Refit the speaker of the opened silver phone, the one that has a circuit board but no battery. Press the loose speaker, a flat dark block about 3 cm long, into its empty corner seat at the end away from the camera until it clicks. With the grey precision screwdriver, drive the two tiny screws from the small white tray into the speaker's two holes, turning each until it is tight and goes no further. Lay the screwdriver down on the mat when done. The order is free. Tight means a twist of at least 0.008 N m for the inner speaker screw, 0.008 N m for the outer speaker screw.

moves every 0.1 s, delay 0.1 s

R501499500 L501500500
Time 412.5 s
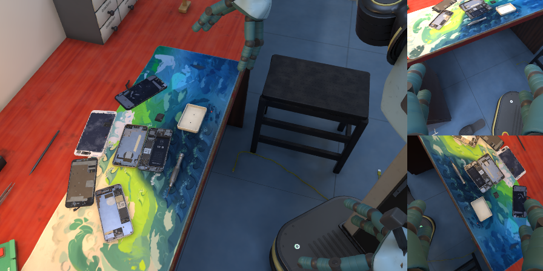C553 R513617398454586480432480571111t519434631i519566631m481566631r481434631e591582463 L552635300444564552570503572112t519566631i519434631m481434631r481566631e635648244

R501502500 L501502500
R501509500e500509500 L501509500e500509500
R502518500e501518500 L501518500e501518500
R502528500e501525500 L502528500e503526500
R501532500e502528500 L501532500e504529501
R501532500e501528500 L501532500e503529501
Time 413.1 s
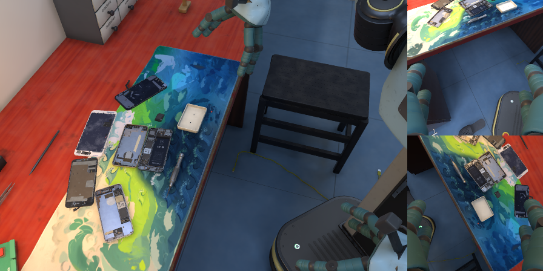C553 R513623398454586480432480571111t519434631i519566631m481566631r481434631e591588463 L552641300444564552570503572112t519566631i519434631m481434631r481566631e636655244

R501529500e501528500 L501529500e502528500
R502527500e500527500 L501527500e500528500
R501522500e499528500 L502522500e496526499
Re498522500 Le495520499
L501506500
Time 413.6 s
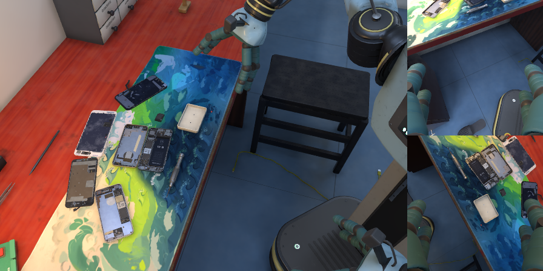C553 R513634398454586480432480571111t519434631i519566631m481566631r481434631e591599463 L552652300444564552570503572112t519566631i519434631m481434631r481566631e636665244

hold
hold
hold
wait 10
R499498499
R492496498498501501500
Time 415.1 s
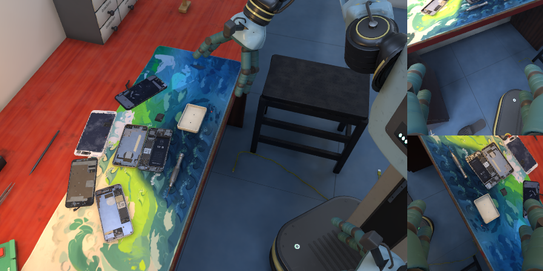C553 R513635398454586480432480571111t519434631i519566631m481566631r481434631e590600463 L552653300444564552570503572112t519566631i519434631m481434631r481566631e635666244

R481492497495501503500e485506501
R468487496493502504500e473511501
R455484494490503505500e461517500
R443483491488505505500e449519496 L501500500
R431484487486506504500e440523492
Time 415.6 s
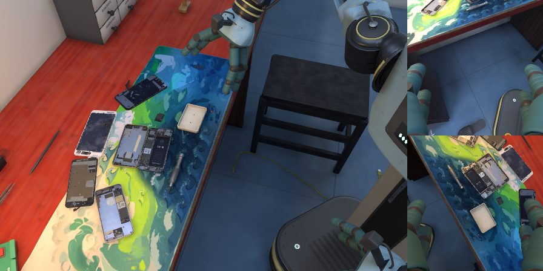C553 R500630396450582473435485574111t519434631i519566631m481566631r481434631e579604463 L552653300444564552570503572112t519566631i519434631m481434631r481566631e635666244

R422488483485507503500e433525485
R415494477484509502500
R411503470485510501500
R411514461487511499500
R414525452489512497500e427528445
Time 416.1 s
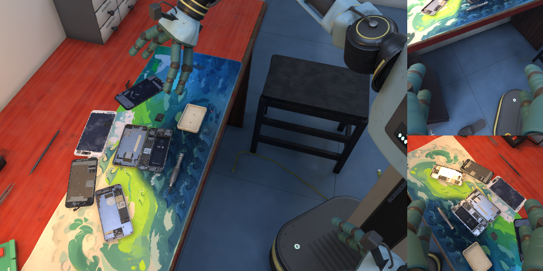C553 R467628387446576463443500582111t519434631i519566631m481566631r481434631e551614454 L552653300444564552570503572112t519566631i519434631m481434631r481566631e635666244

R420535442492512495500e432524434
R429543434495512494500e440521426
R442549427499511494500e448519419
R455552424502510494500e459518416
R469553424505508495500
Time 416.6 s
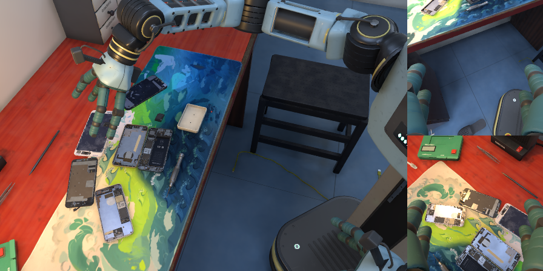C553 R440643366449578464455511589111t519434631i519566631m481566631r481434631e527623425 L552653300444564552570503572112t519566631i519434631m481434631r481566631e635666244

R481550427507507496500
R491545432508506497500
R498538440508505499500
R503531449508504500500
R505524460507503500500e502505451
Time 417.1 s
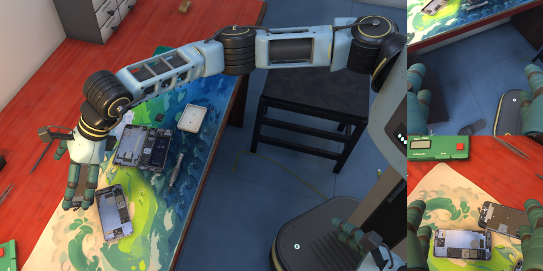C553 R433663338452584477464505593111t519434631i519566631m481566631r481434631e520626397 L552653300444564552570503572112t519566631i519434631m481434631r481566631e635666244

R506516471506502500500
R505510481
hold
hold
hold
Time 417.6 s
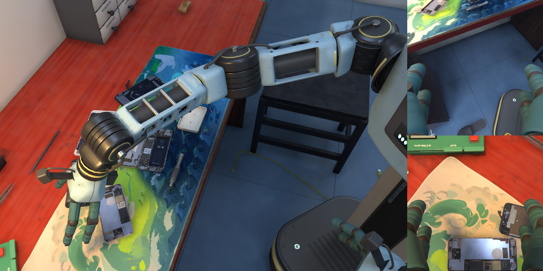C553 R434668330451586482465500594111t519434631i519566631m481566631r481434631e521627388 L552653300444564552570503572112t519566631i519434631m481434631r481566631e635666244

hold
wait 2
R502499501
R503499501
hold
R502499501
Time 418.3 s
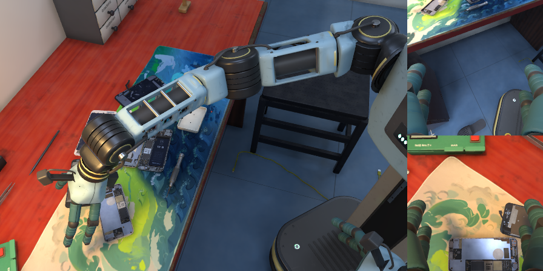C553 R435668330451585482465500594111t519434631i519566631m481566631r481434631e521627388 L552653300444564552570503572112t519566631i519434631m481434631r481566631e635666244

hold
hold
R501511500t500507500i500493500m500493500r500507500
R501523500t500512500i500488500m500488500r500512500
R502533501t500512500i500489500m500489500r500511500
R502535501t500511500i500489500m500489500r500511500
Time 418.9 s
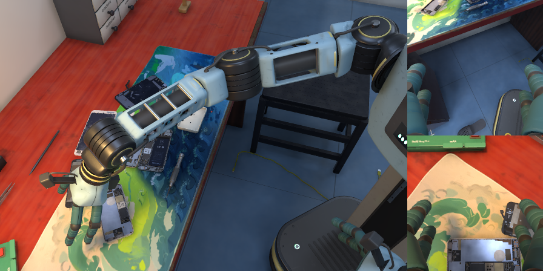C553 R435674330451585482465500594092t519446631i519555632m481555632r481445631e521629388 L552653300444564552570503572112t519566631i519434631m481434631r481566631e635666244

R502530501t500511500i500489500m500489500r500511500
R502525501t500511495i500489498m500489498r500511498
R501515501t500511489i500490492m500490492r500511492
R501508501t500516482i500487486m500487486r500513486
Rt500514485i500485483m500485483r500515483
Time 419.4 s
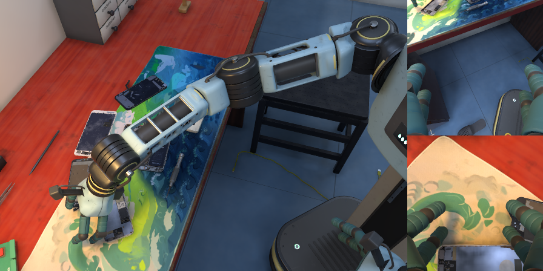C553 R435682330451585482465500594054t519467618i519538623m481538623r481463623e522633387 L552653300444564552570503572112t519566631i519434631m481434631r481566631e635666244

Rt500511489i500487486m500487486r500513486
Rt500507494i500490490m500490490r500509490
Rt500502498i500493494m500493494r500507494
Rt500503498i500498497m500498497r500502497
Ri500498498m500498498r500502498
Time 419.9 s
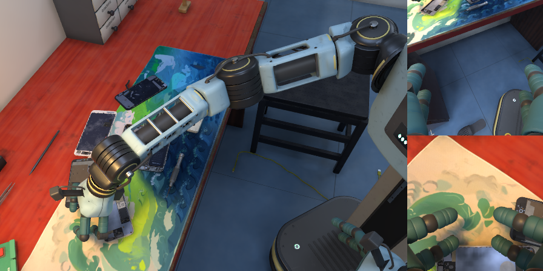C553 R435682330451585482465500594032t519476609i519525610m481525610r481475610e522633387 L552653300444564552570503572112t519566631i519434631m481434631r481566631e635666244

Ri500498499m500498499r500502499
Ri500500499m500500499r500501500
R501501500t500502500i500497499m500497499r500503499
R501503500t500500501i500499500m500499500r500501500
R501505501t500499500
R501506501t500499500
R501506501
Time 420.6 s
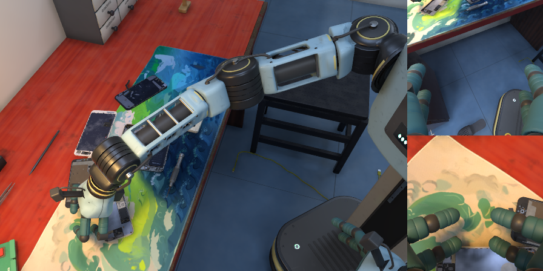C553 R435684330451585482465500594029t519477609i519523609m481523609r481477609e522633387 L552653300444564552570503572112t519566631i519434631m481434631r481566631e635666244

R501506501
R501506501
R501507500
R501507500
R501507501
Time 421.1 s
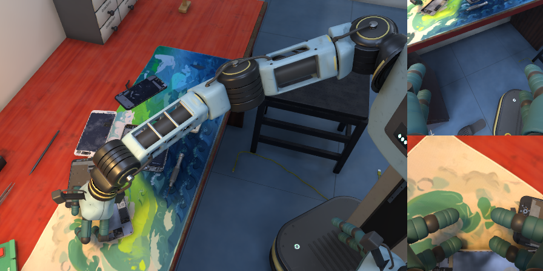C553 R434687330451585482465500594030t519477609i519523609m481523609r481477609e523634386 L552653300444564552570503572112t519566631i519434631m481434631r481566631e635666244

R501506502
R501506501
R501506501
R501506500
R501499501
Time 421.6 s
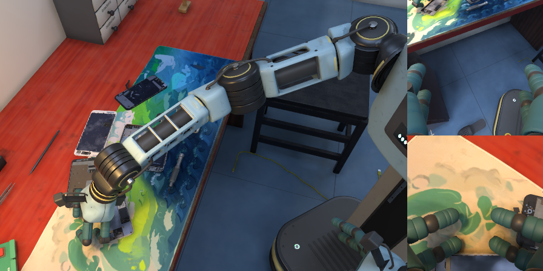C553 R434689330451585482465500594030t519477609i519523609m481523609r481477609e523635385 L552653300444564552570503572112t519566631i519434631m481434631r481566631e635666244

hold
hold
Rr500499500
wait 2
R502499501
R504498501
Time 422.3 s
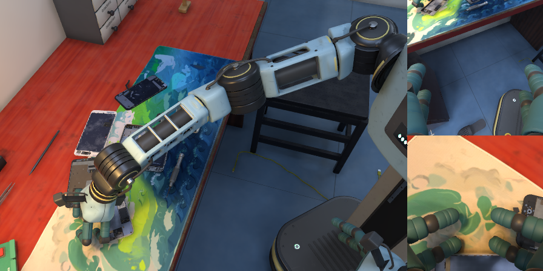C553 R434689330451585482465500594030t519477609i519523609m481523609r481476609e523635385 L552653300444564552570503572112t519566631i519434631m481434631r481566631e635666244

R507498503
R511498503500498500500
R514498504500495500500
R519499504500491500500
R523499504500487500500
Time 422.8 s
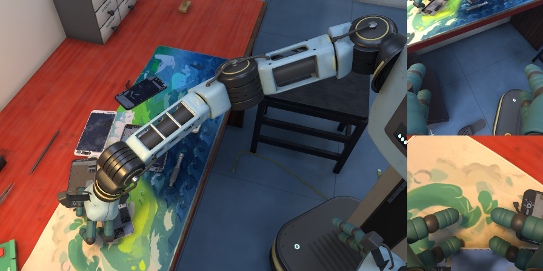C553 R438688331452585480462500592030t519477609i519523609m481523609r481476609e523636392 L552653300444564552570503572112t519566631i519434631m481434631r481566631e635666244

R526499504500485500500
R527499505500484500500
R523499504500486500500
R519500504500489499500
R512500502500493499500
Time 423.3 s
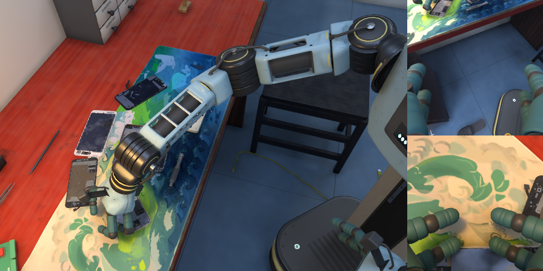C553 R447688332455585472446499584030t519477609i519523609m481523609r481476609e524638404 L552653300444564552570503572112t519566631i519434631m481434631r481566631e635666244

hold
hold
hold
Rr500501500
hold
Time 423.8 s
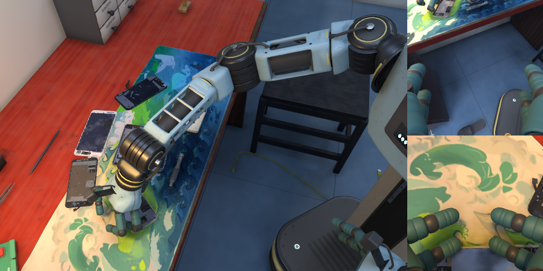C553 R449688332457586470443500582030t519477609i519523609m481523609r481477609e524638405 L552653300444564552570503572112t519566631i519434631m481434631r481566631e635666244

R501499500
R499495499
R498489499
R499477502500499500500
R502467509
R507460524502496501500
R511460538504494503500
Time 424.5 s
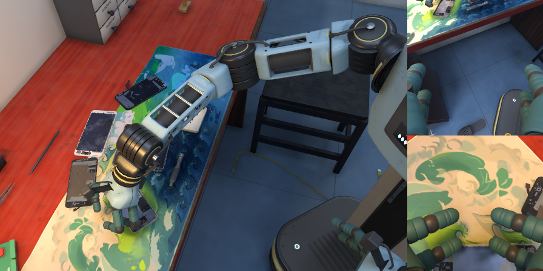C553 R448682333458586470442500581030t519477609i519523609m481523609r481477609e523635408 L552653300444564552570503572112t519566631i519434631m481434631r481566631e635666244

R514464551506492508500
R516471559506491513500
R518479564508490517500
R519485566509490520500
R520490566513489516500
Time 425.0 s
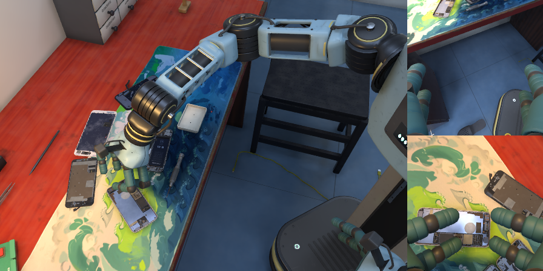C553 R453669354448581472435484574030t519477609i519523609m481523609r481477609e531630432 L552653300444564552570503572112t519566631i519434631m481434631r481566631e635666244

R520493566516489510500
R520496566520488497500
R520498566523488485500
R520500565523487474500
R520502563521486466500
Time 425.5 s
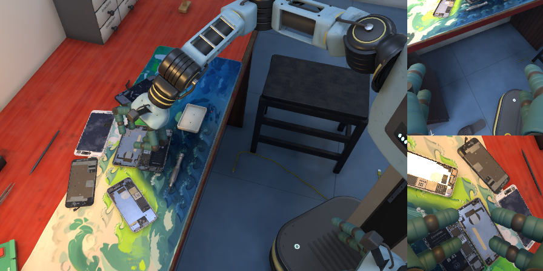C553 R461667380449584483425467557030t519477609i519523609m481523609r481477609e541623446 L552653300444564552570503572112t519566631i519434631m481434631r481566631e635666244

R520507562518485464500
R520512561514485465500
R520520559511487471500
R519527556508489478500
R516532546506492487500
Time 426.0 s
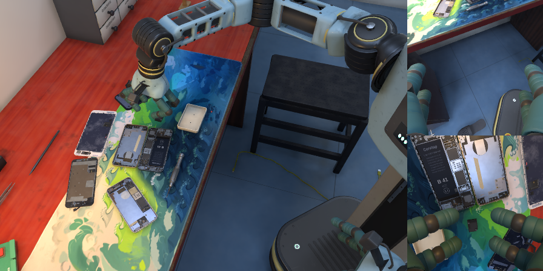C553 R469673404491600496407493537029t519477609i519523609m481523609r481477609e540623445 L552653300444564552570503572112t519566631i519434631m481434631r481566631e635666244

R512534535
R508531521502498497500
R505527512
R503517506
R502509502
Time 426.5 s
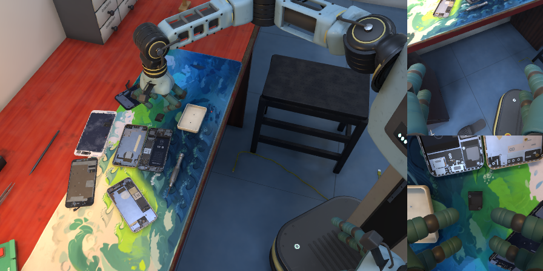C553 R473685415500600500405500531029t519477609i519523609m481523609r481477609e542624447 L552653300444564552570503572112t519566631i519434631m481434631r481566631e635666244

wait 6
R501499499
hold
hold
R501500499
R501502500
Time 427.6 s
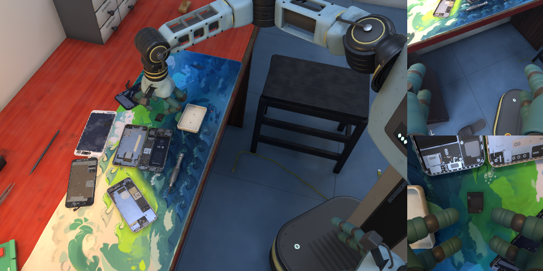C553 R473687415500600500405500531029t519477609i519523609m481523609r481477609e542624447 L552653300444564552570503572112t519566631i519434631m481434631r481566631e635666244

R501504500
R501506500
R501506500
R501506500
R501506500
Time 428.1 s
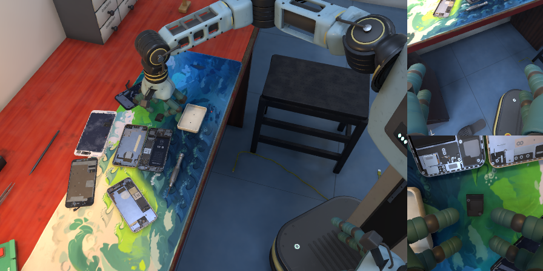C553 R473689415500600500405500531029t519477609i519523609m481523609r481477609e542624447 L552653300444564552570503572112t519566631i519434631m481434631r481566631e635666244

R501506500
R500506500
R500505500
R501505499
R501505499
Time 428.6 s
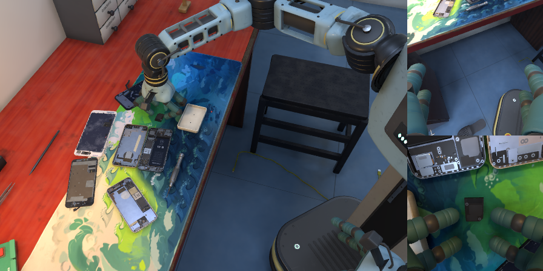C553 R473692415500600500405500531029t519477609i519523609m481523609r481477609e542625446 L552653300444564552570503572112t519566631i519434631m481434631r481566631e635666244

R501506499
R501506500
R501499500
Rr500499500
hold
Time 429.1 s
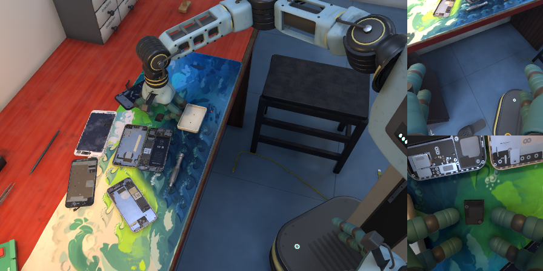C553 R473692415500600500405500531029t519477609i519523609m481523609r481477609e542625446 L552653300444564552570503572112t519566631i519434631m481434631r481566631e635666244

hold
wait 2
Rt500505500i500496500m500496500r500504500
Ri500495500m500495500r500505500
Rt500505500i500495500m500495500
Rt500505500i500495500m500495500r500505500
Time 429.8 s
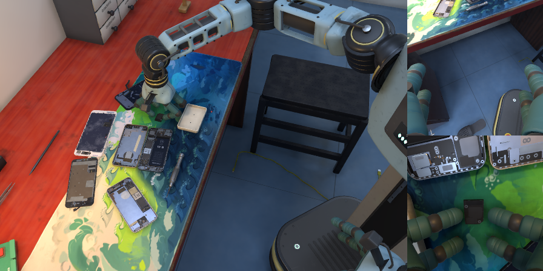C553 R473692415500600500405500531020t519482609i519519609m481519609r481481609e542625446 L552653300444564552570503572112t519566631i519434631m481434631r481566631e635666244

Rt500505500i500495500m500495500r500505500
Rt500505500i500495500m500495500r500505500
Rt500505500i500495500m500495500r500505500
Rt500499500i500501500m500495500r500505500
Rt500499500i500501500m500495500r500505500
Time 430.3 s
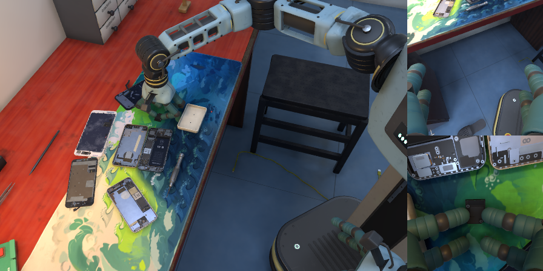C553 R473692415500600500405500531010t519488609i519514609m481512609r481487609e542625446 L552653300444564552570503572112t519566631i519434631m481434631r481566631e635666244

R501501500m500495500r500505500
Rm500495500r500505500
R502501500m500495500r500505500
Rm500500499r500501500
Rt500502499i500497498m500499498r500501498
Rt500503498i500495497m500497497r500502497
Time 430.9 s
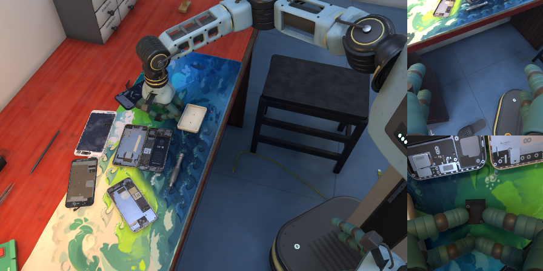C553 R473692415500600500405500531011t519487609i519515608m481507608r481493608e542625446 L552653300444564552570503572112t519566631i519434631m481434631r481566631e635666244

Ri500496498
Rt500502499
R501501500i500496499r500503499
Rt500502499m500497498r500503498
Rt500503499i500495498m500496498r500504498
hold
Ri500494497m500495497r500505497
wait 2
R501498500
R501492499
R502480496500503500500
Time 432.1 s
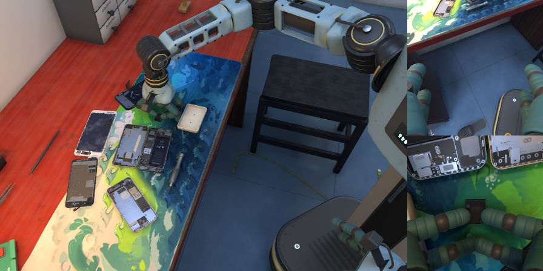C553 R473692415500600500405500531009t519488608i519513608m481505608r481494608e542625446 L552653300444564552570503572112t519566631i519434631m481434631r481566631e635666244

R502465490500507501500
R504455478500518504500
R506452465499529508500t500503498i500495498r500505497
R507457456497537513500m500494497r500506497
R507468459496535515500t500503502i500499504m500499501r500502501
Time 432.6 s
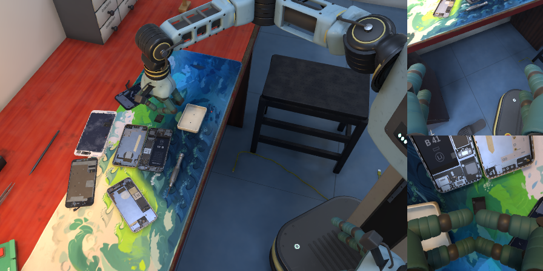C553 R474677406493600500416494554000t519491606i519507605m481505608r481494608e542622447 L552653300444564552570503572112t519566631i519434631m481434631r481566631e635666244

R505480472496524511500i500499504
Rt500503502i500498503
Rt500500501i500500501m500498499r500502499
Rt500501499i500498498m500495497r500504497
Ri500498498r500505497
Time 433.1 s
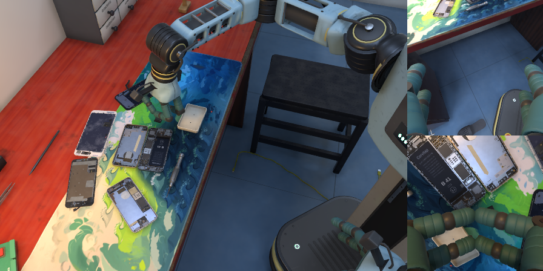C553 R474672400483599499430489571000t519493609i519507608m481506610r481494610e543622448 L552653300444564552570503572112t519566631i519434631m481434631r481566631e635666244

Rt500502498i500496497m500494496r500506496
R501500502i500497498
R501502508501497499500t500496500i500503500m500502498r500498498
R500506515501493498500t500488500i500512501m500513499r500488499
R499511522502486495500t500485500i500516501m500518499r500482499
R498516526503480493500t500488501i500514501r500485500
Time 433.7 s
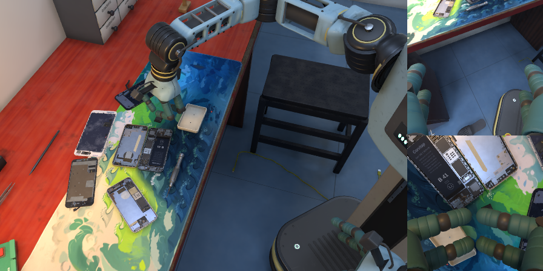C553 R474675404487599499424490564020t519481609i519517609m481518609r481482609e544621449 L552653300444564552570503572112t519566631i519434631m481434631r481566631e635666244

R497521528503473491500m500509500
R497525527503471490500
R497525523502474491500t500499500m500501500r500499500
R498524518502480493500
R499520511501487496500
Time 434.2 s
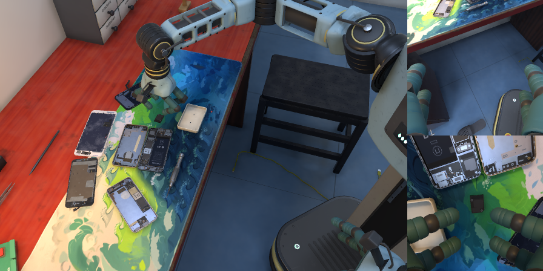C553 R473683413498600499407498537029t519477609i519523609m481523609r481477609e543623447 L552653300444564552570503572112t519566631i519434631m481434631r481566631e635666244

R501516506501493498500
R501510503
hold
hold
hold
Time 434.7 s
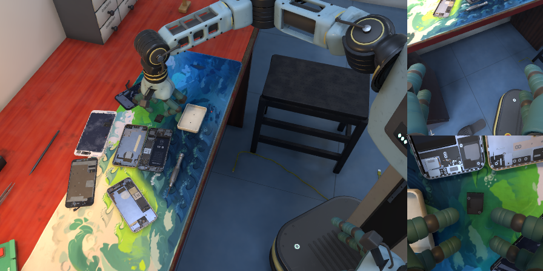C553 R473688415500600500405500532030t519477609i519523609m481523609r481477609e542625446 L552653300444564552570503572112t519566631i519434631m481434631r481566631e635666244

hold
R501500499
R501502499500501500500
R501504499500502500500
R502505500
R502505500500503500500
R502505500
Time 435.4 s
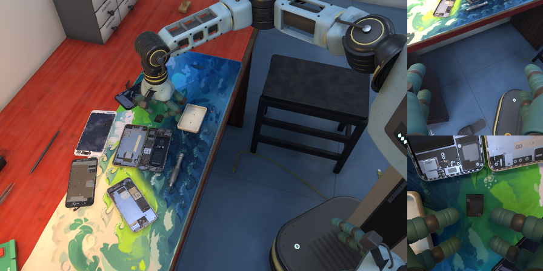C553 R473689415500600500406500533030t519477609i519523609m481523609r481477609e542625446 L552653300444564552570503572112t519566631i519434631m481434631r481566631e635666244

R501505500500503500500
R501506499
R501506499
R501506499
R501505500
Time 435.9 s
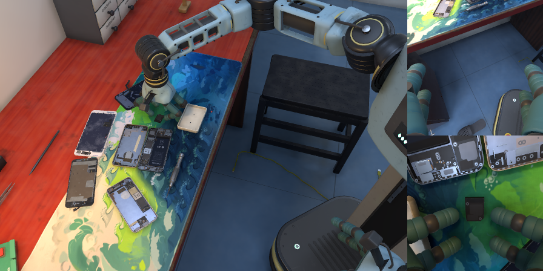C553 R473692415500600500407500536030t519477609i519523609m481523609r481477609e542626446 L552653300444564552570503572112t519566631i519434631m481434631r481566631e635666244

R501505500
R501499500
hold
hold
hold
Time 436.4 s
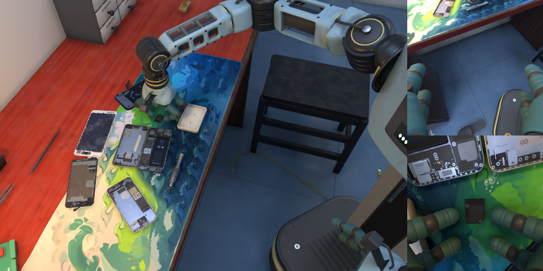C553 R473692415500600500407500536029t519477609i519523609m481523609r481477609e542626446 L552653300444564552570503572112t519566631i519434631m481434631r481566631e635666244

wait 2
Rt500505500i500495500m500495500r500505500
hold
R501500500t500505500i500495500
Rt500505500i500495500m500495500r500505500
R501501499t500505500i500495500m500495500r500505500
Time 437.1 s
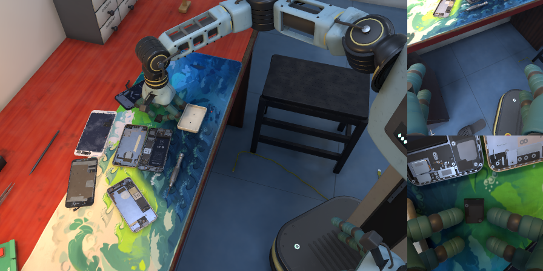C553 R473692415500600500407500536019t519482609i519518609m481519609r481481609e542626446 L552653300444564552570503572112t519566631i519434631m481434631r481566631e635666244

R501502499t500505500i500495500
Rt500505500i500495500m500495500r500505500
R501501500t500499500i500501500m500495500r500505500
Rt500499500i500501500
Rm500495500r500505500
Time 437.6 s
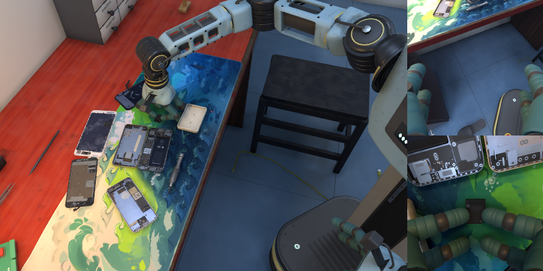C553 R473692415500600500407500536012t519486609i519515609m481512609r481488609e542626446 L552653300444564552570503572112t519566631i519434631m481434631r481566631e635666244

Rm500495501r500505501
hold
Rm500495501r500505501
Rt500501500i500498500m500499499r500501499
Rt500502499i500496498m500498497r500502497
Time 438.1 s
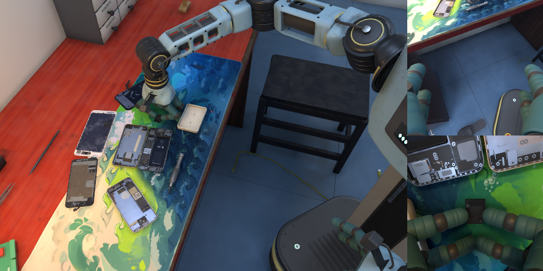C553 R473692415500600500407500536009t519487608i519513607m481506608r481494608e542626446 L552653300444564552570503572112t519566631i519434631m481434631r481566631e635666244

hold
Rt500503499m500497498r500503498
Ri500496499
hold
Rm500497498r500503498
Rt500503499i500496498
Ri500495498m500496497r500504497
hold
Rt500503498i500494497m500495496r500505496
R501499500
R501497500
R501493500
R502488499
R502476495500503501500
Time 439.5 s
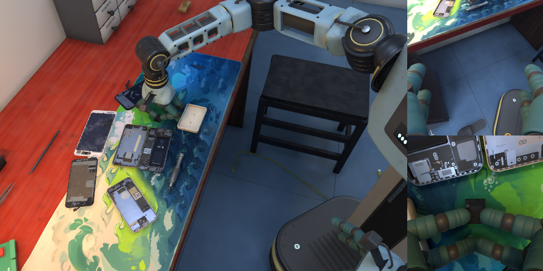C553 R473690415500600500407500536008t519488608i519513608m481506608r481494608e542625446 L552653300444564552570503572112t519566631i519434631m481434631r481566631e635666244

R503464489500508502500
R504455477500519504500
R506453465499529508500
R507458456497536514500
R507466452494540518500
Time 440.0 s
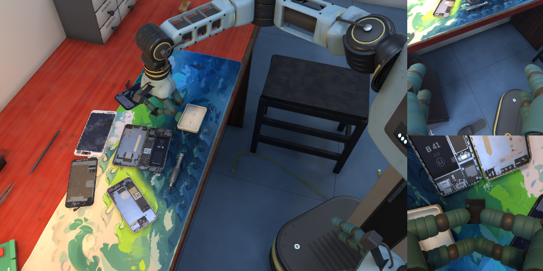C553 R474676405492600500419494559009t519488608i519513609m481506608r481494608e542623447 L552653300444564552570503572112t519566631i519434631m481434631r481566631e635666244

R507474452490541521500
R506480452487541522500
R505484451483540521500
R505487449480541517500
R504488447478541509500
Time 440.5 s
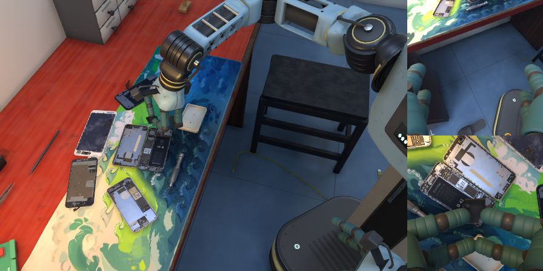C553 R475667384463593496471492595009t519488608i519513609m481506608r481494608e542622447 L552653300444564552570503572112t519566631i519434631m481434631r481566631e635666244

R504488445478542501500
R503488445480542492500
R502489446483541485500
R502491447488541479500e464511441
R502493446492540476500
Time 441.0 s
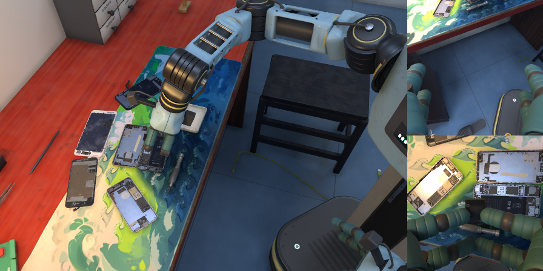C553 R475664365470595493521514597009t519488608i519513609m481506608r481494608e531628432 L552653300444564552570503572112t519566631i519434631m481434631r481566631e635666244

R501496444497541475500
R500501441500541477500
R500510438501540482500t500503499i500493495m500495497r500505497
R500519439502537488500
R500526449502527493500
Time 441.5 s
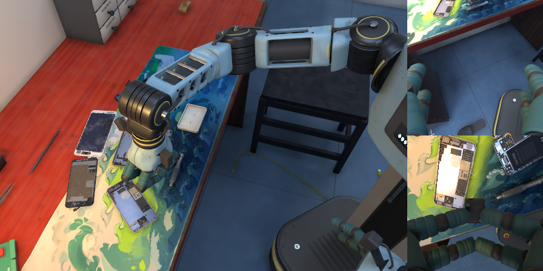C553 R475666343498600499571502570009t519487609i519513608m481506608r481494608e521629403 L552653300444564552570503572112t519566631i519434631m481434631r481566631e635666244

R501531462501517498500
R501530477500508500500
R501527489
R500518496
R500510499
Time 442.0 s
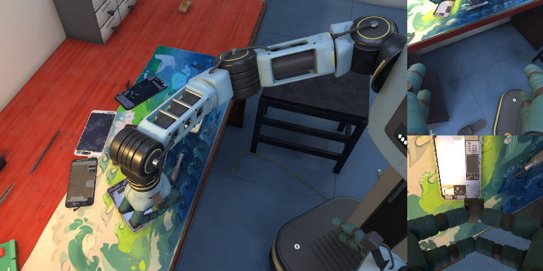C553 R475676332501600500581499559009t519487609i519512608m481506608r481494608e522632392 L552653300444564552570503572112t519566631i519434631m481434631r481566631e635666244

hold
hold
Rt500505497
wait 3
R501500501
R501500502
hold
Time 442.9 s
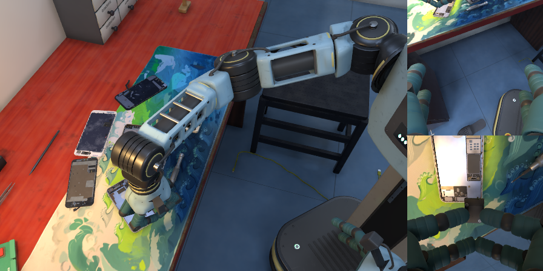C553 R475678332500600500581500559009t519487609i519512608m481506608r481494608e522633392 L552653300444564552570503572112t519566631i519434631m481434631r481566631e635666244

hold
hold
R500501501i500495497
R499508501
R498517502500499500500
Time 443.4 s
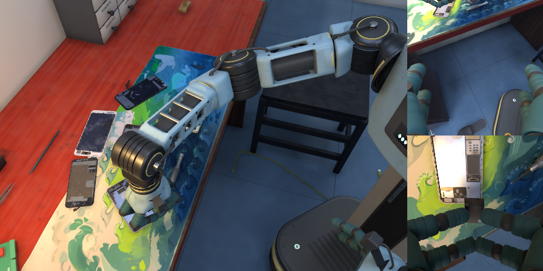C553 R474678333500600500581500559009t519487609i519512608m481506608r481494608e522633392 L552653300444564552570503572112t519566631i519434631m481434631r481566631e635666244

R498524502
R499527501
R500524501
R501519501
R501512501
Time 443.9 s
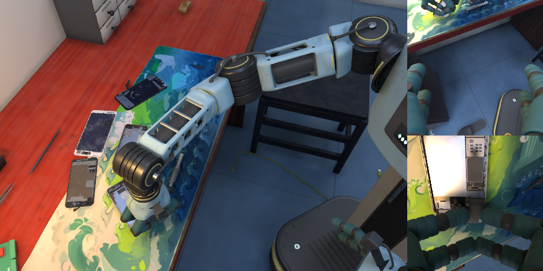C553 R474688333500600500580500560009t519487609i519513609m481506608r481494608e523636392 L552653300444564552570503572112t519566631i519434631m481434631r481566631e635666244

hold
R501503500
R501501500
hold
hold
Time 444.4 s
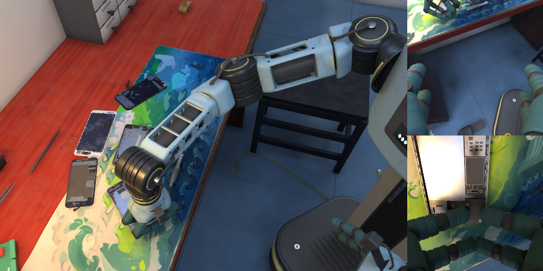C553 R474689333500600500580500560009t519487609i519513609m481506608r481494608e523637392 L552653300444564552570503572112t519566631i519434631m481434631r481566631e635666244

R501501500
R501503500
hold
R501503500
hold
R501501501500499500500
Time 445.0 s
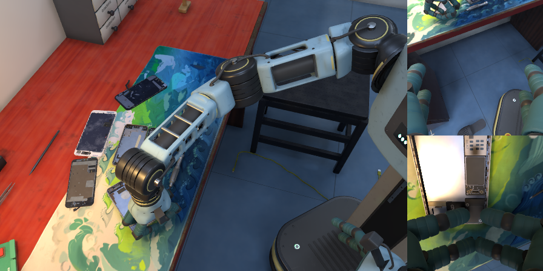C553 R474691333500600500580500560009t519487609i519513609m481506608r481494608e523637392 L552653300444564552570503572112t519566631i519434631m481434631r481566631e635666244

hold
hold
hold
Rt500503498i500496498m500496498r500504498
Rt500501499i500498499m500499499r500501499
R501499500t500499500i500501500m500501500r500499500
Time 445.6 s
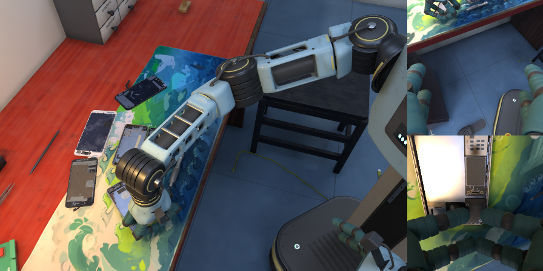C553 R474691333500600500580500560009t519487609i519513609m481506608r481494608e523637392 L552653300444564552570503572112t519566631i519434631m481434631r481566631e635666244

Rt500496500i500503500m500503500r500497500
Rt500494500i500506500m500505500r500495500
Rt500497500i500503500m500509500r500491500
Rt500499500i500502500
hold
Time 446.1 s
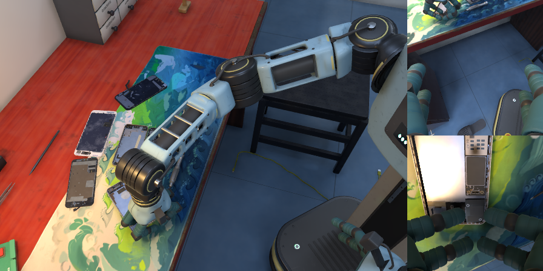C553 R474691333500600500580500560018t519483609i519517609m481513608r481487608e523637392 L552653300444564552570503572112t519566631i519434631m481434631r481566631e635666244

hold
hold
Rt500505500i500495500m500496500r500504500
hold
Rt500505500m500496501r500504501
Rt500505500i500495500m500496501r500504501
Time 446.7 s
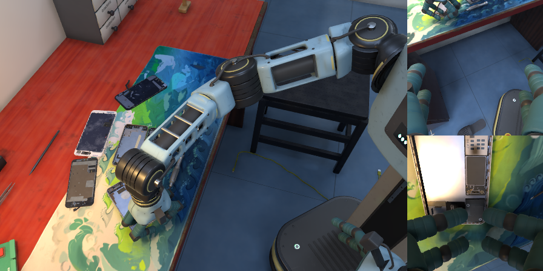C553 R474691333500600500580500560010t519487609i519513609m481513608r481487608e523637392 L552653300444564552570503572112t519566631i519434631m481434631r481566631e635666244

Rt500505500i500495500m500496500r500504500
Rt500505500i500495500m500495500r500505500
Rt500505500i500495500m500495500r500505500
Ri500495500m500495500r500505500
Rt500501499i500498499m500498499r500502499
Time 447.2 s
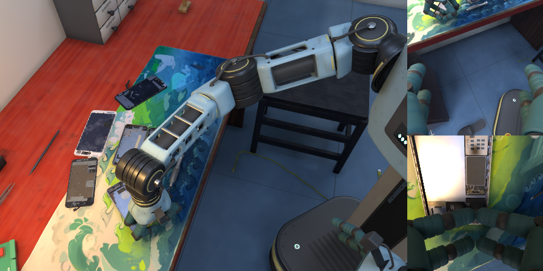C553 R474691333500600500580500560000t519494610i519507610m481507609r481493609e523637392 L552653300444564552570503572112t519566631i519434631m481434631r481566631e635666244

Rt500502498i500497498m500497498r500503498
Rt500503498
Ri500497498
hold
Rt500502499
Rt500501499
Ri500498498
R500500500500501500500
R500500499500502500500
R500501499
R500503499m500498498r500502498
R501504500t500501499
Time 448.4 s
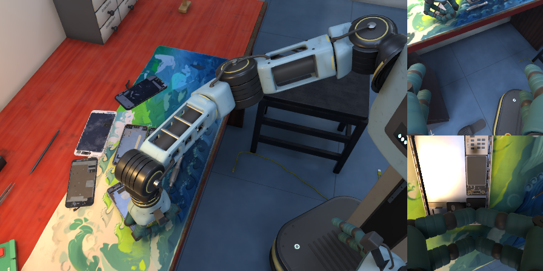C553 R473691332500600500581500559000t519495609i519507609m481506609r481494609e523637391 L552653300444564552570503572112t519566631i519434631m481434631r481566631e635666244

R501506501t500502498i500496497m500496497r500504497
R501507501t500504497i500494496m500494496r500506496
R501508501
Ri500494497
R500500501500500500500
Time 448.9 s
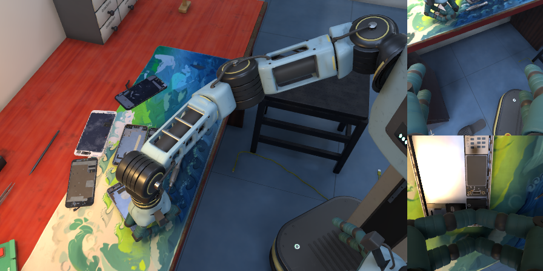C553 R473692332500600500581500559000t519495607i519506607m481506608r481494608e523637391 L553653300444564552570503572112t519566631i519434631m481434631r481566631e635666244

Ri500494498
hold
Rt500504499
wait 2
R501496501
R501490502t500501499i500496498m500497497r500503497
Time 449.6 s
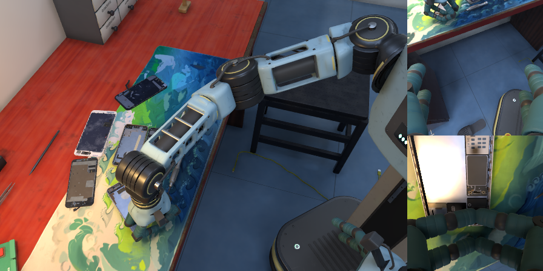C553 R473692332500600500581500559000t519496608i519507608m481506608r481494608e523637391 L552653300444564552570503572112t519566631i519434631m481434631r481566631e635666244

R502478504t500497500i500501499m500502499r500498499
R504465509499498500500t500493500i500505500m500506500r500494500
R508457521498495503500m500506501r500494501
R513454534497491508500i500504501r500496501
R517459548495488516500
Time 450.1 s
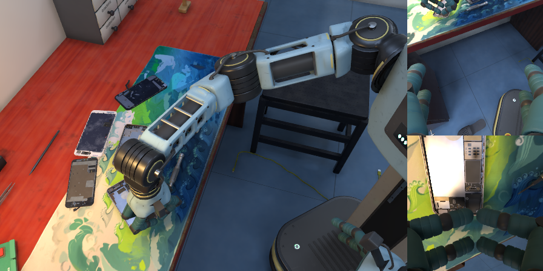C553 R475679337496600498578504562006t519489609i519511609m481511609r481489609e522634400 L552653300444564552570503572112t519566631i519434631m481434631r481566631e635666244

R520466557494486523500
R522475563495484528500
R524483565498482529500
R525489566504482520500
R526493565509482509500
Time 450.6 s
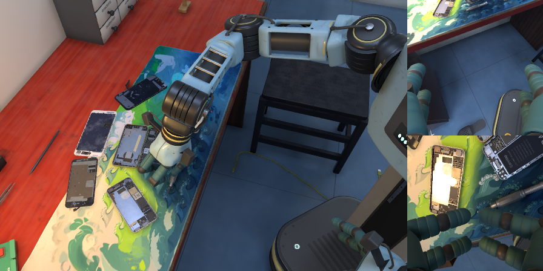C553 R481670358466594490560530574007t519488609i519512609m481512609r481488609e533630435 L552653300444564552570503572112t519566631i519434631m481434631r481566631e635666244

R525497565512482493500
R523500565514482481500
R522505565512483474500
R522510564510484472500
R521518561507485476500
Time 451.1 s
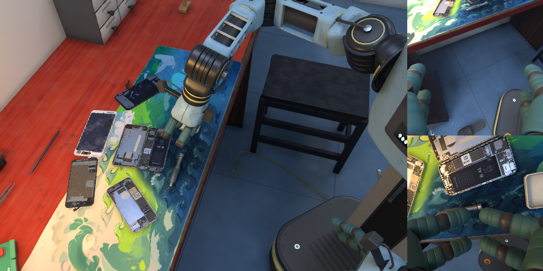C553 R490670383480598497543512590007t519488609i519512609m481512609r481488609e545621449 L552653300444564552570503572112t519566631i519434631m481434631r481566631e635666244

R520526557504487482500
R517532546502491489500
R512533534
R508531521
R505527511
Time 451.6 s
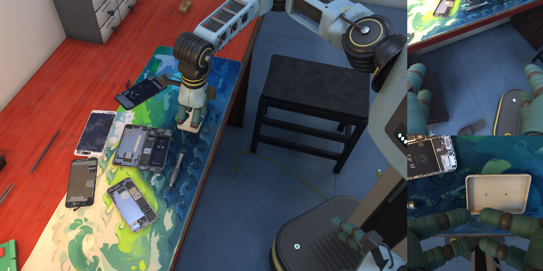C553 R497682403500600500531500595007t519488609i519512609m481512609r481488609e552616455 L552653300444564552570503572112t519566631i519434631m481434631r481566631e635666244

R503518505
hold
hold
hold
hold
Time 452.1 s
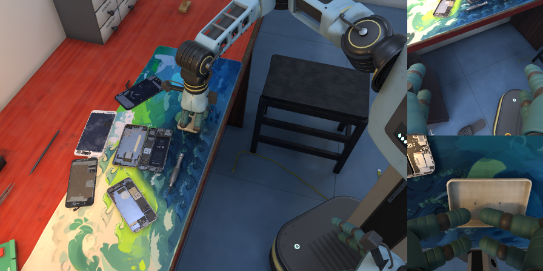C553 R498687404500600500531500595007t519488609i519512609m481512609r481488609e553617455 L552653300444564552570503572112t519566631i519434631m481434631r481566631e635666244

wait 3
R501499499
hold
hold
R501500499
R502502499
R502505499
R503506500
R503506500
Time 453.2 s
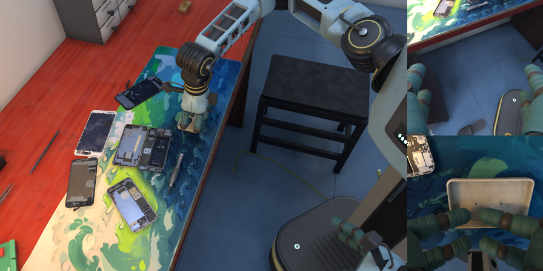C553 R498688404500600500531500595007t519488609i519512609m481512609r481488609e553617455 L552653300444564552570503572112t519566631i519434631m481434631r481566631e635666244

R503506500
R502506499
R502506499
R501506500
R501506500
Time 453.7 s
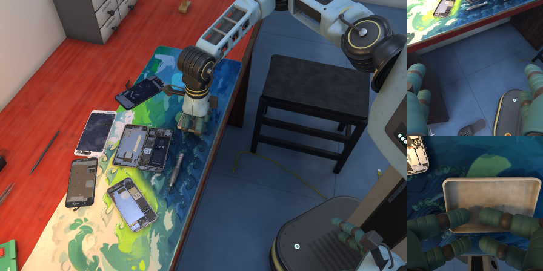C553 R499691404500600500531500595007t519488609i519512609m481512609r481488609e552617455 L552653300444564552570503572112t519566631i519434631m481434631r481566631e635666244

R501506500
R501506500
R501505500
R501505500t500499501
R500500500500500500500
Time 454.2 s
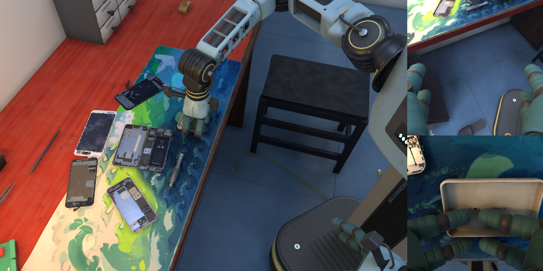C553 R499692404499600500531500595005t519489607i519511607m481512609r481488609e552618455 L552653300444564552570503572112t519566631i519434631m481434631r481566631e635666244

Rt500498502i500502502
Rt500498503i500502503
R501500500
Rt500498503i500502503
hold
Rt500497502i500502502
Rt500497502i500503502
R501503500
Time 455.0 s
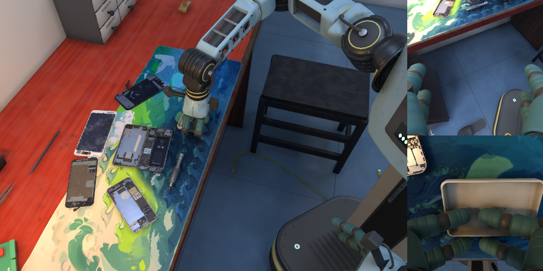C553 R498692404499600500531500595007t519488609i519512609m481512609r481488609e552617455 L552653300444564552570503572112t519566631i519434631m481434631r481566631e635666244

hold
R501504500
hold
Ri500503503
Rt500497503
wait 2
Rt500504502i500496502m500495500r500505500
Rt500504501i500496501
Rt500505500i500495500m500495500r500505500
Rt500505500i500495500m500495500r500505500
R502504501t500502499i500496498m500495497r500504497
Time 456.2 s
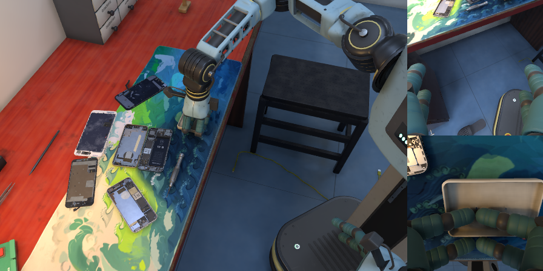C553 R498692403499600500531500595000t519493608i519507608m481508609r481493609e552618455 L552653300444564552570503572112t519566631i519434631m481434631r481566631e635666244

Rt500506495i500489492m500488490r500511490
Rt500510491i500484485m500483483r500517483
R501503500t500511492i500484486m500483484r500517484
R501503500
hold
hold
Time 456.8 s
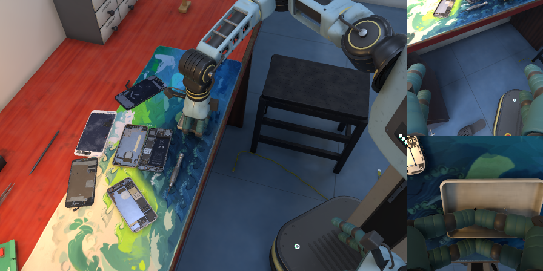C553 R499692404499600500531500595000t519495606i519505606m481505608r481495607e552618455 L552653300444564552570503572112t519566631i519434631m481434631r481566631e635666244

R501504500
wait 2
R501501500
R501498501
R501495501
R501493500
R501491500i500484486
R502490499
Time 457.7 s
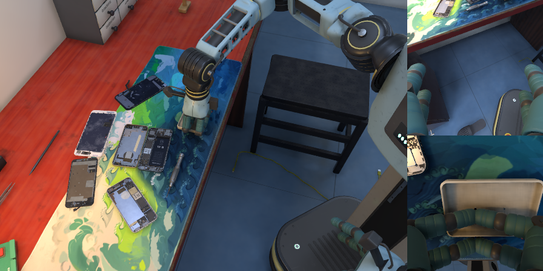C553 R498691404500600500531500595000t519495607i519505607m481505608r481495607e553617455 L552653300444564552570503572112t519566631i519434631m481434631r481566631e635666244

hold
R501495500t500510491
R501498500
hold
hold
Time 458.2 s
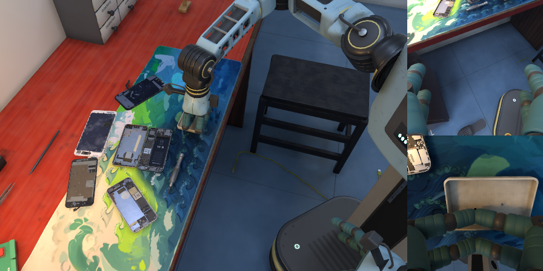C553 R499689404500600500531500595000t519495607i519505607m481505608r481495607e553617455 L552653300444564552570503572112t519566631i519434631m481434631r481566631e635666244

R501489498
R499478495
R496466486500499502500
R492461475500499504500
R488462462499499512500
R484467452498499519500
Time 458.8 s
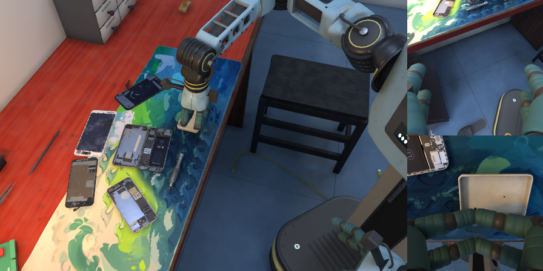C553 R497679399497600500530501595000t519495607i519505607m481505608r481495607e550618454 L552653300444564552570503572112t519566631i519434631m481434631r481566631e635666244

R481475444496498527500
R479482440494498530500
R478488437493497525500
R478492435493497516500
R477496433496498500500
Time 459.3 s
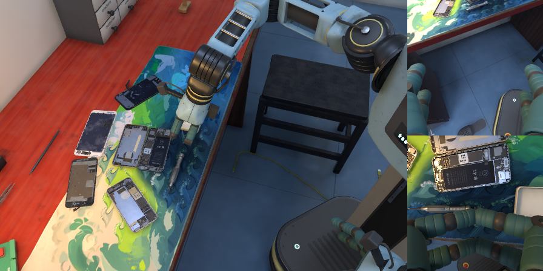C553 R488671377466594495525515596000t519495607i519505607m481505608r481495607e541625446 L552653300444564552570503572112t519566631i519434631m481434631r481566631e635666244

R478499432500498485500e452527427
R479505431504498475500
R480510432507497471500
R483520435507497475500
R485528441506497483500
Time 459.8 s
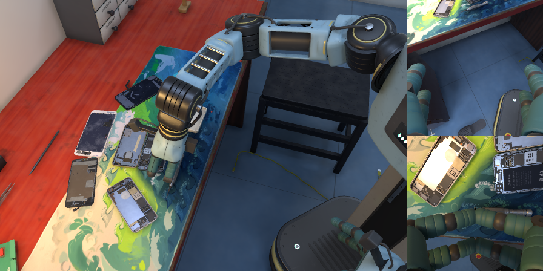C553 R478672351488599496526507596000t519495607i519505607m481505608r481495607e524633413 L552653300444564552570503572112t519566631i519434631m481434631r481566631e635666244

R489534454504498491500
R492535467
R495533481
R497529490
R499520496
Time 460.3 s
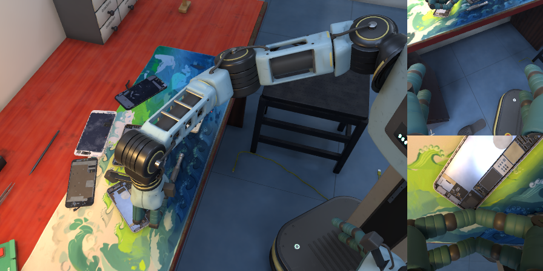C553 R474686336501600500524500597000t519495607i519505607m481505608r481495607e522635395 L552653300444564552570503572112t519566631i519434631m481434631r481566631e635666244

R500511499
hold
hold
hold
hold
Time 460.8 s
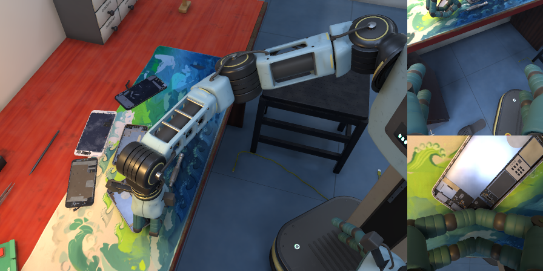C553 R474689335500600500524500597000t519495607i519505607m481505608r481495607e523636395 L552653300444564552570503572112t519566631i519434631m481434631r481566631e635666244

hold
hold
R501500501
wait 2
R501502502
R501505502
R501506502
R500506501
hold
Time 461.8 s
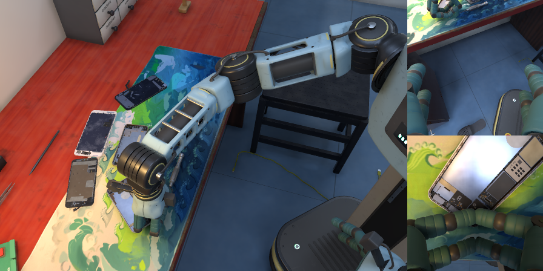C553 R474690336500600500524500597000t519495607i519505607m481505608r481495607e523637395 L552653300444564552570503572112t519566631i519434631m481434631r481566631e635666244

R501503500
hold
hold
hold
R501499501
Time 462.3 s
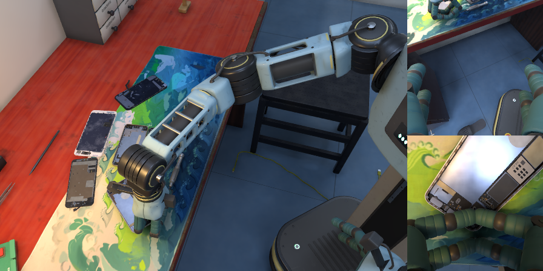C553 R474692336500600500524500597000t519495607i519505607m481505608r481495607e523637395 L552653300444564552570503572112t519566631i519434631m481434631r481566631e635666244

hold
R500499501
R500499500
hold
R502499500
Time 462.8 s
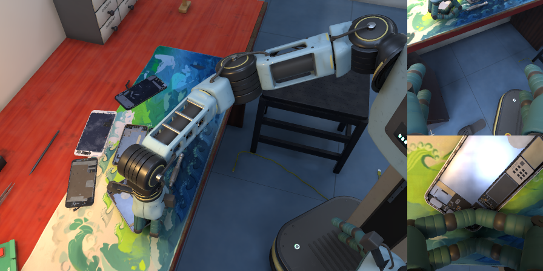C553 R474691336500600500524500597000t519495607i519505607m481505608r481495607e523637395 L552653300444564552570503572112t519566631i519434631m481434631r481566631e635666244

hold
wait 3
Rt500509493i500486487m500485487r500514487
Rt500503497i500493494m500493494r500507494
Rt500495501i500503500m500503500r500497500
Rt500492502i500508502m500508501r500492502
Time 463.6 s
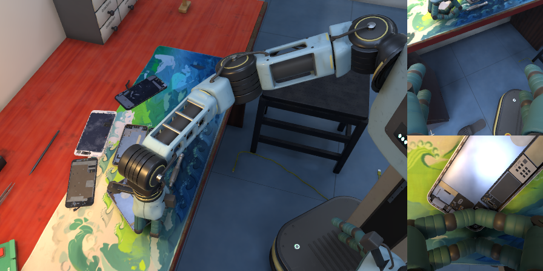C553 R474691336500600500524500597000t519493608i519506608m481507608r481494608e523637395 L552653300444564552570503572112t519566631i519434631m481434631r481566631e635666244

hold
hold
R500500500
Rm500500501
Ri500501501m500499500
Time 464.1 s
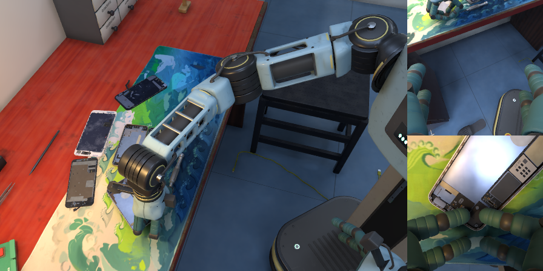C553 R474691336500600500524500597008t519488609i519512609m481512609r481487609e523637395 L552653300444564552570503572112t519566631i519434631m481434631r481566631e635666244

Rt500501500
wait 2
R501496501
R501490502r500501500
R502478505
R505466511
R509457523498501503500
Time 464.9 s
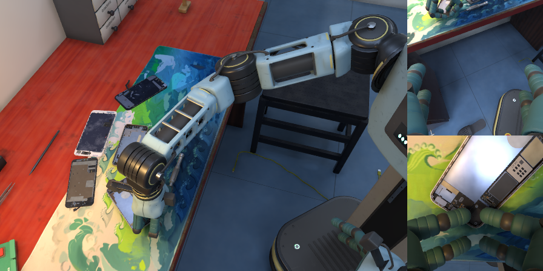C553 R474686337499600500524500597008t519488609i519513609m481512609r481488609e522636397 L552653300444564552570503572112t519566631i519434631m481434631r481566631e635666244

R513455538497501507500i500499500
R517460551494502515500
R520468561492502522500
R523478567492502528500
R525484569494502528500
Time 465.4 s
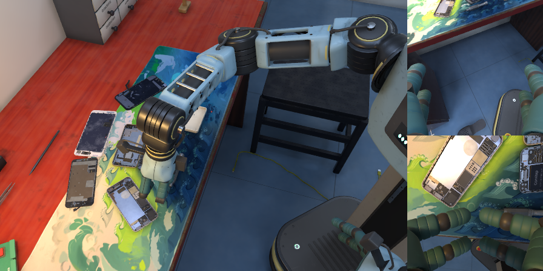C553 R479673352482598493525511596007t519488609i519512609m481512609r481488609e528632425 L552653300444564552570503572112t519566631i519434631m481434631r481566631e635666244

R526489569499502519500
R526493568503502507500
R526497567507502491500
R525500567508502479500
R524503567507502472500
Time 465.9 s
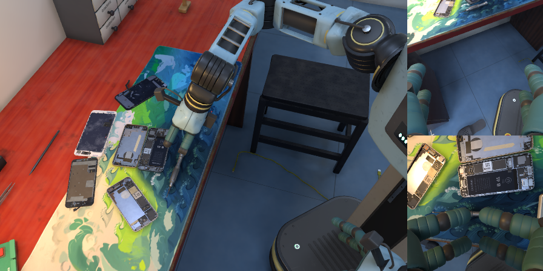C553 R488669379466594495526515595007t519488609i519512609m481512609r481488609e545621449 L552653300444564552570503572112t519566631i519434631m481434631r481566631e635666244

R524508567505502471500
R523517564503501476500
R522525560501501483500
R518532549501501490500
R514533537
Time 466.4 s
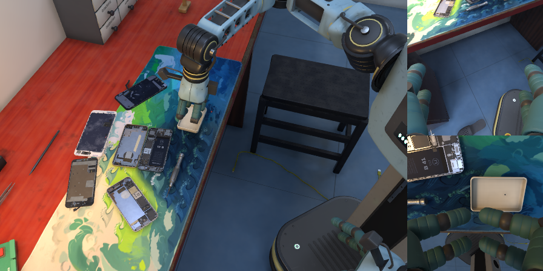C553 R498677406498600500530501595007t519488609i519512609m481512609r481488609e556613457 L552653300444564552570503572112t519566631i519434631m481434631r481566631e635666244

R509531523
R506527513
R503518506
hold
R501503501500500500500
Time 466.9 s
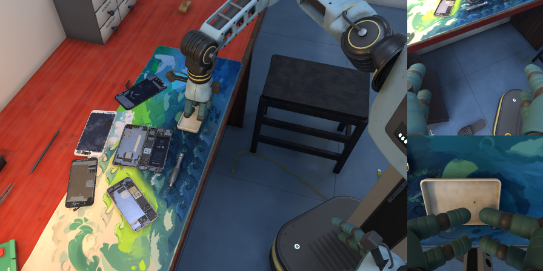C553 R500686412500600500530500595007t519488609i519512609m481512609r481488609e558611458 L552653300444564552570503572112t519566631i519434631m481434631r481566631e635666244

R501501500
hold
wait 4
R501498499
hold
hold
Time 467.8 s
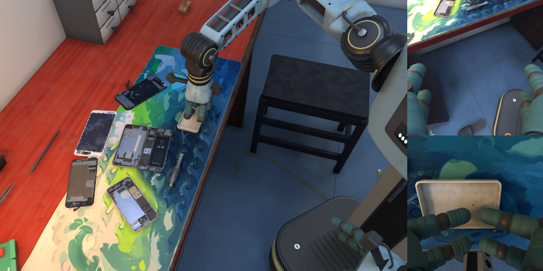C553 R500687412500600500530500595007t519488609i519512609m481512609r481488609e558611458 L552653300444564552570503572112t519566631i519434631m481434631r481566631e635666244

hold
R501500499
R502502499
R502504499
R503505499
R503505499
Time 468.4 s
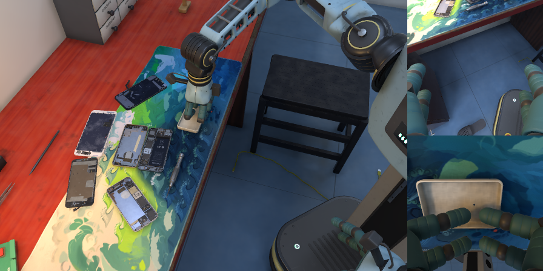C553 R500688411500600500530500595007t519488609i519512609m481512609r481488609e558612458 L552653300444564552570503572112t519566631i519434631m481434631r481566631e635666244

R503505499
R503505499
R502506499
R501506499
R501506499
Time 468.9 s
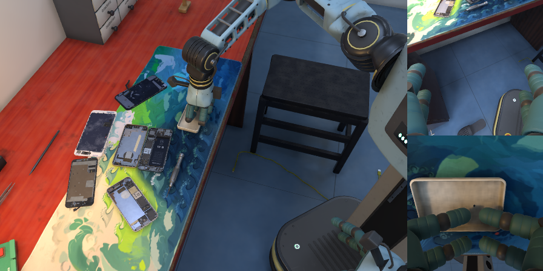C553 R501690411500600500530500595007t519488609i519512609m481512609r481488609e557612457 L552653300444564552570503572112t519566631i519434631m481434631r481566631e635666244

R501506499
R501506500
R501505500
R501505500i500501500
Rt500499501i500501501
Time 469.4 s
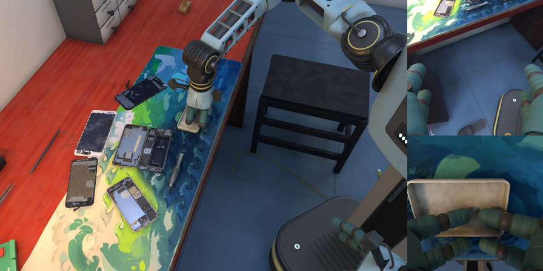C553 R501692411499600500530500595005t519489608i519511608m481512609r481488609e557613457 L552653300444564552570503572112t519566631i519434631m481434631r481566631e635666244

R501499500i500502502
Rt500498502
hold
Rt500498502i500502502
Rt500498502i500502502
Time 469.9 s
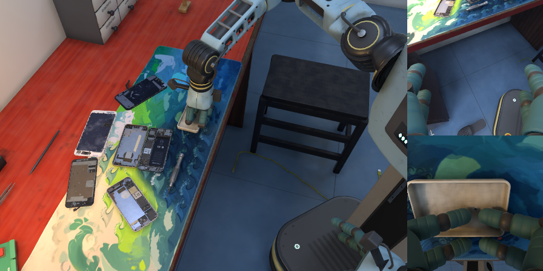C553 R501691411500600500530500595007t519488609i519512609m481512609r481488609e557612457 L552653300444564552570503572112t519566631i519434631m481434631r481566631e635666244

Rt500498502i500502502
Ri500502502
R501502500
R501503500
hold
R502504501
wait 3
Rt500504501i500496501m500495500r500505500
Rt500505500i500495500
R501504500m500495500r500505500
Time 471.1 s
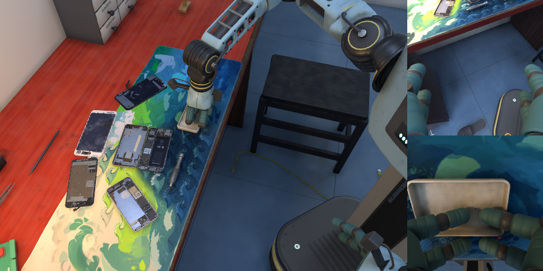C553 R501692411499600500530500595001t519491609i519509608m481509609r481491609e557612457 L552653300444564552570503572112t519566631i519434631m481434631r481566631e635666244

Rt500504501i500496501m500495500r500505500
Rt500501500i500498499m500497498r500503498
R501504501t500505496i500491494m500490492r500510492
Rt500510492i500485487m500484485r500516484
Rt500511491i500483485m500482483r500518482
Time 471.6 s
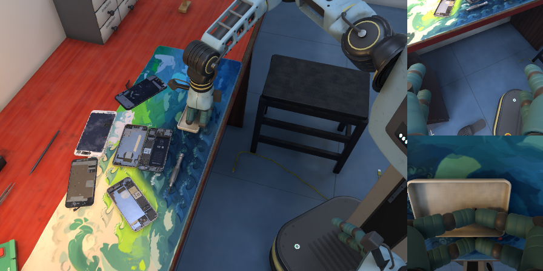C553 R501692411499600500530500595000t519495606i519505606m481505608r481495608e557613457 L552653300444564552570503572112t519566631i519434631m481434631r481566631e635666244

Ri500485487m500483484r500517484
R502503500t500510493
R502504500
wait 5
R501501500
R501498500
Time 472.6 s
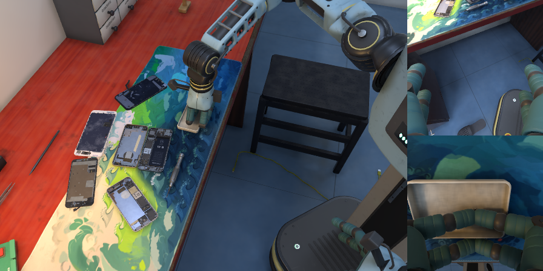C553 R501692411499600500530500595000t519495606i519505606m481505608r481495608e557613457 L552653300444564552570503572112t519566631i519434631m481434631r481566631e635666244

R501496500
R502493500
R502491500t500510492
R502490500i500484486
hold
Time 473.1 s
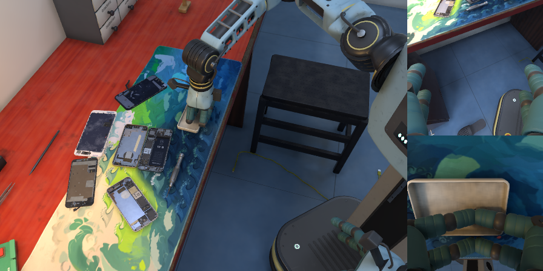C553 R501690411500600500530500595000t519495607i519505607m481505608r481495608e557612458 L552653300444564552570503572112t519566631i519434631m481434631r481566631e635666244

hold
hold
hold
R500489498
R499478494500501500500
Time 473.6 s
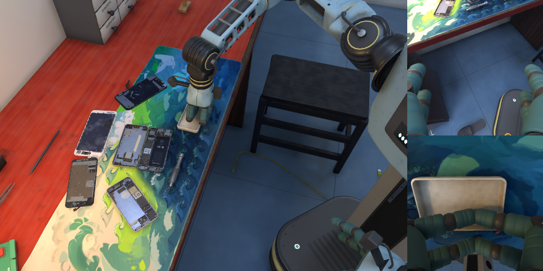C553 R501689411500600500530500595000t519495607i519505607m481505608r481495608e558612458 L552653300444564552570503572112t519566631i519434631m481434631r481566631e635666244

R497467485500503501500
R494462474500505503500
R490463461500508509500
R487467450499511515500
R485474443496513522500
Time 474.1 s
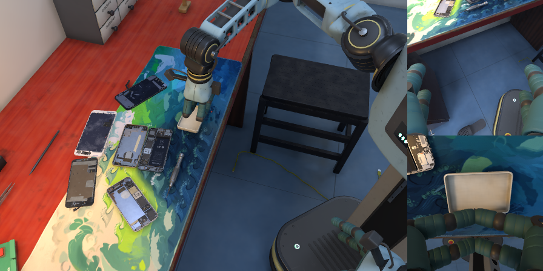C553 R498677403495600500536501593000t519495607i519505607m481505608r481495608e554614456 L552653300444564552570503572112t519566631i519434631m481434631r481566631e635666244

R483481439493514527500
R483486436490515527500
R483490435487515523500
R482493434487515511500
R482495433489515499500
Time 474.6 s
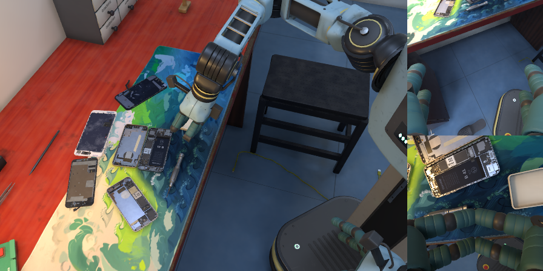C553 R490670379464593495550523584000t519495607i519505607m481505608r481495608e544624448 L552653300444564552570503572112t519566631i519434631m481434631r481566631e635666244

R482499432493516485500e451535431
R483503432498516476500
R483508432502515472500
R485513432504514474500
R486521436505512480500
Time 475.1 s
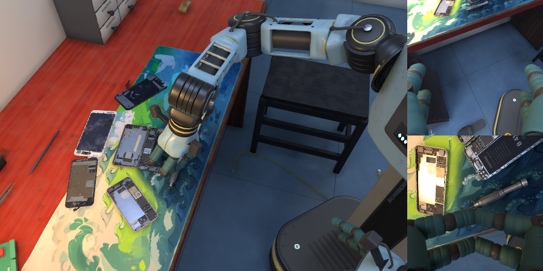C553 R482672350488599496573511568000t519495607i519505607m481505608r481495608e526635417 L552653300444564552570503572112t519566631i519434631m481434631r481566631e635666244

R488529441504510487500
R491534454503507494500
R493535467501504498500
R496532480
R498528490
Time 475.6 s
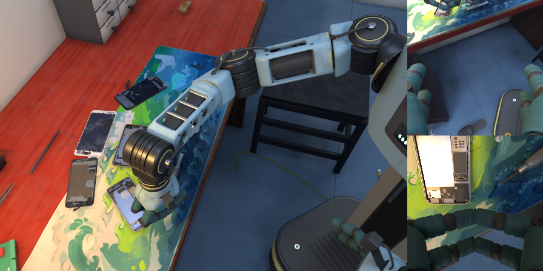C553 R478684333501600500580499560000t519495607i519505607m481505608r481495608e523637394 L552653300444564552570503572112t519566631i519434631m481434631r481566631e635666244

R499520496
hold
hold
hold
hold
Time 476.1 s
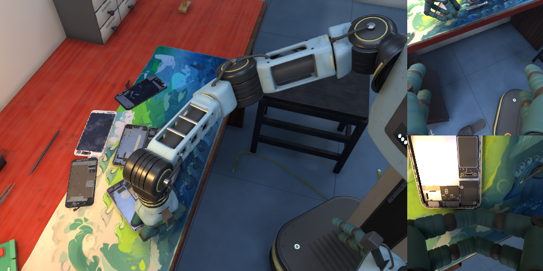C553 R478689331500600500580500561000t519495607i519505607m481505608r481495608e523638393 L552653300444564552570503572112t519566631i519434631m481434631r481566631e635666244

hold
hold
hold
R501500502
hold
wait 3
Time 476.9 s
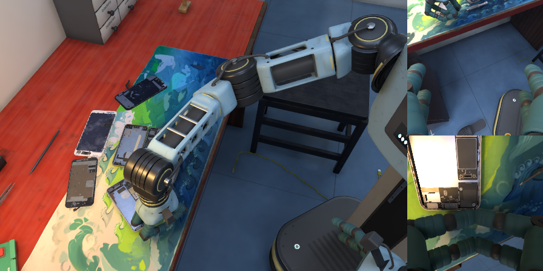C553 R478689332500600500580500560000t519495607i519505607m481505608r481495608e523639393 L552653300444564552570503572112t519566631i519434631m481434631r481566631e635666244

R500501500
R500503499
R500505499
R501505500
R501504501
R501503501
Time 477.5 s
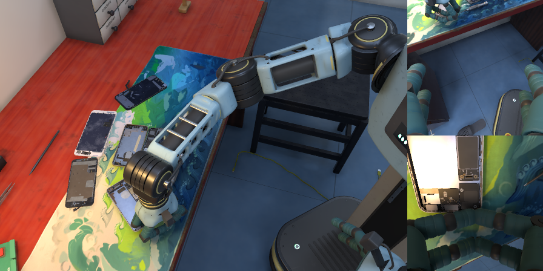C553 R477691332500600500580500560000t519495607i519505607m481505608r481495608e524639393 L552653300444564552570503572112t519566631i519434631m481434631r481566631e635666244

hold
R501501500
hold
R501500501
hold
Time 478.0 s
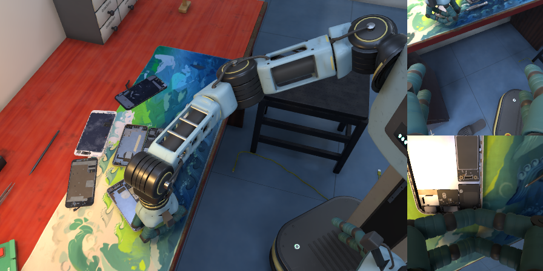C553 R477691332500600500580500561000t519495607i519505607m481505608r481495608e524639393 L552653300444564552570503572112t519566631i519434631m481434631r481566631e635666244

hold
R500500500
hold
hold
R501500500
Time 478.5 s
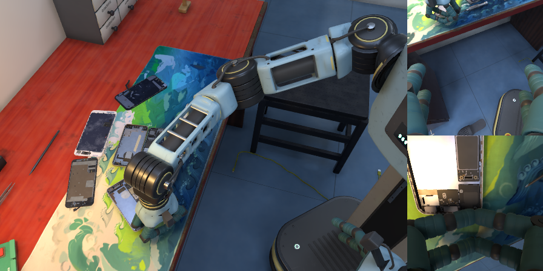C553 R477691332500600500580500560000t519495607i519505607m481505608r481495608e524639393 L552653300444564552570503572112t519566631i519434631m481434631r481566631e635666244

hold
hold
hold
R501500501
hold
hold
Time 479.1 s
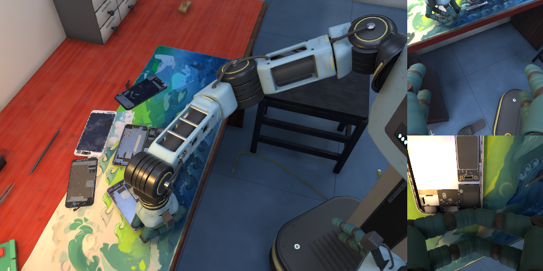C553 R477691332500600500580500560000t519495607i519505607m481505608r481495608e524639393 L552653300444564552570503572112t519566631i519434631m481434631r481566631e635666244

R501501501
hold
hold
R501498501
R501497500
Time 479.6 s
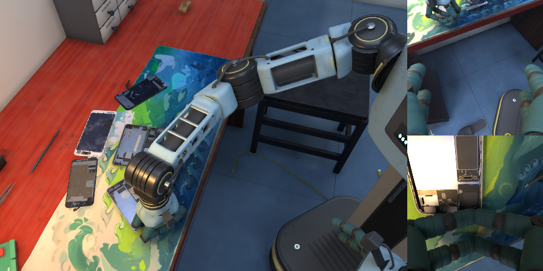C553 R477691332500600500580500561000t519495607i519505607m481505608r481495608e524639393 L552653300444564552570503572112t519566631i519434631m481434631r481566631e635666244

R501496500
hold
hold
hold
hold
R501495501i500485486m500484485
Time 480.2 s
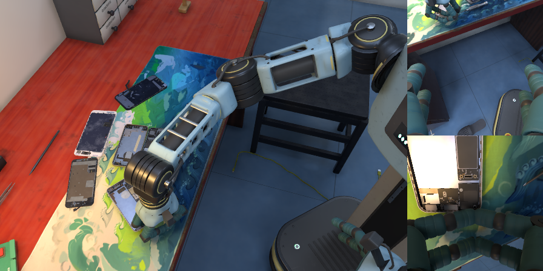C553 R477691332500600500580500560000t519495607i519505607m481505608r481495608e524639393 L552653300444564552570503572112t519566631i519434631m481434631r481566631e635666244

R501490502t500504495i500491491m500491490r500510490
R502481505500503500500t500492500i500506499m500505498r500495498
R503475509499506500500t500487501i500516502m500516501r500484501
R505473517497515500500t500484503i500518503m500517502r500483502
R506475524496523500500t500489502i500513502
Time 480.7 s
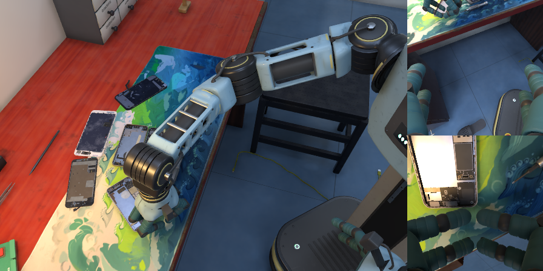C553 R478683335499600498585502553021t519481609i519518609m481518609r481482609e523637396 L552653300444564552570503572112t519566631i519434631m481434631r481566631e635666244

R506480528494530500500i500506501m500506501
R506485529494533500500r500498500
R505489530493534499500
R505493530493534498500t500501500
R506495531493534497500i500499500m500499500r500501500
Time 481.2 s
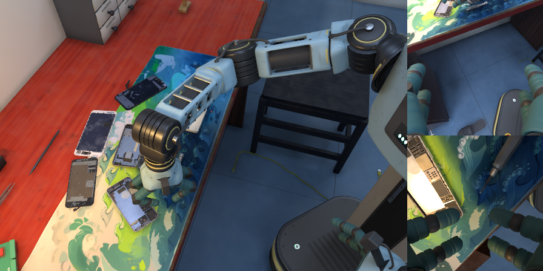C553 R480678346497599490599504511027t519478609i519522609m481522609r481478609e525638411 L552653300444564552570503572112t519566631i519434631m481434631r481566631e635666244

R506496532493533497500
R507498532494530497500
R507500530495525497500
R506503526497517498500
R506505520498510498500
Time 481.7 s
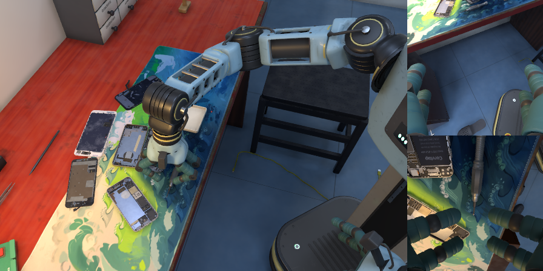C553 R482677356495599484597501478025t519479609i519521609m481521609r481479609e530639425 L552653300444564552570503572112t519566631i519434631m481434631r481566631e635666244

R504505513499505499500
hold
hold
hold
hold
R501503500495500501500t500501499i500498499m500498499r500502499
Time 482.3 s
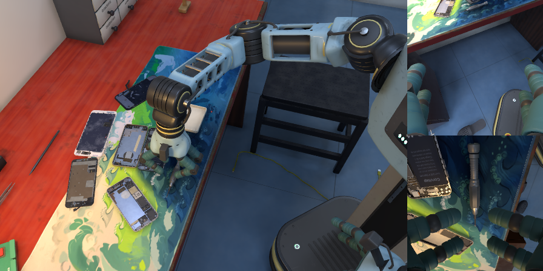C553 R483679359495598483596500473025t519479609i519521609m481521609r481479609e532639428 L552653300444564552570503572112t519566631i519434631m481434631r481566631e635666244

R501507500489500503500t500503498i500495497m500495497r500505497
R501511500481500505500t500501499i500498499m500498499r500502499
R501513500475500507500t500503499i500495498m500495498r500505498
R501513500472500508500t500500501i500499501m500499501r500501501
R501513500471500508500t500503500i500496499m500496499r500504499
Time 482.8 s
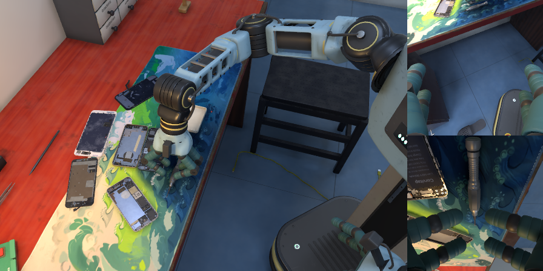C553 R483683359490591461596500473018t519482608i519516607m481516607r481484607e538639438 L552653300444564552570503572112t519566631i519434631m481434631r481566631e635666244

R500514500477500506500t500500502i500502502m500502502r500498502
R500514501484500505500t500500501
R500512501i500503502m500503502
R501508500
R501504500
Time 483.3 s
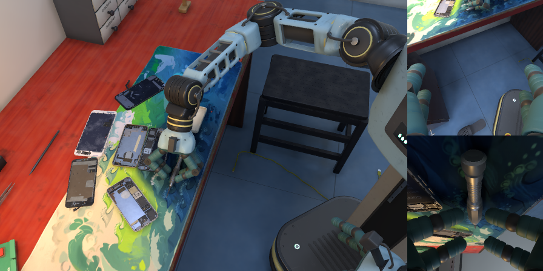C553 R483688358484580442596500474020t519482609i519518609m481518609r481482609e544637445 L552653300444564552570503572112t519566631i519434631m481434631r481566631e635666244

R501502500499500500500
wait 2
Ri500501500
hold
Rt500505500i500495500m500495500r500505500
hold
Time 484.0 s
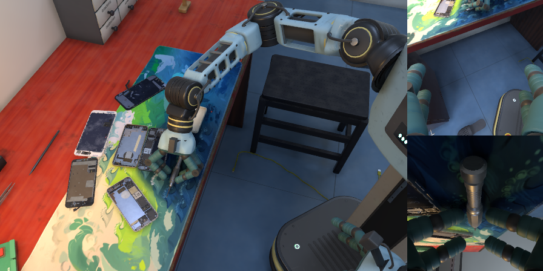C553 R483688358484580442596500474018t519483609i519518609m481518609r481483609e545638445 L552653300444564552570503572112t519566631i519434631m481434631r481566631e635666244

Rm500495500r500505500
Rt500505500i500495500m500495500r500505500
Rt500499500i500501500m500495500r500505500
Rt500499500i500501500m500495500r500505500
Rm500495500r500505500
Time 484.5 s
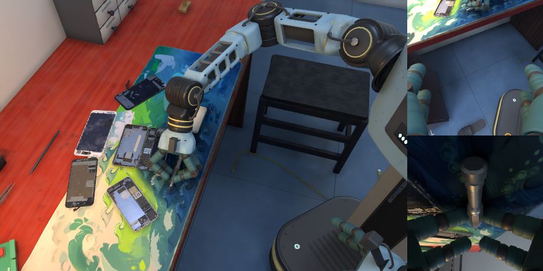C553 R483688358484580442596500474012t519486609i519514609m481510609r481490609e545638445 L552653300444564552570503572112t519566631i519434631m481434631r481566631e635666244

Rm500495500r500505500
Ri500499500m500499500r500500499
Rt500502499i500497498m500498498r500502498
Rt500504498i500494497m500496496r500504496
Rt500504497i500493496m500495495r500505496
Rt500504498i500495497m500496497r500504497
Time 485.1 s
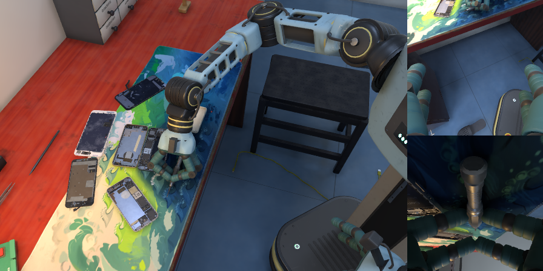C553 R483689358484580442596500474010t519487608i519513608m481506608r481494607e545638445 L552653300444564552570503572112t519566631i519434631m481434631r481566631e635666244

Rt500502499i500497499m500498499r500502499
Rt500501500i500498500m500499500r500501500
hold
Ri500498499
Rt500502499i500497498m500498498
Ri500498499m500499499
R501498500i500497498m500498498r500502498
R502490500500497502500i500498499m500499499r500501499
R502481499500493506500
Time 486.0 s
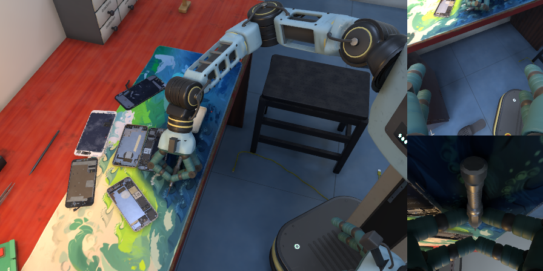C553 R483688358484580442596500474010t519487609i519513609m481507608r481494608e545637445 L552653300444564552570503572112t519566631i519434631m481434631r481566631e635666244

R504476499500483513500
R507476498499473520500
R509478498499465527500i500497498m500498499r500502499
R509480499499460531500i500496498m500497498
R509482499499459535500t500503499i500495497r500503498
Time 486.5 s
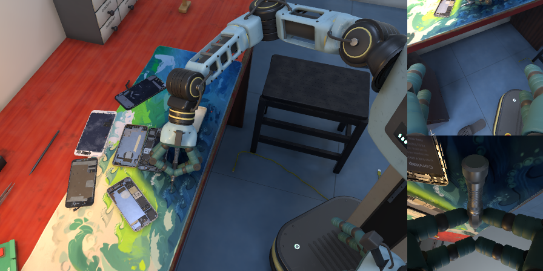C553 R485679358485576436596526508011t519487609i519514609m481507608r481493608e546633448 L552653300444564552570503572112t519566631i519434631m481434631r481566631e635666244

R509484500499458536500r500504498
R508486501499459538500t500504498i500494496m500496497r500504497
R507487501498459539500r500504497
R506489501498460540500m500495497r500504497
R505490501498461542500i500493496r500505497e507495506
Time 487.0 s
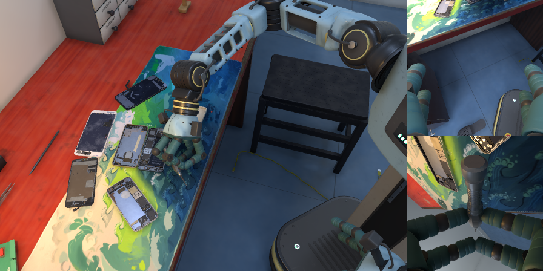C553 R488674358486567427554566551010t519487609i519513609m481506608r481494608e549628451 L552653300444564552570503572112t519566631i519434631m481434631r481566631e635666244

R504492501498463543500m500495497
R503492501498464543500
R501493500498465544500
R500493498497466545500
R498494496497467546500
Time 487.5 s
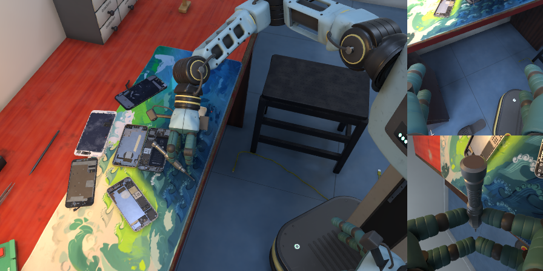C553 R488671358488559420489579560009t519487609i519513609m481506608r481494608e551628453 L552653300444564552570503572112t519566631i519434631m481434631r481566631e635666244

R497495495497468547500
R496498492497469548500
R495502490497470548500
R494508489497472549500
R493513490496474548500
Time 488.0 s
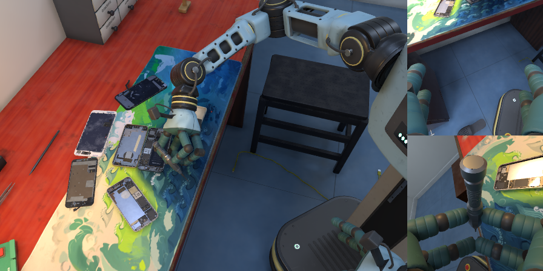C553 R486670355489549413423551538009t519487609i519513609m481506608r481494608e552641450 L552653300444564552570503572112t519566631i519434631m481434631r481566631e635666244

R494516492496478544500
R495516493497482537500
R497518495498487527500
R498519497499492517500
R500516503502496509500
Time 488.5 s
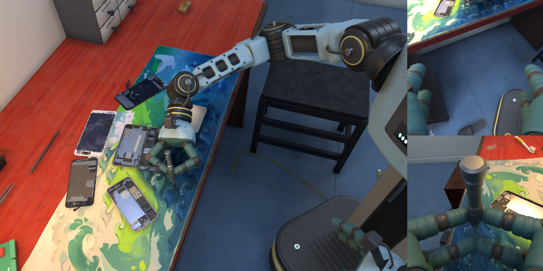C553 R484676352490540409401506513009t519487609i519513609m481506608r481494608e554654443 L552653300444564552570503572112t519566631i519434631m481434631r481566631e635666244

R501511508504498504500
R502507512505500501500t500503498i500496498m500497498r500503498
R502505514506500500500t500502499i500497499m500499499r500501499
R502506513506500499500m500498499
R502507513506500499500i500496498r500502499
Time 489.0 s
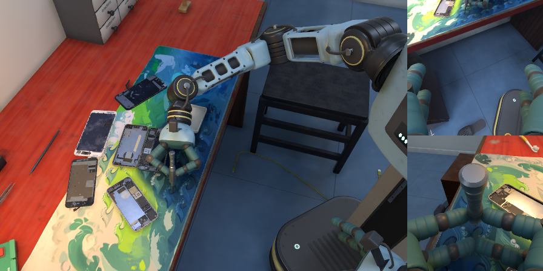C553 R484681356490544411401500511010t519487609i519513609m481506608r481494608e555652445 L552653300444564552570503572112t519566631i519434631m481434631r481566631e635666244

R502508513506500499500i500497498m500498499r500502499
R502507512507500500500
R503505510513500499500
R503502507520499498500
R502499506526500498500
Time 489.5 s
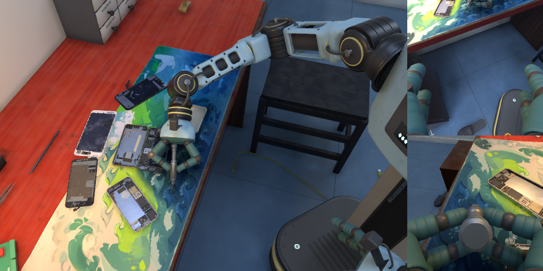C553 R485684360491553416401500511010t519487609i519514609m481506608r481494608e554647447 L552653300444564552570503572112t519566631i519434631m481434631r481566631e635666244

R501498505529500498500i500496497
R501497506530500498500t500503498i500495497m500497498r500503498
R501496505529500498500m500496497r500504498
R500493502526501498500t500504498i500494497r500504497
R500491498523501498500i500493496m500495497r500505497
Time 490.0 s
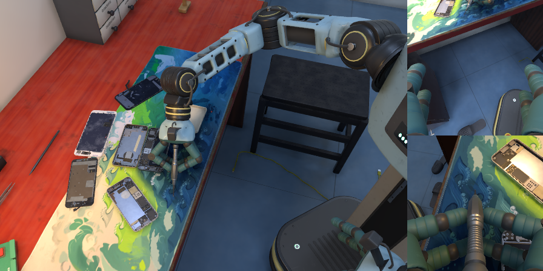C553 R485684363495583444400500510010t519487609i519513609m481506608r481494608e545641444 L552653300444564552570503572112t519566631i519434631m481434631r481566631e635666244

R500488493522501498500t500504498
R500487490523500498500
R499486487524500498500
R499487485525500498500
R499489484526500498500
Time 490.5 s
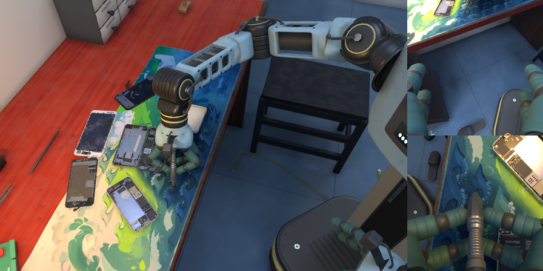C553 R485681360497595469401501511009t519487609i519513609m481506608r481494608e535643432 L552653300444564552570503572112t519566631i519434631m481434631r481566631e635666244

R500492485525500498500
R501494488519500499500
R501497493
hold
Rt500503498i500494496m500496497r500504497
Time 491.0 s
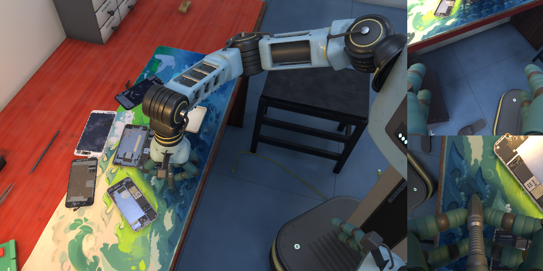C553 R484678356499600494401500511009t519487609i519513609m481506608r481494608e529642419 L552653300444564552570503572112t519566631i519434631m481434631r481566631e635666244

Rt500504498
Ri500493496
Ri500494496
R501502500t500503498i500495497
Rt500503499m500497498r500503498
R501504500t500502499
R501504500i500496498r500502498
R501505500m500498498
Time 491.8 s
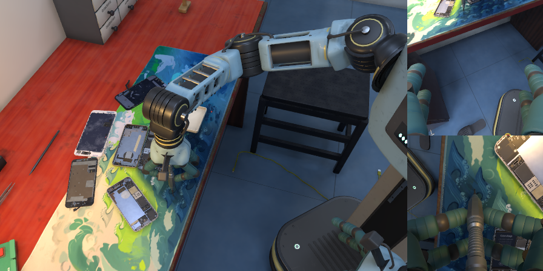C553 R484678356499600495401500511009t519487608i519513608m481506608r481494608e529642419 L552653300444564552570503572112t519566631i519434631m481434631r481566631e635666244

R500506500
hold
Ri500497499r500502499
R501503500
hold
hold
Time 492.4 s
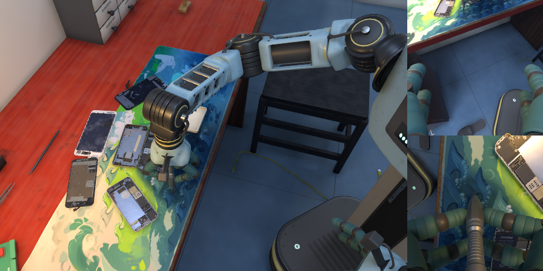C553 R484679356499600494401500511010t519487608i519513608m481506608r481494608e529642419 L552653300444564552570503572112t519566631i519434631m481434631r481566631e635666244

R501502500t500503499i500495498m500496498r500503498
R501500500t500506496i500491494m500492494r500508494
R501494500t500509494i500486490m500488490r500512490
R499487499501499500500t500510493i500485489m500487489r500513489
R493480494502494501500t500509494i500487491m500489491r500511491e491485490
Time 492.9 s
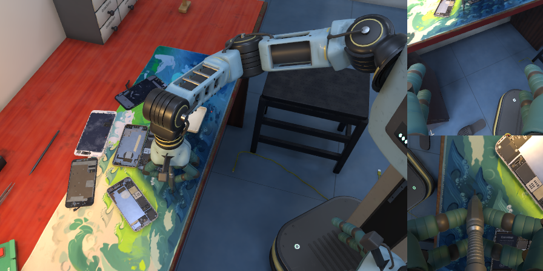C553 R484679356499600495401500511008t519488608i519512608m481505608r481495607e529642419 L552653300444564552570503572112t519566631i519434631m481434631r481566631e635666244

R485476488504487501500t500506497i500492495m500493495r500507495e486480478
R474479478507477502500t500504498i500493497m500495497r500505497e481472463
R465484471510469503500t500505497i500492495m500494496r500505496e481471448
R463491469511468503500t500506496i500490493m500493494r500507494
R467497473509472503500t500507495i500489492m500491493r500509493
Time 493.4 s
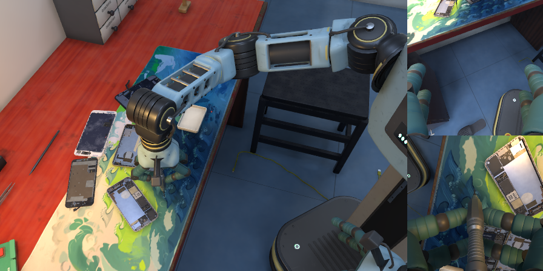C553 R475672350499600502401499486009t519487609i519513609m481506608r481494608e522632405 L552653300444564552570503572112t519566631i519434631m481434631r481566631e635666244

R476504480506481503500t500508494i500487490m500490491r500510491
R484508487504489502500t500509493i500486489m500489490r500511490
R492508493t500510493i500485488m500488489r500512489
hold
R499502498500499501500r500512490
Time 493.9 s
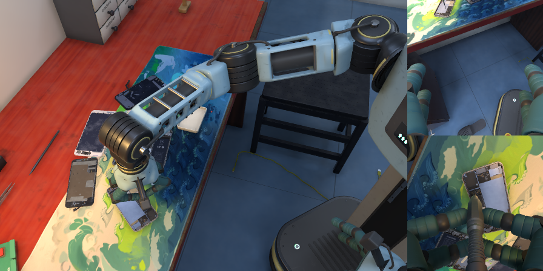C553 R467673343496599509406500465008t519488608i519512609m481505607r481495607e521629394 L552653300444564552570503572112t519566631i519434631m481434631r481566631e636666244

Rt500507495i500489492m500491493r500508493
R501500500t500504498i500493496m500495497r500505497
hold
Ri500493495
R501503500499500501500
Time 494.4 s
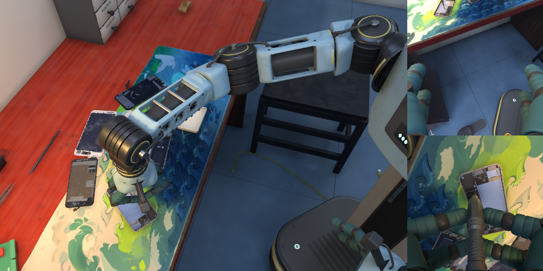C553 R467674343495599509406499465009t519487609i519513609m481506608r481494608e521629394 L552653300444564552570503572112t519566631i519434631m481434631r481566631e636666244

R501507500
R501509500
R501508500
hold
R502503501500501500500
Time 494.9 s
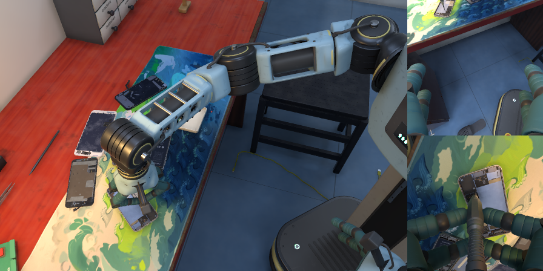C553 R467676343495599509406498465009t519487609i519513609m481506608r481494608e521630394 L552653300444564552570503572112t519566631i519434631m481434631r481566631e636666244

R503502501500507500500t500506496i500491494m500493494r500507495
R504502502500516500500i500490492m500492493r500508493
R506502502500532500500t500507495i500488492m500490492r500510492
R509501501500546500500t500508494i500487490m500489491r500511491
R511501500500556500500t500509494i500486490m500488490r500512490
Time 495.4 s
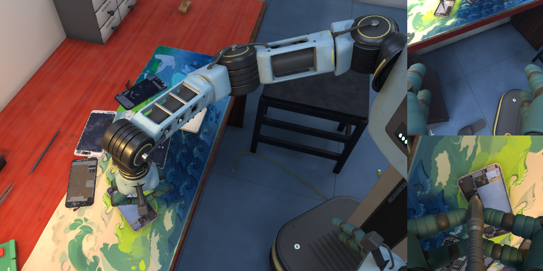C553 R468677343496600509401498484008t519488608i519513608m481505608r481495608e521631394 L552653300444564552570503572112t519566631i519434631m481434631r481566631e636666244

R512501499500560500500t500509493i500485488m500488489
R512501497500562500500i500485489
R511501495500563500500
R510501493500563500500e502508490
R509501492500563499500e503509489
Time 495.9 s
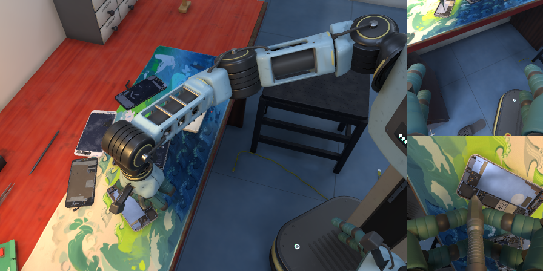C553 R472677342504600508426498567008t519488608i519512608m481505608r481495607e522633392 L552653300444564552570503572112t519566631i519434631m481434631r481566631e635666244

R507501491500563499500
R506501490500563499500
R504501490501563500500
R502501489501563500500
R500501489500563500500
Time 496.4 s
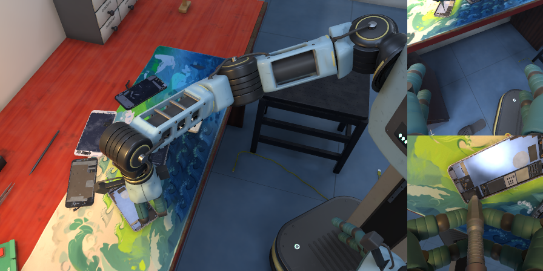C553 R474677338509600502500498600008t519488608i519512608m481505608r481495607e523636389 L552653300444564552570503572112t519566631i519434631m481434631r481566631e635666244

R499501489500563500500
R497501490500563499500
R495501491500563499500e504506492
R493501492499563500500e503507492
R492501494499563500500e503508494
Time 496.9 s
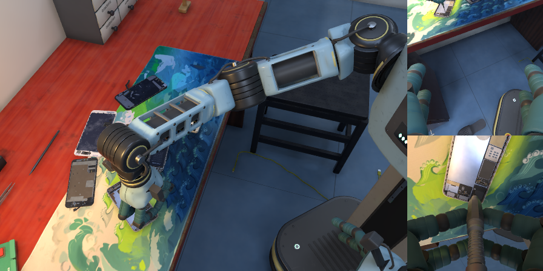C553 R472677333508600494575498566008t519488608i519512608m481505608r481495607e524637387 L552653300444564552570503572112t519566631i519434631m481434631r481566631e635666244

R491501495500563500500
R491501497500563500500
R490501499500563500500
R490501501499563500500
R490501503499563500500
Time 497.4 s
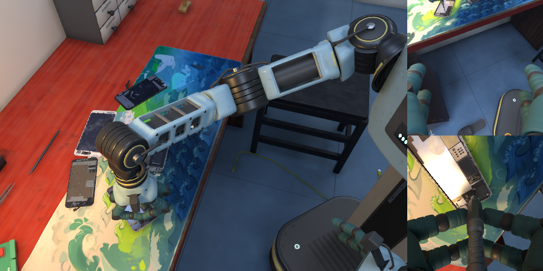C553 R468677332502600491600498496008t519488608i519512608m481505608r481495607e525639386 L552653300444564552570503572112t519566631i519434631m481434631r481566631e635666244

R490501505499563500500
R491501506500563500500e500500503
R492501508500563500500e499498506
R494501509500563500500e498497506
R495501511500563500500e499498506
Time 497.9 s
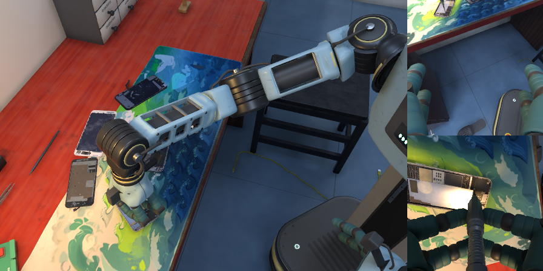C553 R464677334494600493564498423008t519488608i519512608m481505608r481495607e524640387 L552653300444564552570503572112t519566631i519434631m481434631r481566631e635666244

R497501511500563501500e499500504
R499501511500562501500
R501501510500556501500
R502501509500547500500
R502501506500531500500
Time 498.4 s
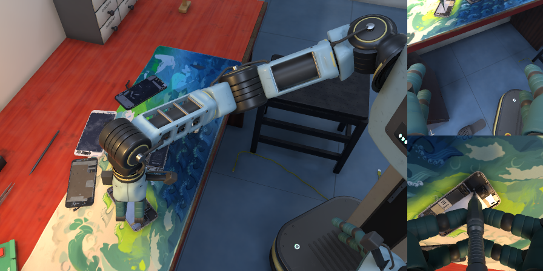C553 R463677338490600499489498401008t519488608i519512608m481505608r481495607e524640388 L552653300444564552570503572112t519566631i519434631m481434631r481566631e635666244

R501501504500517500500
hold
hold
hold
hold
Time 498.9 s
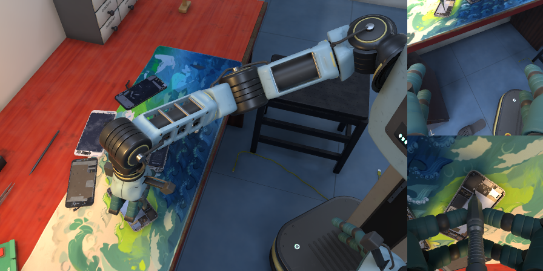C553 R463677339490600501468498405008t519488608i519512608m481505608r481495607e525640388 L552653300444564552570503572112t519566631i519434631m481434631r481566631e635666244

R501496500
R501493500
R501492500500496500500
R501494498500488500500t500506496i500489491m500491493r500509493
R501496495500469500500t500503499i500493495m500495497r500505497
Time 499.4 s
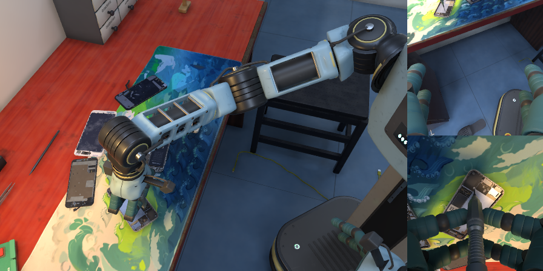C553 R463675339490600501475498403008t519488608i519512608m481505608r481495608e524640388 L552653300444564552570503572112t519566631i519434631m481434631r481566631e635666244

R501498491500449500500e496489504
R502499489500435500500t500505498i500492495m500494496r500506496e496488505
R504499489500428500500t500506496i500490493m500492494r500507494e497490503
R506499489499425500500t500507495i500489492m500491492r500509493
R508499490499424500500t500508494i500488490m500490491r500510491
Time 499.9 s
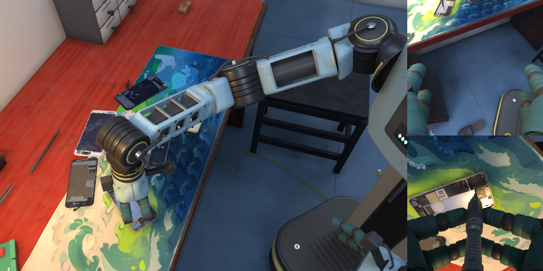C553 R464675335493600494550498413009t519487609i519512608m481505608r481495608e523636389 L552653300444564552570503572112t519566631i519434631m481434631r481566631e635666244

R511499492499424500500t500509494i500486489m500489490r500511490
R513499494499424500500t500510493i500485488m500488489r500512489
R514499496500424500500
R514499498500424500500
R514499501500424500500
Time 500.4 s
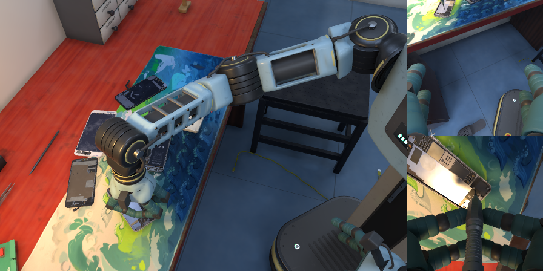C553 R469675332503600491600498508008t519488608i519512608m481505608r481495607e522634390 L552653300444564552570503572112t519566631i519434631m481434631r481566631e635666244

R514500504500424500500
R513499507500424500500
R511499509500424500500
R509499512500424499500
R507499513500424499500e499497500
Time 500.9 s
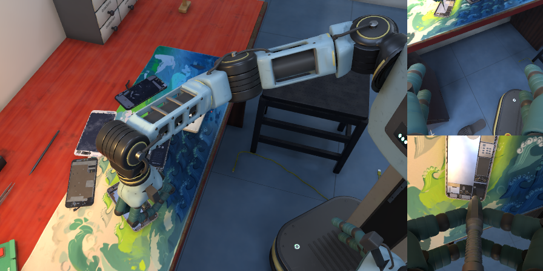C553 R473675335509600497553498585008t519488608i519512608m481505608r481495607e522631390 L552653300444564552570503572112t519566631i519434631m481434631r481566631e635666244

R504499514500423499500
R502499514500423500500
R499499514500423500500
R496499513500424500500
R493499512500424500500
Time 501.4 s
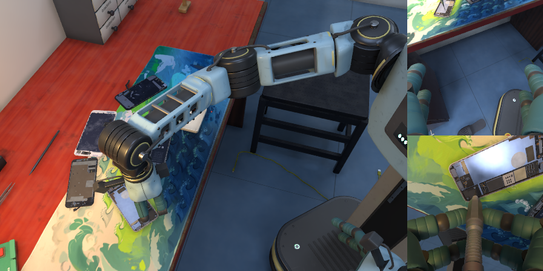C553 R473675340507600506454498589008t519488608i519512608m481505608r481495607e521630393 L552653300444564552570503572112t519566631i519434631m481434631r481566631e635666244

R491499510500424500500
R490499508500424500500
R489499506500425500500
R490499503500433500500
R492499501501443500500
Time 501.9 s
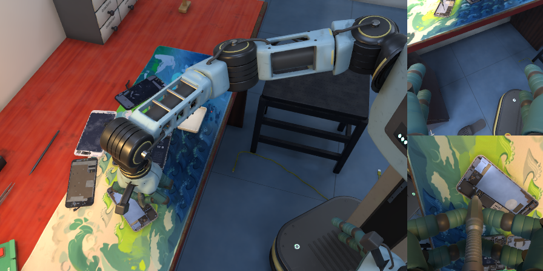C553 R469675343499600509400498509008t519488608i519512608m481505608r481495607e521627395 L552653300444564552570503572112t519566631i519434631m481434631r481566631e635666244

R494499500500458500500
R496499500500471500500
R498499500500484500500
R499499500500492500500
Rt500508494i500487490m500489491r500510491
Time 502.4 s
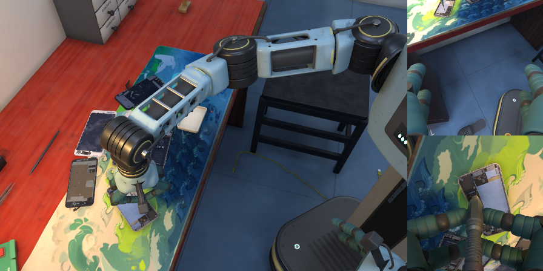C553 R467675343495600509405498469008t519488608i519512608m481505608r481495607e520626396 L552653300444564552570503572112t519566631i519434631m481434631r481566631e635666244

Rt500505496i500491494m500493495r500506495
Rt500504498i500493496m500495497r500505497
hold
R502500501t500505497m500495496
R502502501500500498500
R502504501500500496500
R501506500
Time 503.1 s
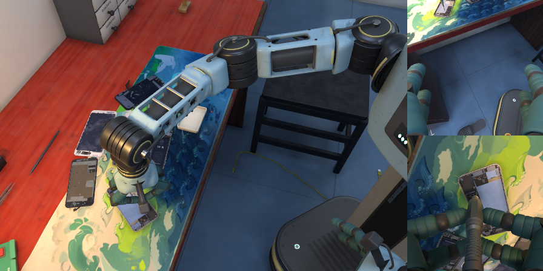C553 R467675343496600508405499468009t519487609i519513609m481505608r481494608e520626395 L552653300444564552570503572112t519566631i519434631m481434631r481566631e635666244

R501506500
hold
R501502500500501500500
R502502501500507500500t500506496i500492494m500493494r500507494
R504502501500516500500t500507495i500490493m500492493r500508493
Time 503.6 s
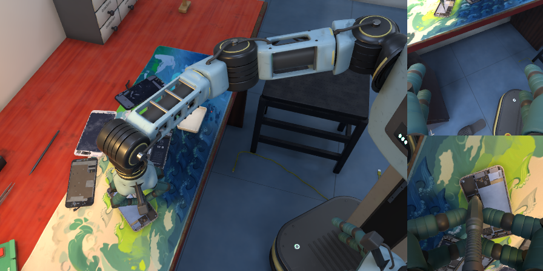C553 R467677343499600508405501469009t519487609i519512609m481505608r481494608e521627394 L552653300444564552570503572112t519566631i519434631m481434631r481566631e635666244

R507501502500532500500t500508495i500489492m500491492r500510492
R509501501500546500500t500509494i500487491m500489491r500511491
R511501500501556500500i500486489m500488490r500512490
R512501498501560500500t500510493m500488489e502508498
R512501497500562500500r500512490e501510498
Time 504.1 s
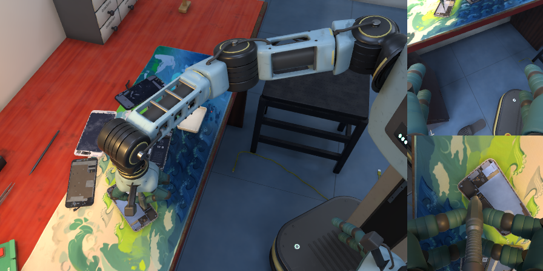C553 R470677343503600508402501518008t519488608i519512608m481505608r481495607e521628394 L552653300444564552570503572112t519566631i519434631m481434631r481566631e635666244

R511501495500563500500
R510501494500563500500
R509501492500563499500
R507501491500563499500
R505501490500563499500
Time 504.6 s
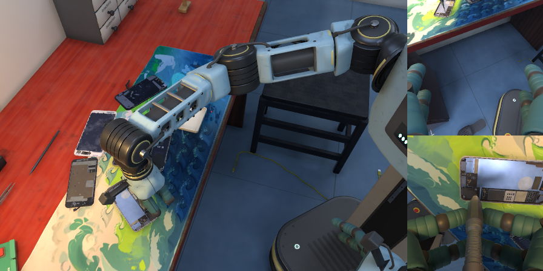C553 R474677340508600502455502589008t519488608i519512608m481505607r481495607e521631394 L552653300444564552570503572112t519566631i519434631m481434631r481566631e635666244

R503501489500563500500
R502501489500563500500
R500501489500563500500
R498501490500563500500
R496501491500563500500
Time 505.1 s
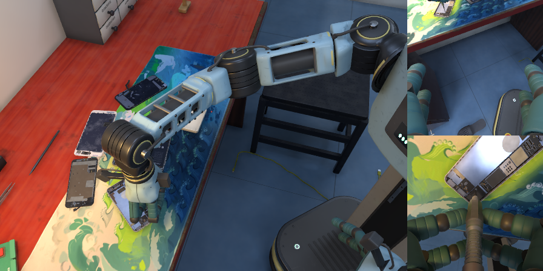C553 R474677336507600495537502593008t519488608i519512608m481505607r481495607e522633394 L552653300444564552570503572112t519566631i519434631m481434631r481566631e635666244

R494501491500563500500
R493501493500563500500e502507492
R492501494499563500500
R491501496499563500500
R490501497499563500500
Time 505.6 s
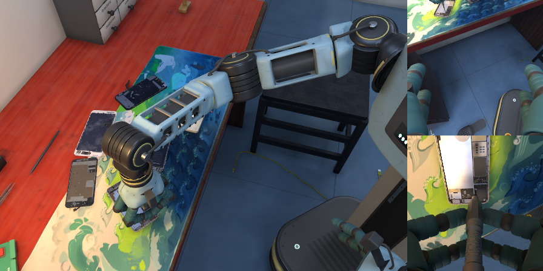C553 R471677333501600492594502535008t519488608i519512608m481505607r481495607e522635392 L552653300444564552570503572112t519566631i519434631m481434631r481566631e635666244

R489501499500563500500
R489501501500563500500
R490501503500563500500
R490501505499563500500
R492501507499563501500
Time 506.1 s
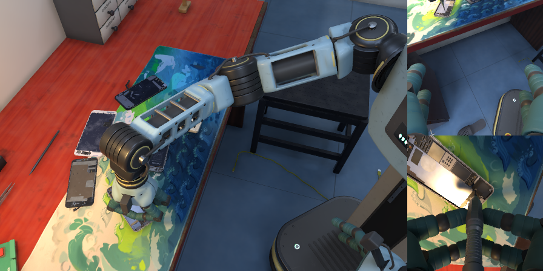C553 R467677333495600493592502461008t519488608i519512608m481505607r481495607e523635389 L552653300444564552570503572112t519566631i519434631m481434631r481566631e635666244

R493501508500563501500
R494501510500564500500
R495501511500564500500
R497501512500563500500
R499501512500562501500e503507494
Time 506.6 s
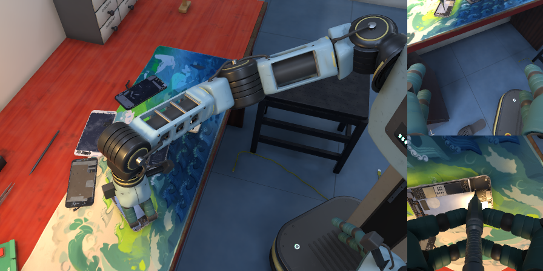C553 R464677336492600499531502405008t519488608i519512608m481505607r481495607e523636388 L552653300444564552570503572112t519566631i519434631m481434631r481566631e635666244

R501501511500555501500e502506495
R502501509500547501500e503507495
R502501506500531500500e502503497
R502501504500518500500
hold
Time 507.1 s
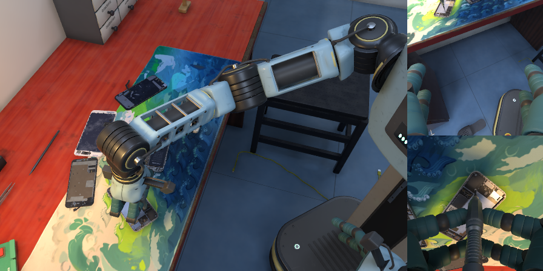C553 R464677339493600504469501405008t519488608i519512608m481505607r481495607e524638387 L552653300444564552570503572112t519566631i519434631m481434631r481566631e635666244

R501501501
hold
hold
R501496501
R501492500500499501500
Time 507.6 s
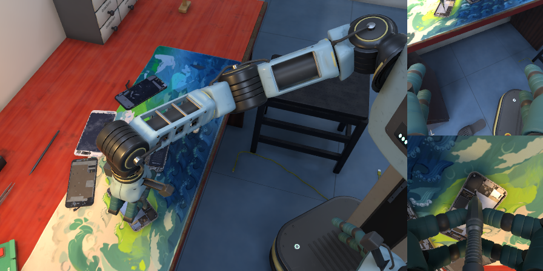C553 R464677340493600504464502407008t519488608i519512608m481505607r481495607e524638387 L552653300444564552570503572112t519566631i519434631m481434631r481566631e635666244

R500492500500495501500
R500494498500488501500t500507495i500490493m500491493r500509493
R500497495500469500500t500504498i500494497m500495497r500505497
R500498491500449500500
R502499489500434500500t500505497i500492496m500494496r500506496
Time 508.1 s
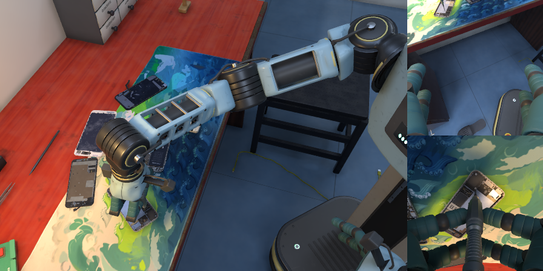C553 R463675338492600502490501400009t519487609i519513609m481506608r481495608e523637388 L552653300444564552570503572112t519566631i519434631m481434631r481566631e635666244

R504499488500427500500t500506495i500491493m500492494r500507494
R507499489500424500500t500507495i500489492m500491493r500509493
R509499490500423500500t500508494i500488491m500490491r500510492
R511499492500423500500t500509494i500486490m500489490r500511491
R512499493500423500500t500510492i500485488m500487488r500512489
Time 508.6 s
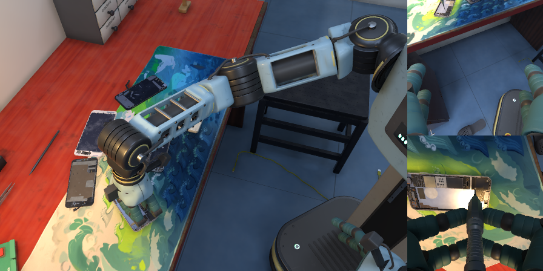C553 R466675334494600495579502439008t519488608i519512609m481505608r481495608e523635390 L552653300444564552570503572112t519566631i519434631m481434631r481566631e635666244

R513499496500423500500t500510493m500488489
R514499498500423500500
R514499502500423500500e499498503
R514499504500423500500e500499503
R513499507500423499500
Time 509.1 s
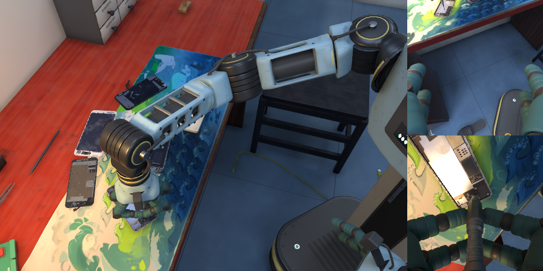C553 R471675333502600492588502547008t519488608i519512609m481505608r481495607e522634392 L552653300444564552570503572112t519566631i519434631m481434631r481566631e635666244

R512500509500423499500
R509499512500423499500
R507499513499423500500
R504499514499423500500
R502499514500423500500
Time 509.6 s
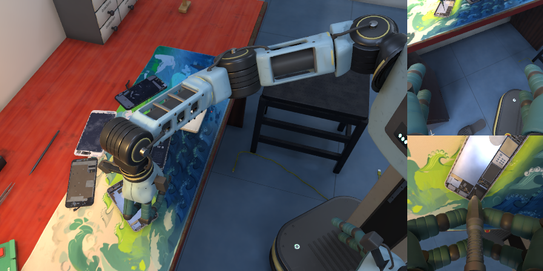C553 R474675337508600498504502600008t519488608i519512609m481505608r481495607e521632394 L552653300444564552570503572112t519566631i519434631m481434631r481566631e635666244

R499499513500424500500
R496499513500424500500
R493499512500423500500
R491499510500423500500
R490499507500423500500
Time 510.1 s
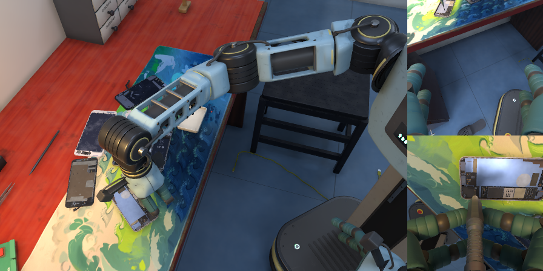C553 R472675342506600505423502563008t519488608i519512609m481505608r481495607e521628395 L552653300444564552570503572112t519566631i519434631m481434631r481566631e635666244

R489499505501425500500
R490499503501432500500
R491499501501443500500
R493499500500457500500
R496499500500471500500
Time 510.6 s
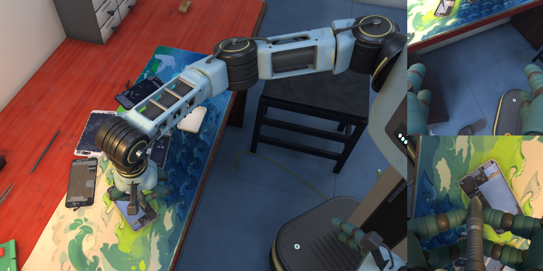C553 R468675343500600509403502477008t519488608i519512609m481505608r481495607e520626394 L552653300444564552570503572112t519566631i519434631m481434631r481566631e635666244

R498499500500483500500
hold
Rt500507495i500489492m500491493r500508493
Rt500504498i500493496m500495497r500505497
hold
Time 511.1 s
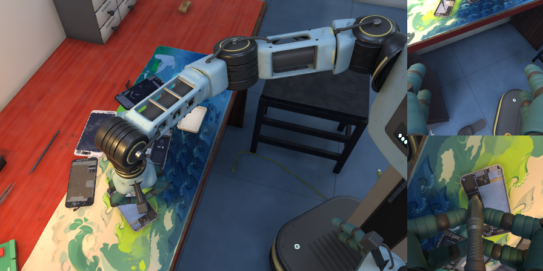C553 R467675343499600509406502467009t519487609i519513609m481506608r481494608e520625394 L552653300444564552570503572112t519566631i519434631m481434631r481566631e635666244

Rm500495496
Rt500505497i500493495
R501502501499500501500
R502504501499500502500
R502506501e502509504
R502506500499500502500e501508502
hold
R501502500500501501500
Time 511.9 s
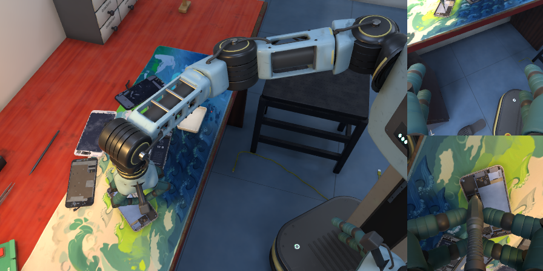C553 R467676343496600508406499467009t519487609i519513609m481506608r481494608e521627395 L552653300444564552570503572112t519566631i519434631m481434631r481566631e635666244

R502502501500507500500t500506496i500491493m500493494r500507494
R503502502500516500500i500490492m500492493r500508493
R506502502500532500500t500507495i500488491m500490492r500510492
R509501502500546500500t500508494i500487490m500489491r500511491
R511501500500556500500t500509493i500486489m500488489r500512490
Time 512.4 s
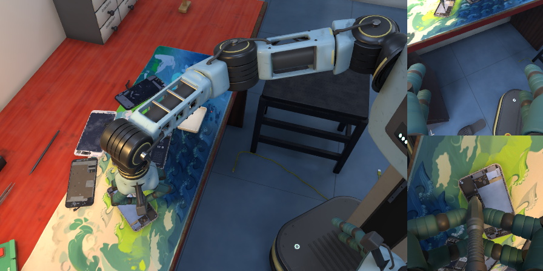C553 R468677343498600508401499487008t519488608i519512608m481505608r481495607e521628395 L552653300444564552570503572112t519566631i519434631m481434631r481566631e635666244

R512501498500560500500
R511501497500562500500i500485489
R511501495500563500500t500509494
R510501493500563499500
R509501492500563499500
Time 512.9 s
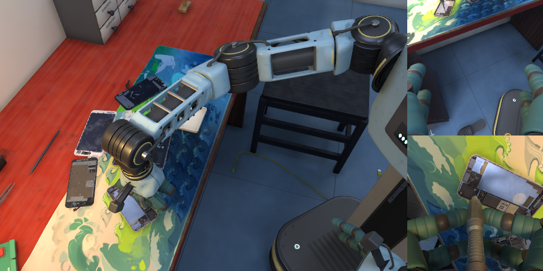C553 R472677342504600507422499562008t519488608i519512608m481505608r481495607e521630395 L552653300444564552570503572112t519566631i519434631m481434631r481566631e635666244

R507501491501563499500
R505501490501563500500
R503501490500563500500
R502501489500563500500e502508493
R500501489500563500500e502508491
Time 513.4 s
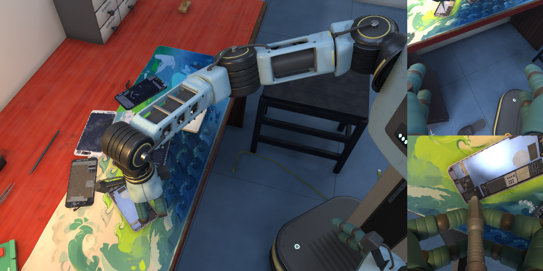C553 R474677338508600501494499600008t519488608i519512608m481505608r481495607e522632393 L552653300444564552570503572112t519566631i519434631m481434631r481566631e635666244

R498501490500563499500
R496501491500563499500
R495501492500563500500
R493501493500563500500
R492501494500563500500
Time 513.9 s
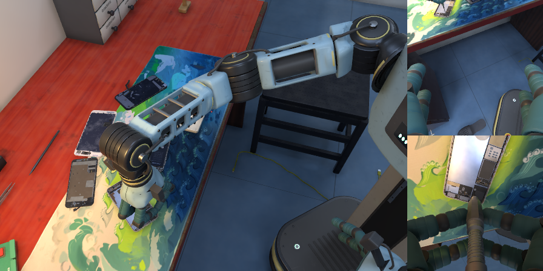C553 R473677334506600495571499571008t519488608i519512608m481505608r481495607e522634391 L552653300444564552570503572112t519566631i519434631m481434631r481566631e635666244

R491501496499563500500
R490501497499563500500
R490501499500563500500
R489501501500563500500
R490501503500563500500
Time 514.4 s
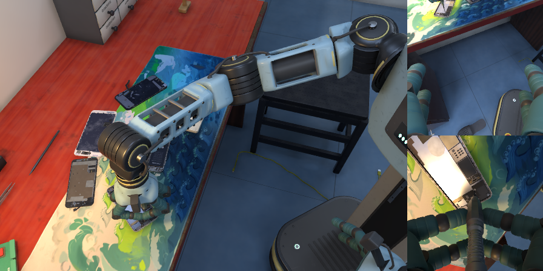C553 R468677332500600492600499494008t519488608i519512608m481505608r481495607e522634390 L552653300444564552570503572112t519566631i519434631m481434631r481566631e635666244

R491501505499564500500
R492501507499564500500e502507497
R492501508500563500500
R494501509500563500500
R496501511500563500500
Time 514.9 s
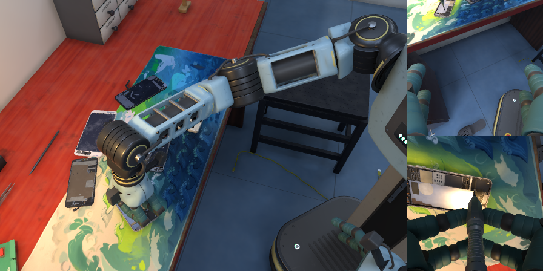C553 R464677334494600494562499421008t519488608i519512608m481505608r481495607e523636389 L552653300444564552570503572112t519566631i519434631m481434631r481566631e635666244

R498501511500563501500
R499501512500562501500
R501501511500556500500
R502501509500547500500
R502501506500531500500
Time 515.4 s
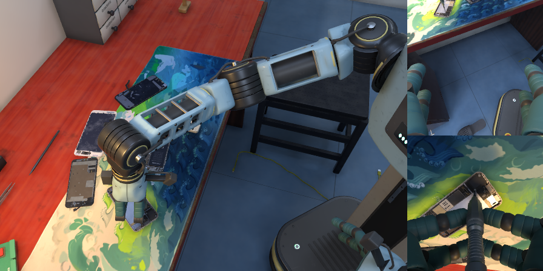C553 R463677339492600501480499402008t519488608i519512608m481505608r481495607e524638389 L552653300444564552570503572112t519566631i519434631m481434631r481566631e635666244

hold
hold
hold
hold
hold
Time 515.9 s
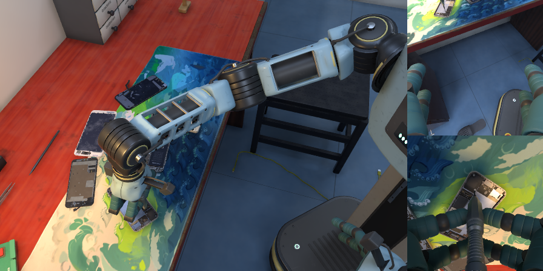C553 R464677340492600502466499406008t519488608i519512608m481505608r481495607e524638389 L552653300444564552570503572112t519566631i519434631m481434631r481566631e635666244

R501496500
R501492500
R501492500500496500500
R501494498500488500500t500507496i500489492m500491493r500509493
R500497495500469500500t500504498i500493495m500495496r500505496
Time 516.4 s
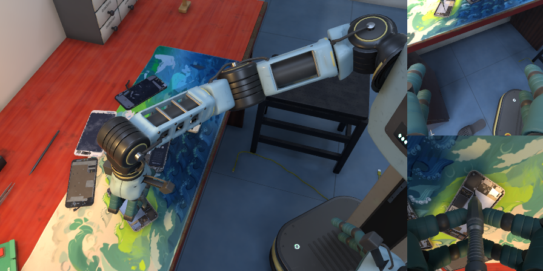C553 R464675339492600502470499405008t519488608i519512608m481505608r481495607e523637389 L552653300444564552570503572112t519566631i519434631m481434631r481566631e635666244

R500498491500449500500r500505497
R502499489500434500500i500492494r500506496
R504499488500427500500t500506497i500490493m500492495r500507495
R506499489500425500500t500507495i500489491m500491493r500509493
R508499490499424500500t500508495i500487490m500490492r500510492e499497498
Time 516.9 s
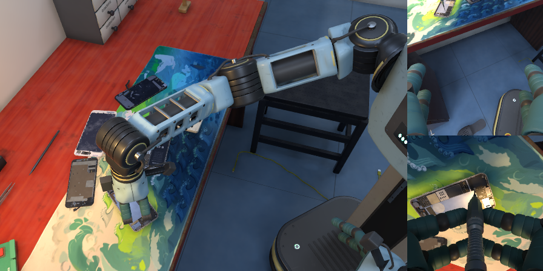C553 R464675335493600496548500413009t519488609i519513609m481505608r481495608e523635389 L552653300444564552570503572112t519566631i519434631m481434631r481566631e635666244

R511499492499423500500t500509494i500486489m500489490r500511491
R512499493499423500500t500509493i500485488m500487489r500512489
R514499496500423500500
R514499498500423500500
R515499502500423500500r500512490
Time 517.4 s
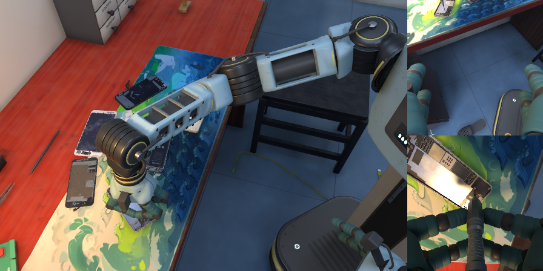C553 R469675332501600492600499508008t519488608i519512609m481505608r481495607e522634390 L552653300444564552570503572112t519566631i519434631m481434631r481566631e635666244

R514499504499423500500
R513499507499423500500
R511499509500423500500
R509499511500423500500
R507500513500423500500
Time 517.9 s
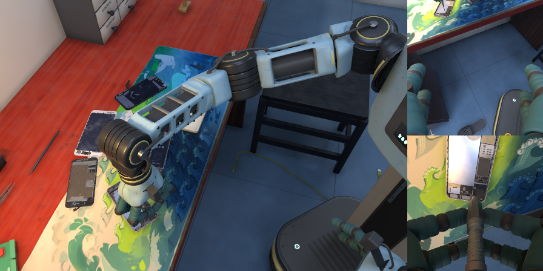C553 R474675335508600497544499590008t519488608i519512609m481505608r481495607e522632392 L552653300444564552570503572112t519566631i519434631m481434631r481566631e635666244

R504499514500423499500
R502499514500423500500
R499499513500423500500e499496502
R496499513500424500500e499497501
R493499512500424500500
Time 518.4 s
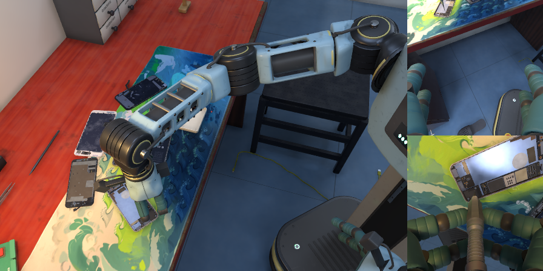C553 R474675340507600504454499589008t519488608i519512609m481505608r481495607e521630394 L552653300444564552570503572112t519566631i519434631m481434631r481566631e635666244

R491499511501423500500
R490499508501423500500
R489499505500424500500
R490499503500432500500
R491499501500443500500
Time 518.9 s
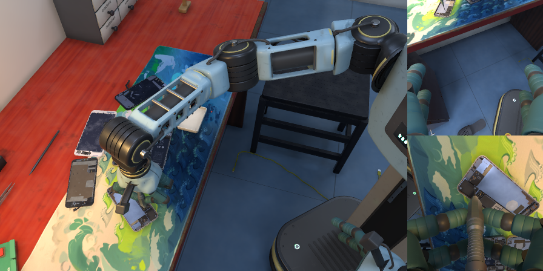C553 R469675343500600509400499507008t519488608i519512609m481505608r481495607e521627395 L552653300444564552570503572112t519566631i519434631m481434631r481566631e635666244

R494500500500458500500
R496499500500471500500
R498499500500483500500
hold
Rt500508495i500487489m500489491r500510491
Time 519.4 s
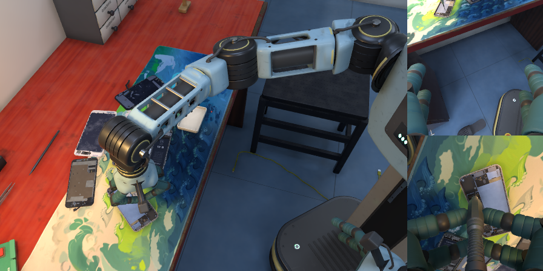C553 R467675343497600508406499467008t519488608i519512609m481505608r481495607e520626395 L552653300444564552570503572112t519566631i519434631m481434631r481566631e635666244

Rt500505497i499491493m500493495r500506495
Rt500503498i499493495m500495496r500505497
Rr500505497
Rt500504498
R501502500499500500500
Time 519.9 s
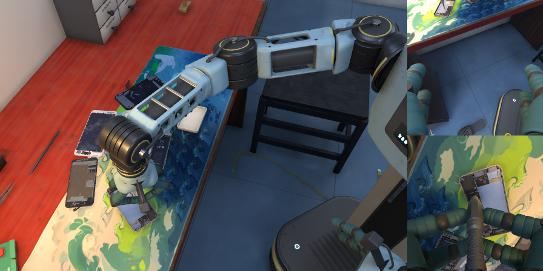C553 R467675343496600508406499466009t519487609i519513609m481506608r481494608e520626395 L552653300444564552570503572112t519566631i519434631m481434631r481566631e635666244

R501505500
R501506500
R501506500
hold
R501502501499501500500
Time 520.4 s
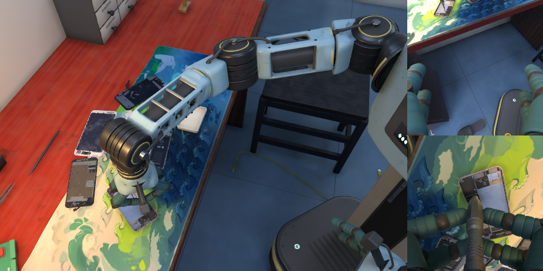C553 R467677343497600507406499466009t519487609i519513609m481506608r481494608e521627395 L552653300444564552570503572112t519566631i519434631m481434631r481566631e635666244

R502502501500507500500t500506497i499491494m500493495r500507495
R503502502500517500500t500507496i499490493m500492494r500508494
R507502502500532500500t500508495i499488491m500490492r500510492
R509502501500546500500t500508494i499487490m500489491r500511491
R511501500500555500500t500509494i499486489m500488490r500512490
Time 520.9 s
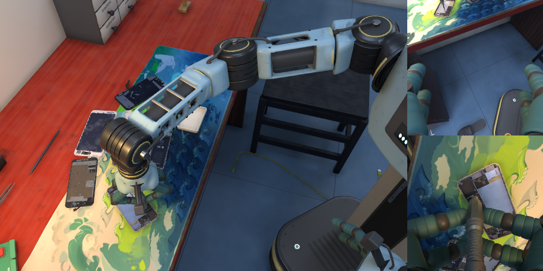C553 R468677343498600507400499493008t519488608i519512608m481505608r481495608e521628396 L552653300444564552570503572112t519566631i519434631m481434631r481566631e635666244

R512501499500560500500t500509493i500485488m500488489r500512489
R511501497500562500500t500509494
R511501495500563500500
R510501493500563499500e502509493
R509501492500563499500
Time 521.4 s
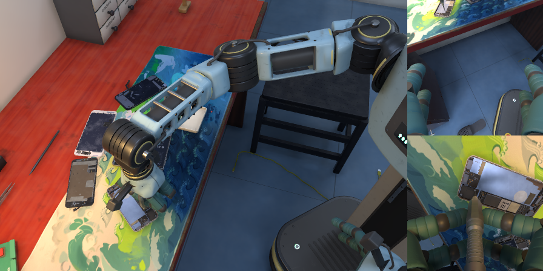C553 R472677341504600506426499568008t519488608i519512608m481505608r481495607e521630395 L552653300444564552570503572112t519566631i519434631m481434631r481566631e635666244

R507501491500563499500
R506501490500563500500
R504501489501563500500
R502501489500563500500
R500501489500563499500
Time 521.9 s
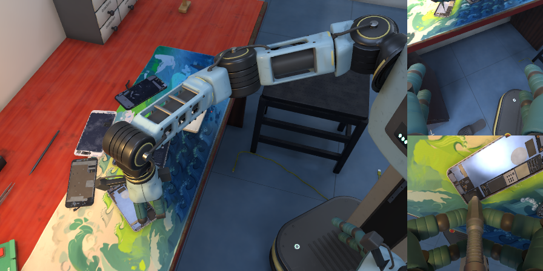C553 R474677337507600501502499600008t519488608i519512608m481505608r481495607e522632393 L552653300444564552570503572112t519566631i519434631m481434631r481566631e635666244

R498501490500563499500
R496501490500563499500
R495501491500563500500
R493501492500563500500
R492501494500563500500
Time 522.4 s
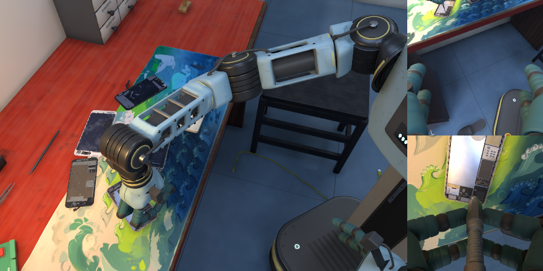C553 R472677333505600495576499565008t519488608i519512608m481505608r481495607e522633391 L552653300444564552570503572112t519566631i519434631m481434631r481566631e635666244

R491501496500563500500e502505492
R490501497500564500500
R490501499499564500500
R490501501499563500500
R490501503500563500500
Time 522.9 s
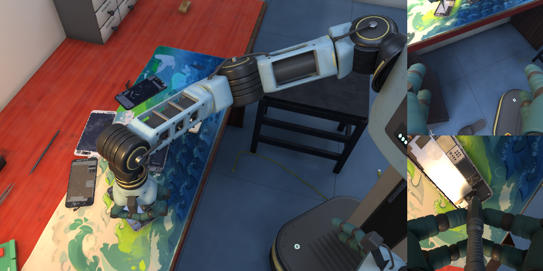C553 R467677332499600493598499478008t519488608i519512608m481505608r481495607e523634389 L552653300444564552570503572112t519566631i519434631m481434631r481566631e635666244

R491501505500563500500
R492501507500563500500
R493501508500563501500
R494501510500563501500
R495501510500563501500
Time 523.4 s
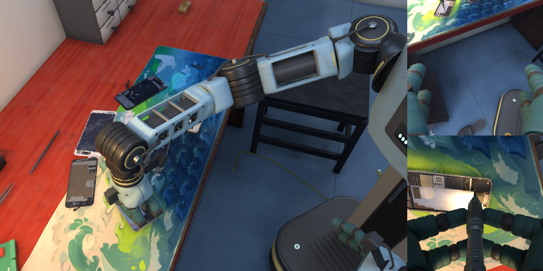C553 R464677335494600496556499417008t519488608i519512608m481505608r481495607e523635388 L552653300444564552570503572112t519566631i519434631m481434631r481566631e635666244

R497501511500563500500e503507497
R499501511500562500500
R501501511500556500500
R502501509500547501500
R502501506500531501500
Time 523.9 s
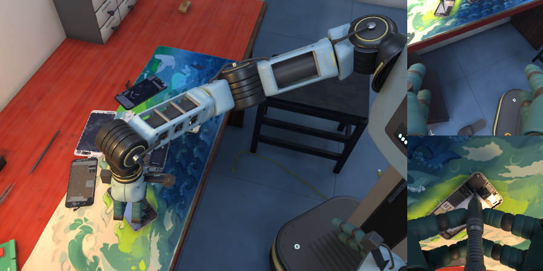C553 R463677339493600501476499403008t519488608i519512608m481505608r481495607e524638388 L552653300444564552570503572112t519566631i519434631m481434631r481566631e635666244

hold
R501501502500508500500
R501501501500503500500
hold
hold
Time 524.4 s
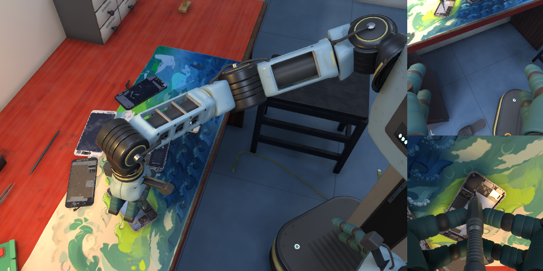C553 R464677339493600502467499406008t519488608i519512608m481505608r481495607e524638388 L552653300444564552570503572112t519566631i519434631m481434631r481566631e635666244

R501496501
R501493501
R501492500500496500500
R501494498500488500500t500507496i499489493m500491493r500508494
R501496495500469500500t500504498i499493496m500495496r500504497
R500498491500449500500i499493496
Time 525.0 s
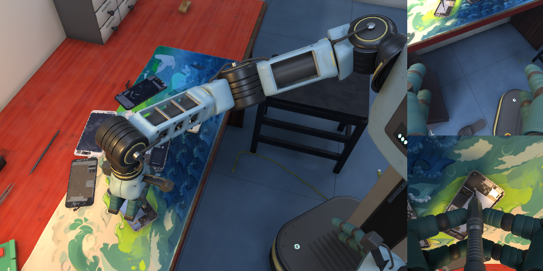C553 R464675339493600501484499401009t519487609i519513609m481505608r481494608e523637388 L552653300444564552570503572112t519566631i519434631m481434631r481566631e635666244

R502499489500434500500t500505497i499492495m500494496r500506496
R503499488500427500500t500506496i499490493m500493494r500507494
R506499489500425500500t500507495i499489492m500491493r500509493
R508499489499424500500t500508494i499487490m500490492r500510492
R511499491499423500500t500509493i499486489m500489490r500511491
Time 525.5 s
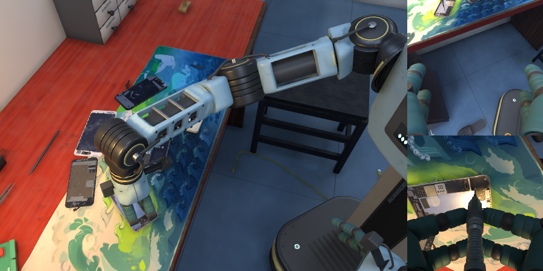C553 R465675334495600495566500425008t519488609i519513609m481505608r481495607e523634388 L552653300444564552570503572112t519566631i519434631m481434631r481566631e635666244

R513499493499423500500t500510493i499485488m500488489r500512490
R514499496500423500500
R514499499500423500500e500499500
R514499502500424500500
R514499504500424500500
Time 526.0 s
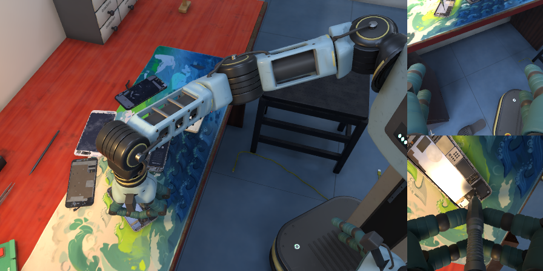C553 R470675333503600493596499528008t519488608i519512609m481505607r481495607e522633389 L552653300444564552570503572112t519566631i519434631m481434631r481566631e635666244

R513499507500424500500
R511499509500423500500
R509499512500423499500
R507500513500423499500
R504499514500423499500
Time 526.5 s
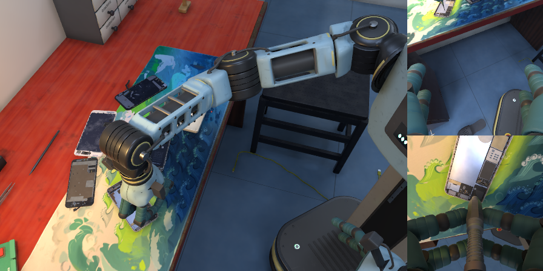C553 R474675336507600498534499594008t519488608i519512609m481505607r481495607e522632392 L552653300444564552570503572112t519566631i519434631m481434631r481566631e635666244

R502499514500423500500
R499499513500424500500
R497500513500424500500
R493499512500424500500
R491499510500423500500
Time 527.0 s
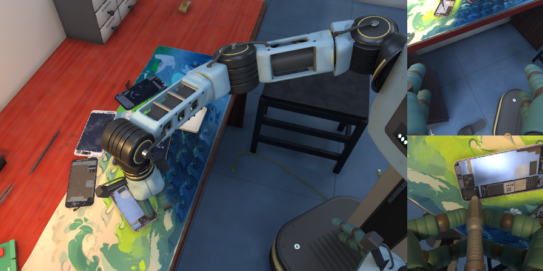C553 R473675341505600505437499578008t519488608i519512609m481505607r481495607e521629395 L552653300444564552570503572112t519566631i519434631m481434631r481566631e635666244

R490499508500423500500
R489499505500425500500
R490499503500433500500
R491499501500443500500
R493499500500458500500
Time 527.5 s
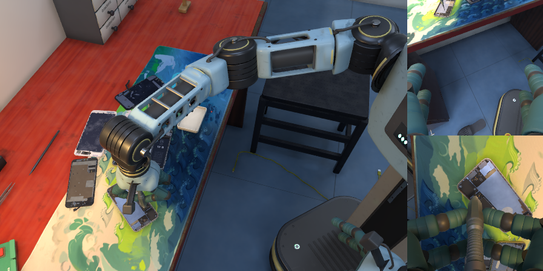C553 R468675343498600507401499487008t519488608i519512609m481505607r481495607e520626396 L552653300444564552570503572112t519566631i519434631m481434631r481566631e635666244

R496499500500471500500
R498499500500483500500
hold
Rt500508494i499487489m500489491r500510491
Rt500505497i499491494m500493495r500506496
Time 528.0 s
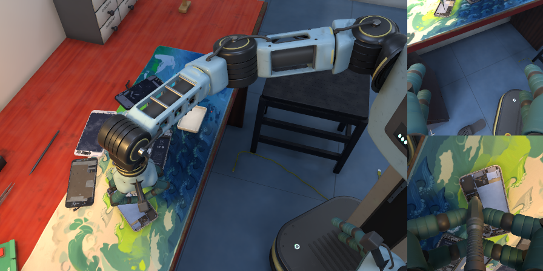C553 R467675343497600507406499467008t519488608i519512609m481505608r481495607e520626396 L552653300444564552570503572112t519566631i519434631m481434631r481566631e635666244

Rt500504498i499493495m500495497r500505497
hold
Ri499493495m500495496
R502502500i499493495
R502504500
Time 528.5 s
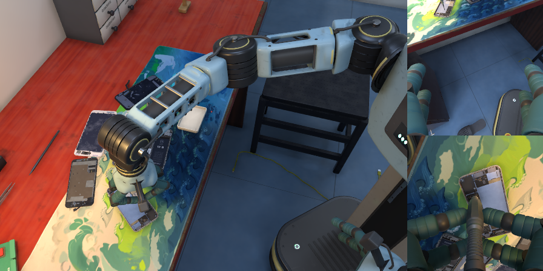C553 R467675343497600506406499467009t519487609i519513609m481506608r481495608e520626396 L552653300444564552570503572112t519566631i519434631m481434631r481566631e635666244

R501506500
R501506501
hold
R501502501500501500500
R502502501500507500500t500506496i499491494m500493494r500507495e501504498
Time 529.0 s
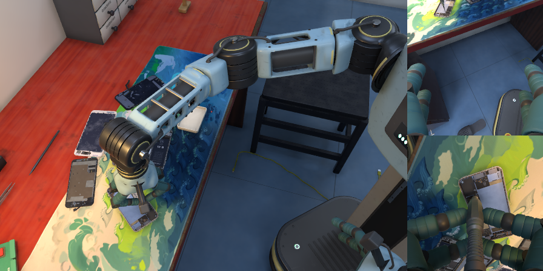C553 R467677343497600506406499467009t519487609i519513609m481506608r481495608e520627396 L552653300444564552570503572112t519566631i519434631m481434631r481566631e635666244

R504502501500515500500i499490492m500492493r500508493
R507502501500530500500t500507495i499488491m500490492r500509492
R509502501500543500500t500508494i499487490m500489491r500511491
R510502500500553500500t500509493i499486489m500488489r500512490
R511501499500557499500i499485489
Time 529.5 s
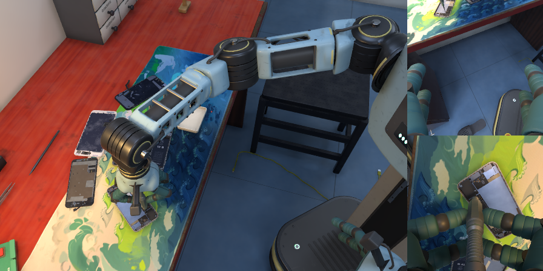C553 R470677343500600506401499514008t519488608i519512608m481505608r481495607e521628396 L552653300444564552570503572112t519566631i519434631m481434631r481566631e635666244

R511501497500559499500i499485489m500488489
R511502496501560500500i499485489
R510502494501560500500
R509502493501560500500e502509494
R507502492500560499500
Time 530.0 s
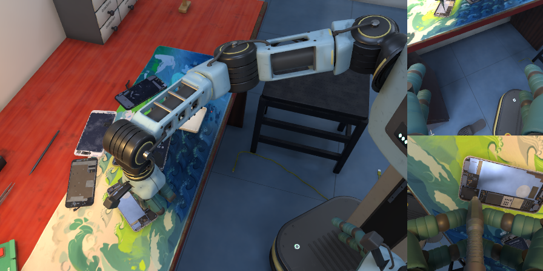C553 R473677341504600505435499576008t519488608i519512608m481505608r481495607e521630395 L552653300444564552570503572112t519566631i519434631m481434631r481566631e635666244

R506502491500560499500
R504502490500560499500
R503502490500560500500
R501502490500560500500
R499503490500559500500
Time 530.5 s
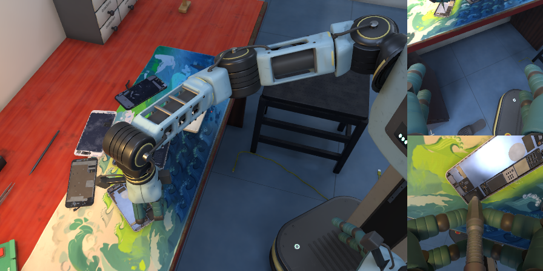C553 R474677337506600500509500600008t519488608i519512608m481505608r481495607e522632393 L552653300444564552570503572112t519566631i519434631m481434631r481566631e635666244

R498503490500559499500
R496503491500560499500
R494502492499560499500
R493502493499560500500
R492502495500560500500
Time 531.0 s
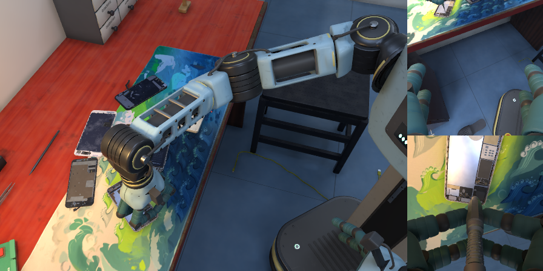C553 R472677333504600495583500556008t519488608i519512608m481505608r481495607e522633391 L552653300444564552570503572112t519566631i519434631m481434631r481566631e635666244

R492503496500560500500e503507492
R491503498500560500500
R490502499499560500500
R490502501499560500500
R490502503499560500500
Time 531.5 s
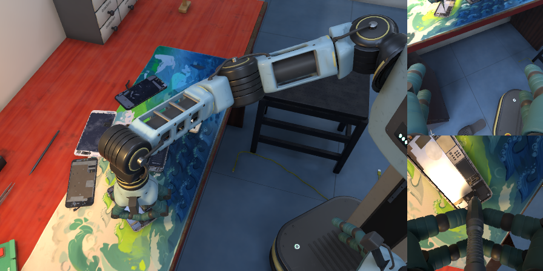C553 R468677332499600494599500488008t519488608i519512608m481505608r481495607e523635389 L552653300444564552570503572112t519566631i519434631m481434631r481566631e635666244

R491502504499560500500
R491503506499560500500
R492503507499560500500
R493503509500559500500
R495503509500553500500
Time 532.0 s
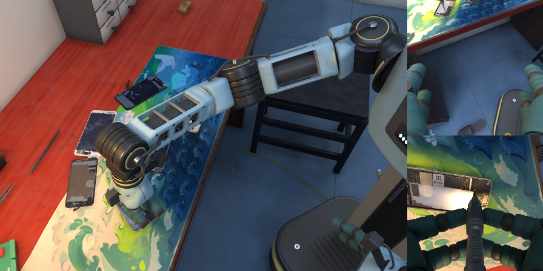C553 R464677334495600495561500420008t519488608i519512608m481505608r481495607e523635388 L552653300444564552570503572112t519566631i519434631m481434631r481566631e635666244

R497502508500544500500
R499502505500530501500
hold
hold
hold
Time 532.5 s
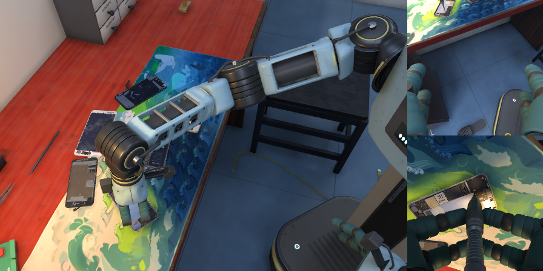C553 R464677336493600498525500403008t519488608i519512608m481505608r481495607e523636388 L552653300444564552570503572112t519566631i519434631m481434631r481566631e635666244

hold
hold
R501497501
R501492501
R501491501
Rt500507496i499489492m500491493r500508493
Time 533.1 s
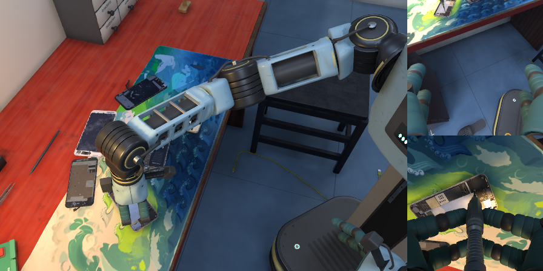C553 R464676336493600498524500403008t519488608i519512608m481505608r481495607e523636388 L552653300444564552570503572112t519566631i519434631m481434631r481566631e635666244

Rt500504499i499493496m500495497r500504497
Rt500504498i499493496
Ri499493495m500495496
Ri499493495
R501499500500499500500
R501497500500495500500
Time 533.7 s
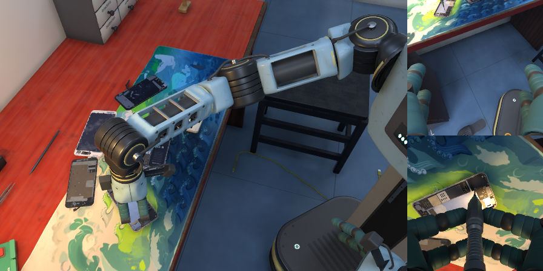C553 R464675336493600498524500403009t519487609i519513609m481506608r481494608e523635388 L552653300444564552570503572112t519566631i519434631m481434631r481566631e635666244

R502496498499488500500
R504496495499470499500
R507496492500451499500
R510497491500436500500t500505496i499492494m500494495r500506495
R513497491500429500500t500506496i499490493m500492494r500508495
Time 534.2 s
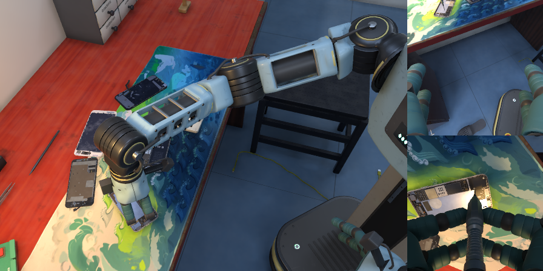C553 R465674334495600495563499422009t519487609i519513609m481506608r481494608e522634388 L552653300444564552570503572112t519566631i519434631m481434631r481566631e635666244

R515498493500427500500t500507495i499489492m500491493r500509493e500500501
R516498495500426500500t500508494i499488490m500490491r500510492
R517499498500425500500t500509494i499486489m500489490r500511491
R517499500500425499500t500510493i499485488m500487489r500512490
R517499503500425499500i499485488
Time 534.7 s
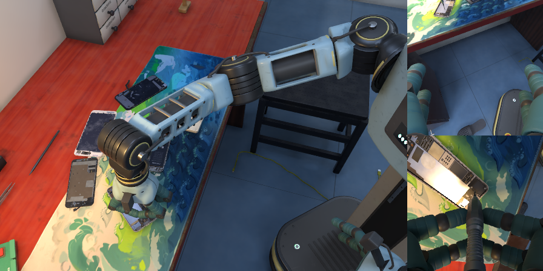C553 R470673332500600494600500501008t519488608i519512608m481505608r481495607e522634390 L552653300444564552570503572112t519566631i519434631m481434631r481566631e635666244

R516498505500425499500i499485488
R515498507499425500500i499485488
R513499509499425500500
R511500511500425500500
R508500512500425499500
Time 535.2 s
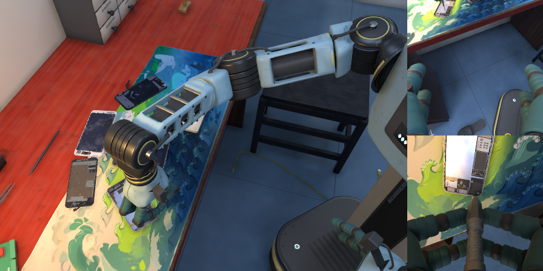C553 R476673334506600498543500590008t519488608i519512608m481505608r481495607e522632394 L552653300444564552570503572112t519566631i519434631m481434631r481566631e635666244

R506500513500425499500
R503499513500425499500
R501499512500425500500
R498500511500426500500
R496500510500426500500e500498504
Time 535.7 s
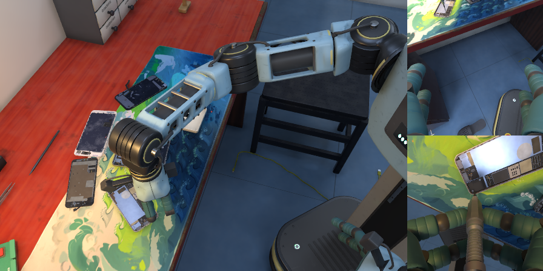C553 R477673339506600504455499589008t519488608i519512608m481505608r481495607e521630397 L552653300444564552570503572112t519566631i519434631m481434631r481566631e635666244

R494500508500425500500
R493500506500425500500
R492500504500427500500
R492500502500434500500
R493500500500444500500
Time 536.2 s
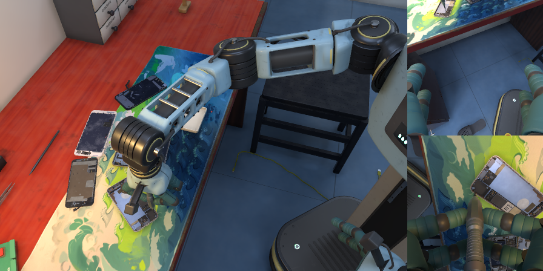C553 R474674341500600507401499510008t519488608i519512608m481505608r481495607e521628398 L552653300444564552570503572112t519566631i519434631m481434631r481566631e635666244

R495500499500459500500
R497500499500472500500
R499499499500484500500
R500499500
Rt500508494i499487490m500489491r500510491
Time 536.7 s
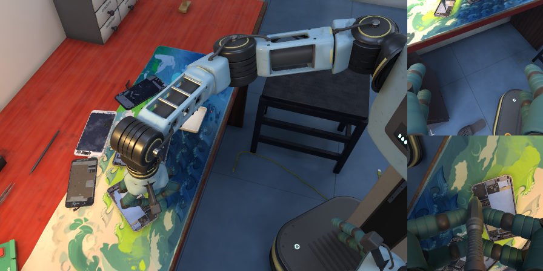C553 R472674341497600506407499463008t519488608i519512608m481505608r481495607e521627398 L552653300444564552570503572112t519566631i519434631m481434631r481566631e635666244

Rt500505497i499491494m500493495r500506495
Rt500504498i499493496m500495497r500505497
Ri499493496
R501500500i499493495m500495496
R500504500i499493495
R500507500
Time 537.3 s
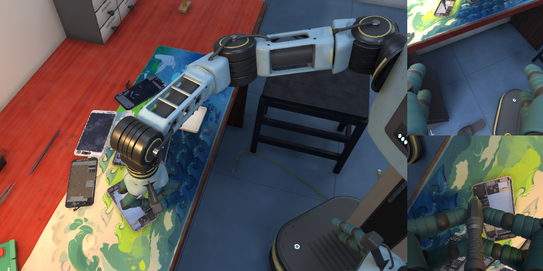C553 R472674341497600506407499462009t519487609i519513609m481506608r481494608e521627398 L552653300444564552570503572112t519566631i519434631m481434631r481566631e635666244

R500508500500499500500
R501507500
R501505500
R501502500500501500500
R502502501500508500500i499492494m500494495r500506495
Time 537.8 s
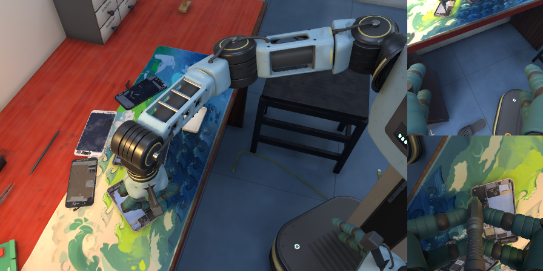C553 R472677341497600506408499462009t519487609i519513609m481506608r481494608e521628398 L552653300444564552570503572112t519566631i519434631m481434631r481566631e635666244

R503502502500517500500t500506496i499490493m500492494r500508494
R506501502501532500500t500507495i499489492m500491493r500509493
R509501502501546500500t500508494i499488491m500490491r500510492
R511501501500555500500t500509494i499487490m500489490r500511491
R512501499500560500500t500510493i499485488m500488488r500512489
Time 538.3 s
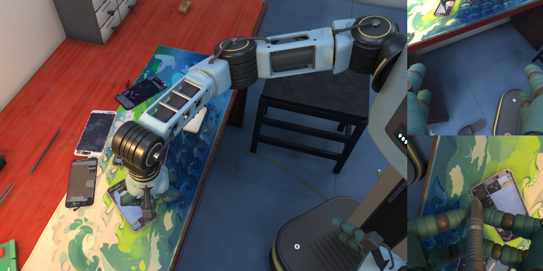C553 R474677341500600507400500503008t519488608i519512608m481505608r481495608e521629398 L552653300444564552570503572112t519566631i519434631m481434631r481566631e635666244

R512501498500562500500i499485488m500488489
R511501496500563500500i499485489
R510501494500563500500i499485489r500512490
R509501493500563500500e501509493
R508501491500563499500
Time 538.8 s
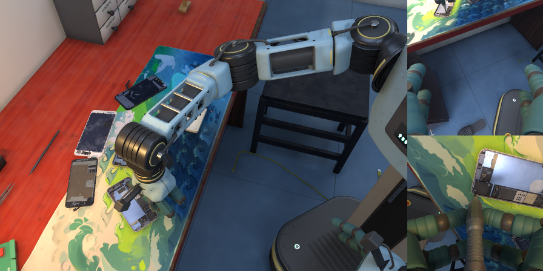C553 R478677339505600504435500576008t519488608i519512608m481505607r481495607e521631398 L552653300444564552570503572112t519566631i519434631m481434631r481566631e635666244

R506501490500563499500
R504501489500563499500
R502501489500563500500
R500501489500563500500
R499501490500563500500
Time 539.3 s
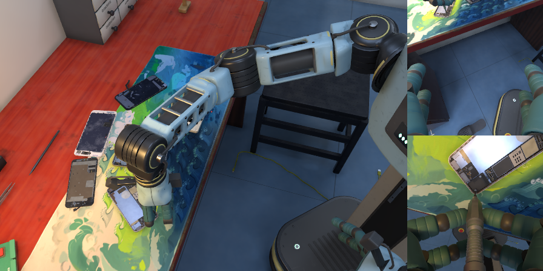C553 R479677335506600499522500598008t519488608i519512608m481505607r481495607e522634395 L552653300444564552570503572112t519566631i519434631m481434631r481566631e635666244

R497501490500563500500
R495501491500563500500
R493501492500563499500
R492501493499563500500e502507491
R491501495499563500500
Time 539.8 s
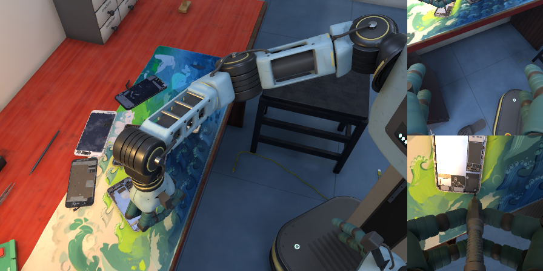C553 R477677331504600495583499556008t519488608i519512608m481505607r481495607e522635393 L552653300444564552570503572112t519566631i519434631m481434631r481566631e635666244

R491501497499563500500
R490501499499563500500
R490501500500563500500
R490501502500563500500
R490501504500563500500
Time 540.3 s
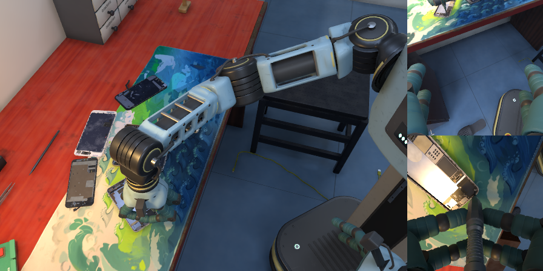C553 R473677331499600493597500475008t519488608i519512608m481505607r481495607e523637391 L552653300444564552570503572112t519566631i519434631m481434631r481566631e635666244

R491501506499563500500
R492501507499564500500
R494501509500564501500
R495501510500563500500e503507496
R497501511500563501500
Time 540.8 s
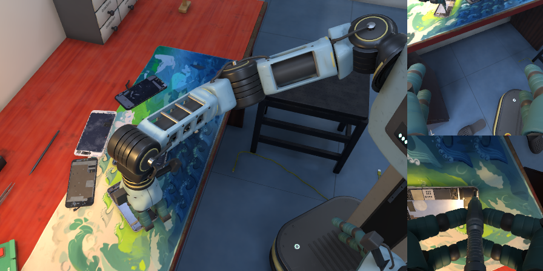C553 R469677334494600497545500411008t519488608i519512608m481505607r481495607e524638390 L552653300444564552570503572112t519566631i519434631m481434631r481566631e635666244

R498501511500562500500
R500501510500556501500
R501501509500547500500
R501501506500531501500
R501501504500517500500
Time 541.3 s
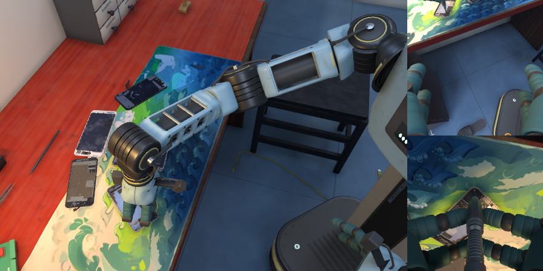C553 R469677337493600501475500403008t519488608i519512608m481505607r481495607e525641390 L552653300444564552570503572112t519566631i519434631m481434631r481566631e636666244

hold
R501501501
hold
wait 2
R501500500
R501496500
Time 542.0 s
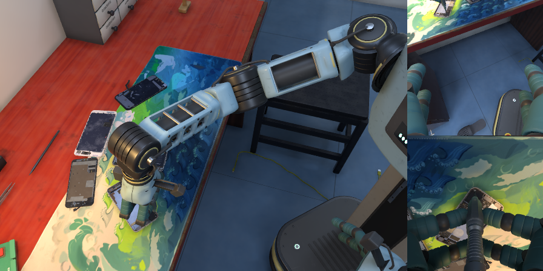C553 R469677337493600502471500404008t519488608i519512608m481505607r481495607e525641390 L552653300444564552570503572112t519566631i519434631m481434631r481566631e636666244

R501493500
R500492500500496501500t500508494i499487490m500489491r500510491
R500494499500488501500t500505497i499491494m500493495r500506495
R501496495500469500500t500504498i499493496m500495497r500505497
R501498491500449500500i499493496r500505497
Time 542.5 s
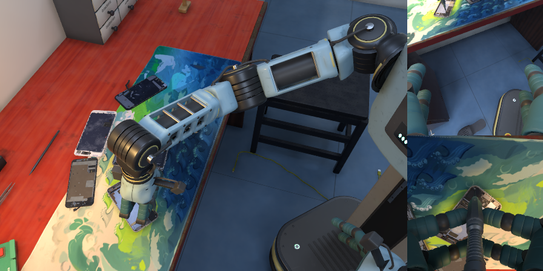C553 R469675336493600501489500401009t519487609i519513609m481505608r481494608e524640390 L552653300444564552570503572112t519566631i519434631m481434631r481566631e636666244

R502499489500434500500t500505497i499492495m500494496r500506496
R504499489500427500500t500506496i499490493m500493494r500508494
R507499490500425500500t500507495i499489492m500491493r500509493
R509499490500424500500t500508494i499487490m500490491r500510492
R512499492500423500500t500509493i499486489m500489490r500511490e499497500
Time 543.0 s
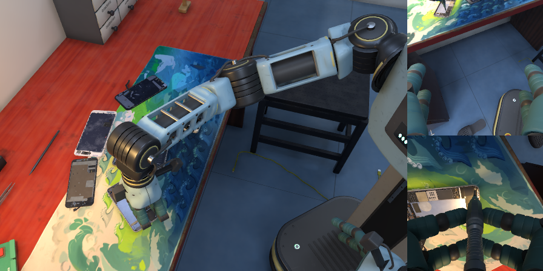C553 R471675332495600495576500436008t519488609i519512609m481505608r481495608e523637391 L552653300444564552570503572112t519566631i519434631m481434631r481566631e636666244

R513499494500423500500t500510493i499485488m500488489r500512489
R514499497500423500500i499485488
R514499500500423500500i499485488r500512490
R514499503500423499500i499485488
R513499505500423499500
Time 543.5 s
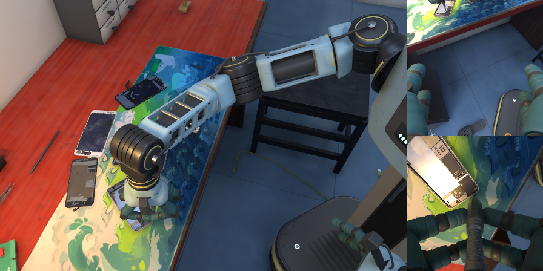C553 R475675331501600494597500523008t519488608i519512609m481505608r481495607e523635392 L552653300444564552570503572112t519566631i519434631m481434631r481566631e636666244

R512500508500423499500
R510499510500423499500
R508499512499423500500
R506499512499423500500
R503499513500423500500e499496505
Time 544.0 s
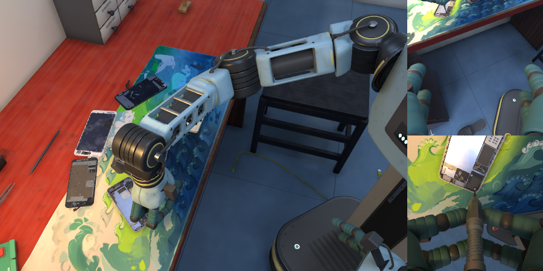C553 R479675334507600498529500596008t519488608i519512609m481505608r481495607e522633395 L552653300444564552570503572112t519566631i519434631m481434631r481566631e636666244

R501499513500423500500
R498499513500423500500
R496499513500423500500
R493499512500423500500
R491499509501423500500
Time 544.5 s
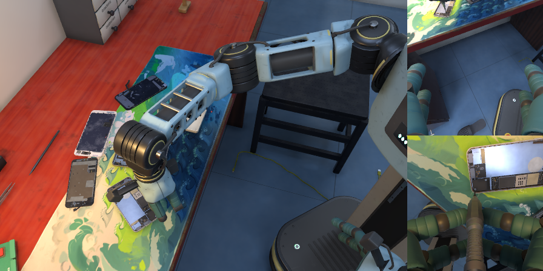C553 R478675340504600505425500566008t519488608i519512609m481505608r481495607e521631397 L552653300444564552570503572112t519566631i519434631m481434631r481566631e635666244

R489499507501423500500
R488500504501425500500
R489499502500433500500
R491499501500443500500
R494499500500458500500
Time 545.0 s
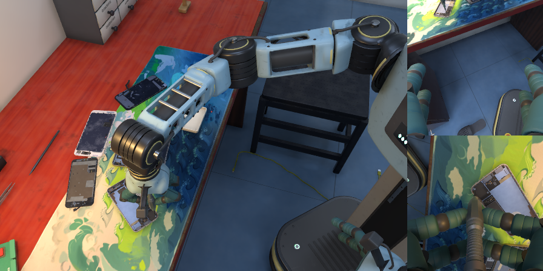C553 R473675341498600507402499480008t519488608i519512609m481505608r481495607e521628398 L552653300444564552570503572112t519566631i519434631m481434631r481566631e635666244

R496499500500471500500
R498500499500483500500
hold
R501499500t500507496i499489492m500491493r500508494
Rt500504498i499493495m500495497r500505497
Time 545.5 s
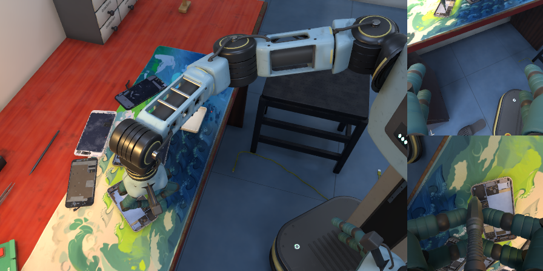C553 R472675341497600507408500461008t519488609i519512609m481505608r481495607e521627398 L552653300444564552570503572112t519566631i519434631m481434631r481566631e635666244

Ri499493495
Ri499493495m500495496
Ri499493495
R501502500
R501504500499500500500
R501506500
R501506501
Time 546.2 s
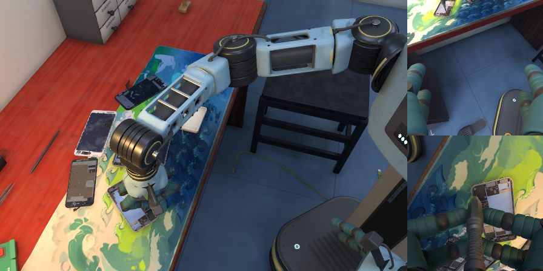C553 R472676341497600506408499461009t519487609i519513609m481506608r481494608e521627398 L552653300444564552570503572112t519566631i519434631m481434631r481566631e635666244

hold
R501502500500501500500
R502502501500507500500t500505497i499492494m500494495r500506495
R504502501500516500500t500506496i499490493m500492494r500507494
R506501502500532500500t500507495i499489492m500491492r500509493
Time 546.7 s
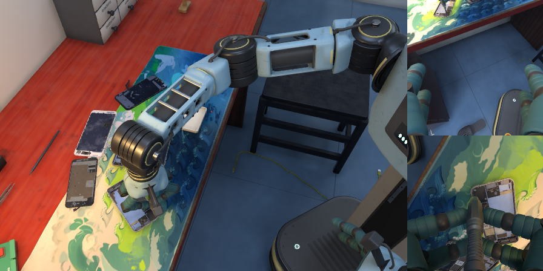C553 R472677341497600506406499466009t519488609i519513608m481506608r481495608e521628398 L552653300444564552570503572112t519566631i519434631m481434631r481566631e635666244

R509501502500546500500t500508495i499488491m500490491r500510492
R511501501500556500500t500509494i499486490m500489490r500511491e502510499
R512501499500560500500t500509493i499485488m500488489r500512489e502509499
R512501497500562500500i499485488e502510497
R511501495501563500500i499485489r500512490
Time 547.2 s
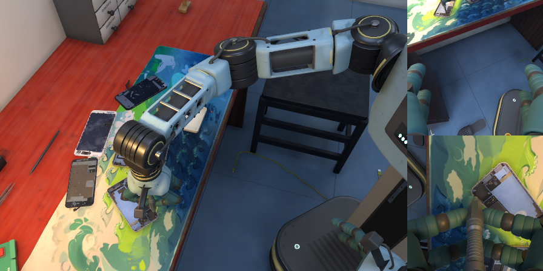C553 R476677341501600506404499526008t519488608i519512608m481505608r481495607e521630399 L552653300444564552570503572112t519566631i519434631m481434631r481566631e635666244

R510501494501563500500i499485488
R509501493500563500500
R508501491500563500500
R506501490500563500500
R504501490500563499500
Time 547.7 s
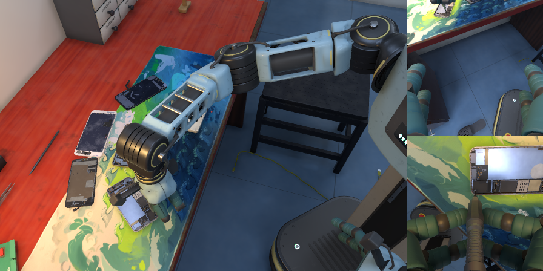C553 R479677338505600503455499590008t519488608i519512608m481505608r481495607e522633397 L552653300444564552570503572112t519566631i519434631m481434631r481566631e635666244

R502501489500563499500
R500501489500563500500
R499501489500563500500
R497501490500563500500
R495501491500563500500
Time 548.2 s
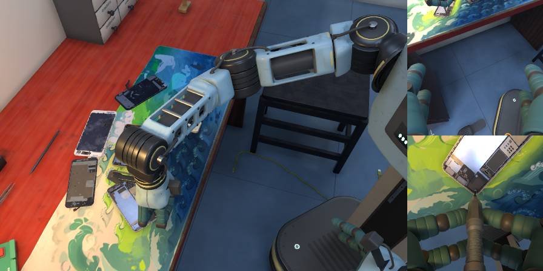C553 R479677333506600498545499589008t519488608i519512608m481505608r481495607e522634394 L552653300444564552570503572112t519566631i519434631m481434631r481566631e635666244

R494501492500563500500
R493501493500563500500e503506491
R491501495499563500500e503508491
R490501497499563500500e502506492
R490501499499563500500
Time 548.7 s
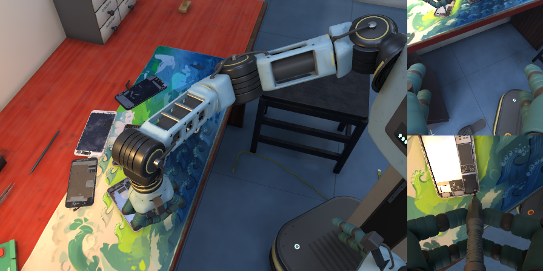C553 R476677331503600495594499534008t519488608i519512608m481505608r481495607e523636391 L552653300444564552570503572112t519566631i519434631m481434631r481566631e635666244

R490501500500563500500
R490501502500563500500
R490501504500563500500
R491501506499563500500i499486488
R492501508499563500500i499486488
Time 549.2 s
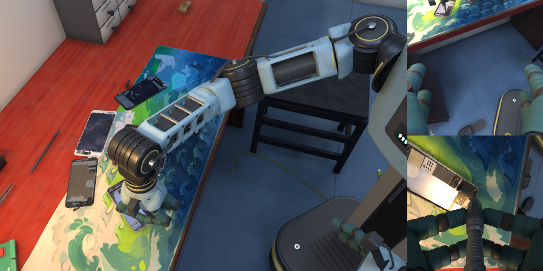C553 R471677331497600495584499445008t519488608i519512608m481505608r481495607e523637390 L552653300444564552570503572112t519566631i519434631m481434631r481566631e635666244

R493501509500563500500i499486489
R495501510500563500500
R497501511500564500500e503508497
R499501511500562501500
R500501510500556501500
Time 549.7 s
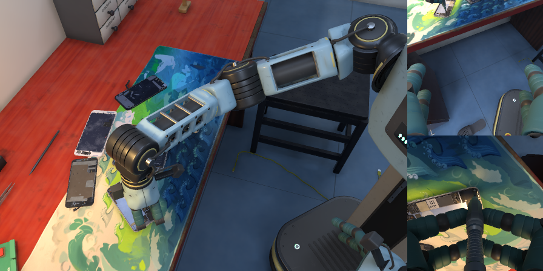C553 R469677335494600498515499401008t519488608i519512608m481505608r481495607e524639390 L552653300444564552570503572112t519566631i519434631m481434631r481566631e635666244

R501501509500547500500
R501501506500531500500
R501501504500517500500
hold
hold
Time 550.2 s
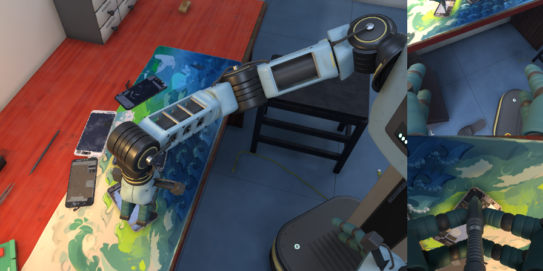C553 R469677337494600501474499403008t519488608i519512608m481505608r481495607e525641390 L552653300444564552570503572112t519566631i519434631m481434631r481566631e635666244

hold
hold
R501500500
R501496500
R501492500
R501492500500496500500t500508495i499487490m500489491r500510492
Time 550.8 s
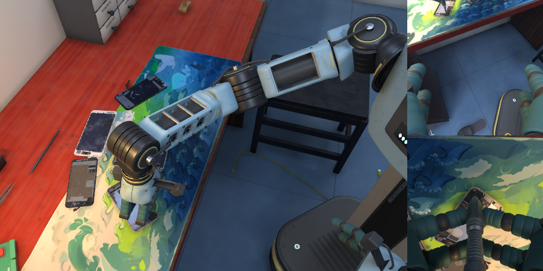C553 R469676337494600501473499404008t519488608i519512608m481505608r481495607e525641390 L552653300444564552570503572112t519566631i519434631m481434631r481566631e635666244

R501494498500488500500t500505497i499491494m500493495r500506495
R501497495500469500500t500504498i499493496m500495497r500504497
R501498491500449500500i499493496
R502499489500435500500t500505497i499492494m500494495r500506496
R504499489500428500500t500506496i499490493m500493494r500508495
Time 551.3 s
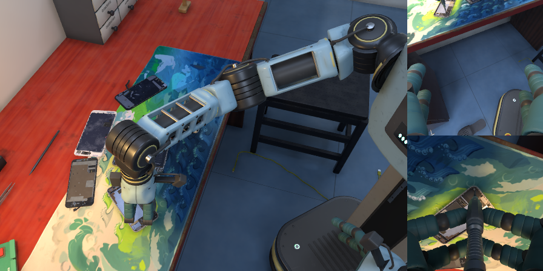C553 R469675335494600498517499401009t519487609i519513609m481506608r481494608e524638389 L552653300444564552570503572112t519566631i519434631m481434631r481566631e635666244

R507499489500425500500t500507495i499489492m500491493r500509494
R509499491500424500500t500508494i499488490m500490491r500510492
R512499492499423500500t500509494i499486489m500489490r500511491
R513499494499423500500t500510493i499485488m500487489r500512490e499498501
R514499497499423500500i499485488
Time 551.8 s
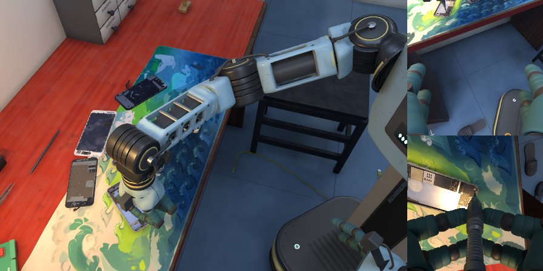C553 R472675331498600494593499463008t519488608i519512608m481505608r481495607e523636390 L552653300444564552570503572112t519566631i519434631m481434631r481566631e635666244

R514499500500423500500i499485488
R514499503500423500500i499485488
R513499505500424500500
R513499507500424500500
R511499509500423500500
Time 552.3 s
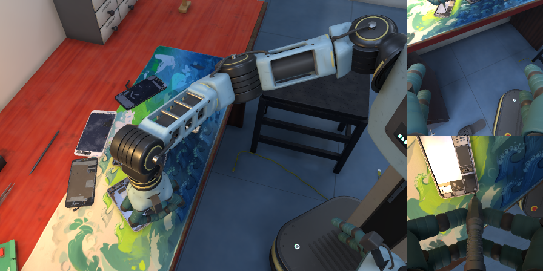C553 R477675332504600496579499561008t519488608i519512608m481505608r481495607e522635393 L552653300444564552570503572112t519566631i519434631m481434631r481566631e635666244

R508499512500423500500
R506500513500423499500
R503500514500424499500
R501499514500424499500
R498499513500423500500
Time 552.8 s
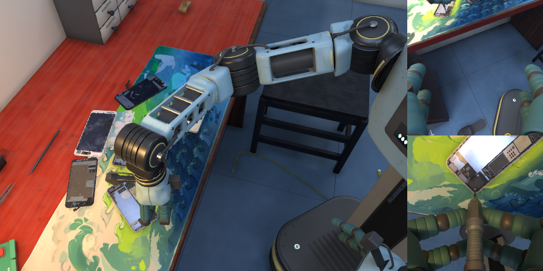C553 R479675336506600502488499599008t519488608i519512608m481505608r481495607e521632396 L552653300444564552570503572112t519566631i519434631m481434631r481566631e635666244

R496499513500423500500
R493499511500423500500e499495503
R491499509500423500500e499496501
R489499507500424500500
R488499505500425500500
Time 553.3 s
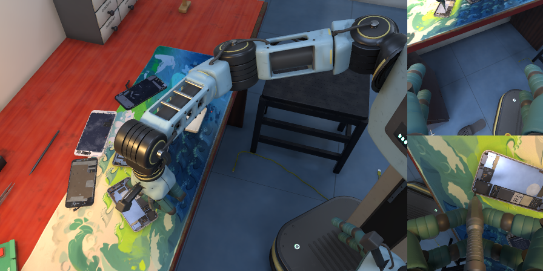C553 R476675340502600506408499540008t519488608i519512608m481505608r481495607e521630398 L552653300444564552570503572112t519566631i519434631m481434631r481566631e635666244

R489499503500433500500
R491499501500443500500
R494499499500458500500
R496499499500471500500
R498499499500483500500
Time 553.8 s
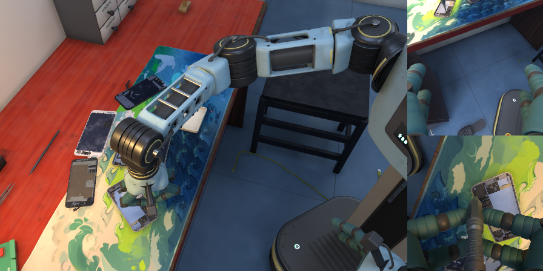C553 R473675341498600506405500468008t519488608i519512608m481505608r481495607e521628398 L552653300444564552570503572112t519566631i519434631m481434631r481566631e635666244

hold
Rt500508494i499487490m500489491r500510491
Rt500505497i499491494m500493495r500506495
Rt500504498i499493496m500495497r500505497
Ri499493495m500495496
Ri499493495
R501502501i499493495
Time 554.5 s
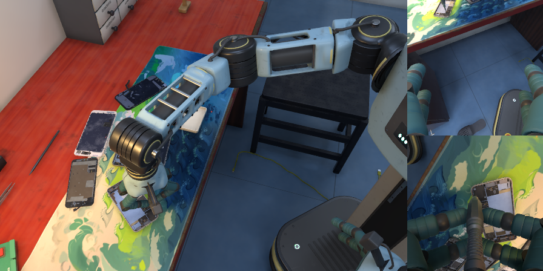C553 R472675341497600506408500461009t519487609i519513609m481506608r481494608e521627398 L552653300444564552570503572112t519566631i519434631m481434631r481566631e635666244

R501504501i499493495
R501506501i499493495
R501506501i499493495
Ri499492495
Ri499493495
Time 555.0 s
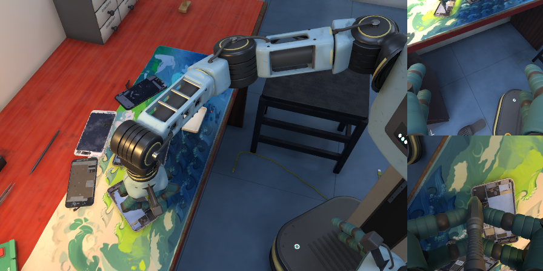C553 R472677341497600506408500461009t519487609i519513609m481506608r481494608e521628398 L552653300444564552570503572112t519566631i519434631m481434631r481566631e635666244

R502502501500507500500t500506496i499491494m500493495r500507495
R503501501501516500500t500507495i499490492m500492493r500508493
R506501502501532500500i499488491m500490492r500510492
R509501501501546500500t500508494i499487490m500489490r500511491
R511501501500556500500t500509493i499486489m500488489r500512490
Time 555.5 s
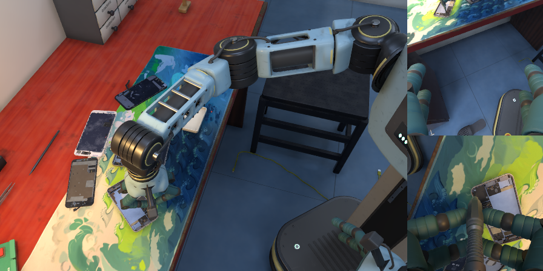C553 R474677341499600507400500495008t519488608i519512608m481505608r481495607e521629398 L552653300444564552570503572112t519566631i519434631m481434631r481566631e635666244

R512501499500560500500i499485488
R512501498500562500500i499485488
R511501496500563500500i499485489
R510501494500563500500i499486489
R509501492500563500500i499486489e502510494
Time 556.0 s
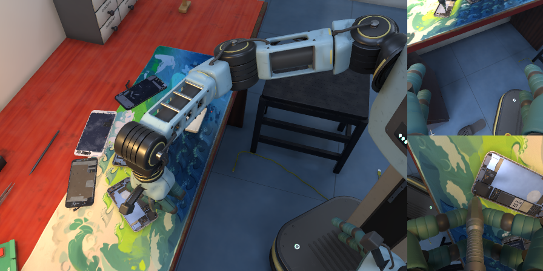C553 R478677340504600505429500570008t519488608i519512608m481505608r481495607e521631398 L552653300444564552570503572112t519566631i519434631m481434631r481566631e635666244

R508501491500563500500i499486489
R506501490500563499500i499486489
R504501490500563499500i499486489
R502501489500563500500i499486489
R500501489500563500500i499486489
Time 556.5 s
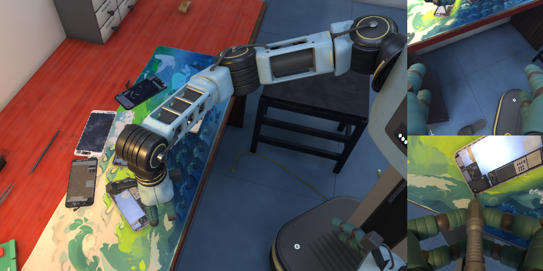C553 R479677336506600500496500600008t519488608i519512608m481505608r481495607e522634396 L552653300444564552570503572112t519566631i519434631m481434631r481566631e635666244

R499501489500563500500i499486489
R497501490500563500500i499486489
R495501491500563500500i499486489
R493501492500563500500i499486489
R492501493499563500500i499486489
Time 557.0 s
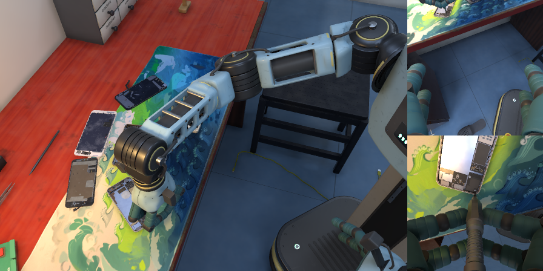C553 R477677332504600496578500563008t519488608i519512608m481505608r481495607e522635393 L552653300444564552570503572112t519566631i519434631m481434631r481566631e635666244

R491501495499563500500i499486489
R491501497499563500500i499486489e502507492
R490501499500563500500i499486489
R490501500500563500500i499485489
R490501502500563500500i499486489
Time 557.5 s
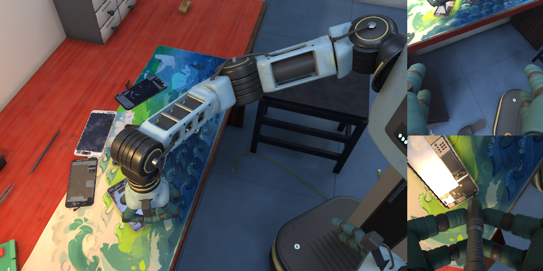C553 R473677331499600494599500484008t519488608i519512608m481505608r481495607e523637391 L552653300444564552570503572112t519566631i519434631m481434631r481566631e635666244

R490501504500564500500i499486489
R491501506500563500500i499486489
R492501508500563501500i499486489
R493501509500563501500i499486489
R495501510500563501500i499486489
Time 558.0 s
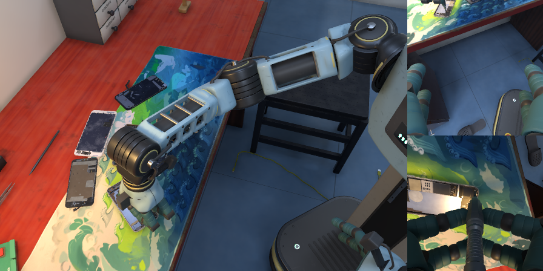C553 R470677333495600497554500416008t519488608i519512608m481505608r481495607e523638390 L552653300444564552570503572112t519566631i519434631m481434631r481566631e635666244

R497501511499563500500i499486489
R498501511500562500500i499486489
R500501510500556500500i499486489
R501501509500547501500i499486489e503508497
R502501506500532501500i499486489
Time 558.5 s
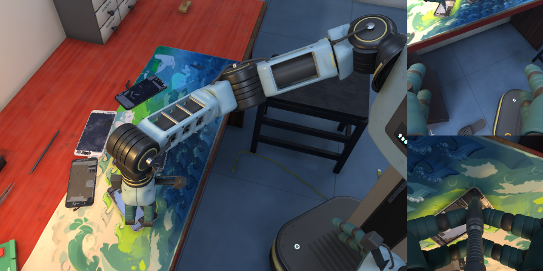C553 R469677337494600501482500402008t519488608i519512608m481505608r481495607e524640390 L552653300444564552570503572112t519566631i519434631m481434631r481566631e635666244

Ri499486489
R501501502i499486489
Ri499486489
Ri499486489
Ri499486489
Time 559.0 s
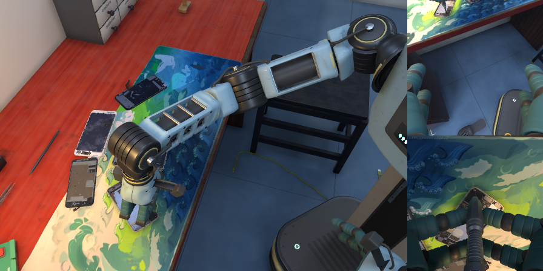C553 R469677337493600502472500404008t519488608i519512608m481505608r481495607e525641389 L552653300444564552570503572112t519566631i519434631m481434631r481566631e635666244

Ri499486489
R501500501i499486489
R501496501i499486489
R501492500500499500500i499486489
R501492499500495500500t500508495i499487490m500489491r500510491
R501494498500488500500t500505497i499491494m500493495r500506495
R501497495500469500500t500504498i498493496m500495497r500505497
R501498492500449500500i498493496
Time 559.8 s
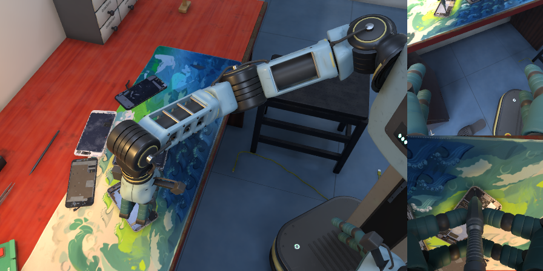C553 R469675337493600501479500402009t519487609i519512609m481505608r481495607e524640389 L552653300444564552570503572112t519566631i519434631m481434631r481566631e635666244

R502499489500434500500t500505497i498492494m500494495r500506496
R504499489500427500500t500506496i499490493m500492494r500507494
R507499489500425500500t500507495i499489491m500491492r500509493
R509499490500424500500t500508494i499488490m500490491r500510491
R511499492500424500500t500509494i499486489m500489490r500511491
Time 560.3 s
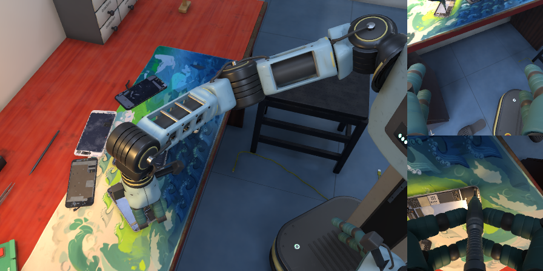C553 R470675333495600496562500422009t519487609i519512609m481505608r481495608e523637390 L552653300444564552570503572112t519566631i519434631m481434631r481566631e635666244

R513499494499423500500t500510493i499485488m500488489r500512489
R514499497499423500500i499485488r500512490
R514499500500423500500i499485488e499498503
R514499503500423500500i499485488e499498503
R513499505500423500500i499485488e499498503
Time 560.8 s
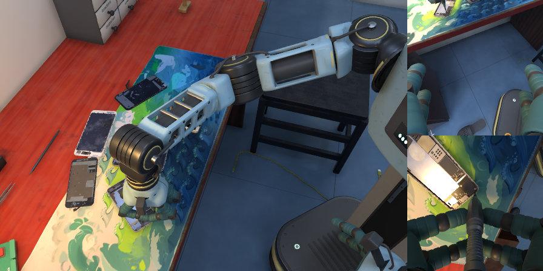C553 R475675331501600494599500514008t519488608i519512608m481505608r481495607e523635392 L552653300444564552570503572112t519566631i519434631m481434631r481566631e635666244

R512499508500423499500i499485488
R511500510500423499500i499485488
R508499512500423500500i499485488
R506499512500423500500i499485488
R503499513500423500500i499485488
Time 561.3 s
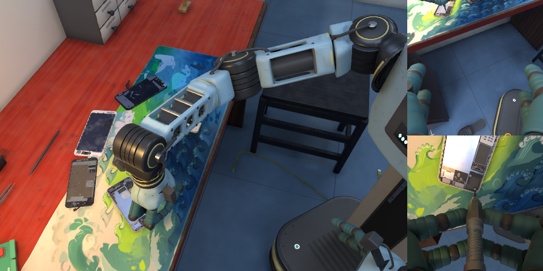C553 R479675334506600498528500596008t519488608i519512608m481505608r481495607e522633395 L552653300444564552570503572112t519566631i519434631m481434631r481566631e635666244

R501500514500423500500i499485488
R498499513500423499500i499485488
R495499513500424500500i499485488
R493499511500424500500i499485488
R491499509500423500500i499485488
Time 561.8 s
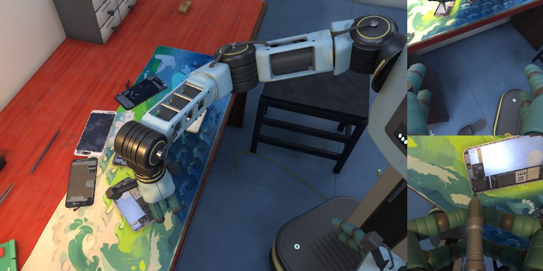C553 R478675339505600504440500580008t519488608i519512608m481505608r481495607e521630398 L552653300444564552570503572112t519566631i519434631m481434631r481566631e635666244

R489499507500423500500i499485488
R488499505500424500500i499485488
R489499502500432500500i499485488
R491499500500443500500i499485488
R494499499500458500500i499485488
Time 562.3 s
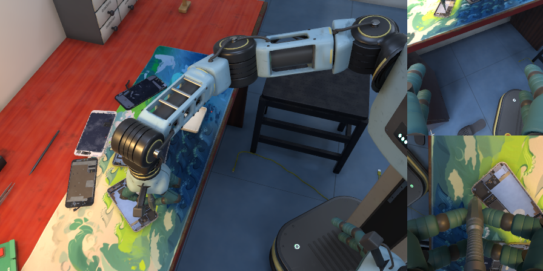C553 R474675341500600506400500493008t519488608i519512608m481505608r481495607e521627398 L552653300444564552570503572112t519566631i519434631m481434631r481566631e635666244

R496499499500471500500i499485488
R498499500500483501500i499485488
Ri499485488
Rt500508494i499487490m500489491r500510492
R501499500500499500500t500505497i498491494m500493495r500506496
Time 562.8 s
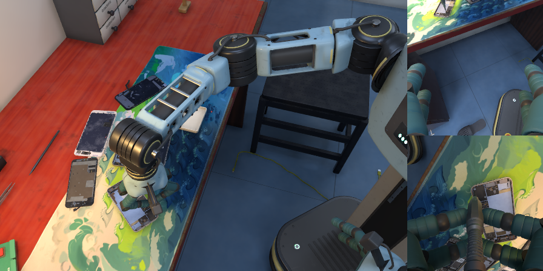C553 R472675341497600506408500461008t519488608i519512608m481505608r481495607e521627398 L552653300444564552570503572112t519566631i519434631m481434631r481566631e635666244

Rt500504498i498493496m500495497r500505497
Ri498493496
R501500501i498493495m500495496
R501502501i498493495
R501504501i498493495
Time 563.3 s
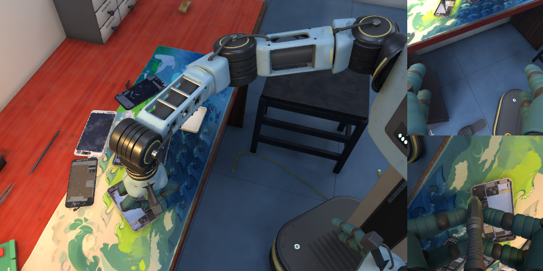C553 R472675341497600506408500460009t519487609i519513609m481506608r481495608e521627398 L552653300444564552570503572112t519566631i519434631m481434631r481566631e635666244

R501506501i498493495
R501506500i498492495
Ri498492495
R502502500500501500500i498493495
R503502501500507500500t500505497i498492494m500494495
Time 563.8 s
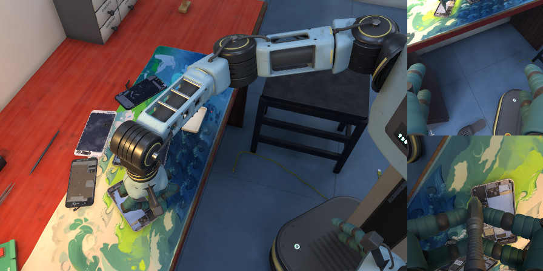C553 R472677341497600506408500460009t519487609i519513609m481506608r481495608e521627398 L552653300444564552570503572112t519566631i519434631m481434631r481566631e635666244

R504502502500516500500t500506496i498490493m500492494r500507494e501506499
R506502502500532500500t500507495i498489492m500491492r500509493
R509501502500546500500t500508494i498488490m500490491r500510491
R511501501500556500500t500509494i499486490m500489490r500511491
R512501499500560500500t500510493i499485488m500488489r500512489
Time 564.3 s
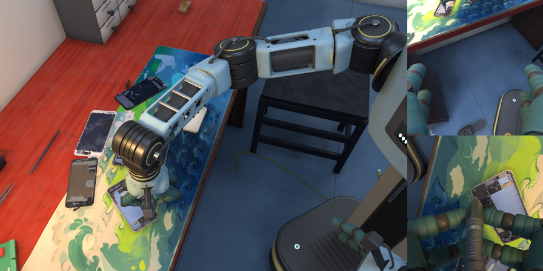C553 R474677341500600506400500502008t519488608i519512608m481505608r481495607e521629398 L552653300444564552570503572112t519566631i519434631m481434631r481566631e636666244

R512501498500562500500i499485489r500512490
R511501496501563500500i499485488
R510501494501563500500i499485488
R509501492500563500500i499485488
R507501491500563500500i499486488
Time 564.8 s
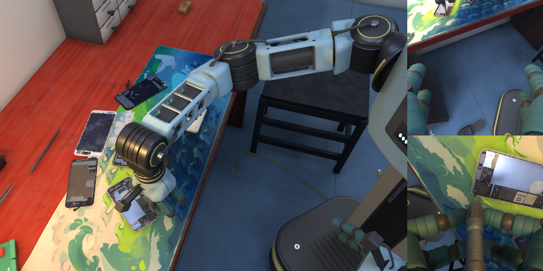C553 R478677339504600505434499575008t519488608i519512608m481505608r481495607e521631398 L552653300444564552570503572112t519566631i519434631m481434631r481566631e636666244

R506501491500563500500i499486488
R504501490500563499500i499485488
R503501490500563499500i499486489
R501501489500563499500i499486489e503509491
R499501490500563500500i499486489
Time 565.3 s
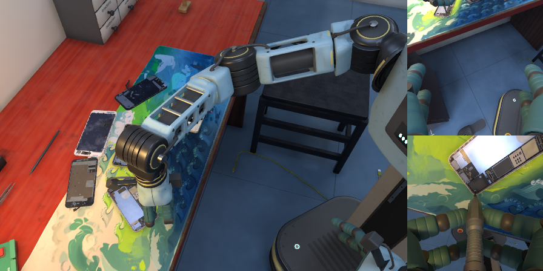C553 R479677335506600500512500599008t519488608i519512608m481505608r481495607e522633396 L552653300444564552570503572112t519566631i519434631m481434631r481566631e635666244

R497501490500563500500i499486489
R495501491500563500500i499486489
R494501492500563500500i499486489
R492501493500563500500i499486489
R491501495500563500500i499486489
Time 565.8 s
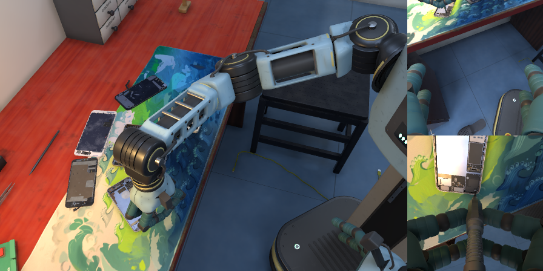C553 R477677331504600495582500557008t519488608i519512608m481505608r481495607e523636393 L552653300444564552570503572112t519566631i519434631m481434631r481566631e635666244

R490501497499563500500i499486489
R490501499499563500500i499486489
R490501500499563500500i499486489
R490501502500563500500i499486489
R490501504500563500500i499486489e502505494
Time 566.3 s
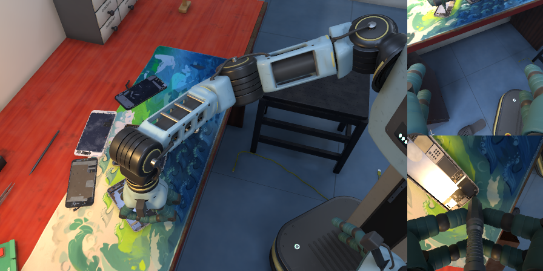C553 R472677331498600494595500468008t519488608i519512608m481505608r481495607e523636391 L552653300444564552570503572112t519566631i519434631m481434631r481566631e635666244

R491501506500563500500i499486489e503507495
R492501507499563500500i499486489
R494501509500563501500i499486489
R495501510500563501500t500509493i499486489
R497501511500563500500i498486489
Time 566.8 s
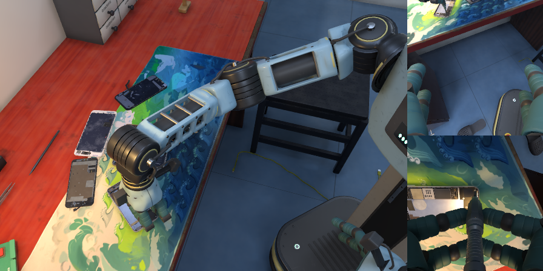C553 R469677334494600497539500408008t519488608i519512608m481505608r481495607e524639390 L552653300444564552570503572112t519566631i519434631m481434631r481566631e635666244

R498501511500562500500i498486489
R500501510500556500500i498486489
R501501509500547500500i498486489
R502501506500531501500i498486489
R502501504500517501500i498486489
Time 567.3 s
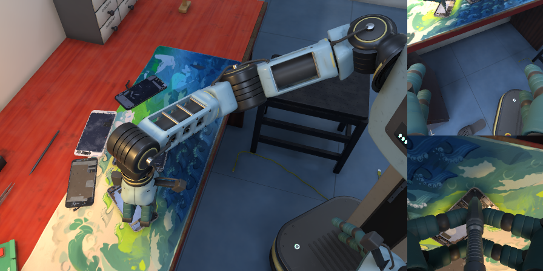C553 R469677337494600501479500402008t519488608i519512608m481505608r481495607e524640390 L552653300444564552570503572112t519566631i519434631m481434631r481566631e635666244

R501501502i498486489
Ri498486489
Ri498486489
Ri498486489
R501500501i498486489
R501496501i498486489
R501493501500499500500i498486489
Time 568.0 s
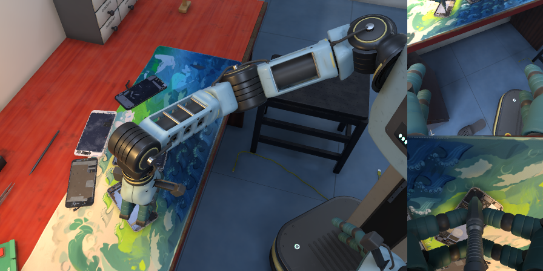C553 R469677337493600501473500404008t519488608i519512608m481505608r481495607e524641390 L552653300444564552570503572112t519566631i519434631m481434631r481566631e635666244

R501492500500496500500t500508495i498487491m500489491r500510492
R501494498500488500500t500505497i498491495m500493495r500506496
R501496495500469500500t500504498i498493496m500495497r500504497
R501498491500449500500i498493495
R502499489500434500500t500505497i498492495m500494496r500506496
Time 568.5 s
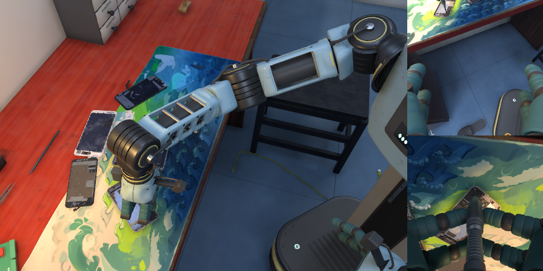C553 R469675336493600500491500400009t519487609i519513609m481506608r481494608e524639390 L552653300444564552570503572112t519566631i519434631m481434631r481566631e635666244

R504500488500427500500t500506496i498490493m500492494r500508495
R507499489500425500500t500507495i498489492m500491493r500509494e499495499
R509499490500424500500t500508494i498488490m500490491r500510492e499496499
R512499492499423500500t500509493i498486489m500489490r500511490e499498500
R513499494499423500500t500510492i498485488m500487488r500512489
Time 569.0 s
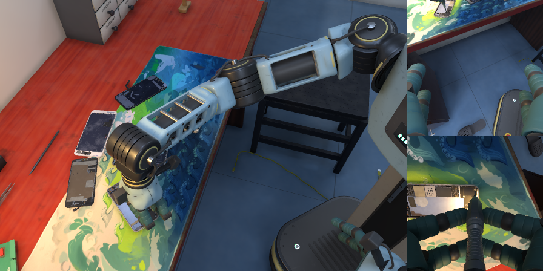C553 R471675332496600495577500437008t519488609i519512609m481505608r481495608e523637390 L552653300444564552570503572112t519566631i519434631m481434631r481566631e635666244

R514499497500423500500t500510493i498485489m500488489
R514499500500423500500i498485488r500512490
R514499503500423500500i498485488
R513499506500424500500i498485488
R512499508500424500500i498486488
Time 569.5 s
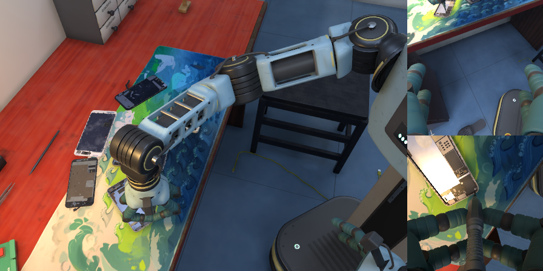C553 R476675331503600494590500544008t519488608i519512608m481505608r481495607e522635393 L552653300444564552570503572112t519566631i519434631m481434631r481566631e635666244

R510499510500423500500i498486488
R508499511500423499500i498485488
R506499512500423499500i498485488
R503500514500423499500i498486488
R501499514500423500500i498486488
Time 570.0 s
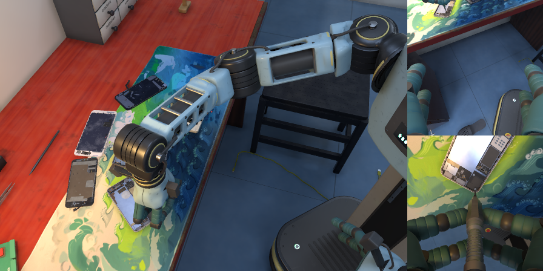C553 R479675335507600500507499600008t519488608i519512608m481505608r481495607e522632396 L552653300444564552570503572112t519566631i519434631m481434631r481566631e635666244

R498499514500423500500i498486488
R495499513500423500500i498485488
R493499511500423500500i498485488e499495503
R491499509500423500500i498486488e499496501
R489499506500423500500i498486488
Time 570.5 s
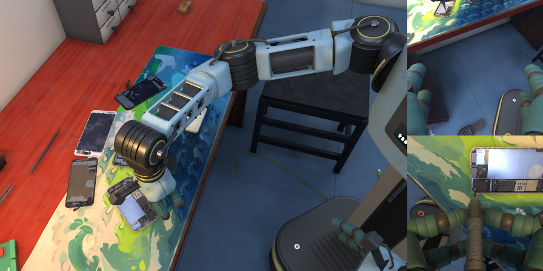C553 R477675340503600506418499557008t519488608i519512608m481505608r481495607e521630398 L552653300444564552570503572112t519566631i519434631m481434631r481566631e635666244

R488499504500425500500i498486488
R489499502500433500500i498485488
R491499501500443500500i498485488
R494499500500458500500i498486488
R496499500500471500500i498486488
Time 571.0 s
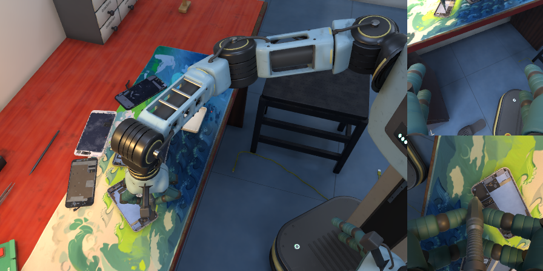C553 R473675341498600506402500479008t519488608i519512608m481505608r481495607e521628398 L552653300444564552570503572112t519566631i519434631m481434631r481566631e635666244

R498499499500483500500i498486488
Ri498485488
Rt500508494i498487490m500489491r500510492
Rt500505497i498491494m500493495r500506496
Rt500504498i498493496m500495497r500504497
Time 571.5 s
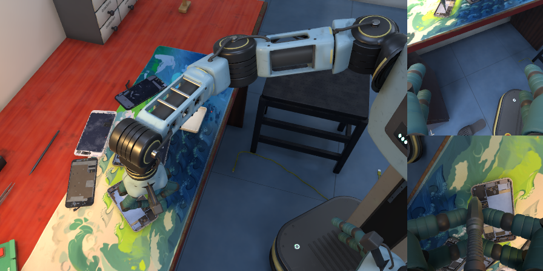C553 R472675341497600506408500460009t519487609i519513609m481506608r481494608e521627398 L552653300444564552570503572112t519566631i519434631m481434631r481566631e635666244

Ri498493496
Ri498493495m500495496
R502502501t500505497i498493495
R502504501i498493495
R501506501i498493495
R501506501i498493495
Ri498493495
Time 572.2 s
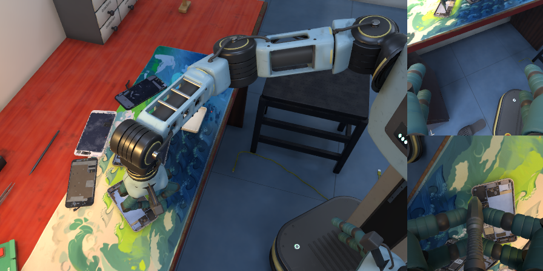C553 R472677341497600506408500460009t519487609i519513609m481506608r481494608e521628398 L552653300444564552570503572112t519566631i519434631m481434631r481566631e635666244

R501502500499501500500i498493495
R502502501500507500500t500506496i498491494m500493494r500507495
R503502501500516500500i498490493m500492493r500508494
R506501502500530500500t500507495i498488492m500490492r500510493
R509501502500543500500t500508494i498487490m500489491r500511491
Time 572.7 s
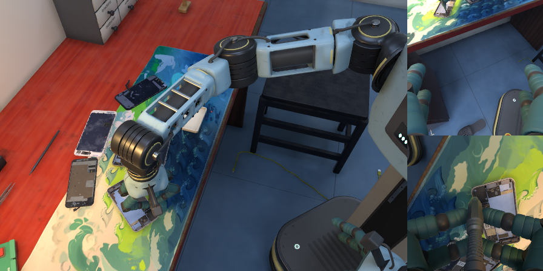C553 R473677341498600506404500473008t519488608i519513608m481505608r481495608e521628398 L552653300444564552570503572112t519566631i519434631m481434631r481566631e635666244

R511502501500553500500t500509493i498486489m500488489r500512490
R511502500500558500500t500510493i498485488
R511502498500559500500i498485489
R511501496500560500500i498486489
R510502494501560500500i498486489
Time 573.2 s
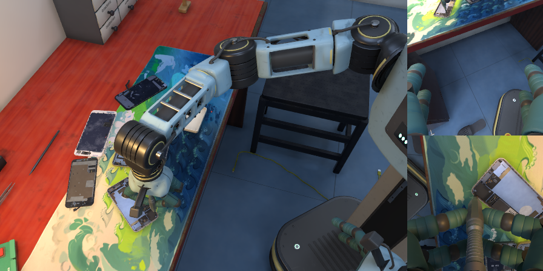C553 R476677341502600505407500538008t519488608i519512608m481505608r481495607e521630399 L552653300444564552570503572112t519566631i519434631m481434631r481566631e635666244

R509502493501560500500i498486489
R508502492500560500500i498486489e502510493
R506502492500560500500i498486489
R505502491500560499500i498486489
R503502490500560499500i498486489
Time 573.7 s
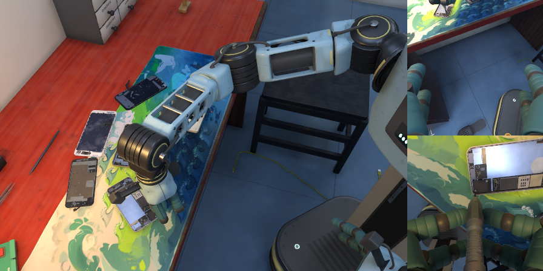C553 R479677337505600502470500595008t519488608i519512608m481505608r481495607e522633397 L552653300444564552570503572112t519566631i519434631m481434631r481566631e636666244

R501502490500560499500i498486489
R500503490500560500500i498486489
R498503490500560500500i498486489
R497502491500560500500t500509494i498486489
R495502492500561499500i498486489
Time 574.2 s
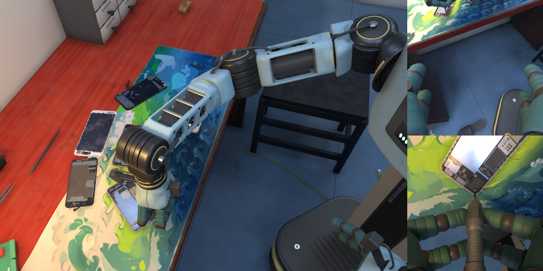C553 R479677334505600498541500591008t519488608i519512608m481505608r481495607e522635394 L552653300444564552570503572112t519566631i519434631m481434631r481566631e636666244

R493502493500561499500i498486489
R492502494500560500500i498486489
R491503496500560500500i498486489
R491503498500560500500i498486489
R490502499499560500500i498486489e502507493
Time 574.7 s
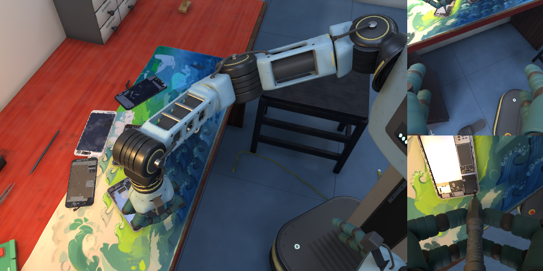C553 R476677331502600495597500526008t519488608i519512608m481505608r481495607e523636392 L552653300444564552570503572112t519566631i519434631m481434631r481566631e636666244

R490502500499560500500i498486489
R490502502499560500500i498486489
R491502504500561500500i498486489
R491502506500561500500i498486489
R492503507500560500500i498486489
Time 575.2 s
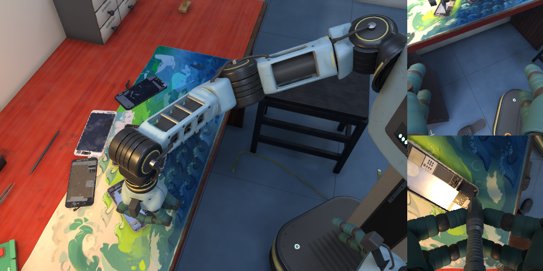C553 R472677331498600495589500455008t519488608i519512608m481505608r481495607e523637390 L552653300444564552570503572112t519566631i519434631m481434631r481566631e635666244

R493503508499559500500i498486489
R495503508500553501500i498486489
R497502508500544501500i498486489
R499502505500530501500i498486489
Ri498486489
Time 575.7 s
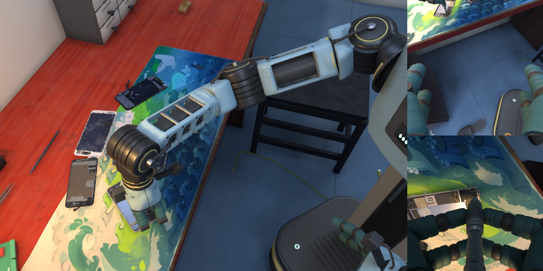C553 R469677334495600498539500408008t519488608i519512608m481505608r481495607e524639390 L552653300444564552570503572112t519566631i519434631m481434631r481566631e635666244

R500503502i498486489
Ri498486489
Ri498486489
Ri498486489
R500502501i498486489
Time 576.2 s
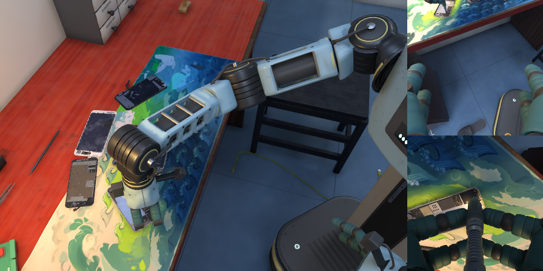C553 R469677334494600498530500405008t519488608i519512608m481505608r481495607e524639390 L552653300444564552570503572112t519566631i519434631m481434631r481566631e635666244

R500497501i498486489
R501492501i498486489
R501491501i498486489
Rt500508495i498487491m500489491r500510492
Rt500505497i498491494m500493495r500506495
Rt500504498i498493496m500495497r500504497
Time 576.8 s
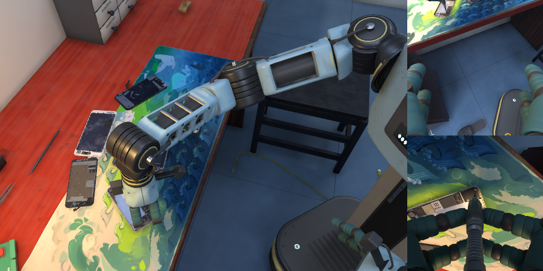C553 R469675335494600498530500404008t519488608i519512608m481505608r481495607e523638390 L552653300444564552570503572112t519566631i519434631m481434631r481566631e635666244

Ri498493495m500495496
Ri498493495
R501498500i498493495m500495496
R503492502499498500500t500504498i498494496m500496497
R505485505497494501500t500503498i498495496r500503498
R508483510492486502500i498495497m500497498
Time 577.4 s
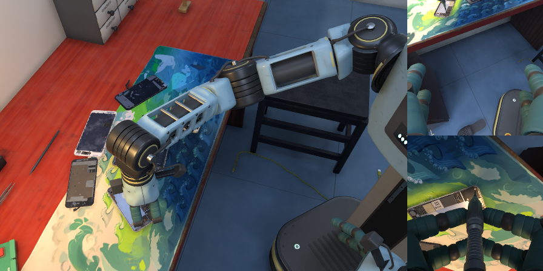C553 R470673335494600497531499405009t519487609i519513609m481506608r481494608e523638391 L552653300444564552570503572112t519566631i519434631m481434631r481566631e635666244

R511485514488478504500i498495497e504513535
R514490517485471507500i498494496m500496497r500504497
R517494519483466510500t500504497i498493495m500495496r500505497
R518498520482464512500t500505497i498492495r500505496
R518502521482464514500i498492495m500494496r500506496
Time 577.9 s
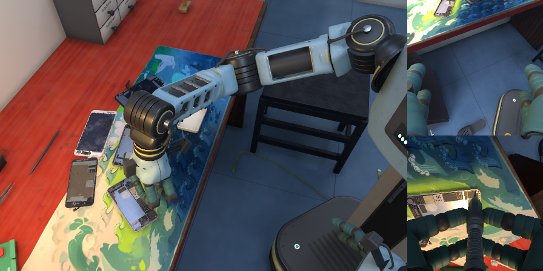C553 R474669340489596475564488424009t519487609i519513609m481506608r481494608e527644409 L552653300444564552570503572112t519566631i519434631m481434631r481566631e635666244

R519506520482464516500t500505496i498491494m500493495r500506495
R518509520483466518500i498491494
R516510517485470518500i498492494
R514511515487475517500t500505497i498492494m500494495r500506496
R510512511490481513500i498492494
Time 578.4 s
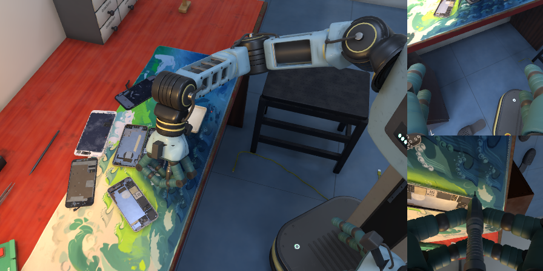C553 R481673347484584448593495464009t519487609i519513609m481506608r481494608e537648430 L552653300444564552570503572112t519566631i519434631m481434631r481566631e635666244

R508513508493487510500i498492495
R505512506496492506500i498492495
R504511505i498493496m500495497r500505497
R503509506t500503498i498496497m500497498r500503498
R504508508t500502499i498496498m500498499r500502499
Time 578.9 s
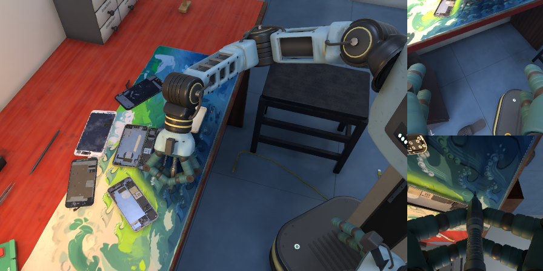C553 R483677349483580442596500473009t519487609i519513609m481506608r481494608e542648436 L552653300444564552570503572112t519566631i519434631m481434631r481566631e635666244

R504508509i498496498m500498498
R504509510i498496498
R503510509i498496498
R503511508i498496497
R503511507i498496497
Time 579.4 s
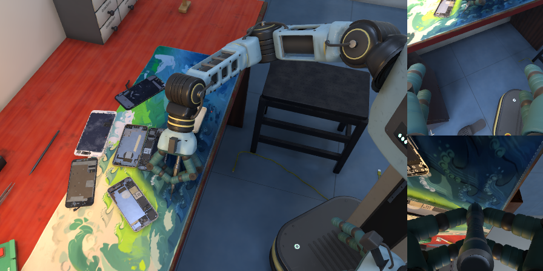C553 R484681353483580442596500473010t519487609i519513609m481506609r481494608e545648440 L552653300444564552570503572112t519566631i519434631m481434631r481566631e635666244

R503512507i498496497
R503512506i498496497
R503512505i498496497
R503513505i498496498
R502512504i498496498
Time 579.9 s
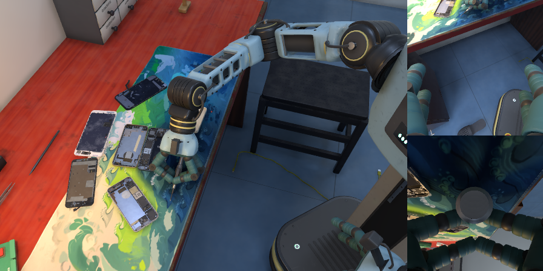C553 R484686355484580442596500473010t519487609i519513609m481506609r481494608e547648441 L552653300444564552570503572112t519566631i519434631m481434631r481566631e635666244

R501509503i498496498
Ri498496497
Ri498496497
R501500500i498496497
Ri498496498
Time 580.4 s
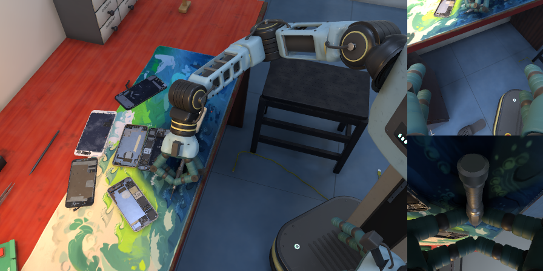C553 R484688356484580442596500473010t519487609i519513609m481506609r481494608e547648442 L552653300444564552570503572112t519566631i519434631m481434631r481566631e635666244

Ri498496498
Ri498496498
Ri498496498
R501499499i498496498
Ri498496498
Ri498496497
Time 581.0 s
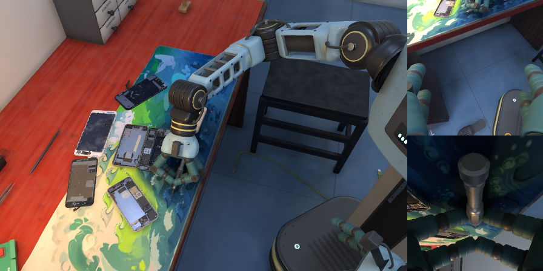C553 R484688356483580442596500473010t519487609i519514609m481506609r481494608e547648442 L552653300444564552570503572112t519566631i519434631m481434631r481566631e635666244

Ri498496497
Ri498496498
Ri498496498
Ri498496498
Ri498496498
Rt500501499i499498499m500499499r500501499
Rt500499500i500500499m500501500r500501500
Rt500498500i500502500m500502500r500498500
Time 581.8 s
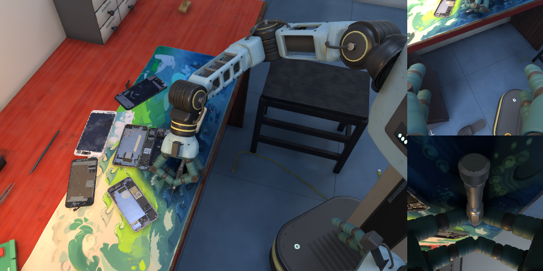C553 R484688355484580442596500473011t519486609i519514609m481507609r481494608e547648442 L552653300444564552570503572112t519566631i519434631m481434631r481566631e635666244

Rt500496500i500504500m500504500r500495500
Rt500490500i500511500m500514500r500485500
Rm500514500r500485500
Rt500495500i500505500
Rr500494500
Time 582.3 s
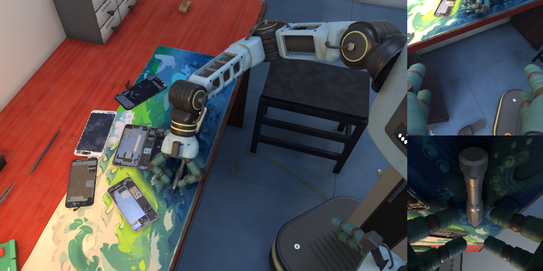C553 R484688355484580442596500473031t519476609i519524609m481521609r481479609e547648442 L552653300444564552570503572112t519566631i519434631m481434631r481566631e635666244

hold
Rm500501500
R501496500
R502491500
R502485500
R502478500
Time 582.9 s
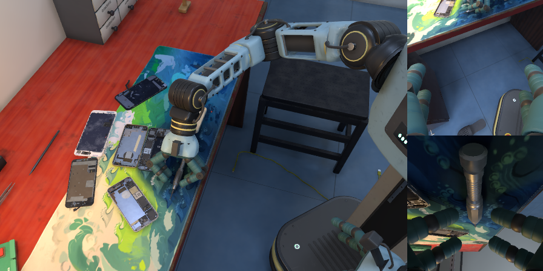C553 R485686355483580442596500473030t519477609i519523609m481523609r481477609e547647442 L552653300444564552570503572112t519566631i519434631m481434631r481566631e635666244

R504471501e498494502
R506463502
R511454504
R517446506
R522446508
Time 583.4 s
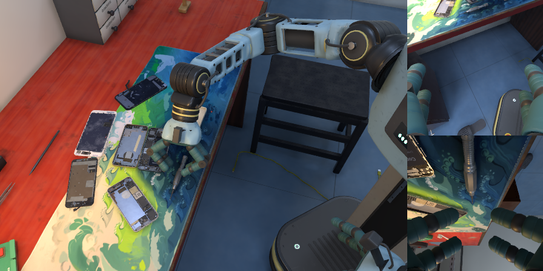C553 R488670357483580442596501472030t519477609i519523609m481523609r481477609e546642444 L552653300444564552570503572112t519566631i519434631m481434631r481566631e635666244

R524452509
R523462508
R520471507
R516480505
hold
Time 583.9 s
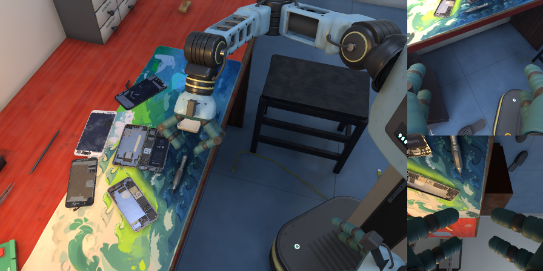C553 R495657359483580443596501472030t519477609i519523609m481523609r481477609e549632450 L552653300444564552570503572112t519566631i519434631m481434631r481566631e635666244

R506494502
hold
hold
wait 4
R501500501
hold
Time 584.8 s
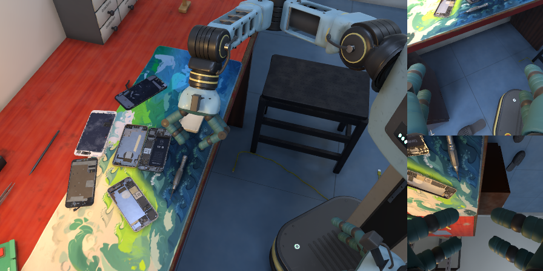C553 R496656360484580442596500473030t519477609i519523609m481523609r481477609e549631451 L552653300444564552570503572112t519566631i519434631m481434631r481566631e635666244

hold
hold
hold
hold
hold
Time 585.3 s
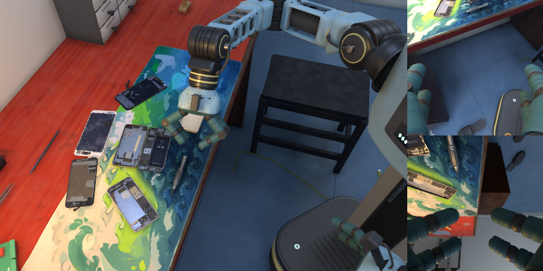C553 R496656360484580442596500473030t519477609i519523609m481523609r481477609e549631451 L552653300444564552570503572112t519566631i519434631m481434631r481566631e635666244

hold
hold
hold
hold
hold
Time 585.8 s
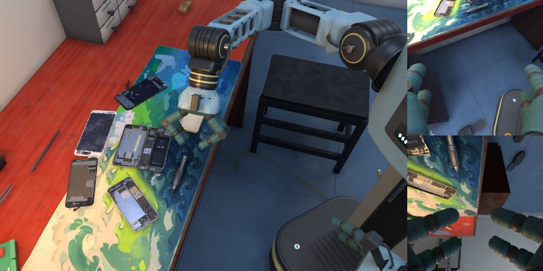C553 R496656360484580442596500473030t519477609i519523609m481523609r481477609e549631451 L552653300444564552570503572112t519566631i519434631m481434631r481566631e635666244

done
